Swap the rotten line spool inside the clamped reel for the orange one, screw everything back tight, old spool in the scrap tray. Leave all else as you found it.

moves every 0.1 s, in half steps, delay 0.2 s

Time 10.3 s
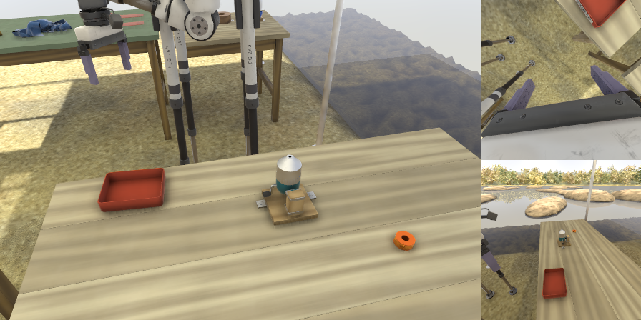C538 R414590456504600492458494410110e380548544

hold
B504503500
B513509500
B526518500
B538526500
B546532499
B548533499
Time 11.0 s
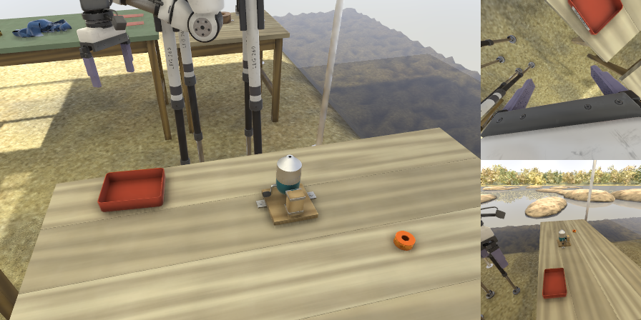C538 R419590449504600492458494410110e384548539

B545531500
B538527500
B528520500
B516511500
hold
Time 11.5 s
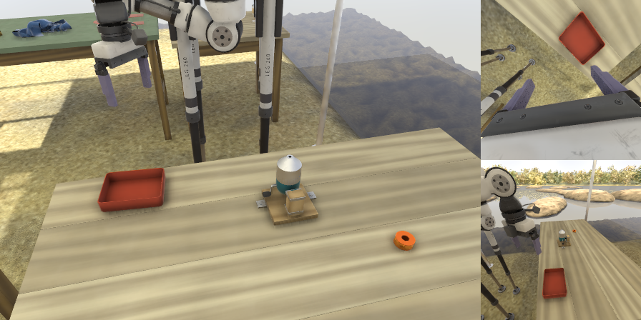C538 R436590426503600492458495410110e401548516

hold
hold
hold
hold
hold
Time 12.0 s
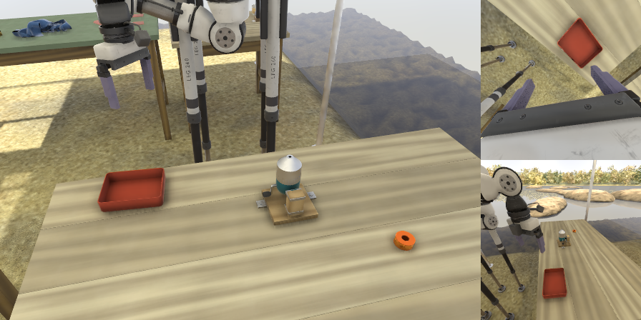C538 R437590424503600492458494410110e403548512

hold
R515502495500506500500
R532502489502516500500
R561504479502530498500e506490454
R585506469503540497500e505500429
R601510464503548497500e509508408
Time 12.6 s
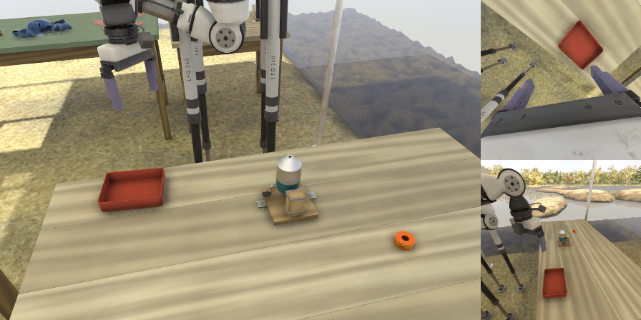C538 R440591423503600493453495412110e404546510

R607510463504552499500e520498404
R610508462503552497500e527500398
R610508462503552497500e535496398
R609510462503554497500e541502397
R609508462502554500500e550500401
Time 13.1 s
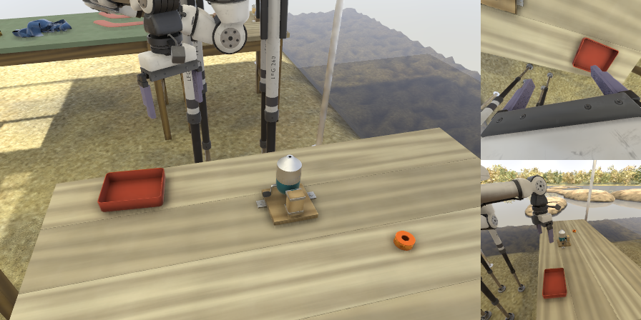C538 R466593414502600495420499440110e408546487

R609508462502552500500e558508400
R609510462502552500500e566500406
R609512464502552500500e571506409
R607516465502552500500e576512414
R601524466502552500500e576510426
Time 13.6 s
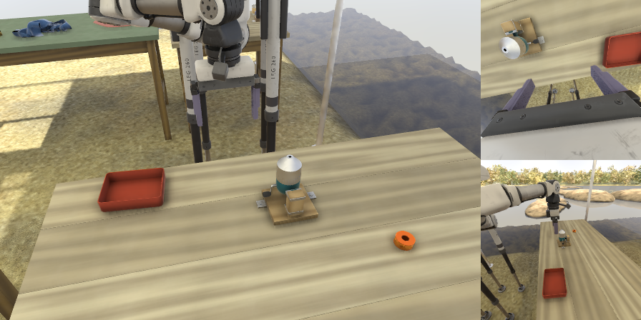C538 R495595404501600498401500484110e423546460

R591530468502548500500
R563526478500534500500
R534520489500520498500
R513512495500510498500
R505506497
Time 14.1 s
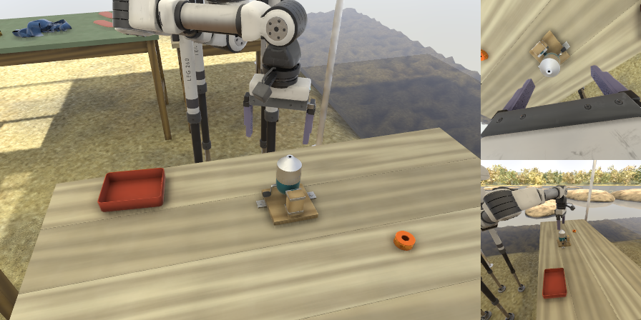C538 R520601396499600500403499526110e442548442

R503502497
R502502500500500500500
R500500500
R498500500
hold
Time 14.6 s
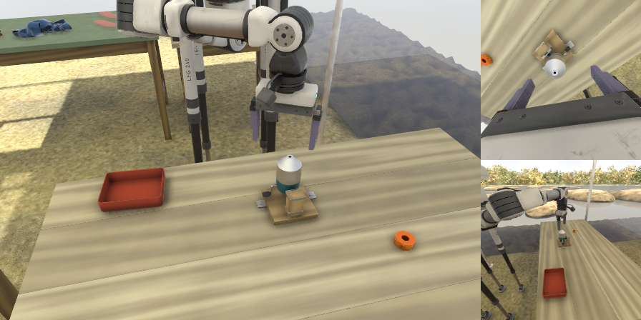C538 R522603395500600500405500531110e443548441

hold
hold
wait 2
R502504502500514500468
R506512501500530500500
R512522497500552500500e505524487
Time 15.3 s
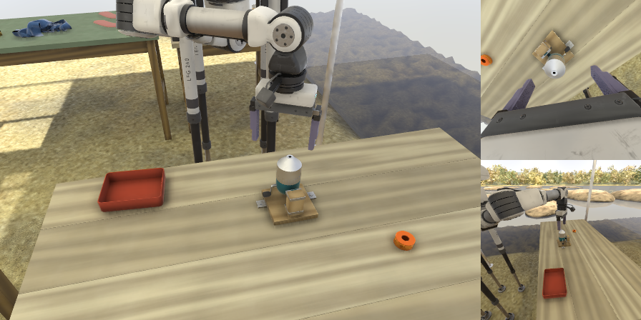C538 R522603395500600500405500531110e443548441

R516530497500572500500e509528484
R516538497500584500500
R514540499500588500500
R508540500500588500500
R504542499500588500500
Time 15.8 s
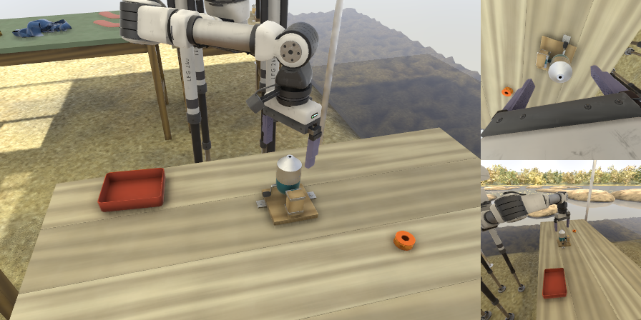C538 R525611395500600500439500579110e445551438

R502542500498588498500
R500538500498582498500
R498528500500562500500
R500518500500540500469
R500508500500520500500
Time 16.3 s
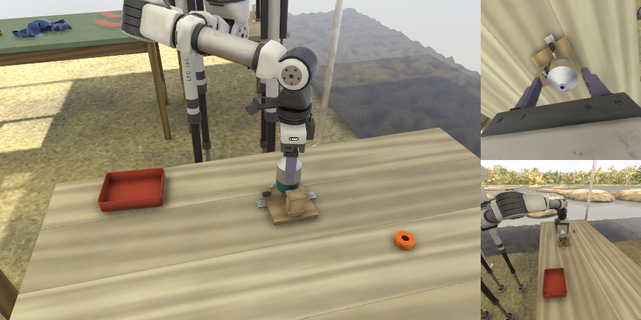C538 R526621395500600500512500599078e447549438

R500502500
hold
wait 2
R499500494500474500500e495514497
R499500494500442500500
R501500496500412500500
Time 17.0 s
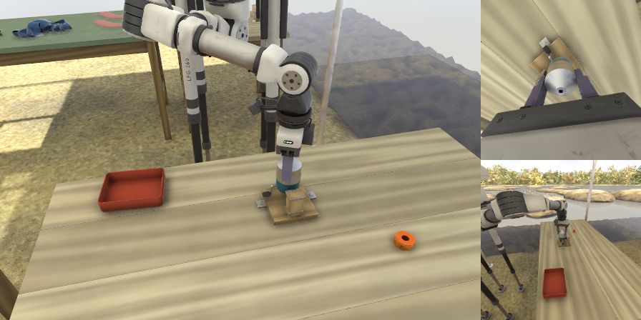C538 R526623396500600500524500597053e448549438

R503500495500392500500
R503500495500384500500
R503500497500384500500
R503500497500384500500
R506500499500384502500
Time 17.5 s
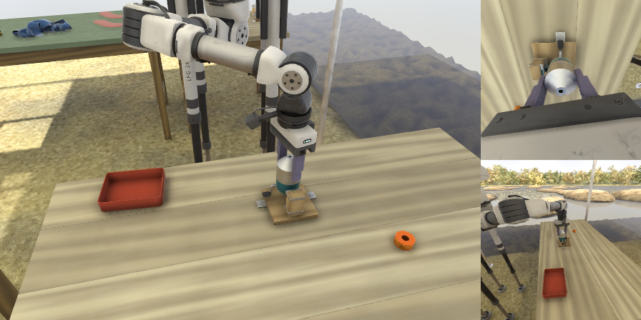C538 R526623395500600500450500586053e446554437

R506500499500384502500e500528492
R504500501500382502500
R504500501500382502500
R505500503500384502500
R505500503500384502500
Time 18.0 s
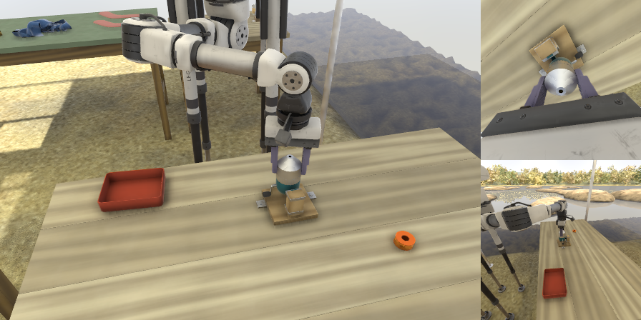C538 R526623395500600500400500500053e445561435

R503500505500382502500
R501500506500382502500
R501500506500384502500
R499500506500384502500
R499500506498382502500
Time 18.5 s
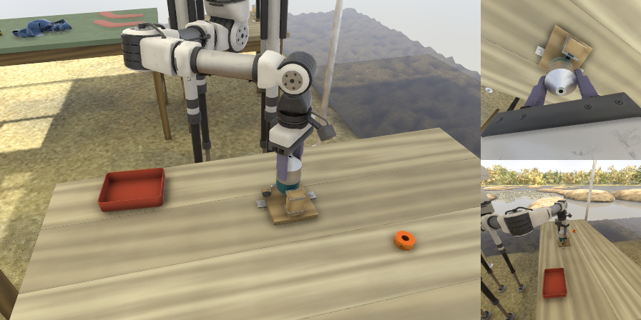C538 R527623395501600500450500413053e444565435

R497500507498382502500
R497500505498382502500e498520498
R497500505498384502500
R495500505498384502500
R495500503500384502500
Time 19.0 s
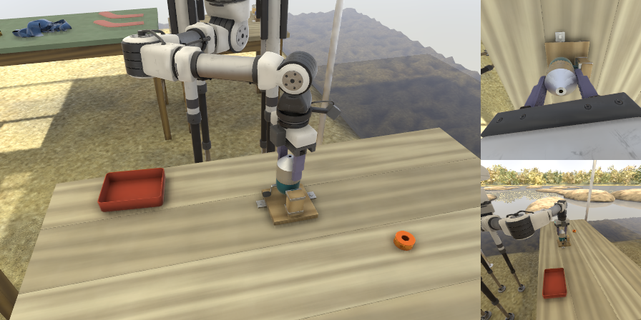C538 R527623396501600500550500414053e444569434

R494500501500384502500
R494500501500382502500
R494500499500382502500
R496500499500384502500
R495500497500388502500
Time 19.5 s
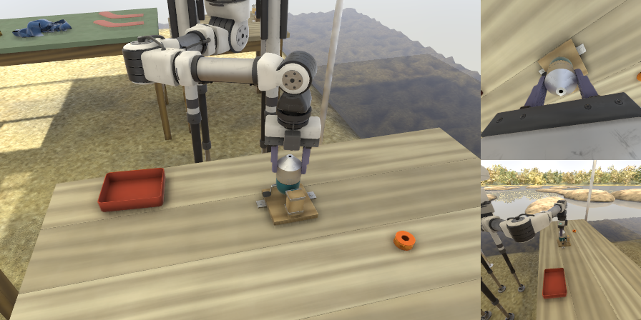C538 R526623396501600500600499500053e444572434

R495500497500402502500
R497500497498424502510
R497500497498454502509
hold
hold
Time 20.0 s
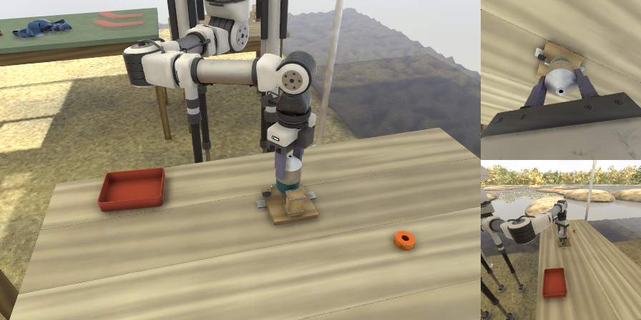C538 R526622396501600500561499579053e444574434

R498500500500498500500
hold
R500500500
hold
hold
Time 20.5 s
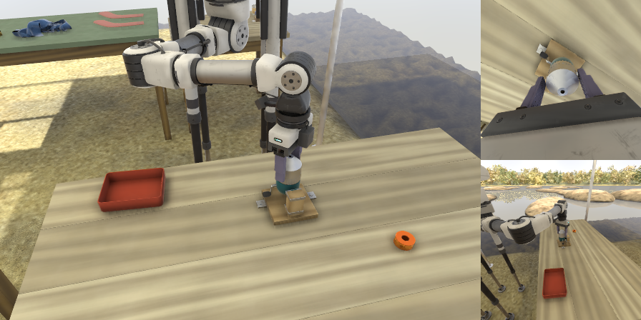C538 R526623395500600500555500584062e444574434

hold
R500500500500524500500
R500500500500552500500e500500500
R500500500500580500500
R500500500500600500500
R500500500500612500500
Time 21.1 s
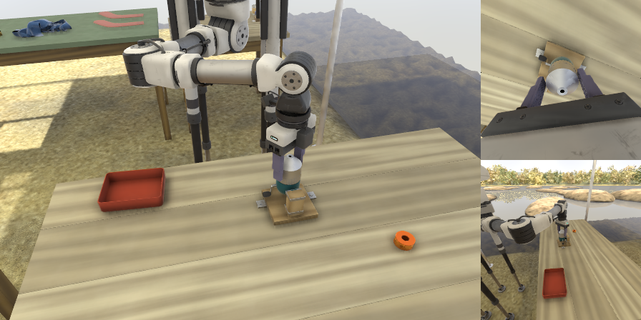C538 R526623395500600500574500568062e444574434

R500500500500614500500
R500500500500614500500e500496500
R500500500500614500500
R502500500498614498500
R502500500498614498500
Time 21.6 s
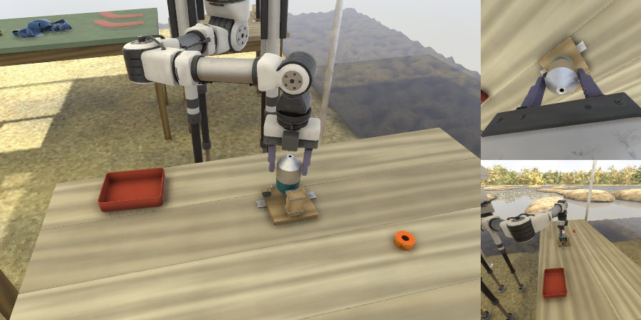C538 R526623395500600500596500472062e444572434

R500500500500614500500
R500500500500614500500
R500500500500614500500
R500498502500612498500
R500500500500614498500
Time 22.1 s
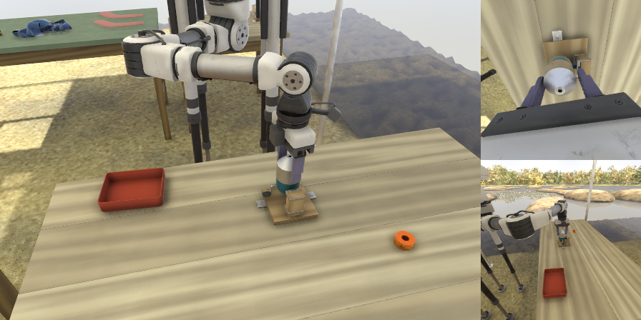C538 R526623395500600500524500403062e444569434

R500500500500614500500
R500500500500614500500
R502500502500614500500e500490502
R500500500498614500500
R500500500498614500500
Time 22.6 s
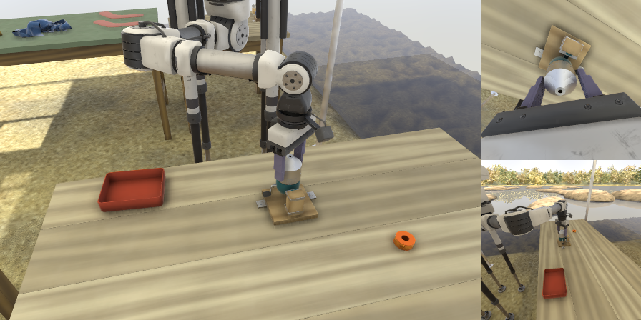C538 R526623395500600500428500431062e445564435

R500500500500614498500
R500500502500612498500
R500500500500612500500
R502500500500614500500
R502498500500614500500
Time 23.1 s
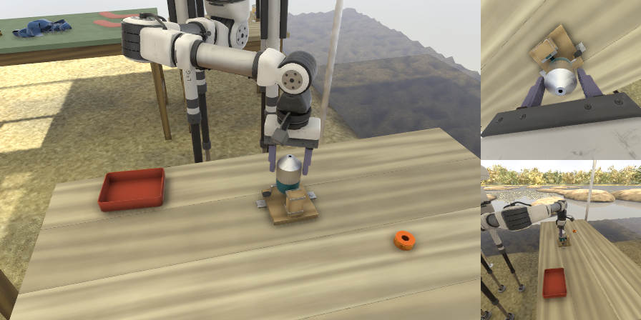C538 R526623395500600500404500527062e445560436

R500500500500614500500
R500500500500614498500e503480505
R500500500500610498500
R500500500500592500500
R502498500500566500485
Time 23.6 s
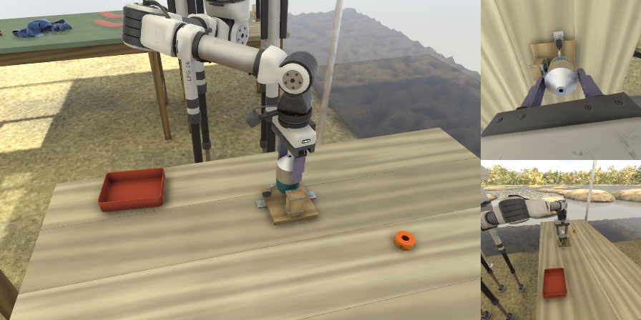C538 R527623395500600500476500597062e446554437

R500498500500538500500
hold
hold
R500500500500500500500
hold
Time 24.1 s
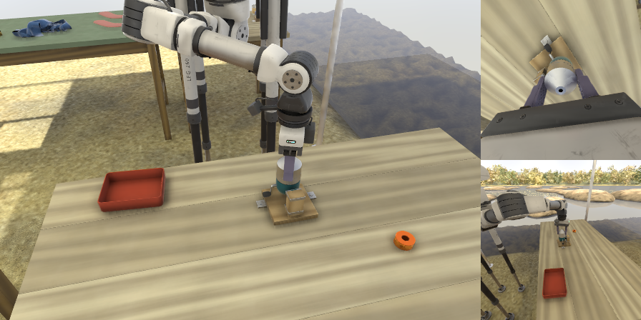C538 R527622395500600500518500598054e447550438

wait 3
R500500500500474500500
R500500500500446500500
R500500500500418500500
R500500500500398500500e492530493
R500500500500388500500
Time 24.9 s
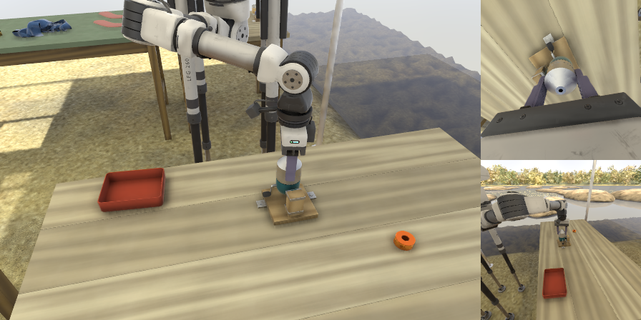C538 R527622396500600500499500600053e447551438

R500500500500388502500
R500500500500386502500
R500500500500386502500
R500500500500386502500
R502500500500386502500
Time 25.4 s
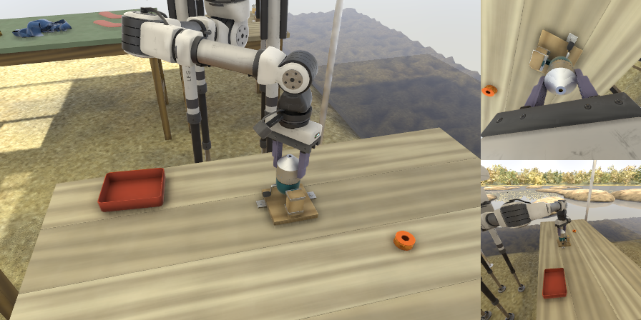C538 R527622396500600500416500554053e445558436

R502500500500386502500
R502500500500386502500
R502500500500386502500
R502500500498386502500
R502500500498386502500e499520496
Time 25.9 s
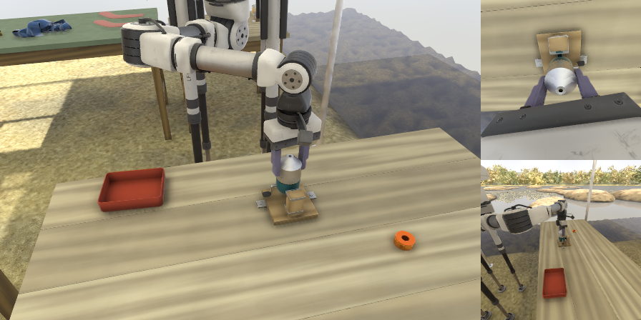C538 R526622396501600500411501454053e444563435

R502500500498386502500
R502500500498386502500
R502500500498386500500
R502502500498386500500
R502502500498386500500
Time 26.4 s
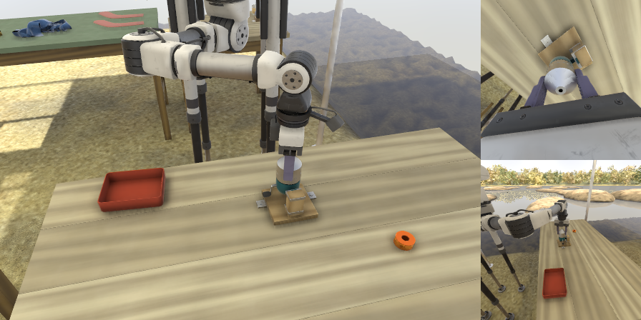C538 R526622396500600501495501400053e444568434

R502502500498386500500
R502502502498384500500
R502502502500384500500e502514498
R502500502500386500500
R502500502500386500500
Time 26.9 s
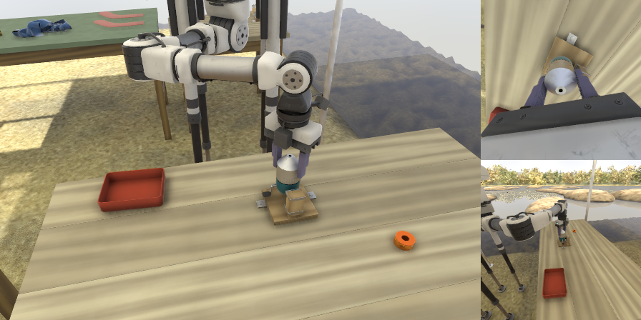C538 R526622395500600500584500446053e444570434

R502498502500386500500
R502496502500386500500
R500496502500390500500
R500494502500408500500
R500494502500430500500e505506497
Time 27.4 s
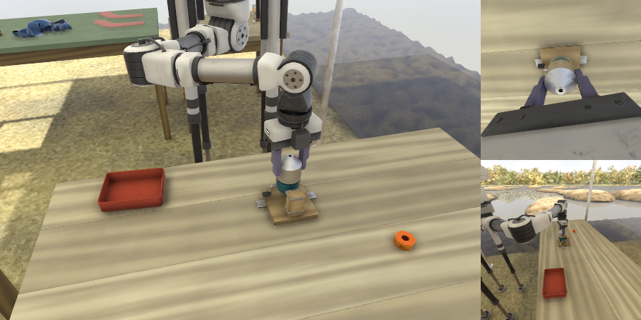C538 R526622395500600500589500546053e445573434

R500492502500460500500
hold
hold
hold
R500498502
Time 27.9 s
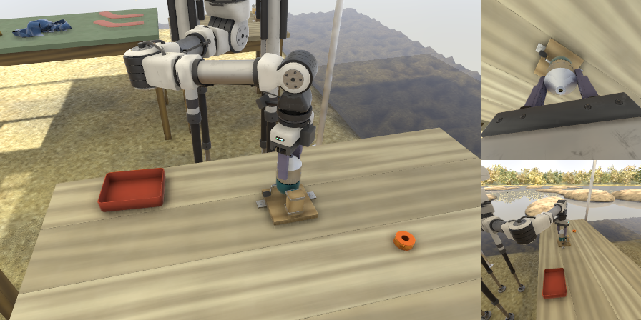C538 R527622395500600500553500585053e445575433

hold
hold
hold
R500500500
hold
hold
hold
R500500500500500500510
R500500500500500500509
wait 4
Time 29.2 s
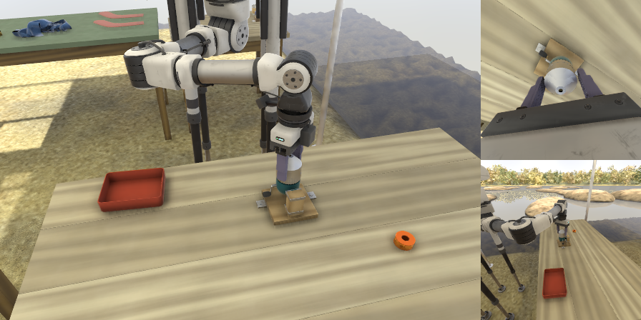C538 R527622395500600500553500585062e445575433

R500498500500506500500
R500496502500526500500
R500494502500552500500
R500498500500582500500
R500500500500604500500
R500500500500612500500
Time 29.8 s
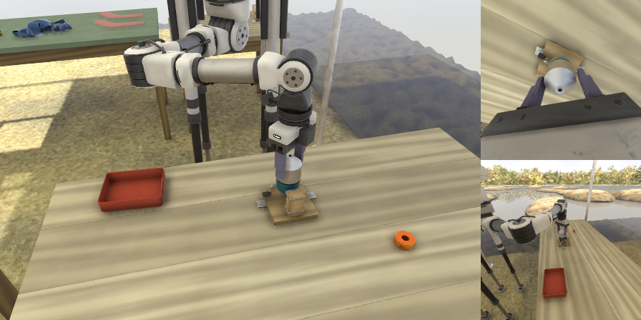C538 R527621396500600500569500573062e445574433

R500500500500614500500
R500502500500614500500
R500502500500614498500
R500500500500614498500
R500500500500614500500e502494500
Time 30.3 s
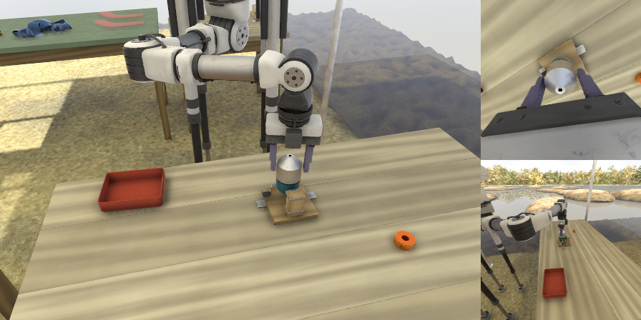C538 R527621396500600500598500481062e445571434

R500500500500614500500
R500502500500614500500
R498500500500614500500
R500500500498614500500
R500500500498614500500
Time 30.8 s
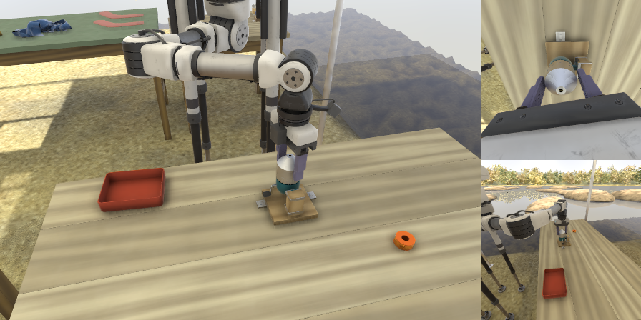C538 R527622396500600500533500406062e445568434

R500500500500612498500
R500500500500612498500
R500500500500614500500
R502500500500614500500
R502502500500614500500
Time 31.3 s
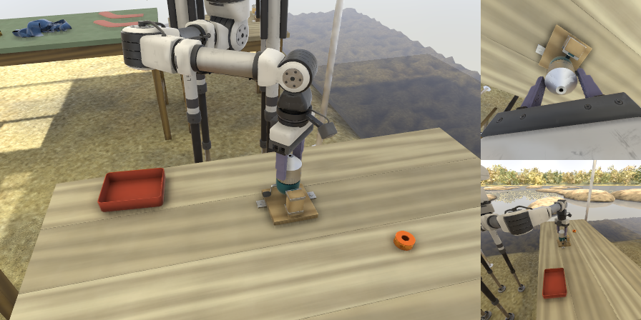C538 R526622396500600500435500424062e444563435

R500500500500614500500
R500500500500614498500e501486504
R498500500498614500500
R500502500500614500500
R502500500500614500500
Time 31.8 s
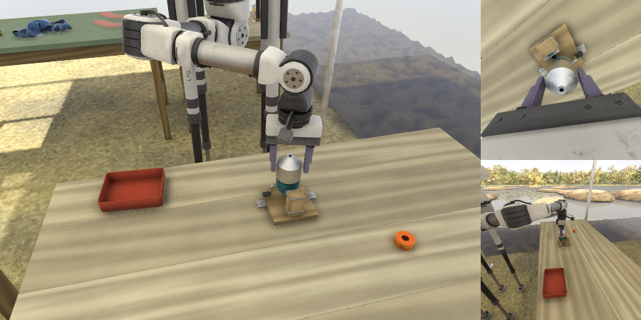C538 R527622396500600500402500519062e445558436

R500500500500614500500
R500500500498614498500
R498500500500608498500
R500500500500588500500
R500502500500564500485e504490501
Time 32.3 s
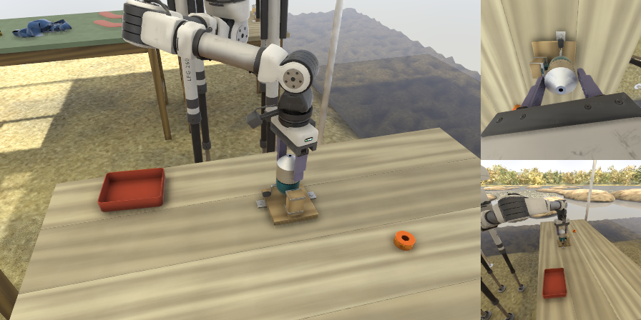C538 R527622396500600500467500594062e447551437

R500500500500536500500
hold
R500500500500502500500
hold
hold
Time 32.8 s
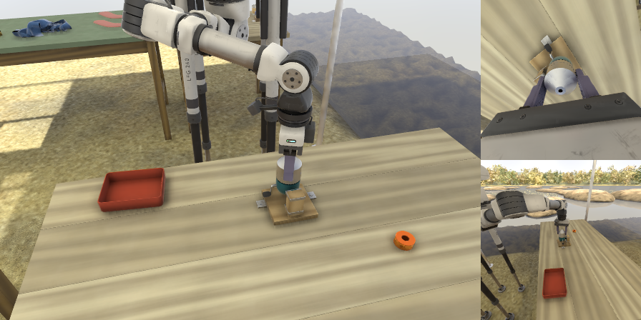C538 R527622395500600500517500599054e448548438

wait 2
R500500502500476500500
R500500502500446500500
R500500502500418500500
R500500500500398500500
R500500500500388502500
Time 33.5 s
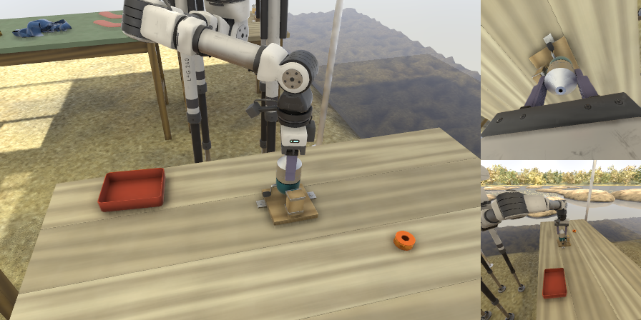C538 R527622396500600500499500600053e447550438

R500500500500384502500
R500500500500386502500
R500502500500386502500e496530493
R500502500500386502500
R500502500500386502500
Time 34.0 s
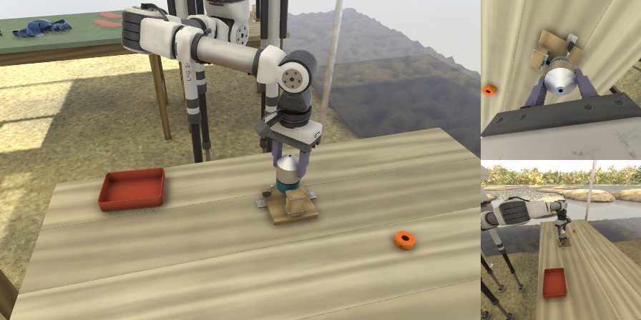C538 R526622396500600500416500554053e445556437

R500502500500386502500
R500502500500386502500
R502502500498386502500
R502502500498386502500
R500502500500386502500
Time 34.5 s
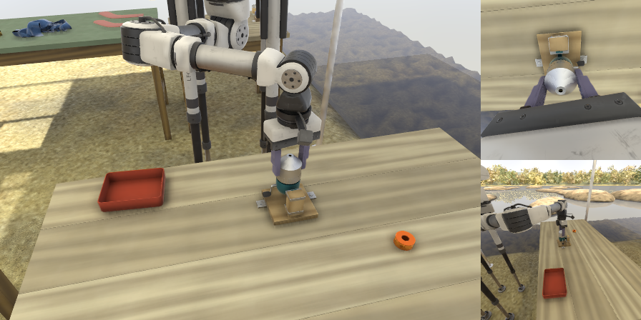C538 R526622396501600500411501454053e444562435

R500502500500386500500
R500502500500386500500e499526496
R500502500500386500500
R500502500500386502500
R502502500500386502500
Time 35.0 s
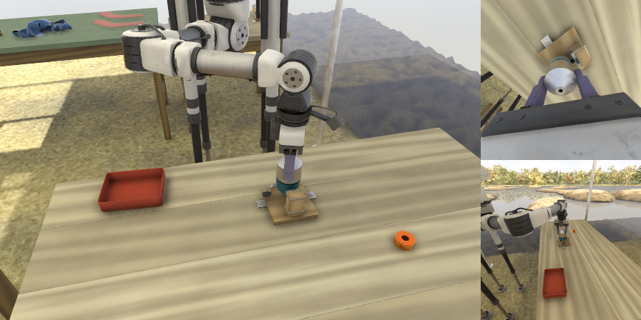C538 R526622396500600500496500400053e444567435

R502502500500386502500
R500502502502386500500
R500502502502386500500
R500502500500386500500
R502500500500386500500
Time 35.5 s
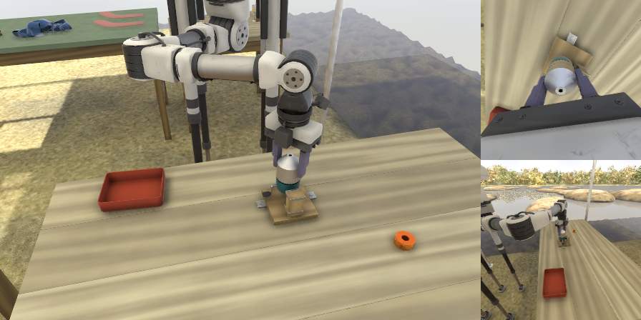C538 R526622396500600500584500446053e444570434

R500500502500386500500
R500498502500386502500
R500496502500390502500e503512497
R500496502502408502500
R500498500502432500500
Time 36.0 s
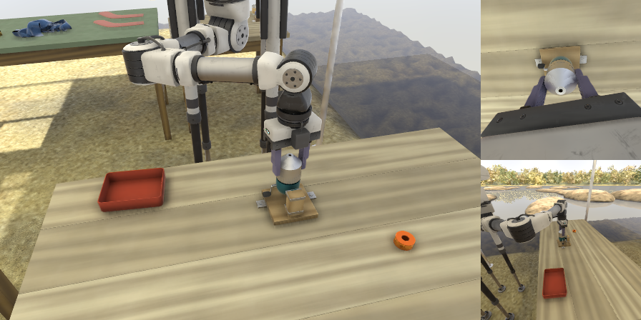C538 R526622396500600500589500546053e444572434

R500498502500462500500
R500498500
hold
hold
hold
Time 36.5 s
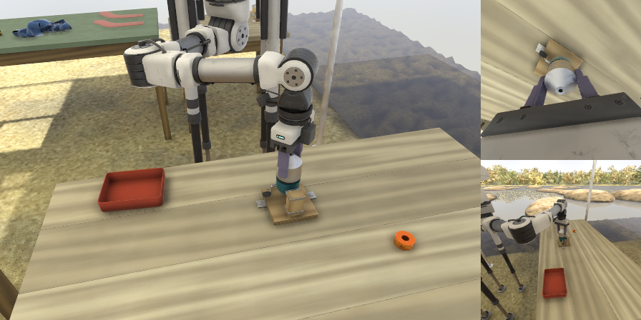C538 R527621396500600500553500585053e445574433

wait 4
R500492498
R500484498500504500500
R502466500500520500500
R505452503502542500500
R521446510500568500500
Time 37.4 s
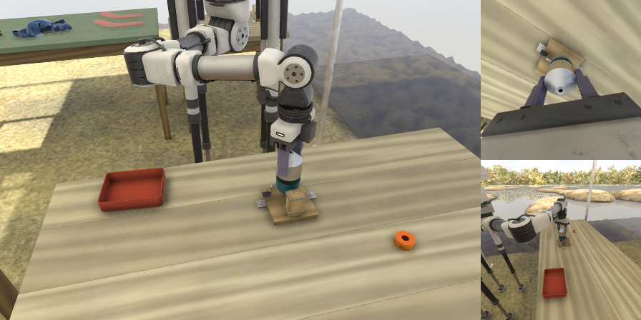C538 R527619395500600500556500583053e445573433

R539454520500586500500
R555472527500592500500
R564490531500594498500
R569500534500594498500
R571502534500594498500
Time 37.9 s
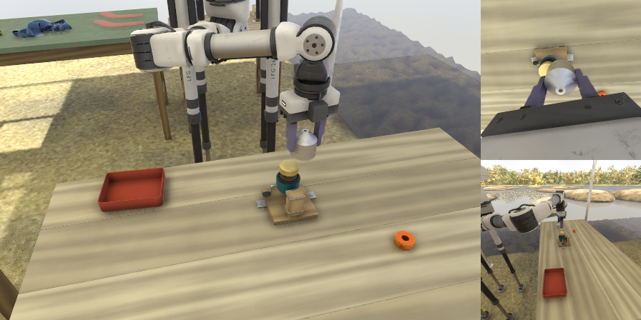C538 R536608400500600500596500528053e451564432

R568510532500596498500
R564522529500596500500
R553540526500594500500
R541556520500594498500
R528568515500596498500
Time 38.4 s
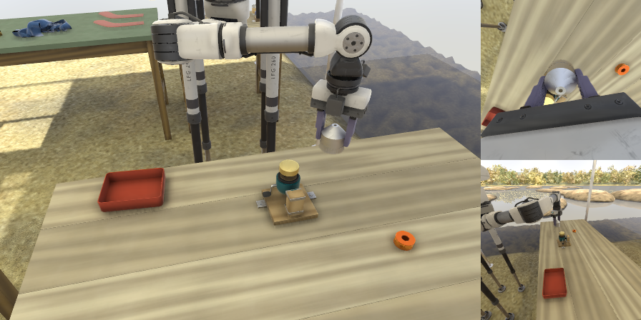C538 R553612408499600500583501444053e464559428

R518572508500596498500
R511574504500594498500
R505572503500586500500
R500556502500560500500
R500536500498532500500
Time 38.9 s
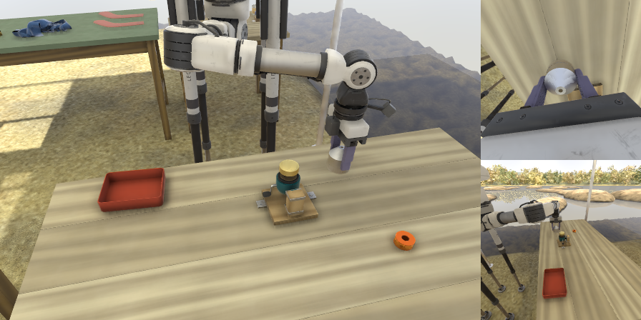C538 R559630411500600500511500401053e470562426

R500518500
hold
hold
hold
R500504500
R500512500
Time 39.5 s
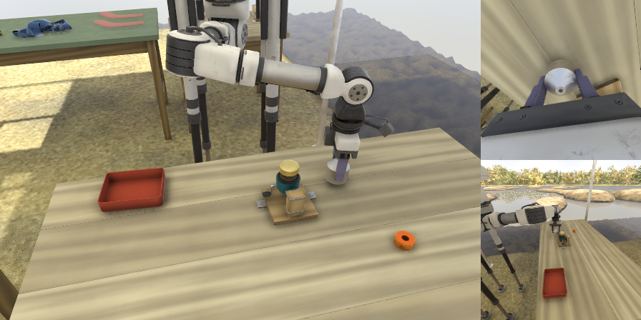C538 R559637411500600500490500401053e471565425

R500518500
R500520500
R500518500
R500512500
R500506500
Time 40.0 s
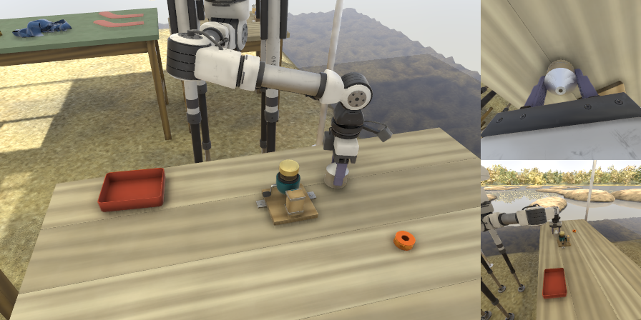C538 R559641412499600500490500400053e471566425

hold
hold
R500500500
hold
hold
hold
R500500500500500500520
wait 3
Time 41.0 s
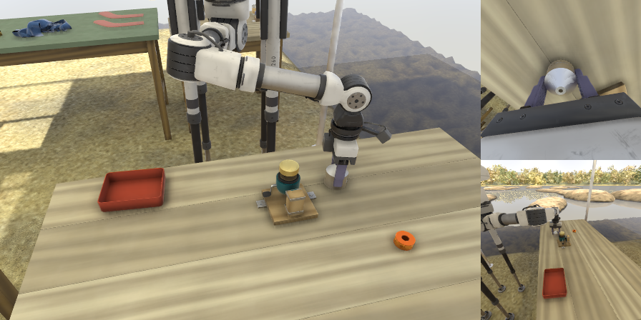C538 R559641412500600500490500400053e471567425

hold
hold
R500496500
R500486500500502500500
R500470500500518498500
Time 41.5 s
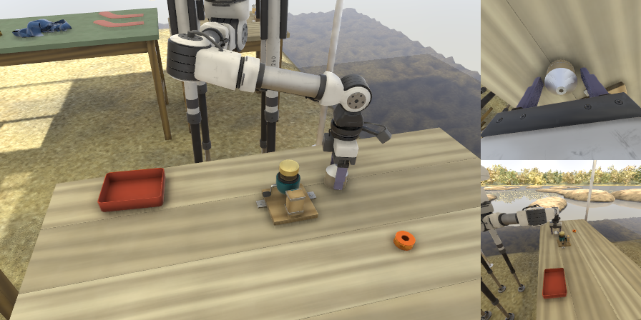C538 R559641412500600500490500400073e471567425

R500448500500554498500
R500432500500584500500
R498424498500596500500
R493426495500598500488
R484430491502598500500
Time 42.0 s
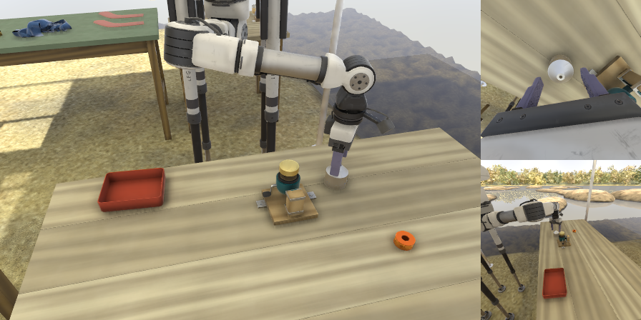C538 R559629411500600500449500414073e470560426

R473436487502596500500e474478514
R459446480500596500500e462488514
R446462475500598500500e453504512
R438478470500598500500e448502515
R434494467500596500500e451494519
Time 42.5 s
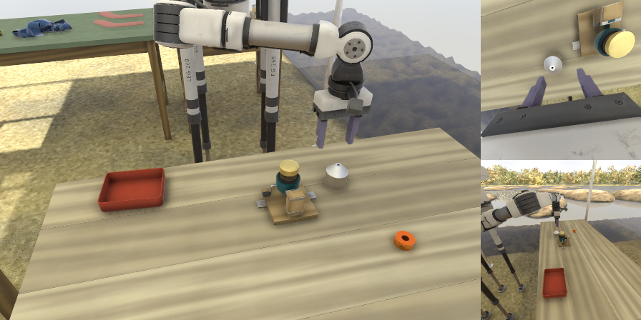C538 R552612408500600500401500487061e465551430

R434500467500596500500e453500518
R434502467500598500500e454516514
R434508467500598500500
R441512472500586500500
R461514482500562500500
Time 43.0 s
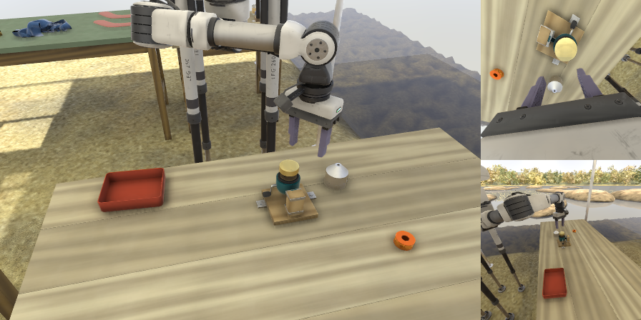C538 R534611399500600500428500570061e452552435

R479514490500538500500
R491512496500520502500
R496506499500510502500
hold
hold
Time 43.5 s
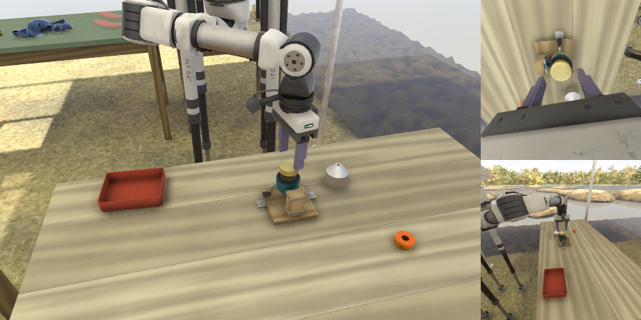C538 R527614396500600500464500593061e446551438

R500506498500514500500
R500514498500532500500
R500522500498554498500
R500528500498570498500
R500526500500562500500
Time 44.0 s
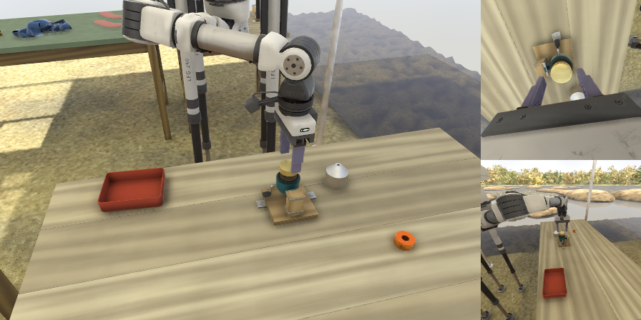C538 R527616395500600500480500598061e447551438

R500518500502544500475
R500508500500522500500
hold
hold
R500500498500500500500
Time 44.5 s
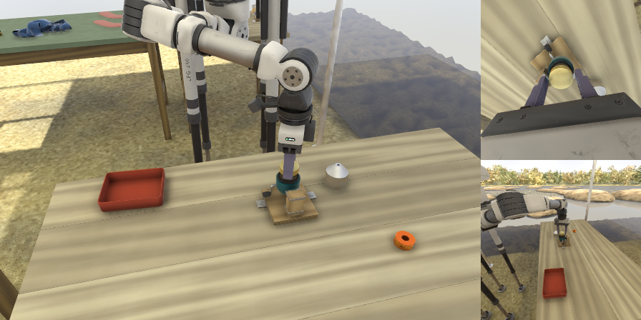C538 R527621395500600500521500598046e447549438

hold
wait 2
R500500498500474500500e495514497
R500500498500444500500
R500500498500414500500
R500500498500394500500
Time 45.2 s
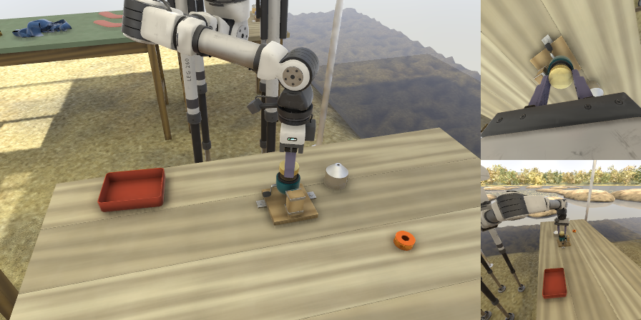C538 R527621395500600500510500600043e447550438

R500500498500384500500
R500500498500382500500
R500500498500384500500
R500500498500384500500
R500500498498384502500
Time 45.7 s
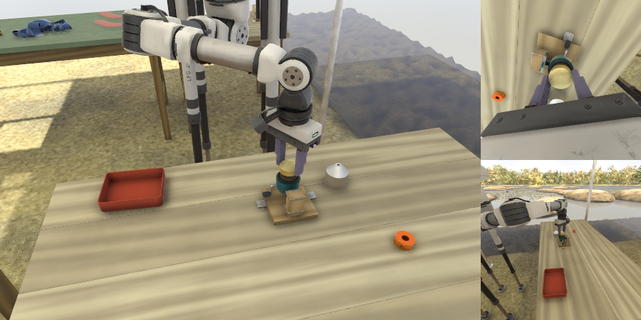C538 R527621396500600500424500565043e446556436

R500500498498386502500e499526494
R502500498500386502500
R502500498500384502500
R502500498500384500500
R502500498500384500500
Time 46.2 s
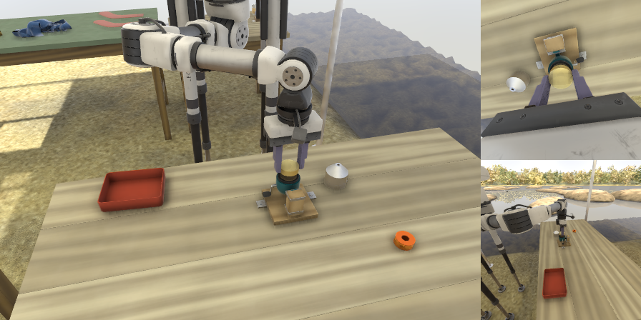C538 R526621396500600500406500467043e445563435

R502500498498384500500
R502500498498384500500
R502500498500384500500
R502500498500384500500
R502500500498386500500
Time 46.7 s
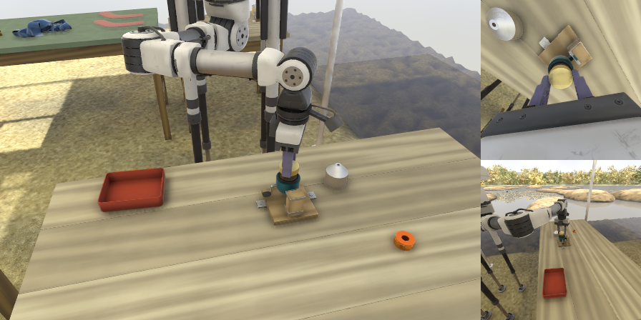C538 R526621396500600500482500402043e444567435

R502500500500386500500
R502500500500384500500e505518495
R502498500500384500500
R502498500500386500500
R502498500500386500500
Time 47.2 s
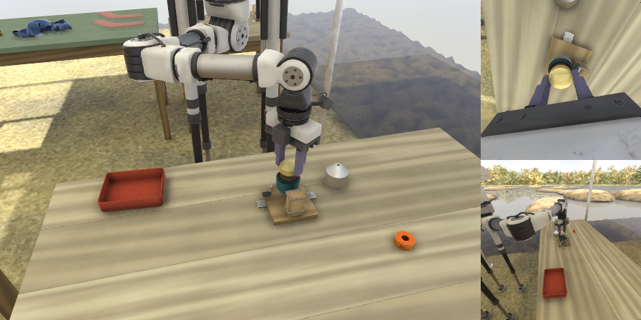C538 R526621395500600500577500436043e444570434

R502498500500386500500
R500498500500386500500
R500498500500386500500
R500498500500390500500
R500498500500406502500
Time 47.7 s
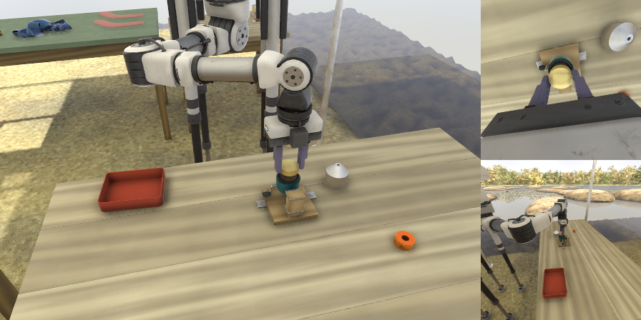C538 R527621395500600500594500534043e445573434

R500498500500428502510
R500498500500458500509e500506500
R500498500498484500500
hold
R500500500
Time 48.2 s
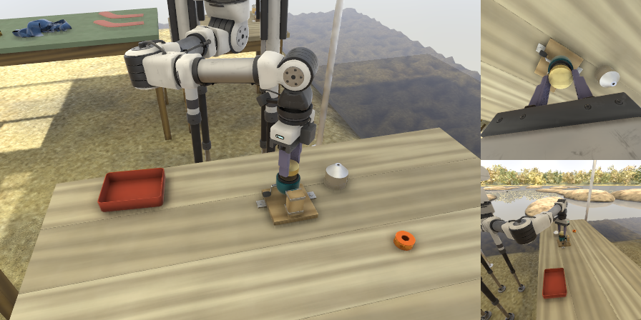C538 R527621395500600500554499584050e445575433

hold
hold
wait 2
R500500500500524500500
R500500500500550500500
R500500500500580500500
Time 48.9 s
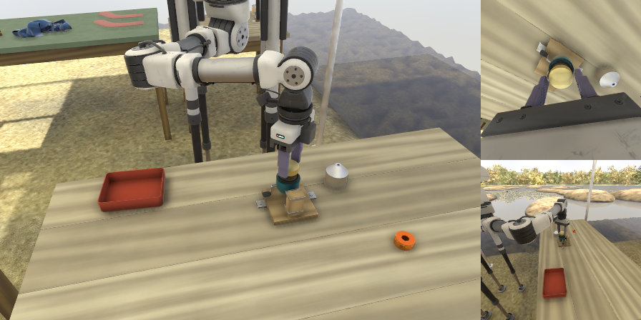C538 R527620395500600500554500584052e445575433

R500500500500602498500
R500500500500612498500e498500500
R500500500500614500500
R500500500500614500500
R500500500500614500500
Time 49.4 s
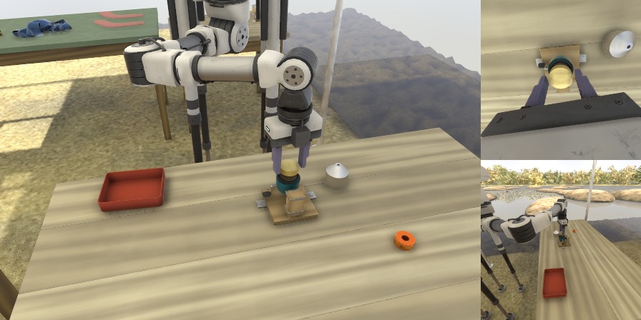C538 R526620395500600500597500525052e445573434

R500498500500614498500
R500500500500614498500
R500500500500614500500
R500500500500614500500
R500500500500612500500
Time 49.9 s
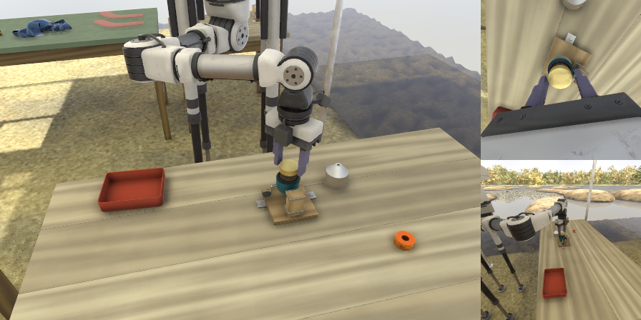C538 R527620395500600500570500428052e445571434

R500500500500612498500
R500500500498614500500
R500500500498614500500e500488502
R500500500500614498500
R500500500500614498500
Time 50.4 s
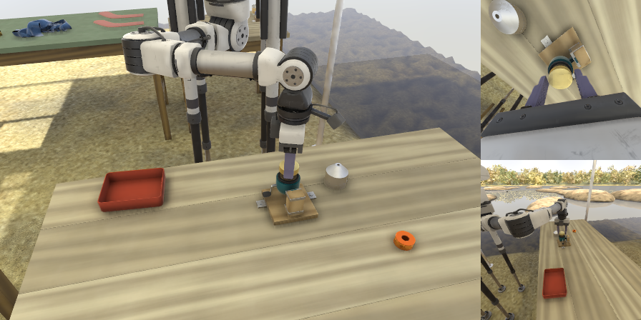C538 R526621395500600500473500404052e445566434

R500500500500614500500
R500500500500614500500
R500500500500614500500
R500498500500614500500
R500498500500614500500
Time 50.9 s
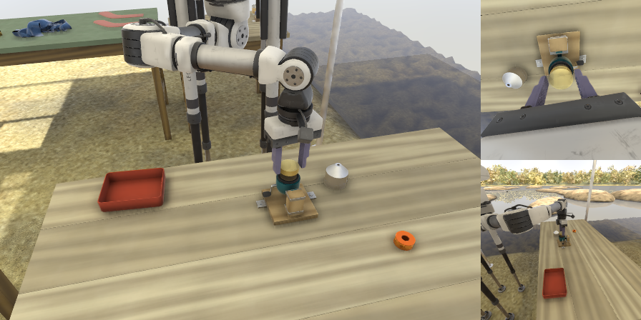C538 R527621395500600500403500475052e445562435

R500500500500614498500e501484504
R500500500498614498500
R500500500500614500500
R500500500500614500500
R500500500500610500500
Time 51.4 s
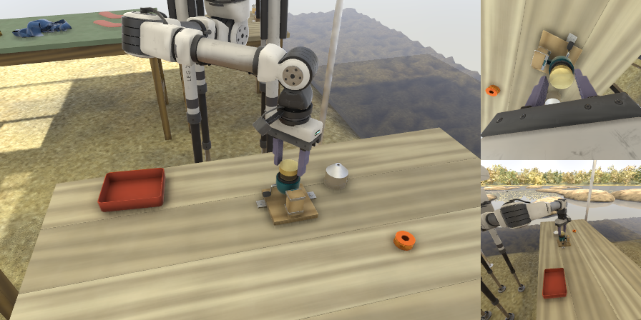C538 R526621395500600500430500572052e445557436

R500500500500590500500
R500500500500566500485
R500500500500538500500
hold
R500500500500502498500
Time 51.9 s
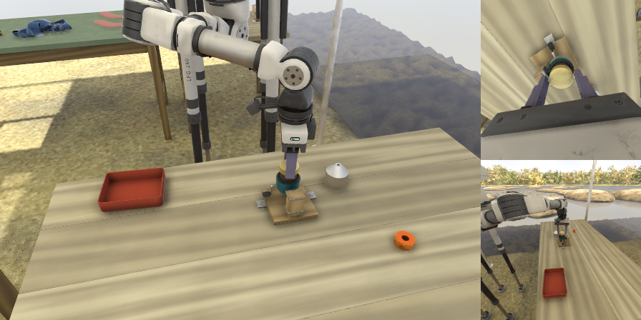C538 R526621395500600500510500599052e447550438

hold
R500500498500500500500
hold
hold
hold
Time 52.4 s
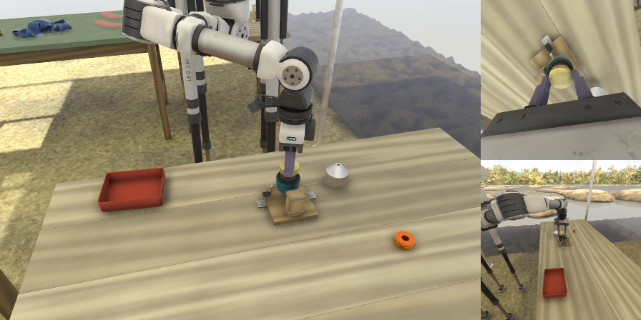C538 R527621395500600500517500599043e447550438

R500500498500476500500
R500500498500448500500
R500500498500420500500e494526493
R500500498500398500500
R500500498500386500500
R500500498500384502500
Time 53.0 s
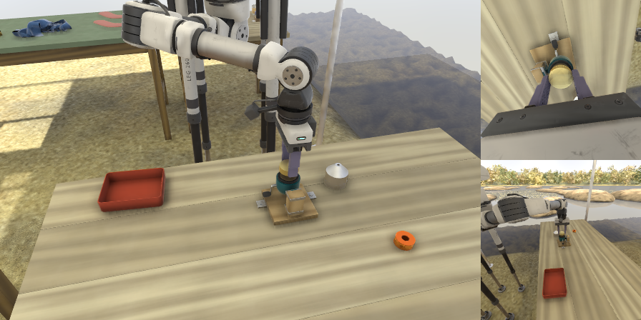C538 R527621396500600500474500597043e446553437

R500500498500384502500
R500500498500384502500
R500500498500384502500
R500500498500384502500e499526494
R500500498500386502500
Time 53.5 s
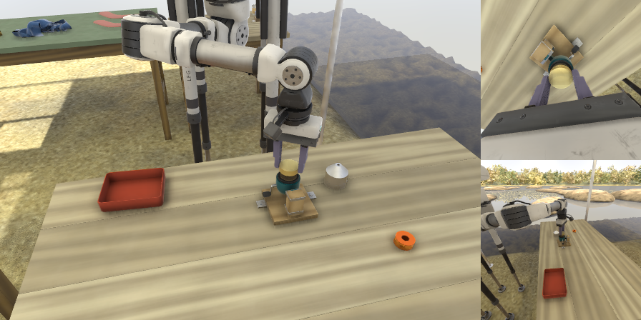C538 R526620396500600500403500526043e445559436

R502500498498386502500
R502500498498384500500
R502500498498384500500
R502500498498384500500
R502500498498384500500
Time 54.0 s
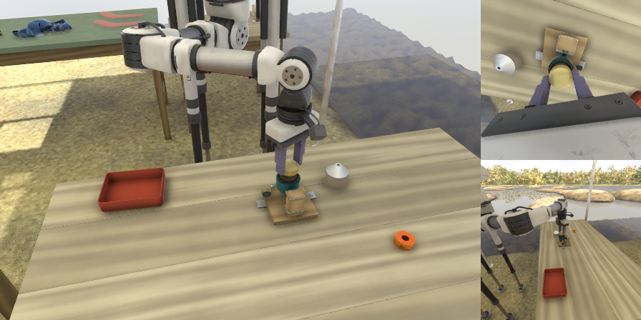C538 R526620396500600501429501430043e444565435

R502500498498384500500
R502500498498384500500e503520495
R502500500498384500500
R502500500498384500500
R502500500500384500500
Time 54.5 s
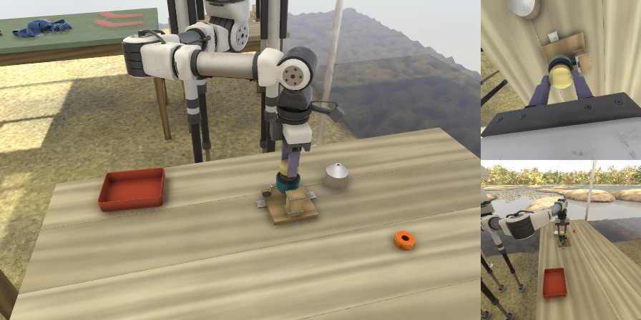C538 R526620395500600501525501403043e445569434

R502500500500384500500
R502498500500386500500
R502498500500386500500
R502498500500386500500
R500498500500386500500e502518498
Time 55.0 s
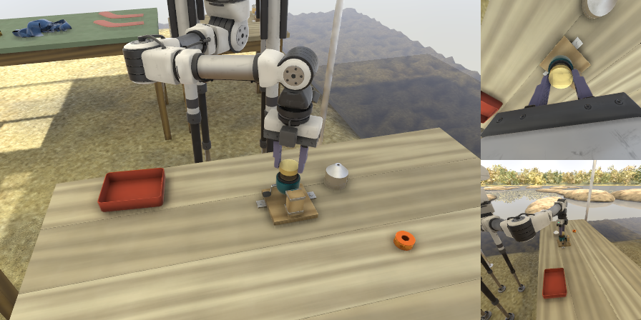C538 R526620395500600500597500474043e445572434

R500498500500386500500
R500498500500390502500
R500498500500408502500
R500498500500432500510
R500498500500462500509
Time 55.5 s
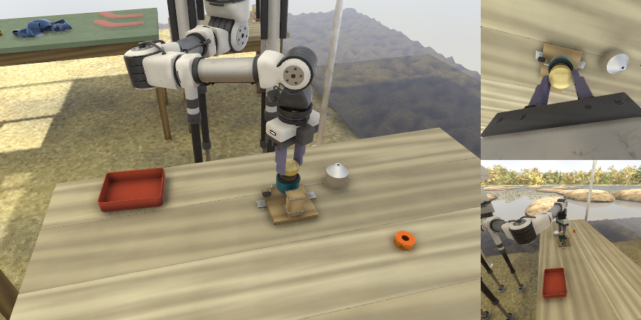C538 R527620395500600500572500569043e445575433

R500498500500486500500
hold
hold
hold
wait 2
R500502500500522500500
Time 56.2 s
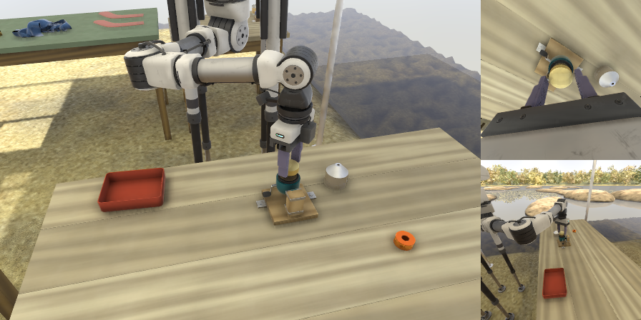C538 R527620395500600500554500584052e445575433

R500502500500550500500
R500500500500580500500
R500500500500602500500
R500500500500612500500
R500500500500614500500
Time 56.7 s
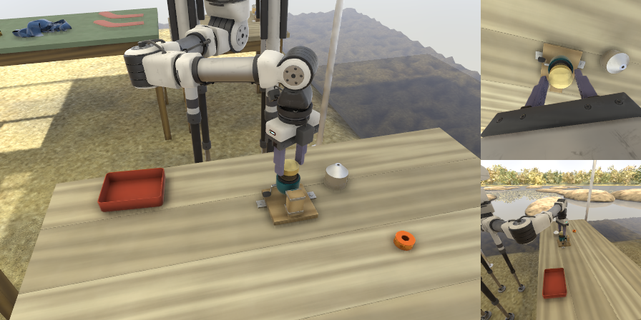C538 R527620395500600500584500554052e445574433

R500500500500614500500e502496500
R500500500500614500500
R500500500500614498500
R500500500498614498500
R500500500500614500500
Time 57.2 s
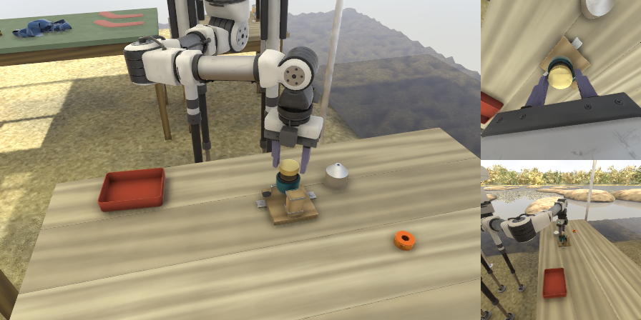C538 R527620395500600500589500454052e445572433

R500500500500614500500
R500500500500614500500
R500500500500614500500
R500500500500614498500
R500500500500612498500e498492502
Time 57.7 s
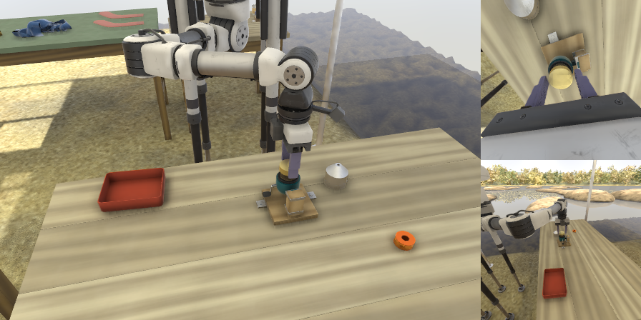C538 R527620395500600500504500400052e445568434

R500500500500612500500
R500500500500614500500
R500500500498614500500
R500500500498614500500
R500500500500614500500
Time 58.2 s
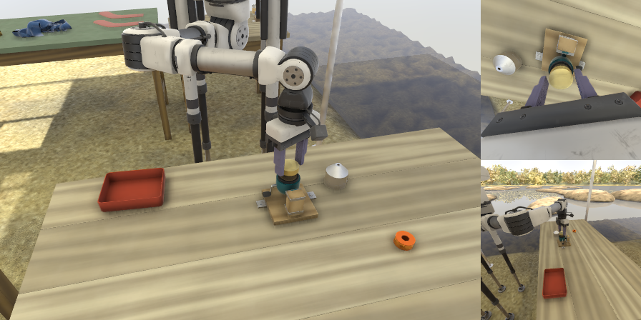C538 R526620395500600500416500446052e445565435

R500500500500614498500
R500500500500614498500e502488502
R500500500500614500500
R500500500500614500500
R500500500500614500500
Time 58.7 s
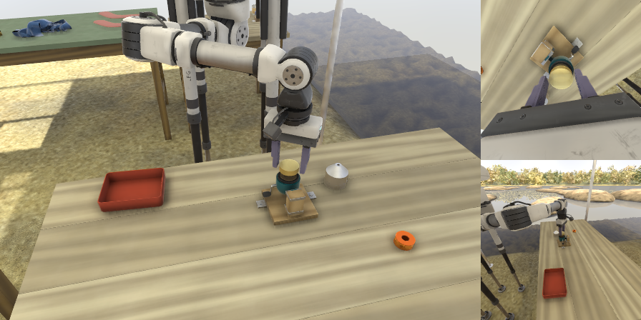C538 R526620395500600500411500546052e445560436

R500500500500614498500
R502500500500610498500
R500500500500590500500
R500500500500566500485
R500500500500538500500
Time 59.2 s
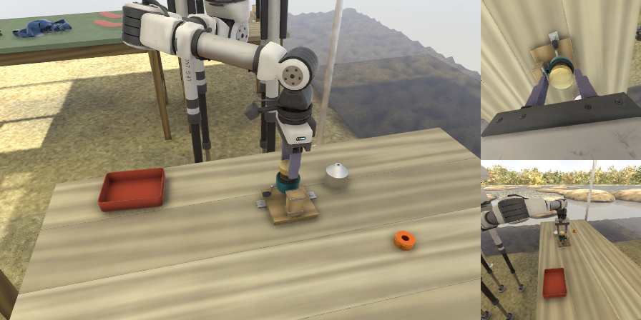C538 R527621395500600500493500600052e446553437

hold
R500500500500502500500
hold
hold
hold
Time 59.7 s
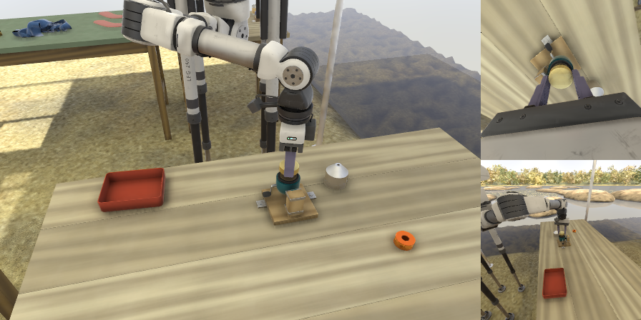C538 R527621395500600500516500599043e447551438

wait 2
R500500498500476500500
R500500498500448500500
R500500498500418500500
R500500498500398500500e494528493
R500500498500388500500
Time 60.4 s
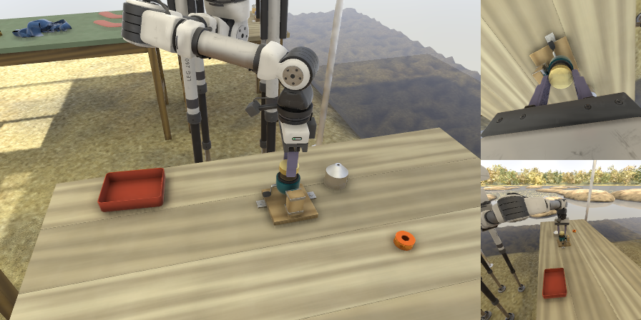C538 R527621396500600500492500600043e447552437

R500500498500386502500
R500500498500384502500
R500500498500384502500
R500500498500384502500
R500500498500384502500e499526494
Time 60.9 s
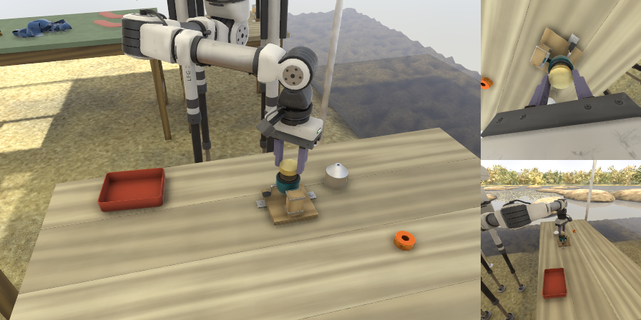C538 R527620396500600500411500545043e445558436

R500500498500384502500
R502500498500386502500
R502500498498386502500
R502500498498384500500
R502500498498384500500
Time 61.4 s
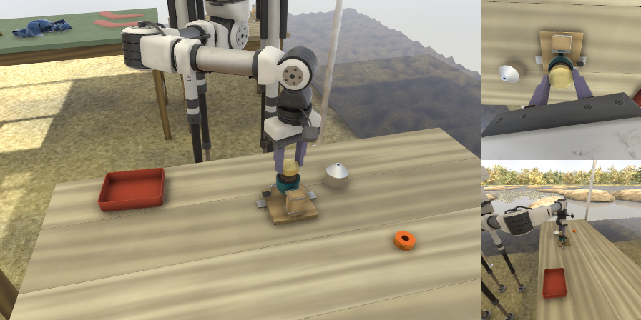C538 R526620396500600501416501445043e444564435

R502500498498384500500
R502500498498384500500
R502500498498384500500e505518495
R502500500498384500500
R502500500500384500500
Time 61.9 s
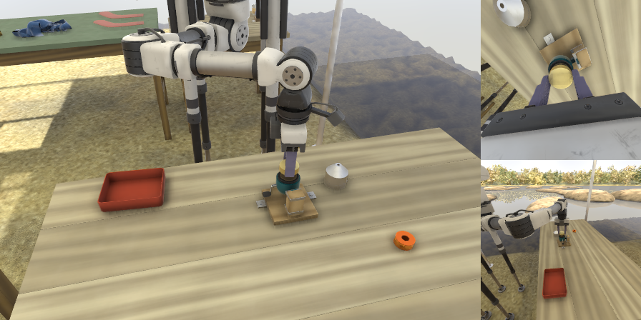C538 R526620395500600501506501400043e444568434

R502500500500386500500
R502500500500386500500
R502498500500386500500
R502498500500386500500
R502498500500386500500
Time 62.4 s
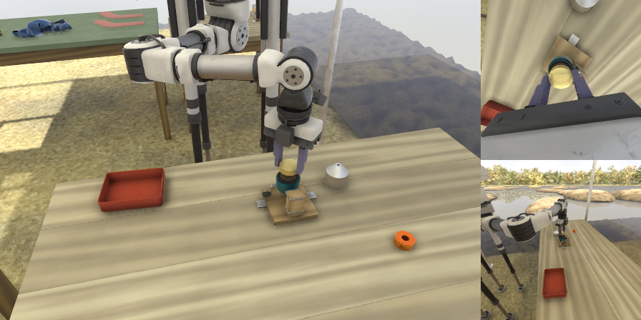C538 R526620395500600500590500456043e445571434

R500498500500386500500e503512497
R500496500500386500500
R500496500500390500500
R500496500500408500500
R500498500500432502500
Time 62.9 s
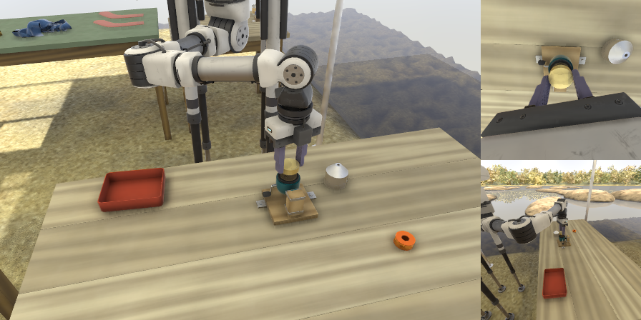C538 R527620395500600500583500555043e445574433

R500498500500462502500
R500498500500486500500
hold
hold
R500494500
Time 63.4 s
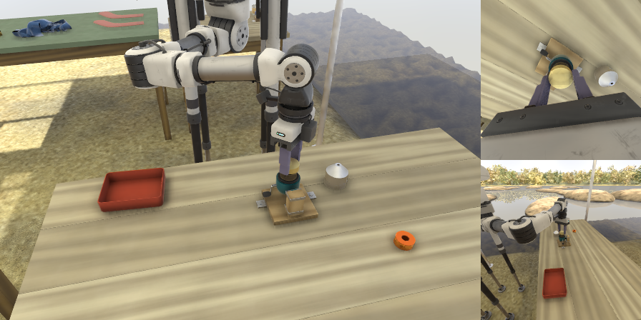C538 R527619395500600500553500585043e445574433

R496486501500504500500
R481474498500524500500
R460468496500550500500
R437474493500574500500e454464532
R419488493500590500500e444458543
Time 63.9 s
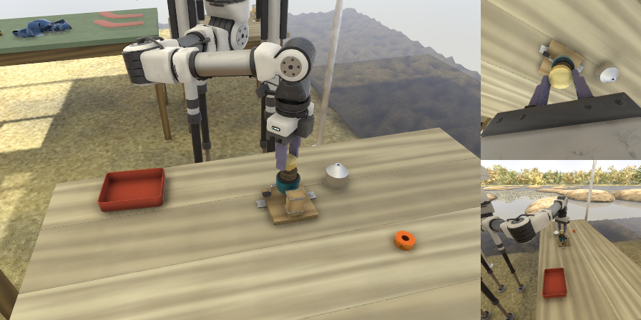C538 R524615395500600500563500578043e444573434

R410498491500596500500
R410506491500598500500
R416522491500598500500
R427542491500598500500
R445562493500598500500
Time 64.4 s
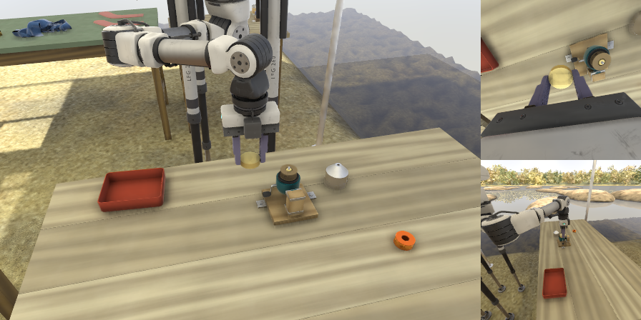C538 R502614393500600500600500505043e430566444

R462578496500598500500
R477584499498596500500
R487582499498590500500
R494564499500564500500
R498542500500534500500
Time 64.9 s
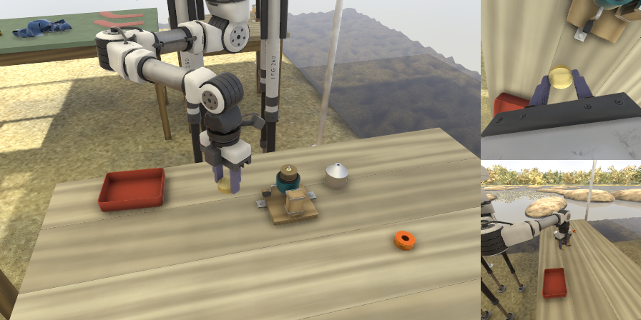C538 R491632391500600500566500425043e423571451

R500520500
hold
R502500500500500500500
hold
hold
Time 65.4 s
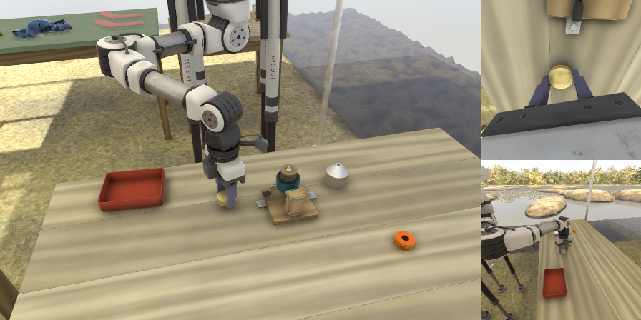C538 R490640391500600500547500412043e422575451

R500504500
R498510500
R500518500
R500522500
R500518500
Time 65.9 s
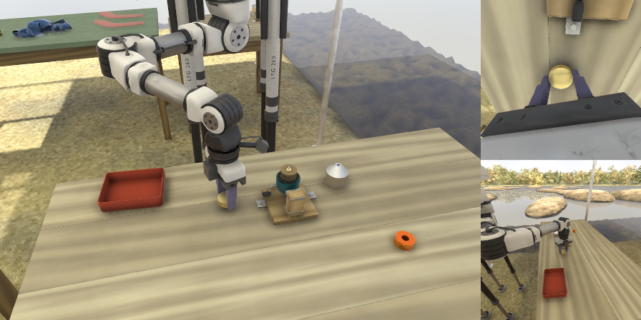C538 R490642391500600500547500412043e422576451

R500512500
R500506500
hold
hold
R500500500
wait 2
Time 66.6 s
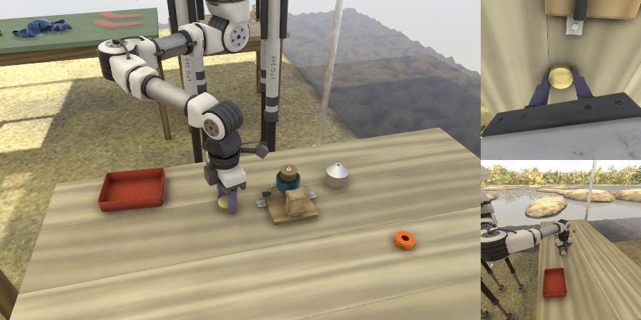C538 R491645391500600500547500412043e422577450

hold
R500500500500500500520
hold
hold
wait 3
R500496500500500500497
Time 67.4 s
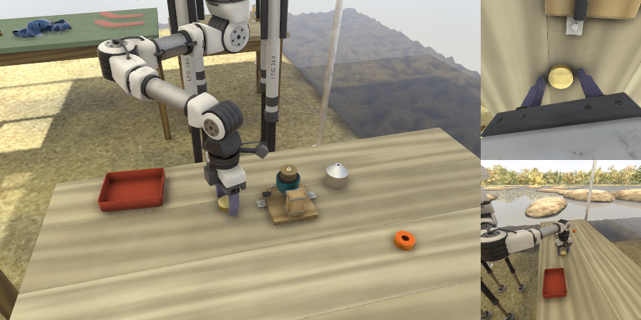C538 R491645391500600500547500412063e422577451

R500484500
R500462500498510498500
R502434498491532496500
R503414497486554493500
R510406498483572487500
R520408498480584482500
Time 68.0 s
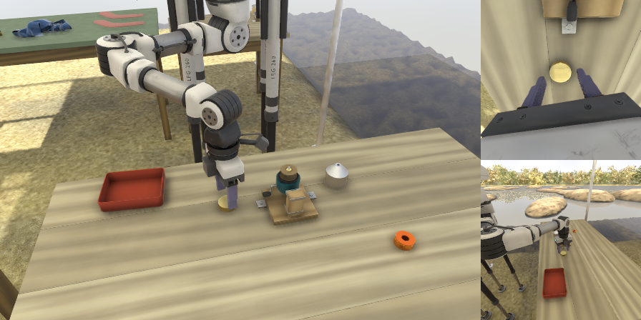C538 R491637391501600497538497407060e421573452

R537412500481588478500
R554424503482586475500
R575448506484586471500
R588472510485586466500e526486476
R594490510486584462500e530496469
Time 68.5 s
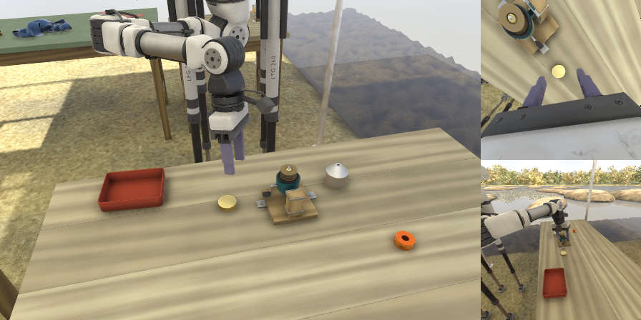C538 R498613391508597477464481409060e419562457

R594504510486578462500e535502462
R586522512488566464500
R570534510492548471500
R538534504497526484500
R513528501
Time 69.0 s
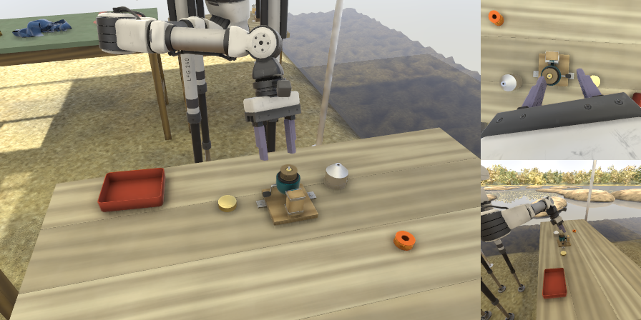C538 R522612394514589457409494458060e428561448

R500518502
hold
R500502500
hold
hold
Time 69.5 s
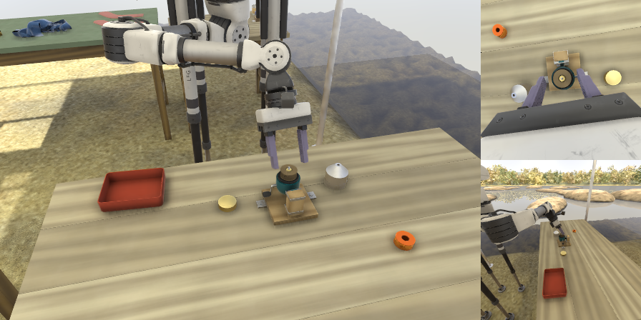C538 R527618395515588454405500469060e430564445

R500506500
R500512500
R500518500
R500524500
R500522500
R500514500
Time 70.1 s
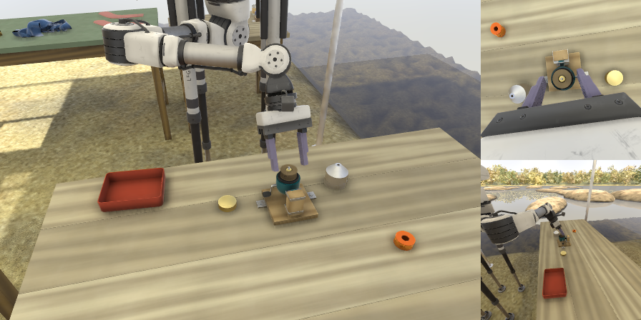C538 R527620395515588454405500469060e430565444

R500506500
hold
hold
R500500500500500500473
hold
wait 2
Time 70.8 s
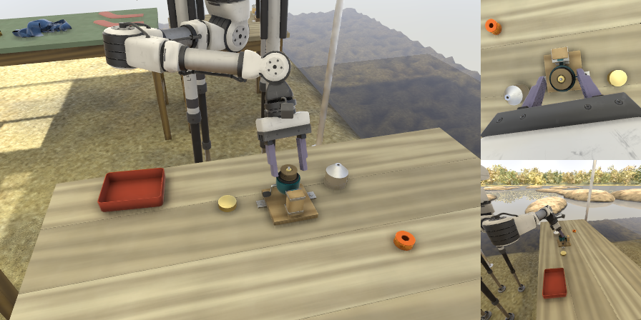C538 R527623395515588454405500469060e430567444

hold
hold
hold
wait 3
R500488500
R498474500
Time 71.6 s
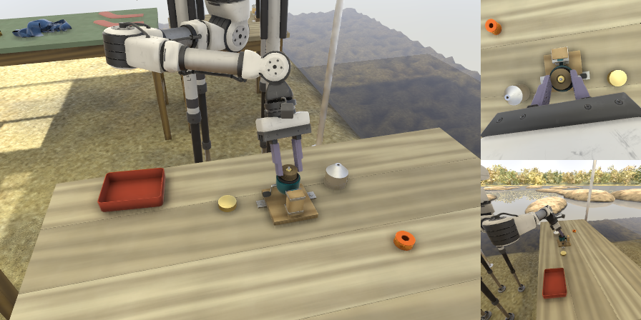C538 R527623395515588454405500469037e430567444

R488458503
R470448502
R433458504502510500500
R404474508504520499500
R388490510504526501500
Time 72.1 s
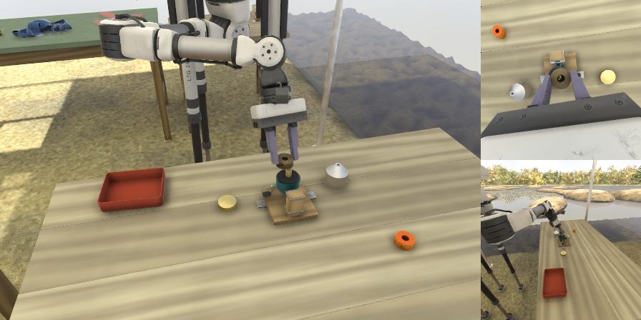C538 R522614395515588454405500469036e428563447

R386496510504526501500
R385500508504528501500
R385500508502528502500
R385500508500528502500
R386500510500528502500
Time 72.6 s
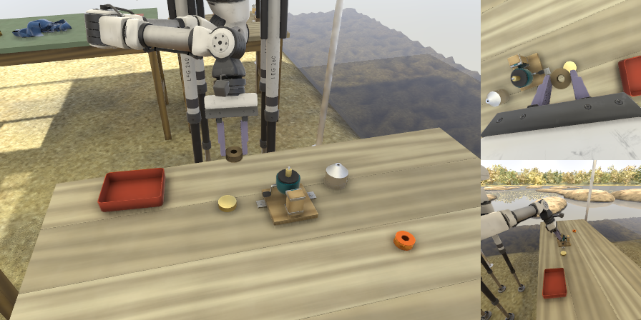C538 R493612397504589455400501493036e413562466

R386500510500528500500
R384500511500528500500
R383504509500528502500
R386510510498528502500
R390522509497526503500
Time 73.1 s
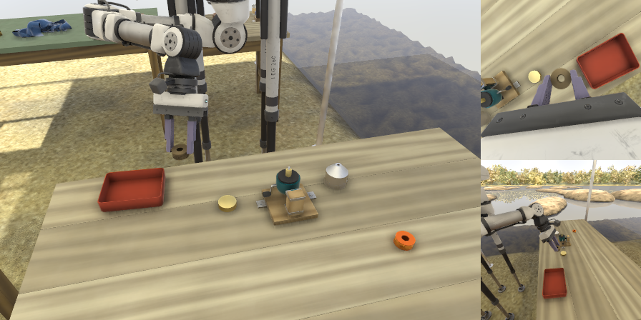C538 R462612400492589456402500519036e403564488

R397538508496526501500
R418558507498524500500
R442570506498520500500
R470558502498512502500
R490538500
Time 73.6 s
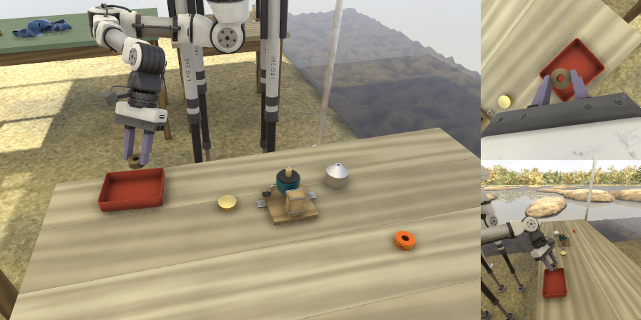C538 R436622402481588457409500541036e399569503

R498520500
R500510500
hold
hold
hold
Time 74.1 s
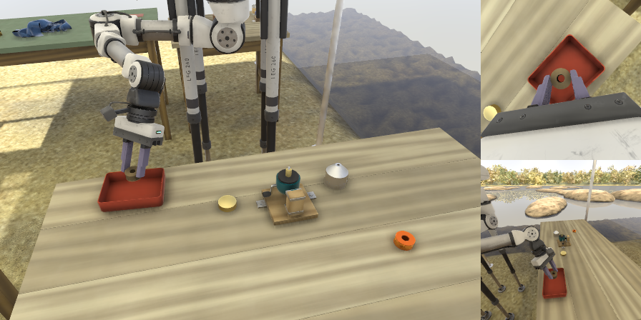C538 R433630402479588457410500544036e398574504

R500510500
R500524500
R500542500
R500552502
R500544500
R500530500
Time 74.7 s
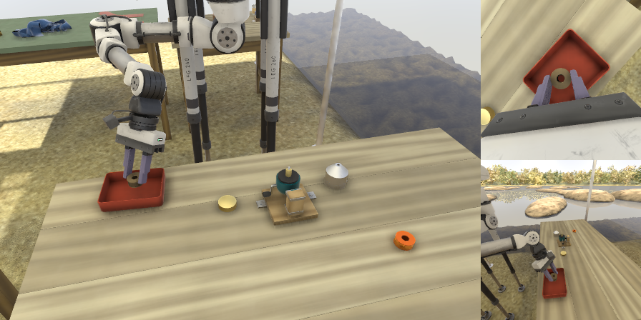C538 R433636402479588457410500544036e398577504

R498520500
R500514500
R500508500
hold
hold
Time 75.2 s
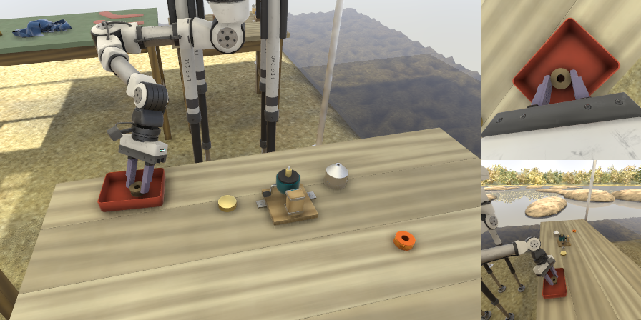C538 R433643402479588457410500544036e398581504

R500500500
hold
hold
hold
R500500500500500500518
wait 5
R500496500
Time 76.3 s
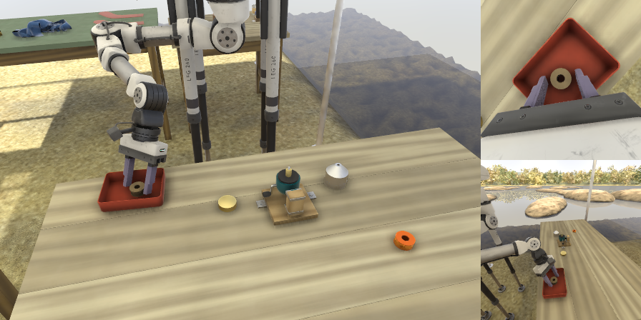C538 R433643402479588457410500544054e398581504

R500484500
R502462500
R508430498
R523410495
R554412486500494500500
R581430477502488500500
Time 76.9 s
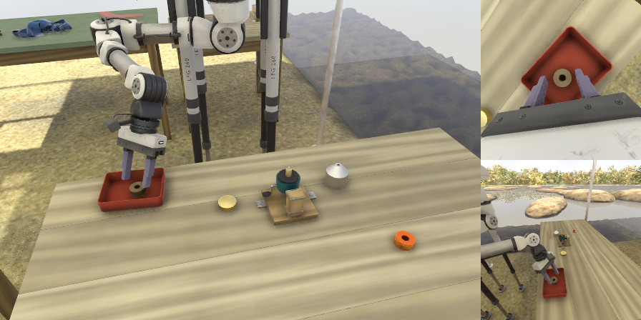C538 R434634402479588457410500544054e398577504

R598452473503482497500
R608468471503478497500
R614482469504476499500
R614490467502476500500
R614496467502476498500
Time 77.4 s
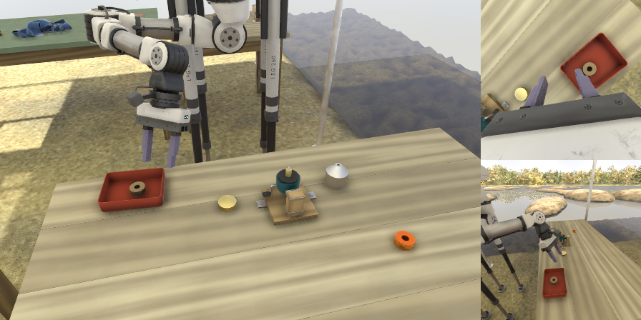C538 R455618396485589457405500533054e402567488

R614500469502476498500
R616502469502476498500
R616500469500476498505
R614500469500474498500
R614500469498474498500
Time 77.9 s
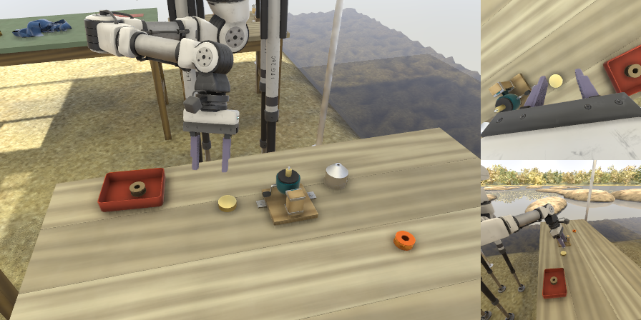C538 R486616388495590456401500511054e413565464

R614500469498476498500
R616500469498476498500
R614500469498476498500
R614498469498476498500
R614498469496476499500
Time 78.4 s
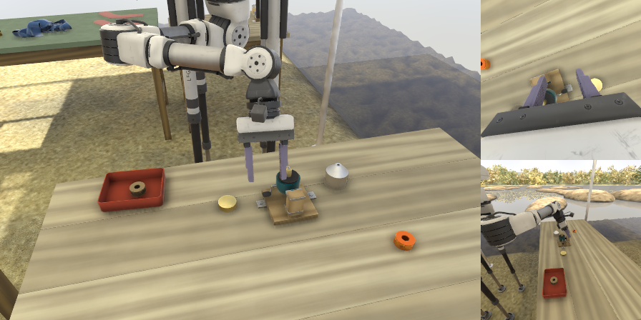C538 R517616380506589456401501488059e430566444

R615500471496476499500
R614500469495476497500
R614500469493476497500
R614506469493476497500
R612512470494476499500
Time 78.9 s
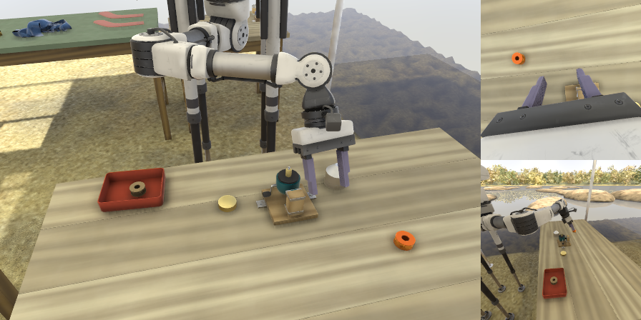C538 R547616372517588456406502467059e452567430

R610524468492476500500
R600538472491480498500
R581558477
R556564484498496498500
R527552492
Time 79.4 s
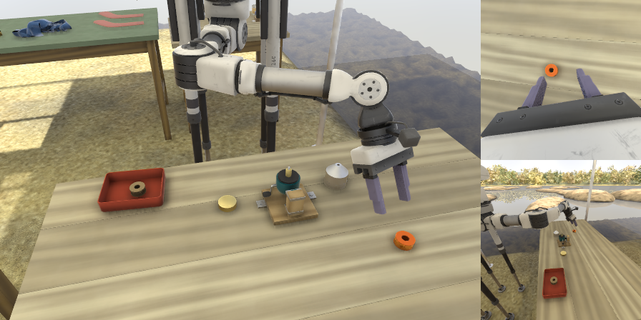C538 R577622364527585456415500447059e476572423

R505534497
R498518498
R498508498
hold
hold
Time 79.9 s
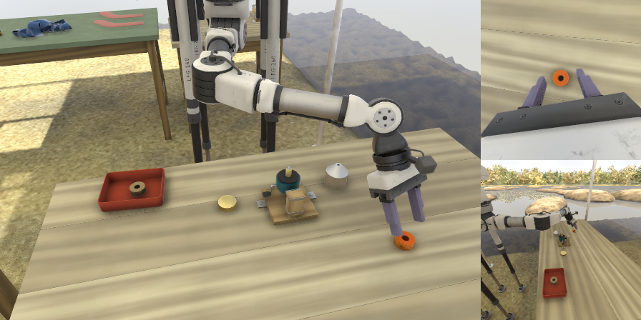C538 R584633362529585455416500446059e483579422

R500500500
hold
R502504502
R506510501
R508520500
R506536501
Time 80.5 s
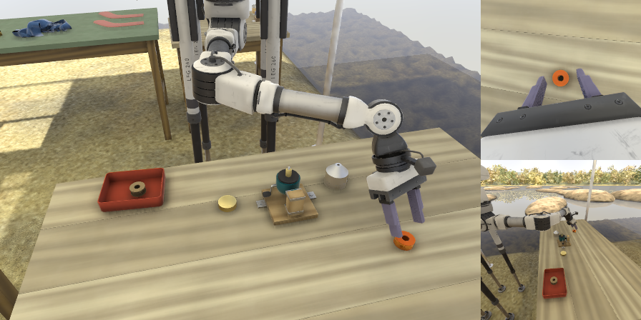C538 R585634362529585455416500446059e483579422

R504546501
R502540502
R500522500
hold
R498502500
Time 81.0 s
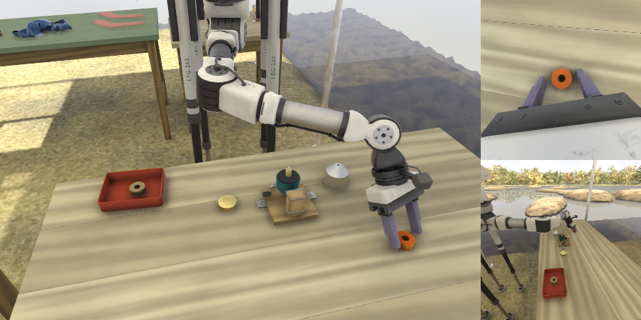C538 R586643362529585455416500446059e485584422

R500502500500500500473
hold
R500500500
hold
hold
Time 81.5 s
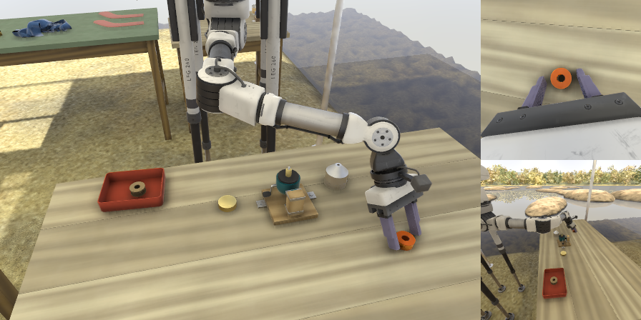C538 R586644362529585455416500446059e485584422

hold
hold
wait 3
R500488500
R500470500
R498442500500502500500
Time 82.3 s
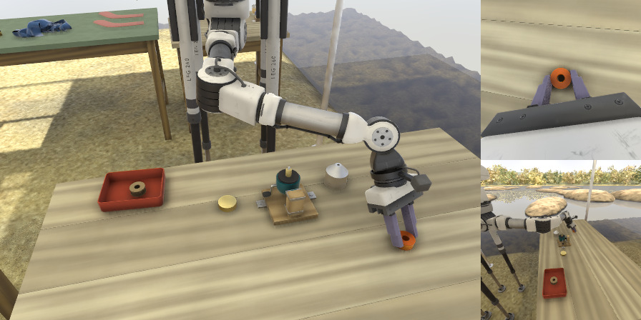C538 R586643362529585455416500446037e485584422

R497418503500504500500
R489404506502506502500
R478400511502508502500
R459410521500510500500
R442424533500510500500
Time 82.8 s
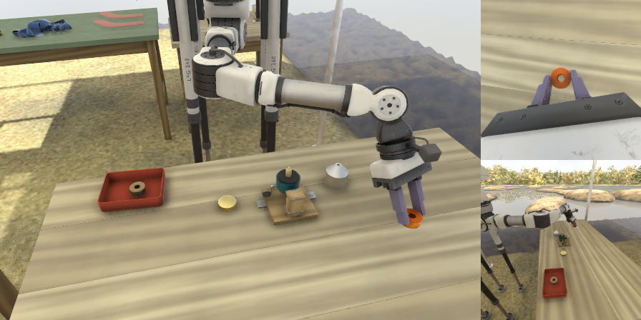C538 R584624363527585455414500449037e484576422

R423450543500510500500
R412474547500510500500
R407492551500510500500
R405500551502510502500
R405502551502510502500
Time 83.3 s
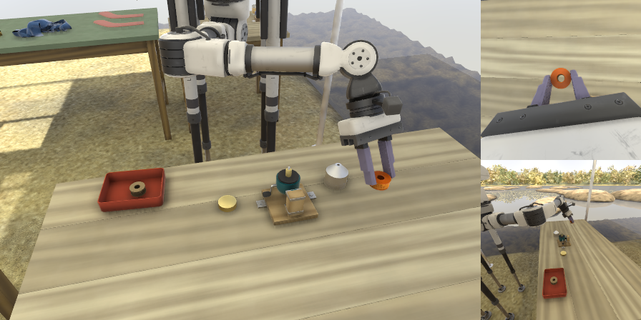C538 R566610373523585452410500457037e467565426

R405502553500510500500
R405504553500512500500
R407506551500510500500
R414514547502508500500
R425524543
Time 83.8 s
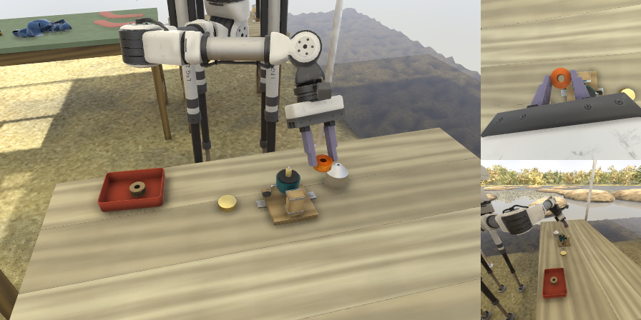C538 R540610387518585450406500466037e443563436

R453526527
R480524510
R495518503
R498510500
R498504500
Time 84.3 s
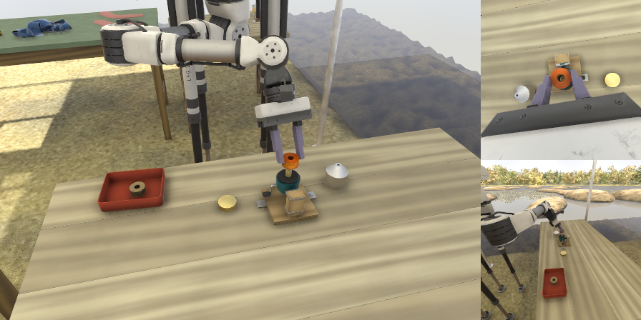C538 R527615395517585450405500469037e429566446

R500502500
hold
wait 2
R500504500
R500510502
R500512502
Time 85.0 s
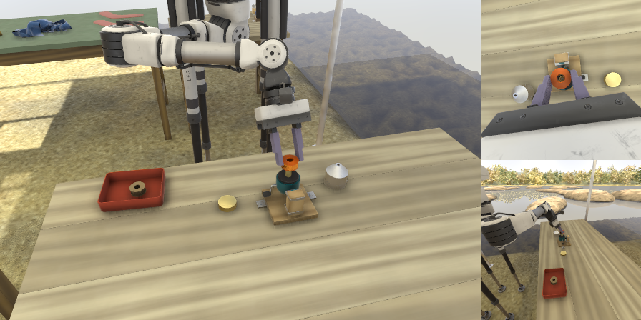C538 R527616395517585450405500468037e429566446

R500512500
R500512500
R500510500
R500510500
R500514500
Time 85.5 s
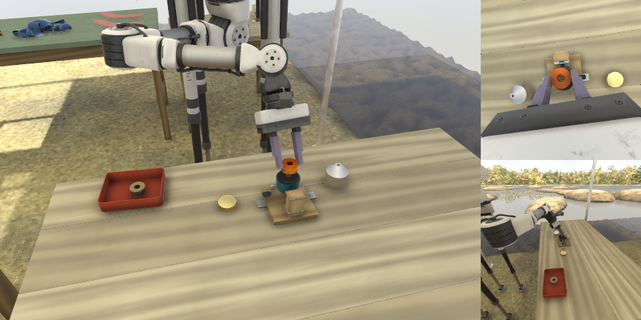C538 R527619395517585450405500468037e429568445

R500514500
R500512500
R500510500
R500510500
R500508500
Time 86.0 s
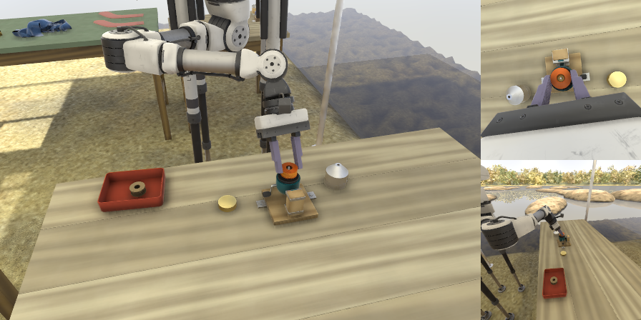C538 R527622395517585450405500469037e429570445

R500506500
hold
R500506500500500500500
hold
hold
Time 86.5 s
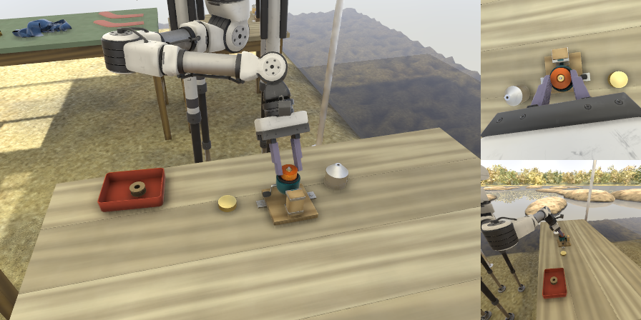C538 R527623395517585450405500469037e429570445

R500500500500500500500
hold
hold
hold
R500500500500500500526
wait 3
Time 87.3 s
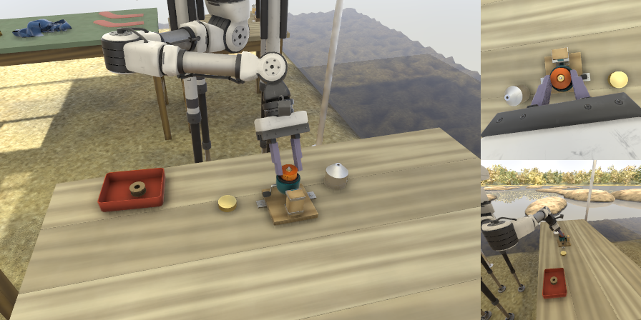C538 R527623395517584449405500469037e428570445

hold
hold
hold
R500490500
R500476500502498502500
R487460499503482514500
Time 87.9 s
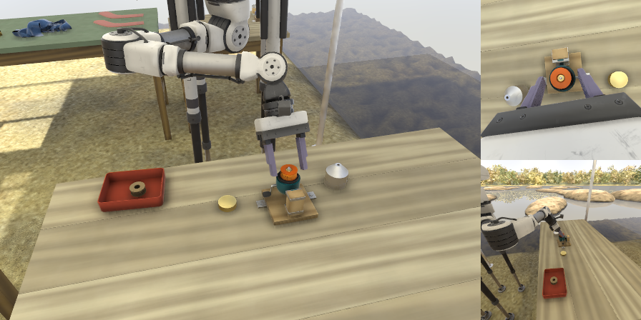C538 R527623395517585449405500469063e428570445

R473448498506458529500
R450456494510436539500
R428476491513424542500
R417494487513418542500
R415502487514416538500e473502528
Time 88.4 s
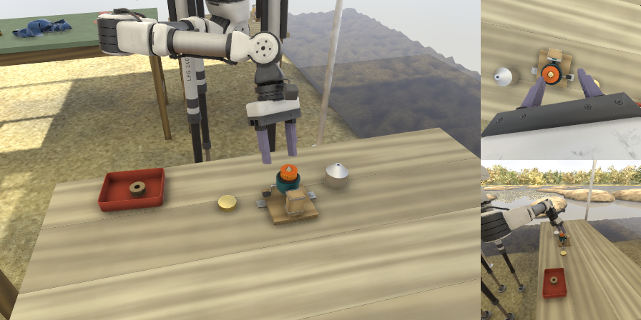C538 R519613394514590460423484438063e427561449

R418514489516414535500e476512522
R422526490517412531500e484520512
R435546493518412527500
R448564497520410524500
R465574499521410520500
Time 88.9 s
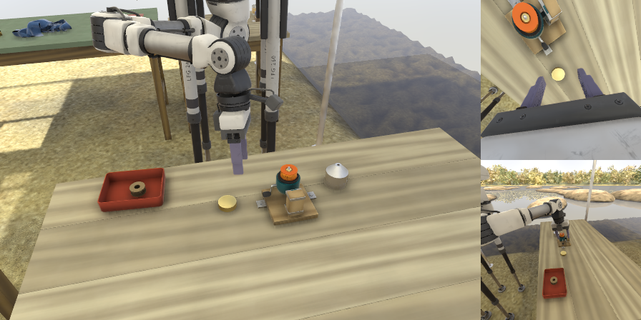C538 R498616391507598481497481402063e420561456

R478578503522412516500
R491564504514436509500
R496544501507468505500
R498524500
R500512500500498500500
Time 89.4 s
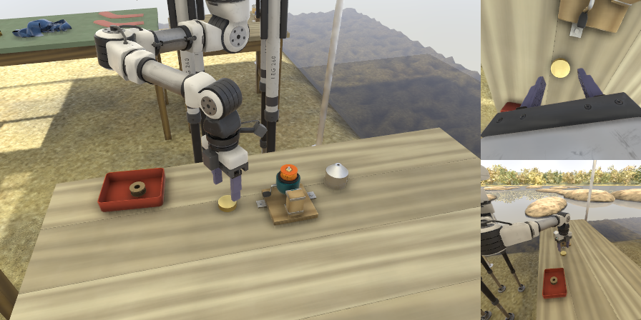C538 R491634391501600499562499422063e422570452

R500504500
hold
R500500500
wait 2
R500506500
R500512500
R500524500
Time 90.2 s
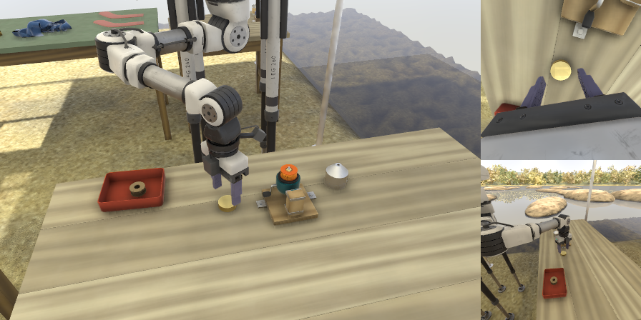C538 R491637391500600500564500423063e422572451

R502534500
R500532500
R500522500
R500512500
hold
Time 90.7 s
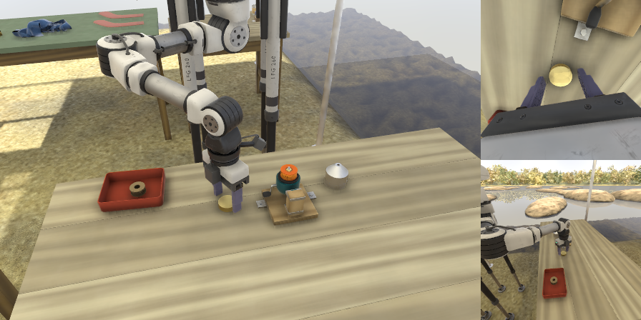C538 R491643391500600500564500423063e422575451

hold
R500500500500500500474
hold
hold
hold
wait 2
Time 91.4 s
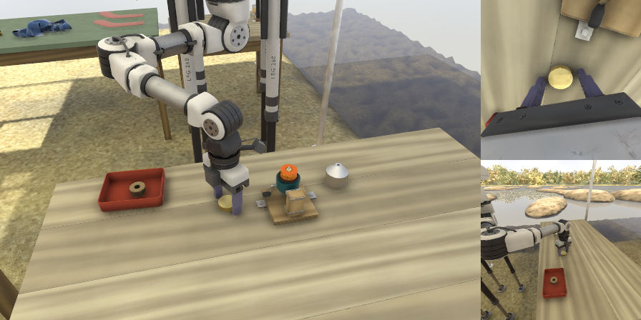C538 R491645391500600500564500423059e422576451

hold
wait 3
R500484500500496500500
R500466500500488500500
R500436502500458500500
R502412502500424502500
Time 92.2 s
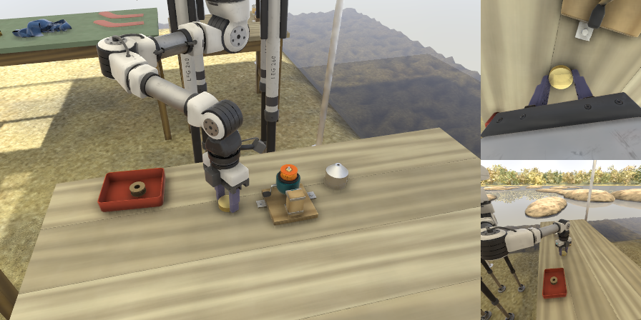C538 R491644391500600500565500424043e422575451

R511398502500404502500e509464496
R525398503502398500500
R550414506502398500500
R573436507500398502500
R594464509500396502500
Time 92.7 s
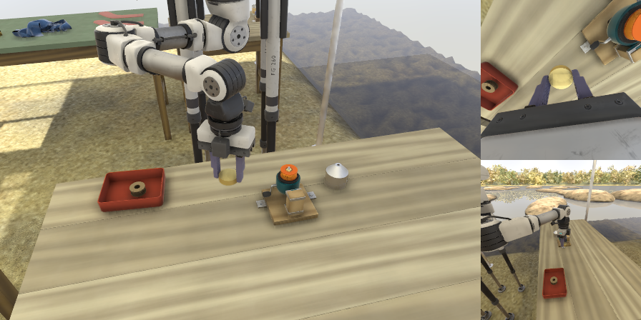C538 R493621392500600500598500480043e424566450

R604488510500396500500
R605506512500400500500
R594516510500410500500
R563522507500442500500
R531522503500476498500
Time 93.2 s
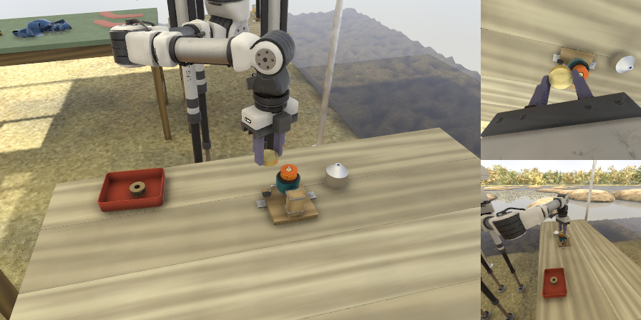C538 R517613394500600500573500568043e439565438

R513514501500494498500
R506508501500498500500
hold
hold
R498500500
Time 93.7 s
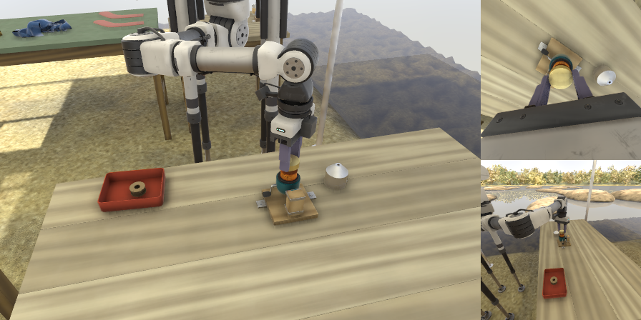C538 R527617395500600500552500585043e445568434

hold
hold
R500504500
R500508500500498500500
R498512500500496500500
R498514500500494500500
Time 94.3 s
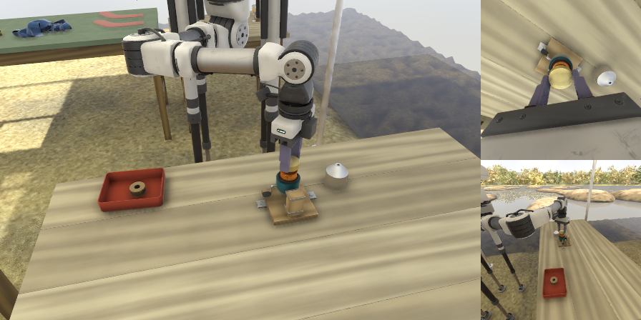C538 R527618395500600500552500585043e445568434

R500514500
R502510500500498500500
hold
R500506500
hold
hold
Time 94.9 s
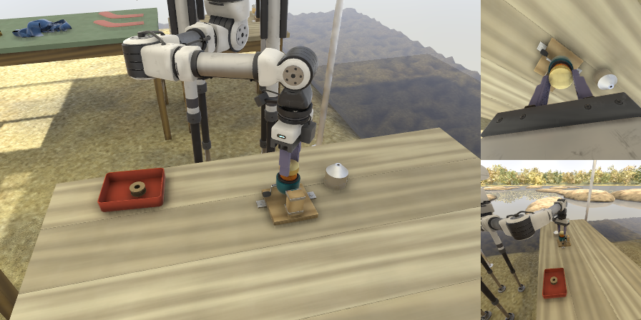C538 R526620395500600500549500587043e445569434

R500506500500526500500
R500506500500556500500
R500506500500586500500
R500506500500604500500
R500506500500614500500
R500506500500616500500
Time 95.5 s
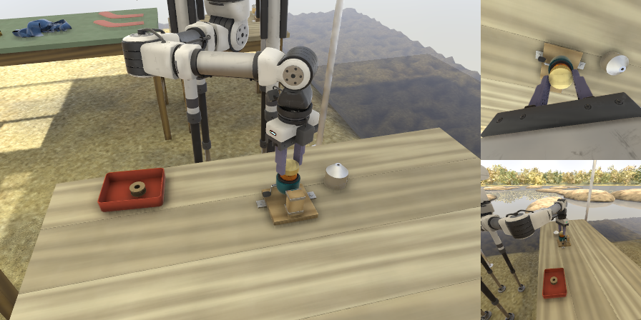C538 R526620395500600500583500556043e445568434

R500506500500616500500
R500506500500614500500
R500506500500614500500
R500506500498616500500
R500506500498616500500
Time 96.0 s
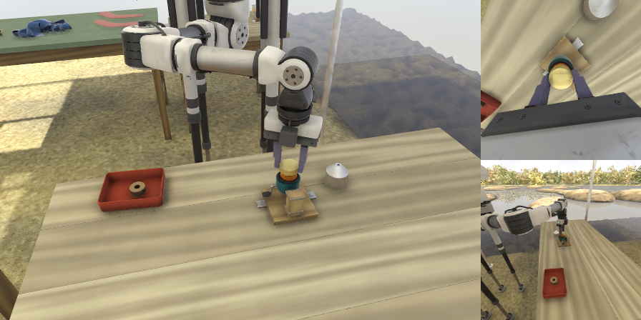C538 R526620395500600500590500457043e445564435

R500506500500616498500
R500506500500616498500
R500506500498616498500
R500506500498616500500
R500506500498614500500
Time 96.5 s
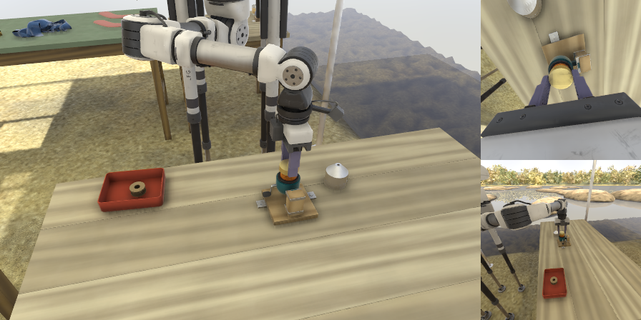C538 R526620396500600500507500400043e445559436

R500506500498614500500
R500506500498616500500
R500506500498616500500
R500506500500616500500e502494502
R500506500500616500500e498508498
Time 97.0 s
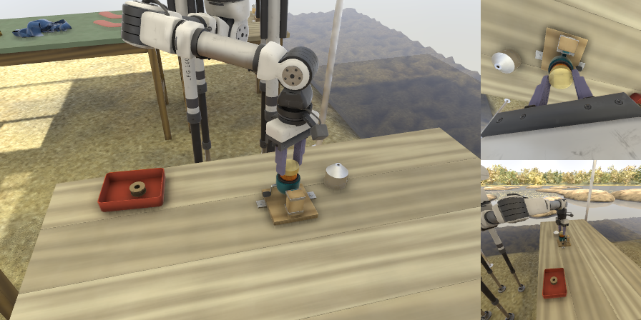C538 R526621396500600500417500444043e446553437

R500506500500616500500
R500506500500614500500e500500500
R500506500500614500500e498508498
R500506500500616500500
R500506500500616500500e500500500
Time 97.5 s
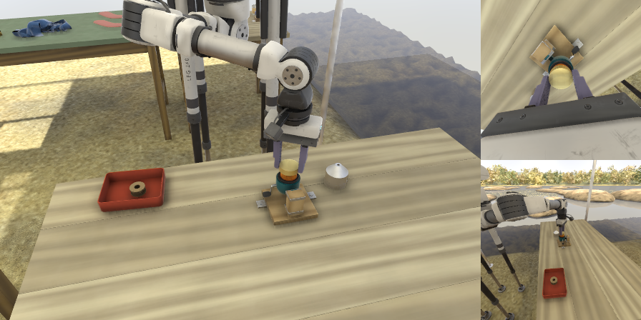C538 R526621396500600500410500543043e447551438

R500506500500616500500e499512496
R500506500500612498500
R500506500500596498500
R500506500498574500510
R500506500498544500509
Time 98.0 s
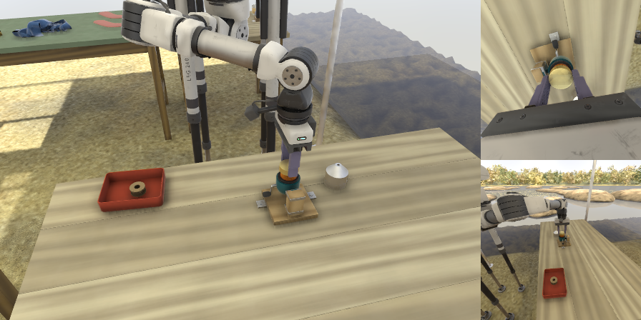C538 R526621396500600500490500599043e447551437

R500506500500518500500
R500506500500506500500
hold
hold
hold
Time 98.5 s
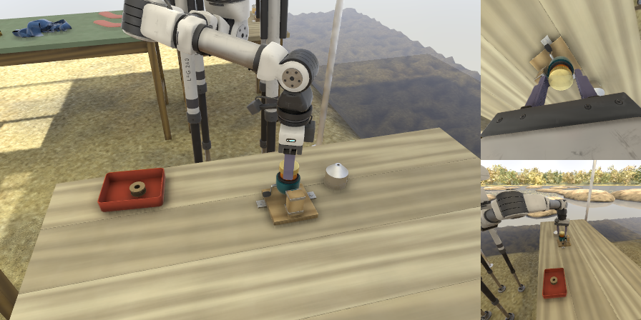C538 R526622396500600501517499598052e448549438

hold
hold
R500500500500476500500
R500500500500448500500
R500500500500420500500
R500500500500398500500
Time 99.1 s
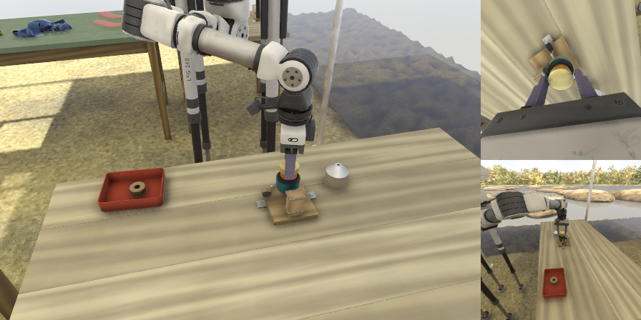C538 R526621396500600500505500600052e447549438

R500500500500388500500e492530493
R500500500500386502500
R500500500500386502500
R500500500500386500500
R500500500500386500500
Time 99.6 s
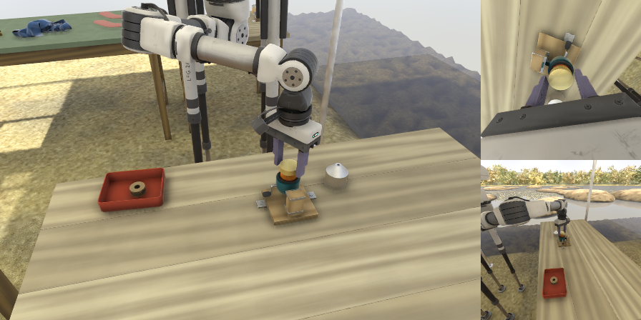C538 R526621395500600500422500562052e446555437

R500500500500386500500e497528495
R500500500500386502500
R500500500500388500500
R500500500500388500500
R500500500500386500500
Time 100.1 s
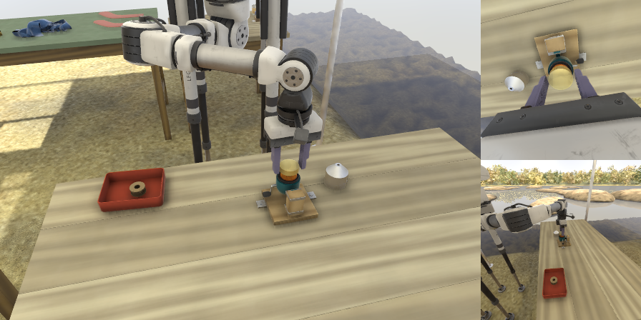C538 R526621395500600500407500464052e445562435

R502500500500386502500
R500500500500386502500
R500500500500386500500
R500500500502386500500
R500500500500386500500
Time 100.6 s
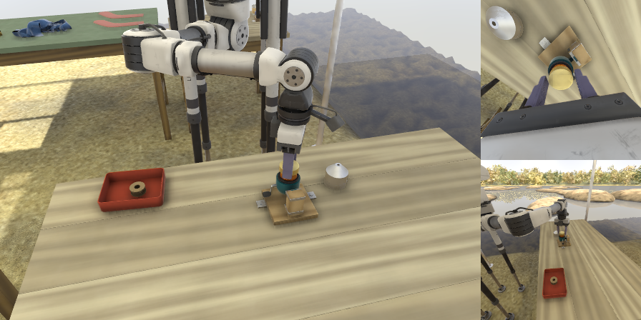C538 R526621395500600500485500401052e445566435

R500500500500386500500
R500500500500386502500e503518495
R500500500500386502500
R500500500500386500500
R498500500500386500500
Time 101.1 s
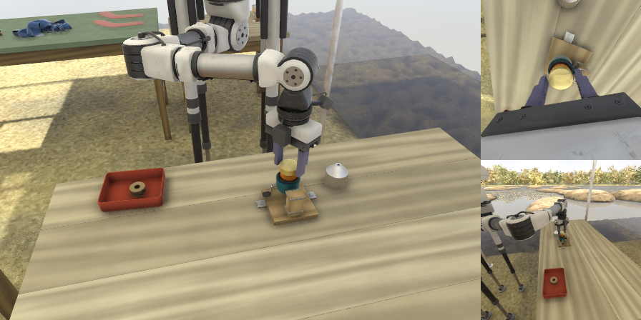C538 R527621395500600500578500438052e445570434

R500498500500386500500
R500500500500386502500
R500500500500386502500
R500500500500390500500e503514497
R500500500500410500500
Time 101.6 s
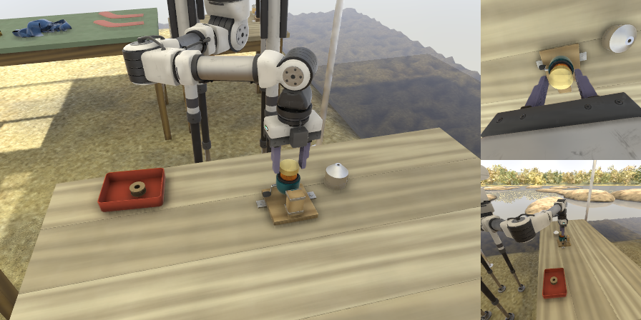C538 R526621395500600500593500537052e444572434

R500500500500434502485
R500498500500462502500
R500500500500484500500
R500500500
hold
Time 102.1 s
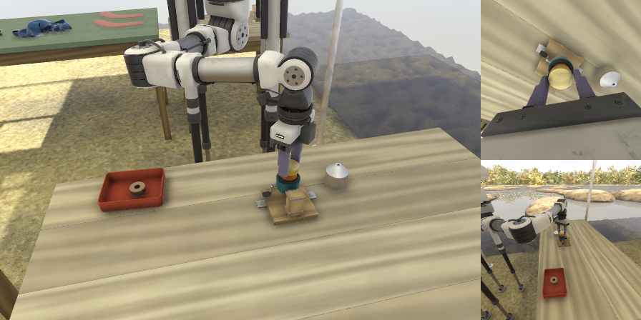C538 R526621395500600500554500584043e445574433

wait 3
R500500500500524500500
R500500500500552500500
R500500500500582500500
R500500500500602498500
R500500500500612498500
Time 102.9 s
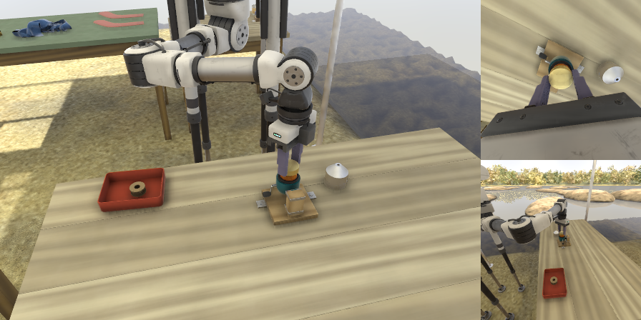C538 R526621395500600500568500574043e445574433

R500500500500614500500
R500500500500614498500e502498500
R500500500500614498500
R500500500500614498500
R500500500498614498500
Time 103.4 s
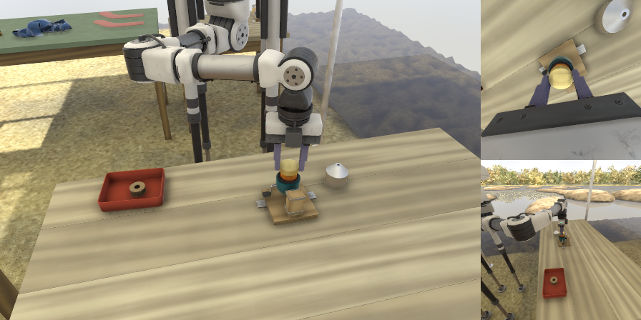C538 R526621395500600500599500483043e445571434

R500500500498614498500
R500500500498614498500
R500500500498614498500
R500500500498614498500
R500502500498614498500
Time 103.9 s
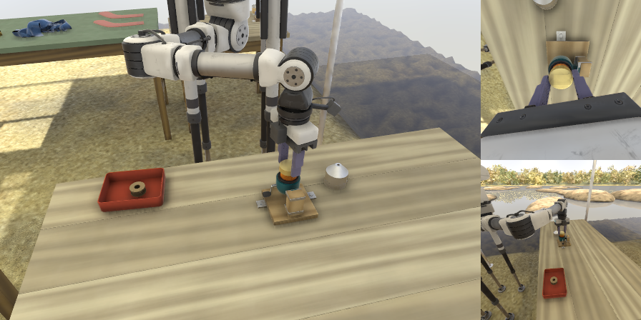C538 R526621395500600501535501406043e445568434

R500502500498614500500
R500502500498614500500
R500502500498614500500
R500502500498612500500e502486502
R500502500498612500500
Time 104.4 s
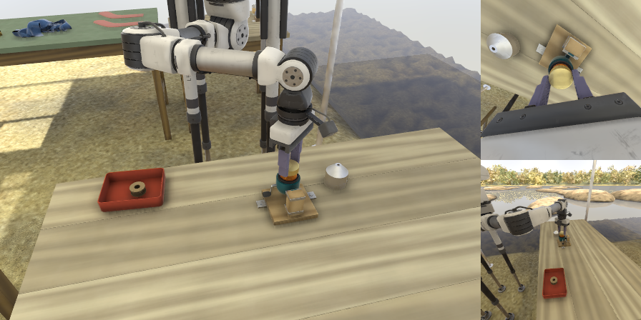C538 R526621395500600501436501423043e444564435

R500502500500614500500
R500502500500614500500
R500502500500614500500
R500502500500614500500
R500502500500614500500
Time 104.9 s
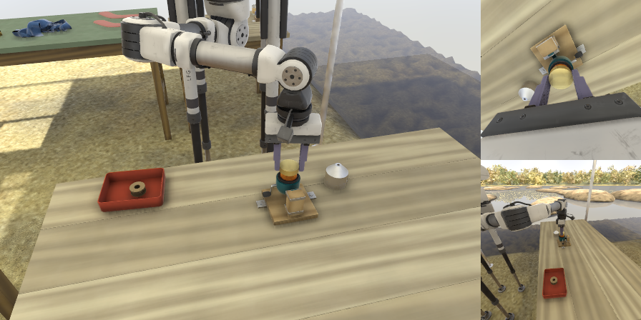C538 R526621395500600500401500516043e445559436

R500502500500614500500
R500502500500614500500
R500502500500610500500e505480505
R500502500500592500500
R500502500500568500510
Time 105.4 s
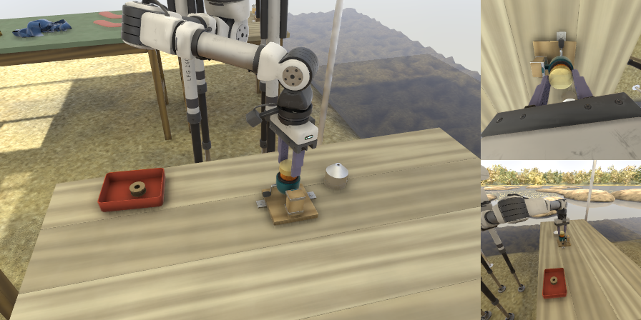C538 R526621396500600500465500594043e446552437

R500502500500538500509
R500502500500514500500
hold
hold
hold
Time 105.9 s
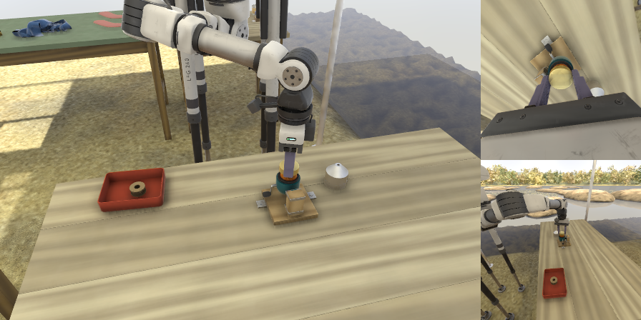C538 R526621396500600500517500599047e447549438

hold
hold
R500498500500476500500
R500498500500450500500
R500500500500420500500
R500500500500398500500
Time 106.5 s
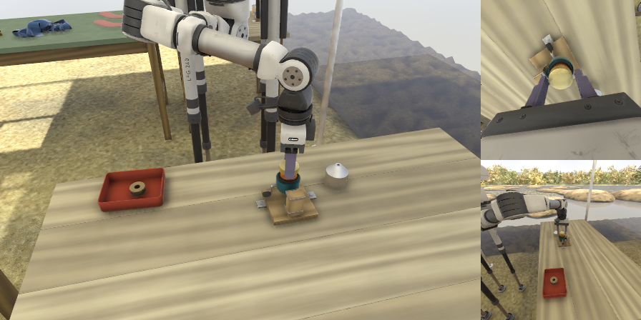C538 R526621396500600500505500600052e447549438

R500500500500388500500
R500500500500388500500
R502500500500386500500e496530493
R500500500500386502500
R500500500500386502500
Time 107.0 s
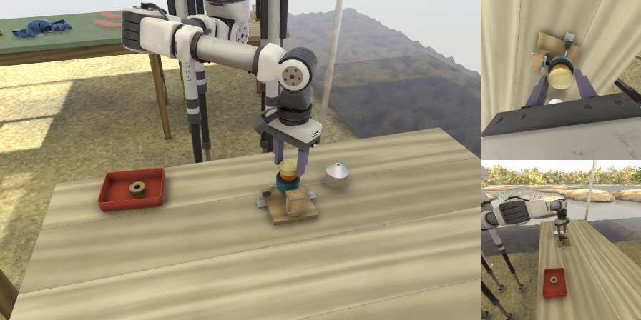C538 R526621396500600500422500563052e446555437

R500500500500386500500
R500500500500386500500
R500500500500386500500
R500502500500386500500
R500500500500386500500
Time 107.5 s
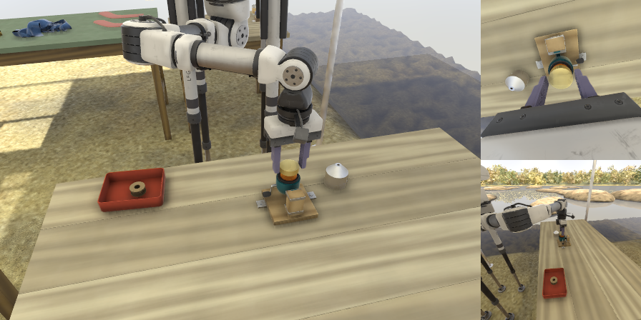C538 R526621395500600500407500464052e445561435

R500500500500386502500
R500500500500388502500e499522496
R500500500500388500500
R500500500500386500500
R500500500500386500500
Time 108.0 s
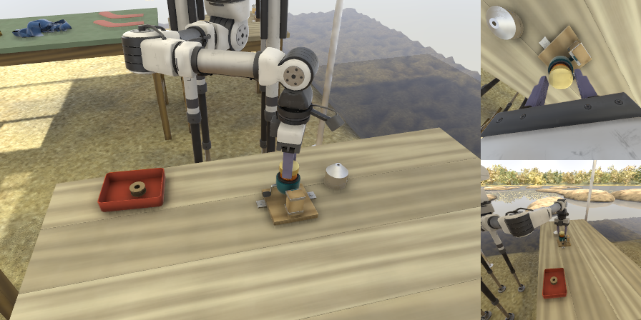C538 R526621396500600500484500401052e445566434

R500500500500386502500
R500500500500386502500
R500500500500386500500
R500500500502386500500
R500500500500386502500
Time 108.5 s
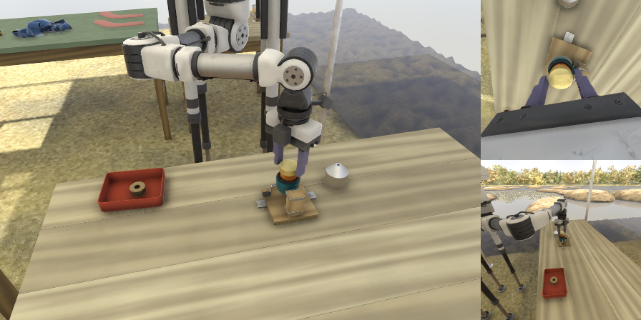C538 R526621395500600500578500437052e444570434

R500500500500386502500
R500500500500386500500e502516498
R500500500500386500500
R500500500500390500500
R500500500500410502500
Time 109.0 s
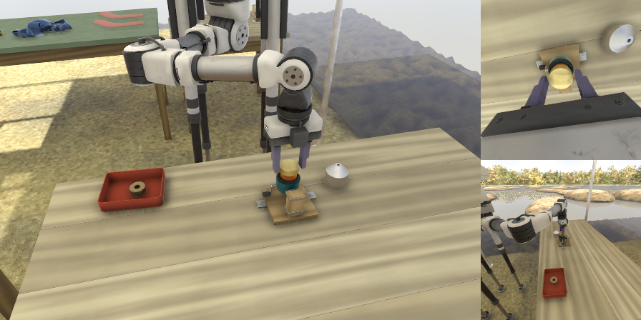C538 R526621395500600500593500536052e445573434

R500500500500434502485
R500500500500462500500
R500500500500484500500
hold
hold
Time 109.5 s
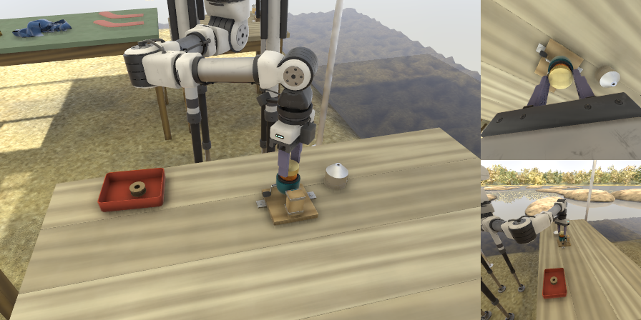C538 R526621395500600500554500584043e445574433

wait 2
R500500500500532500500
R500500500500568500500
R500500500500592500500
R500500500500604500500e500500500
R500500500500610500500
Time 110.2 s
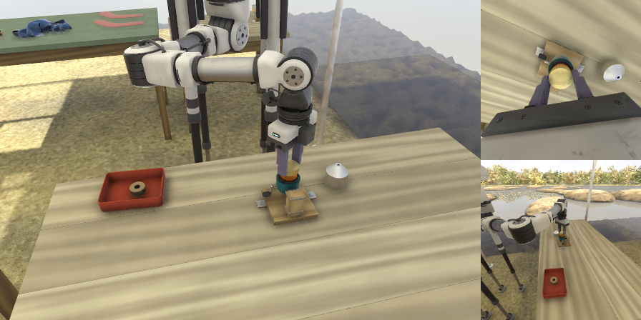C538 R526621395500600500572500569043e445573433

R500500500500612498500
R500500500498614498500
R500500500500614500500
R500500500500612500500
R500500500500612498500
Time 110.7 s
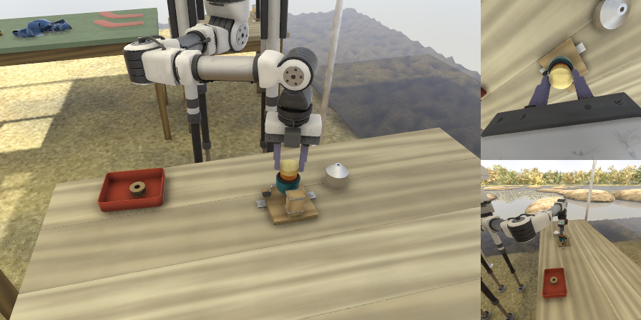C538 R526621395500600500597500477043e445572434

R500500500498612498500
R500500500498612500500
R500500500498612500500
R500500500498612498500
R500500500498602498500
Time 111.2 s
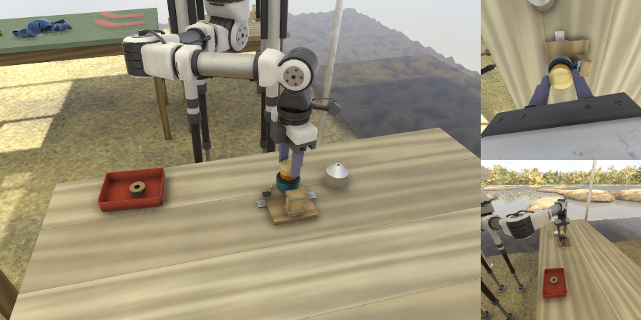C538 R526621395500600500530501405043e445568434

R500500500498590500500
R500500500498586500500e502496500
R500500500498584500500
R500500500498584500500
R500500500498584500500
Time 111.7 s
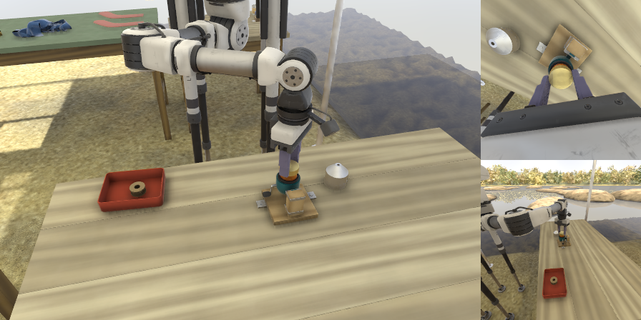C538 R526621396500600501443501418043e444565435

R500500500498584500500
R500500500500584500500
R500500500500584500500
R500500500500584502500
R500500500500584500500
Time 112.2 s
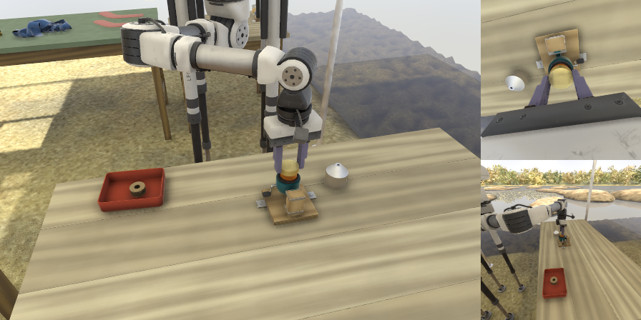C538 R526621396501600500402501480043e444562435

R500500500500582500500
R500500500500472500500
hold
hold
hold
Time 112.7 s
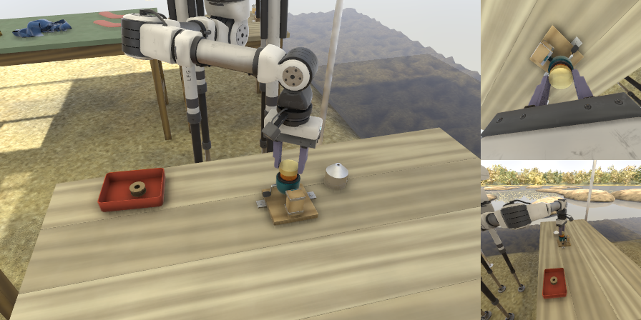C538 R526621396500600500404500527043e445559436

hold
R500500500500516500500
R500500500500530500500
R500500500500532500500
R500500500500526500500
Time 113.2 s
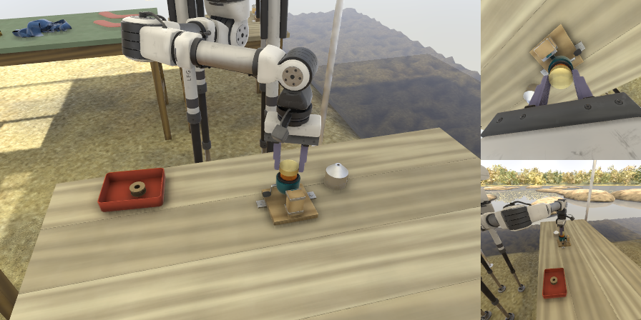C538 R526621396500600500402500521043e445560436

R500500500500522500500
R500500500500516500500
R500500500500510500500
hold
hold
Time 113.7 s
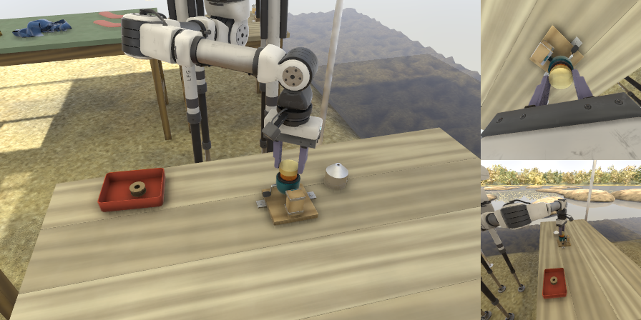C538 R526621396500600500408500540043e445558436

R500500500500510500500
R500500500500518500500
R500500500500516500500
hold
hold
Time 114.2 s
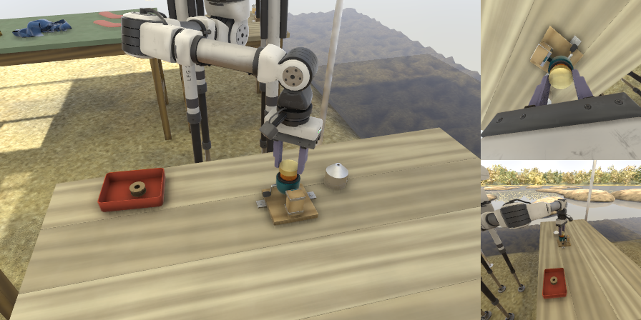C538 R526621396500600500412500547043e445558436

R500500500500512500500
R500500500500520500500
R500500500500518500500
hold
hold
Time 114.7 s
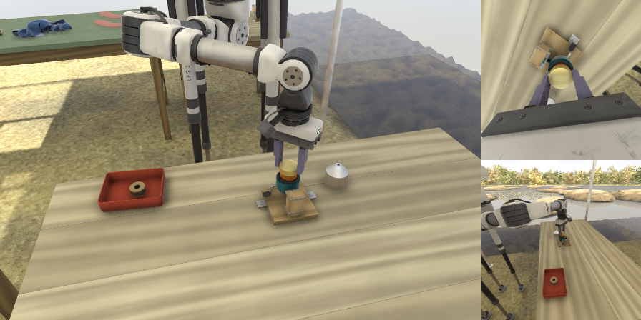C538 R526621396500600500416500554043e445557436

R500500498500504500520
hold
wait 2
R500500500
hold
R500498502500500500513
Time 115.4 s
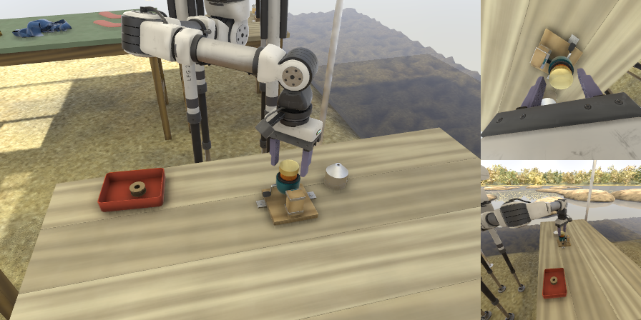C538 R526621395500600500417500556063e445557436

R500486500
R502474502500496500500
R514464507500472500500
R530462514500444500500
R545472519500422500500
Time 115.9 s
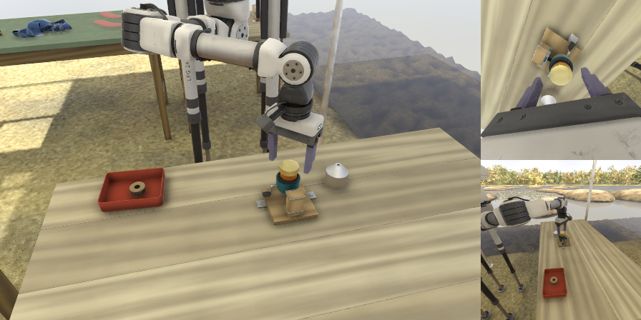C538 R527617396500600500415500553076e445556437

R552486524500412500500
R555494527500406500500e536518478
R555498529500404502500e538522478
R557500527500404500500
R557504527500406500500
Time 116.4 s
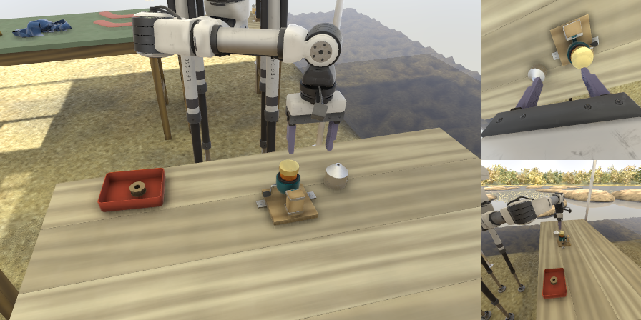C538 R539612402500600500402500480076e453556433

R554508525500406500500
R553518526500404500500
R546532523500404500500
R537544519500406500500
R525552513500406500500
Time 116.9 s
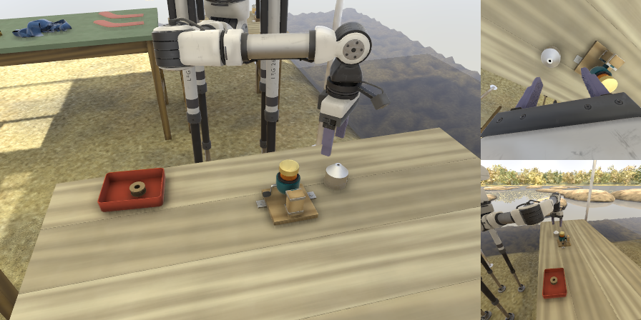C538 R554615409500600500454500411076e464562427

R516554507500410500500
R509546504500440500500
R504532501500474500500
R500518500500492500500
R500508500
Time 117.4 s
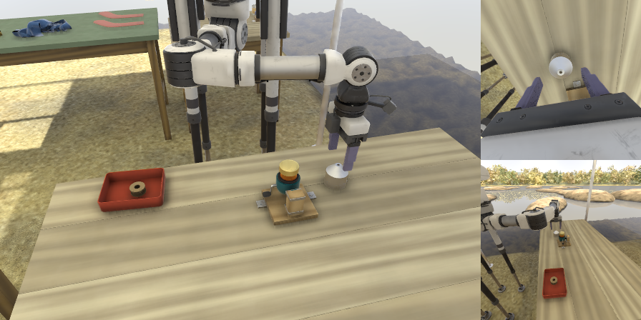C538 R559627411500600500522500402076e469570425

R500504500
R500502500500500500500
R500500500
hold
R500500500
R500510500
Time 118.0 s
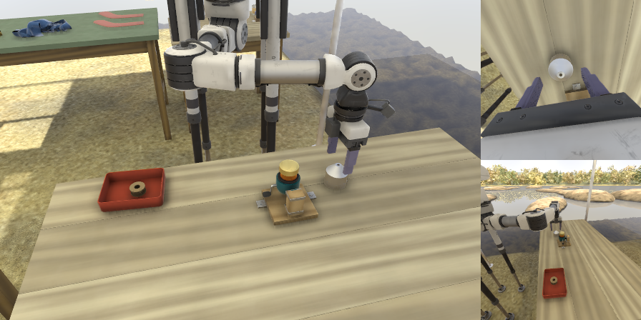C538 R559629411500600500524500403076e469572425

R500524500
R500542500
R500554500
R500548502
R500532500
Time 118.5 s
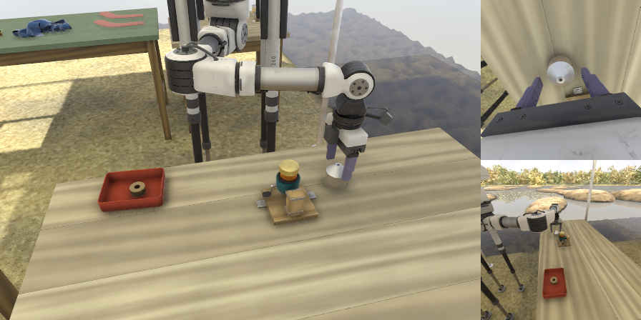C538 R559635411500600500524500403076e469574424

R500514500e500516498
hold
hold
R500502500500500500472
hold
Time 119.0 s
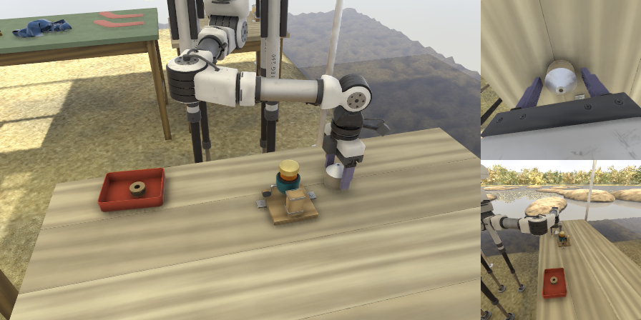C538 R559641411500600500524500403076e469579424

hold
hold
hold
hold
hold
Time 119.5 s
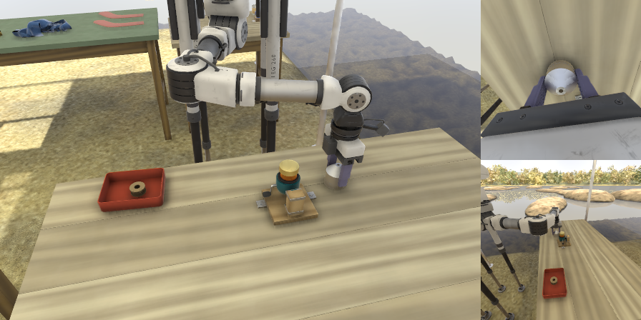C538 R559641411500600500524500403053e469579424

hold
R500484500500496500500
R500464500500488500500
R498440500500454500500
R498420500500418500500
R496412499500400502500
R491412494500398502500
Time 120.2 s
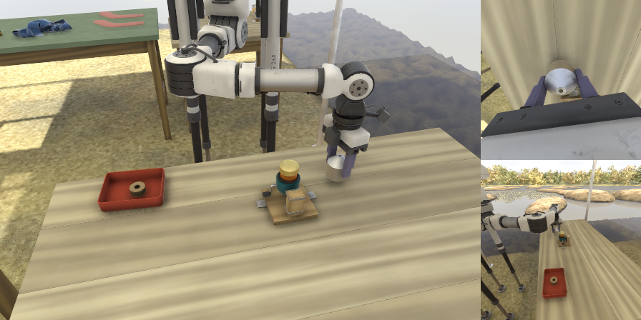C538 R559632411500600500546500411053e469575424

R477416489500396500500
R461424482500396500500e473486508
R443446473500396502500e456476515
R431468466500396502500e449476519
R422486461500394502500e441494521
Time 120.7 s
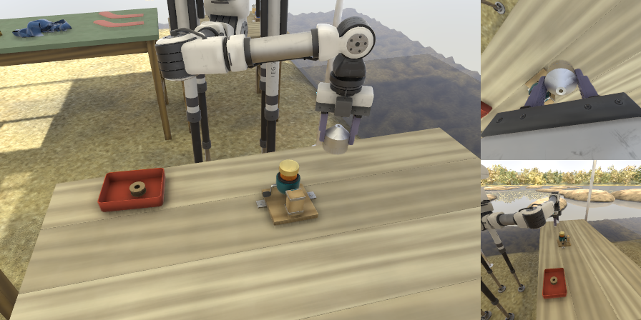C538 R553610409501600500599499486053e466567426

R420496460500394502500
R420508462500396502500
R427514465500404500500
R447520474500436500500
R472522485500472502500
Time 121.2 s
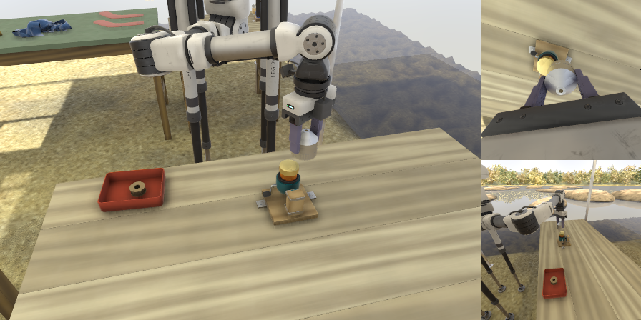C538 R532608398500600500569500572053e451566431

R489518494500492502500
R496510499
hold
R500500500
hold
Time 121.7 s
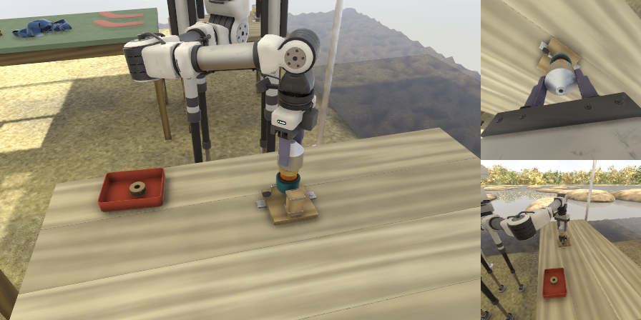C538 R526612395500600500552500585053e446570433

hold
R500504500500498500500
R498510500
R498518500500498500500
R500524500500496500500
R500526500500496500500
R500526500500496500500
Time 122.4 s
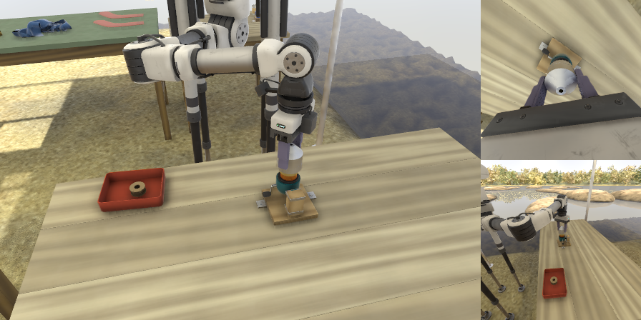C538 R526615395500600500551500586053e445571433

R500524500
R500520500500498500500
R500516500500498500500
R500510500
R500506500
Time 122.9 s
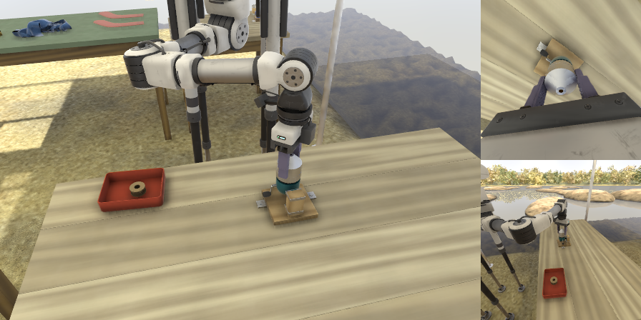C538 R526621395500600500548500587053e445575433

hold
hold
R500506500498526500500
R500506500498558500500
R500506500498586500500
R500506500498604500500
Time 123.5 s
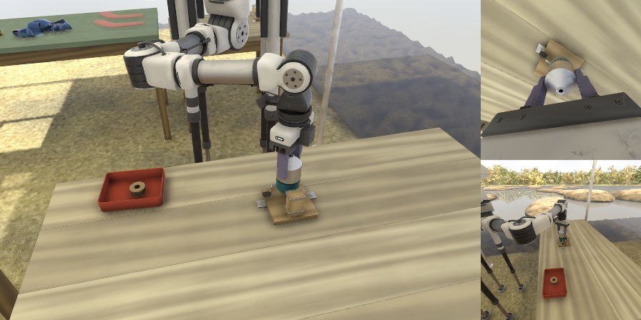C538 R526622396500600500559500581053e445575433

R500506500498612500500
R500506500498616500500e500502500
R500506500498616500500
R502506500498616500500
R502506500498614500500
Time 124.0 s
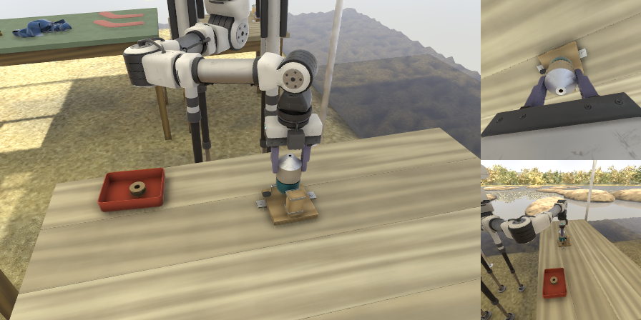C538 R526622396500600500600500498053e445574433

R502506500498614500500
R502506500498616500500
R502506500498616500500
R502506498498614498500
R502506498498614498500
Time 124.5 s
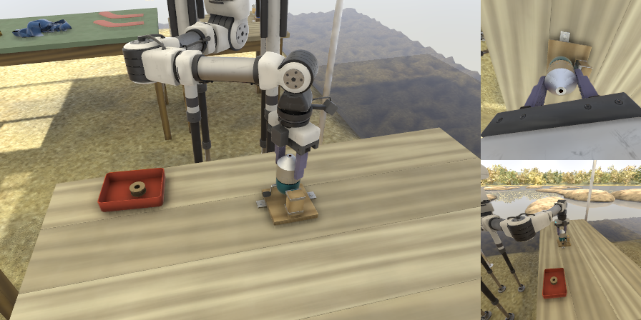C538 R527622396500600500548500412053e445572434

R502506498498616498500
R502506498498616498500e500500500
R502506498498616498500
R500506498498616498500
R500506498498616500500
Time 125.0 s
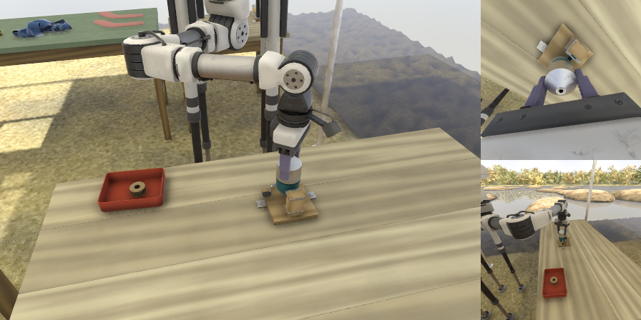C538 R527622395500600501448501414053e445569434

R500506498498614500500
R500506498498614500500
R500506498498616500500
R500506498498616500500
R500506498498616500500
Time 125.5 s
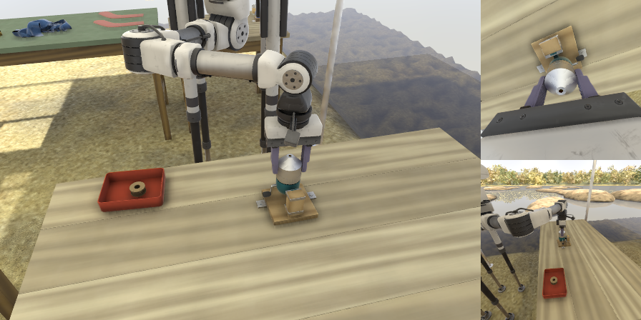C538 R526622395500600501400500502053e444566434

R500506498498616500500
R500506500498614500500
R500506500498614500500e502488502
R500504500500612500500
R500504500500596500500
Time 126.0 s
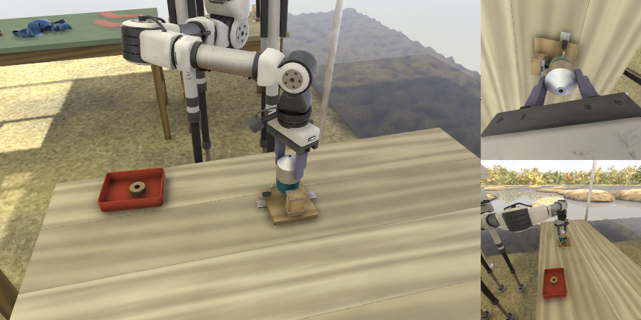C538 R526622395500600500452500588053e445561435

R500506500500576500510
R500506500500544500509
R500504500500518500500
hold
hold
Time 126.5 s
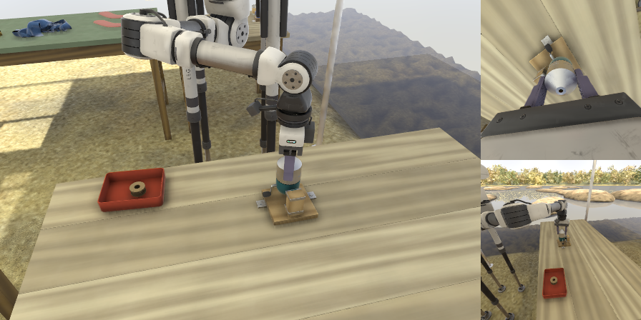C538 R526622396500600500516500599053e445558436

R500502500
hold
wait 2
R500500500500474500500
R500500500500446500500
R500500500500418500500
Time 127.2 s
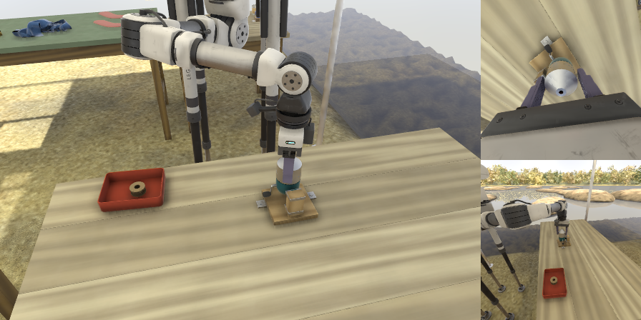C538 R526623396500600500517500599062e445558436

R500500500500398500500
R500500500500388500500e497522497
R500500500500386500500
R500500500500386502500
R502500500498386502500
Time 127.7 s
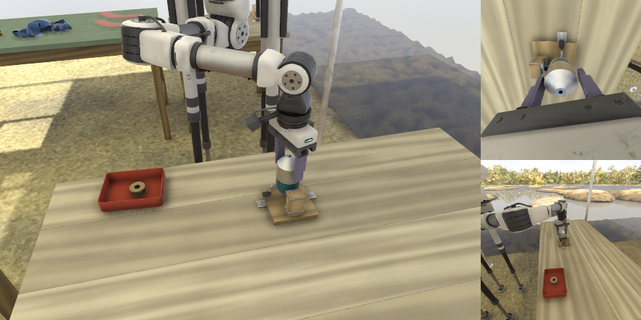C538 R526623396500600500444500583062e444562435

R502500500500386500500
R500500500500386500500e496520499
R500500500500388500500
R500500500500386500500
R500500500500386502500
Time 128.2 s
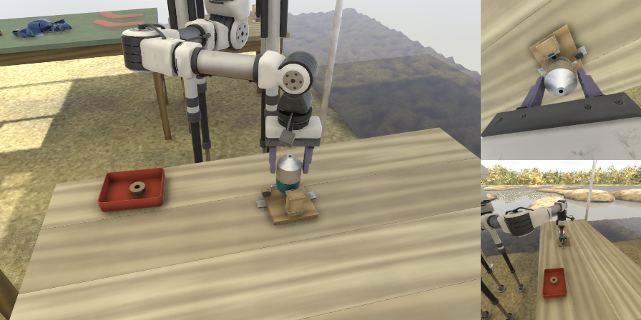C538 R526623395500600500400500492062e444566434

R500500500500386502500
R500500500500386500500
R500500500500386500500e500518498
R500500500500386500500
R502502500502386502500
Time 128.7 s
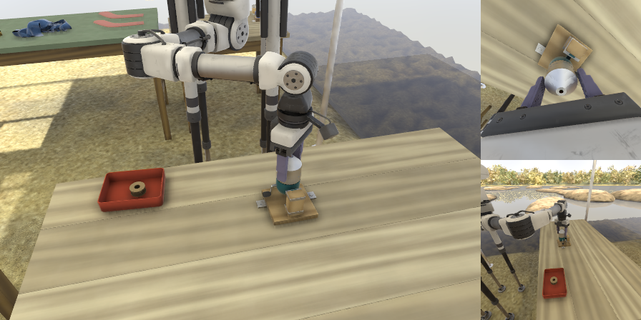C538 R526623395500600500457500410062e444569434

R500500500500386502500
R500500500500386500500
R500500500500388500500
R500500500500388500500
R500500500500386502500e503514497
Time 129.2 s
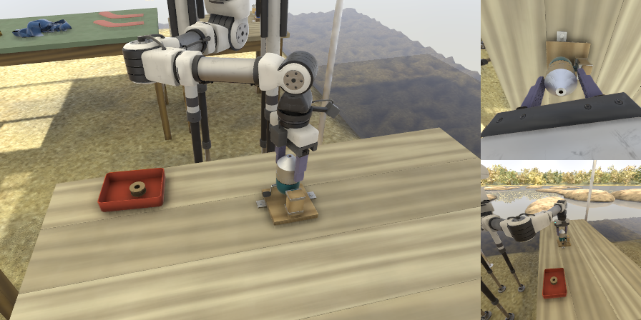C538 R527623395500600500557500418062e444572434

R500500500500386502500
R500500500502386500500
R500500500502386500500
R500500500500386500500
R500500500500390500500
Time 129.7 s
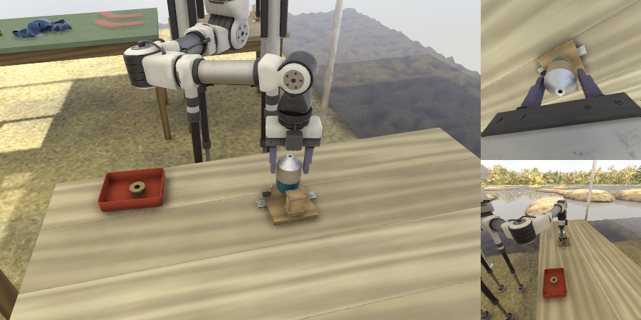C538 R527623395500600500600500507062e445574433

R500500500500408502500
R500500500500430502485
R500500500500460500500
R500500500500484500500
hold
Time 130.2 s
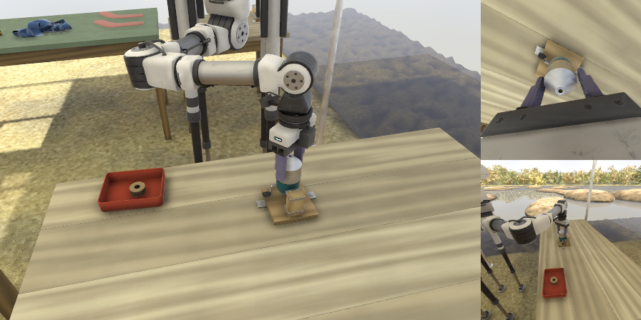C538 R527623395500600500557500582062e445575433

hold
hold
hold
hold
R500500500500530500500
R500500500500564500500e500502500
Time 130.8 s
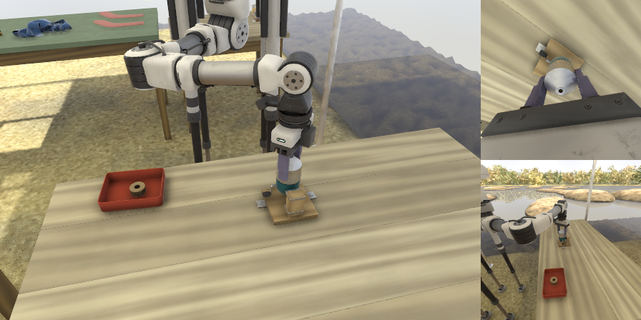C538 R527623395500600500551500586053e445575433

R500500500500588500500
R500500500498600500500
R500500500498606498500
R500500500498608500500
R500500502498608500500e500498500
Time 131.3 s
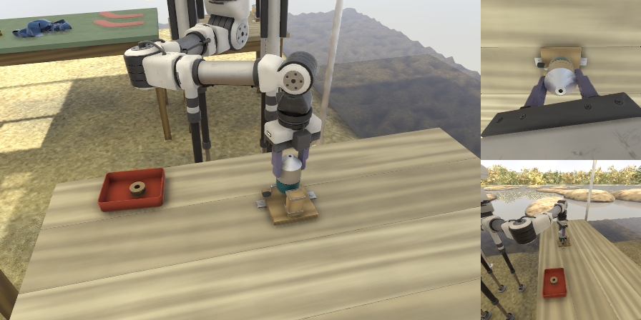C538 R526623395500600500594500534053e445575433

R502500502498608500500
R502500502498608500500
R502500502498608500500
R502500500498608500500
R502500500498608500500
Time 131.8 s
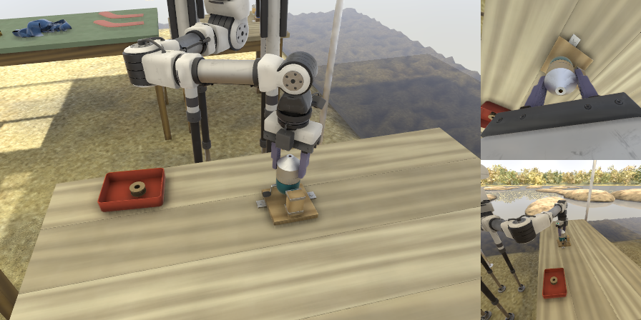C538 R526623395500600500580500440053e445573433

R502500500498608500500
R502500500498608500500
R502500500498608500500
R502500500498608500500e502496500
R502500500498608500500
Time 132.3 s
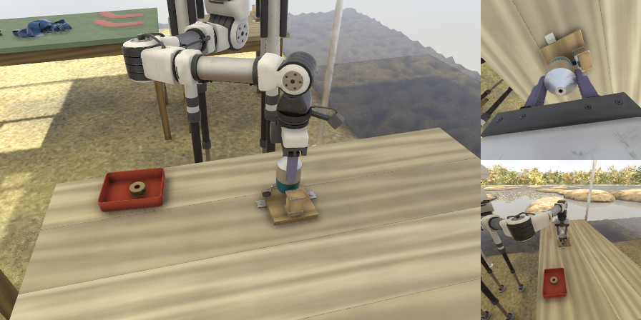C538 R526623396500600501493501400053e444571434

R502500500498608500500
R502500500498608500500
R502500500498608500500
R502500498498608500500
R502500498498608500500
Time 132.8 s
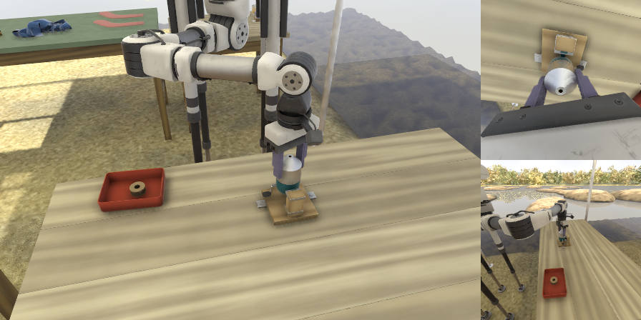C538 R526623396500600501412501452053e444569434

R502500498498608500500
R502500498498608500500
R502500498498608502500e506488499
R502500498498608502500
R500500498500608500500
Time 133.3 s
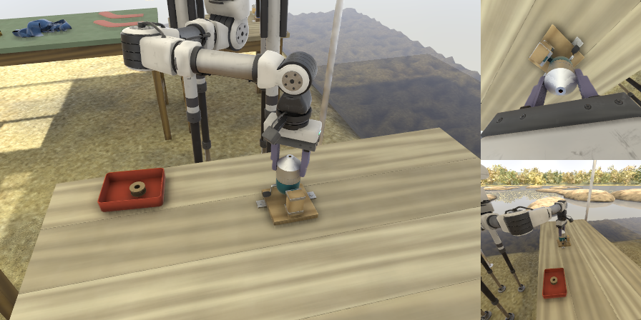C538 R527623396501600501412500547053e444564435

R500500498500606500500
R500500498500590500500
R500500500500572500500
R500500500500562500500
R500500500500558500510
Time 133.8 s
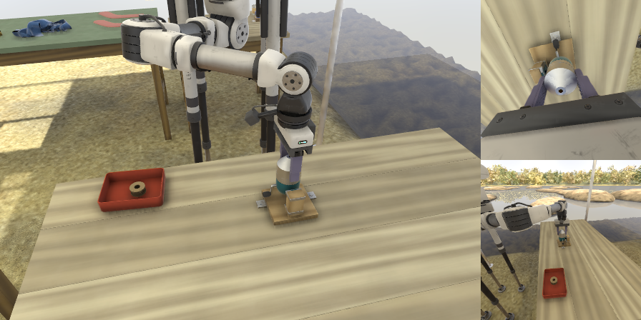C538 R527623396500600500483500598053e445561435

R500500500500538500509
R500500500500516500500
hold
hold
hold
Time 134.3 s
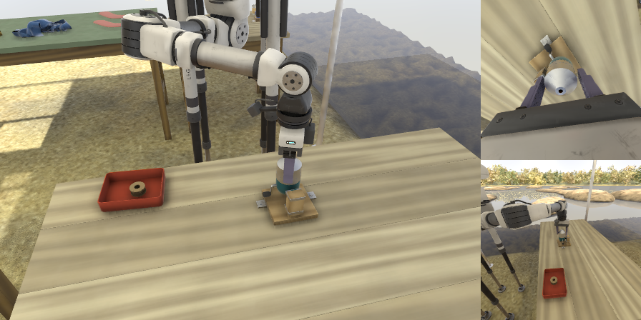C538 R527623395500600500518500598063e445558436

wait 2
R500500500500476500500
R500500500500450500500e501516496
R500500500500422500500
R500500500500400500500
R500500500500390502500
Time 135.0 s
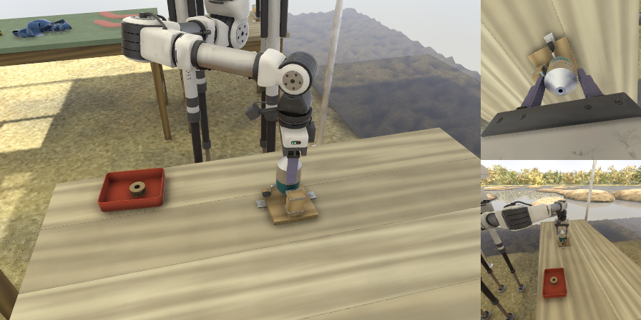C538 R527623396500600500493500600062e445560435

R500500500500388502500
R500500500500386500500
R500500500500386500500
R500500500500388500500e501522496
R500500500500388500500
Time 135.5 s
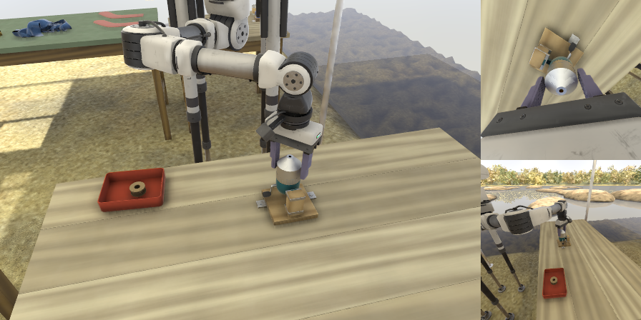C538 R527623395500600500411500546062e445564435

R500500500500388500500
R500500500500388500500
R500500500500386502500
R500500500500386502500
R500500500500388500500
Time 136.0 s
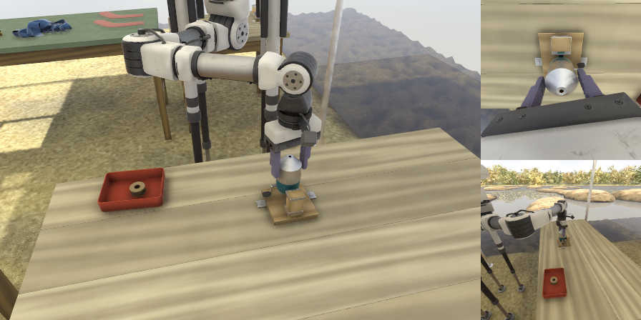C538 R527623395500600500415500448062e444568434

R500500500500388500500
R500500500500388500500e502516498
R500500500500388500500
R500500500500388500500
R500498500500390502500
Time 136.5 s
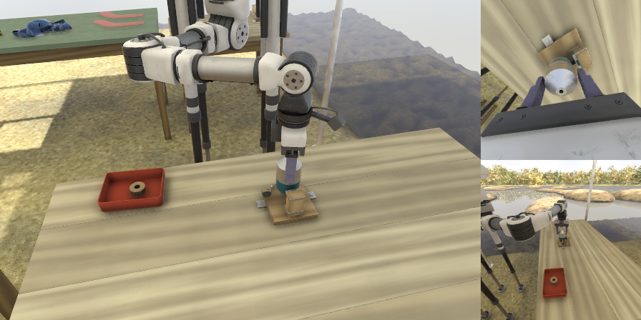C538 R527623396500600500502500400062e445571434

R500500500500410502500
R500500500500434500485
R500500500502464500500
R500500500500486500500
hold
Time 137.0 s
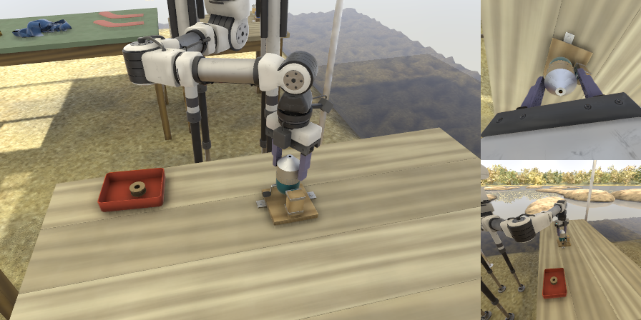C538 R527623395500600500573500432062e444572434

R500500500500500500500
hold
hold
hold
hold
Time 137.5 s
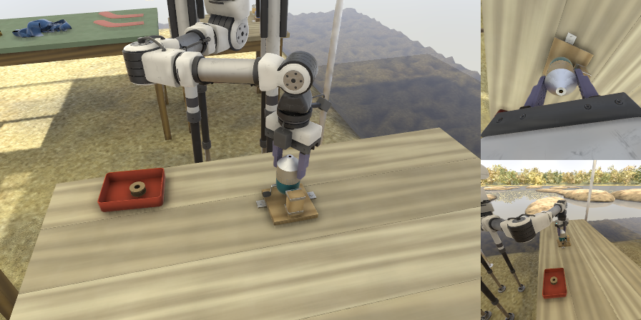C538 R527623396500600500575500434054e445572434

R500500498500532500500
R500500498500566500500
R500500498500580500500e500500500
R500500500500582500500
R500500500500582500500
R500500500500580500500
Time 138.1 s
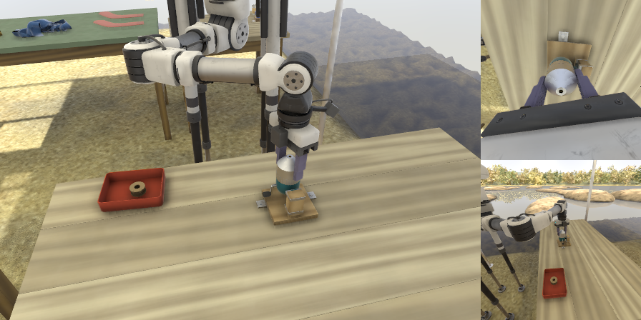C538 R527623396500600500545500411053e445572434

R500500500498580500500
R500500500498580500500
R500500500498580498500
R500500500498580500500
R500500500498580500500e500498500
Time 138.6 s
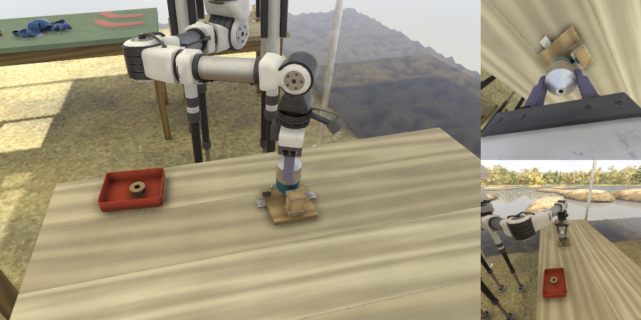C538 R527623395500600501473500404053e445570434

R500500500498580500500
R500500500498580500500
R500500500498580500500
R500500500498580500500
R500500502498576500500
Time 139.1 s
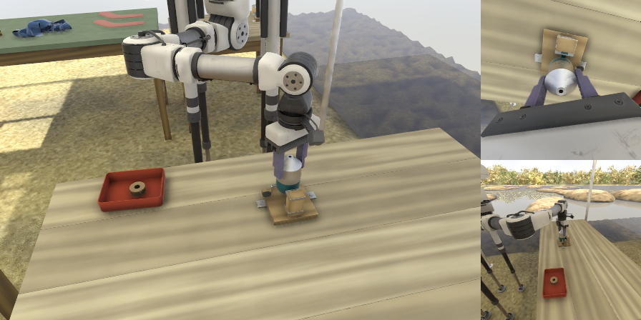C538 R527623395500600501415500447053e445569434

R500500500500480500500
R500500500502454500504
hold
hold
hold
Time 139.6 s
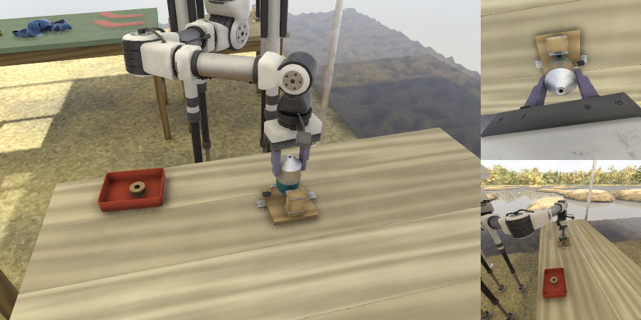C538 R526623395500600500406500466053e444568434

R500500500500516500500
R500500500500532500500
R500500500500534500500
R502500500500528500500
R502500500500522500500
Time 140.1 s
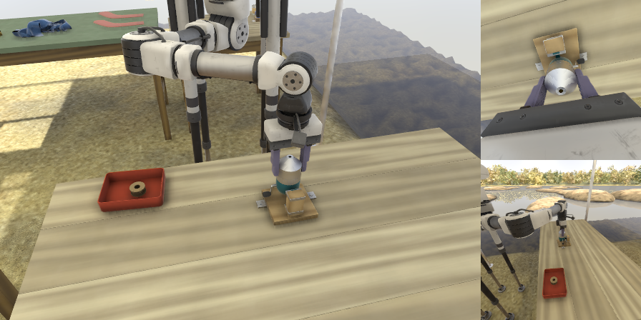C538 R526623395500600500402500480053e444567434

R500500500500516500500
R500500500
R500500500500508500500
hold
hold
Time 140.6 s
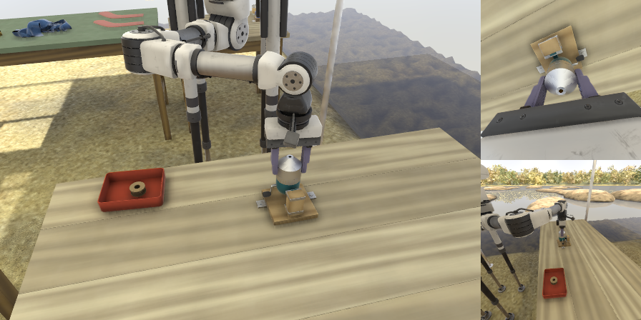C538 R526623395500600500400500493054e444566434

R502500500500504500520
hold
hold
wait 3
R498498500
R498484500
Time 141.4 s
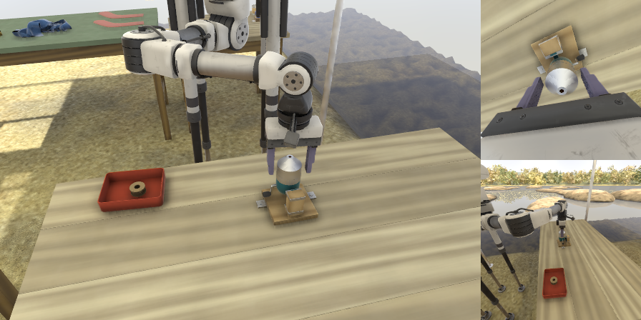C538 R527623395500600501400500494074e445566434

R500468500
R500442500496496499500
R500420502489488496500
R495416515474474495500e467466528
R489424533462462494500e446474542
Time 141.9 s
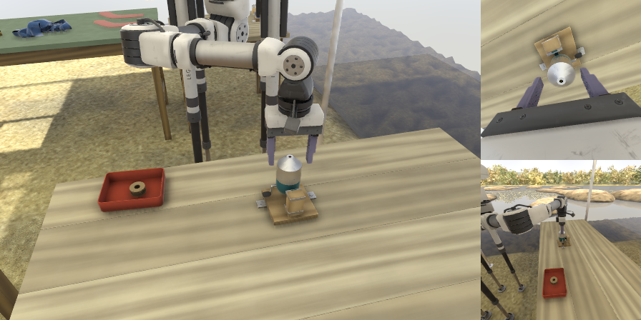C538 R527614395501600498400501492074e444563435

R484438548456458495500e434480553
R481450555458460497500
R486464548467468499500
R491476533478480501500
R495488515488490503500
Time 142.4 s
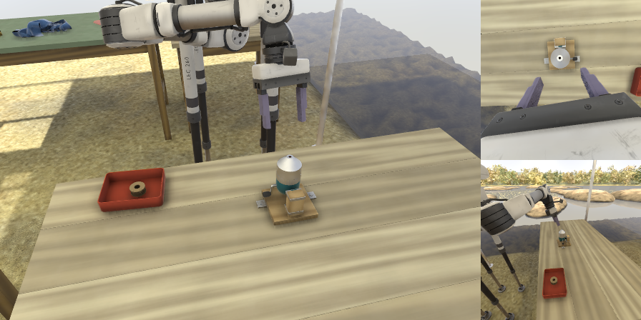C538 R523596406511593466408497460074e431556446

hold
hold
hold
hold
hold
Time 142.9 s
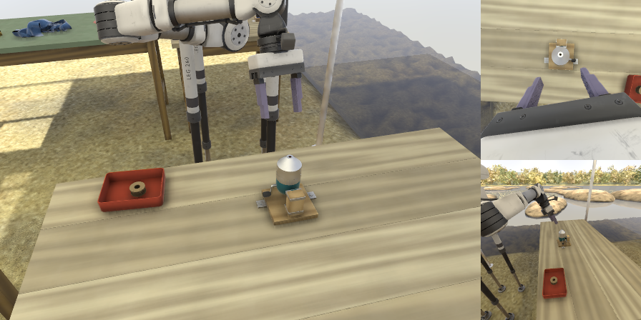C538 R522594409513591460411492455074e427555451

hold
hold
hold
hold
hold
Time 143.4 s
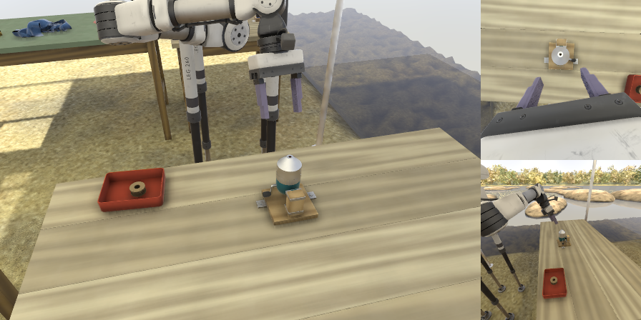C538 R522594409513591460411492455074e427555451

hold
hold
hold
hold
hold
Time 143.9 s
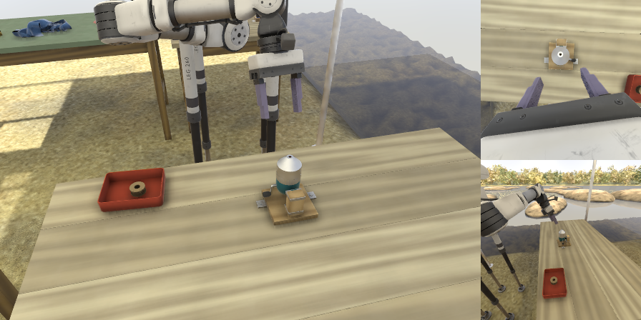C538 R522594409513591460411492455074e427555451

done
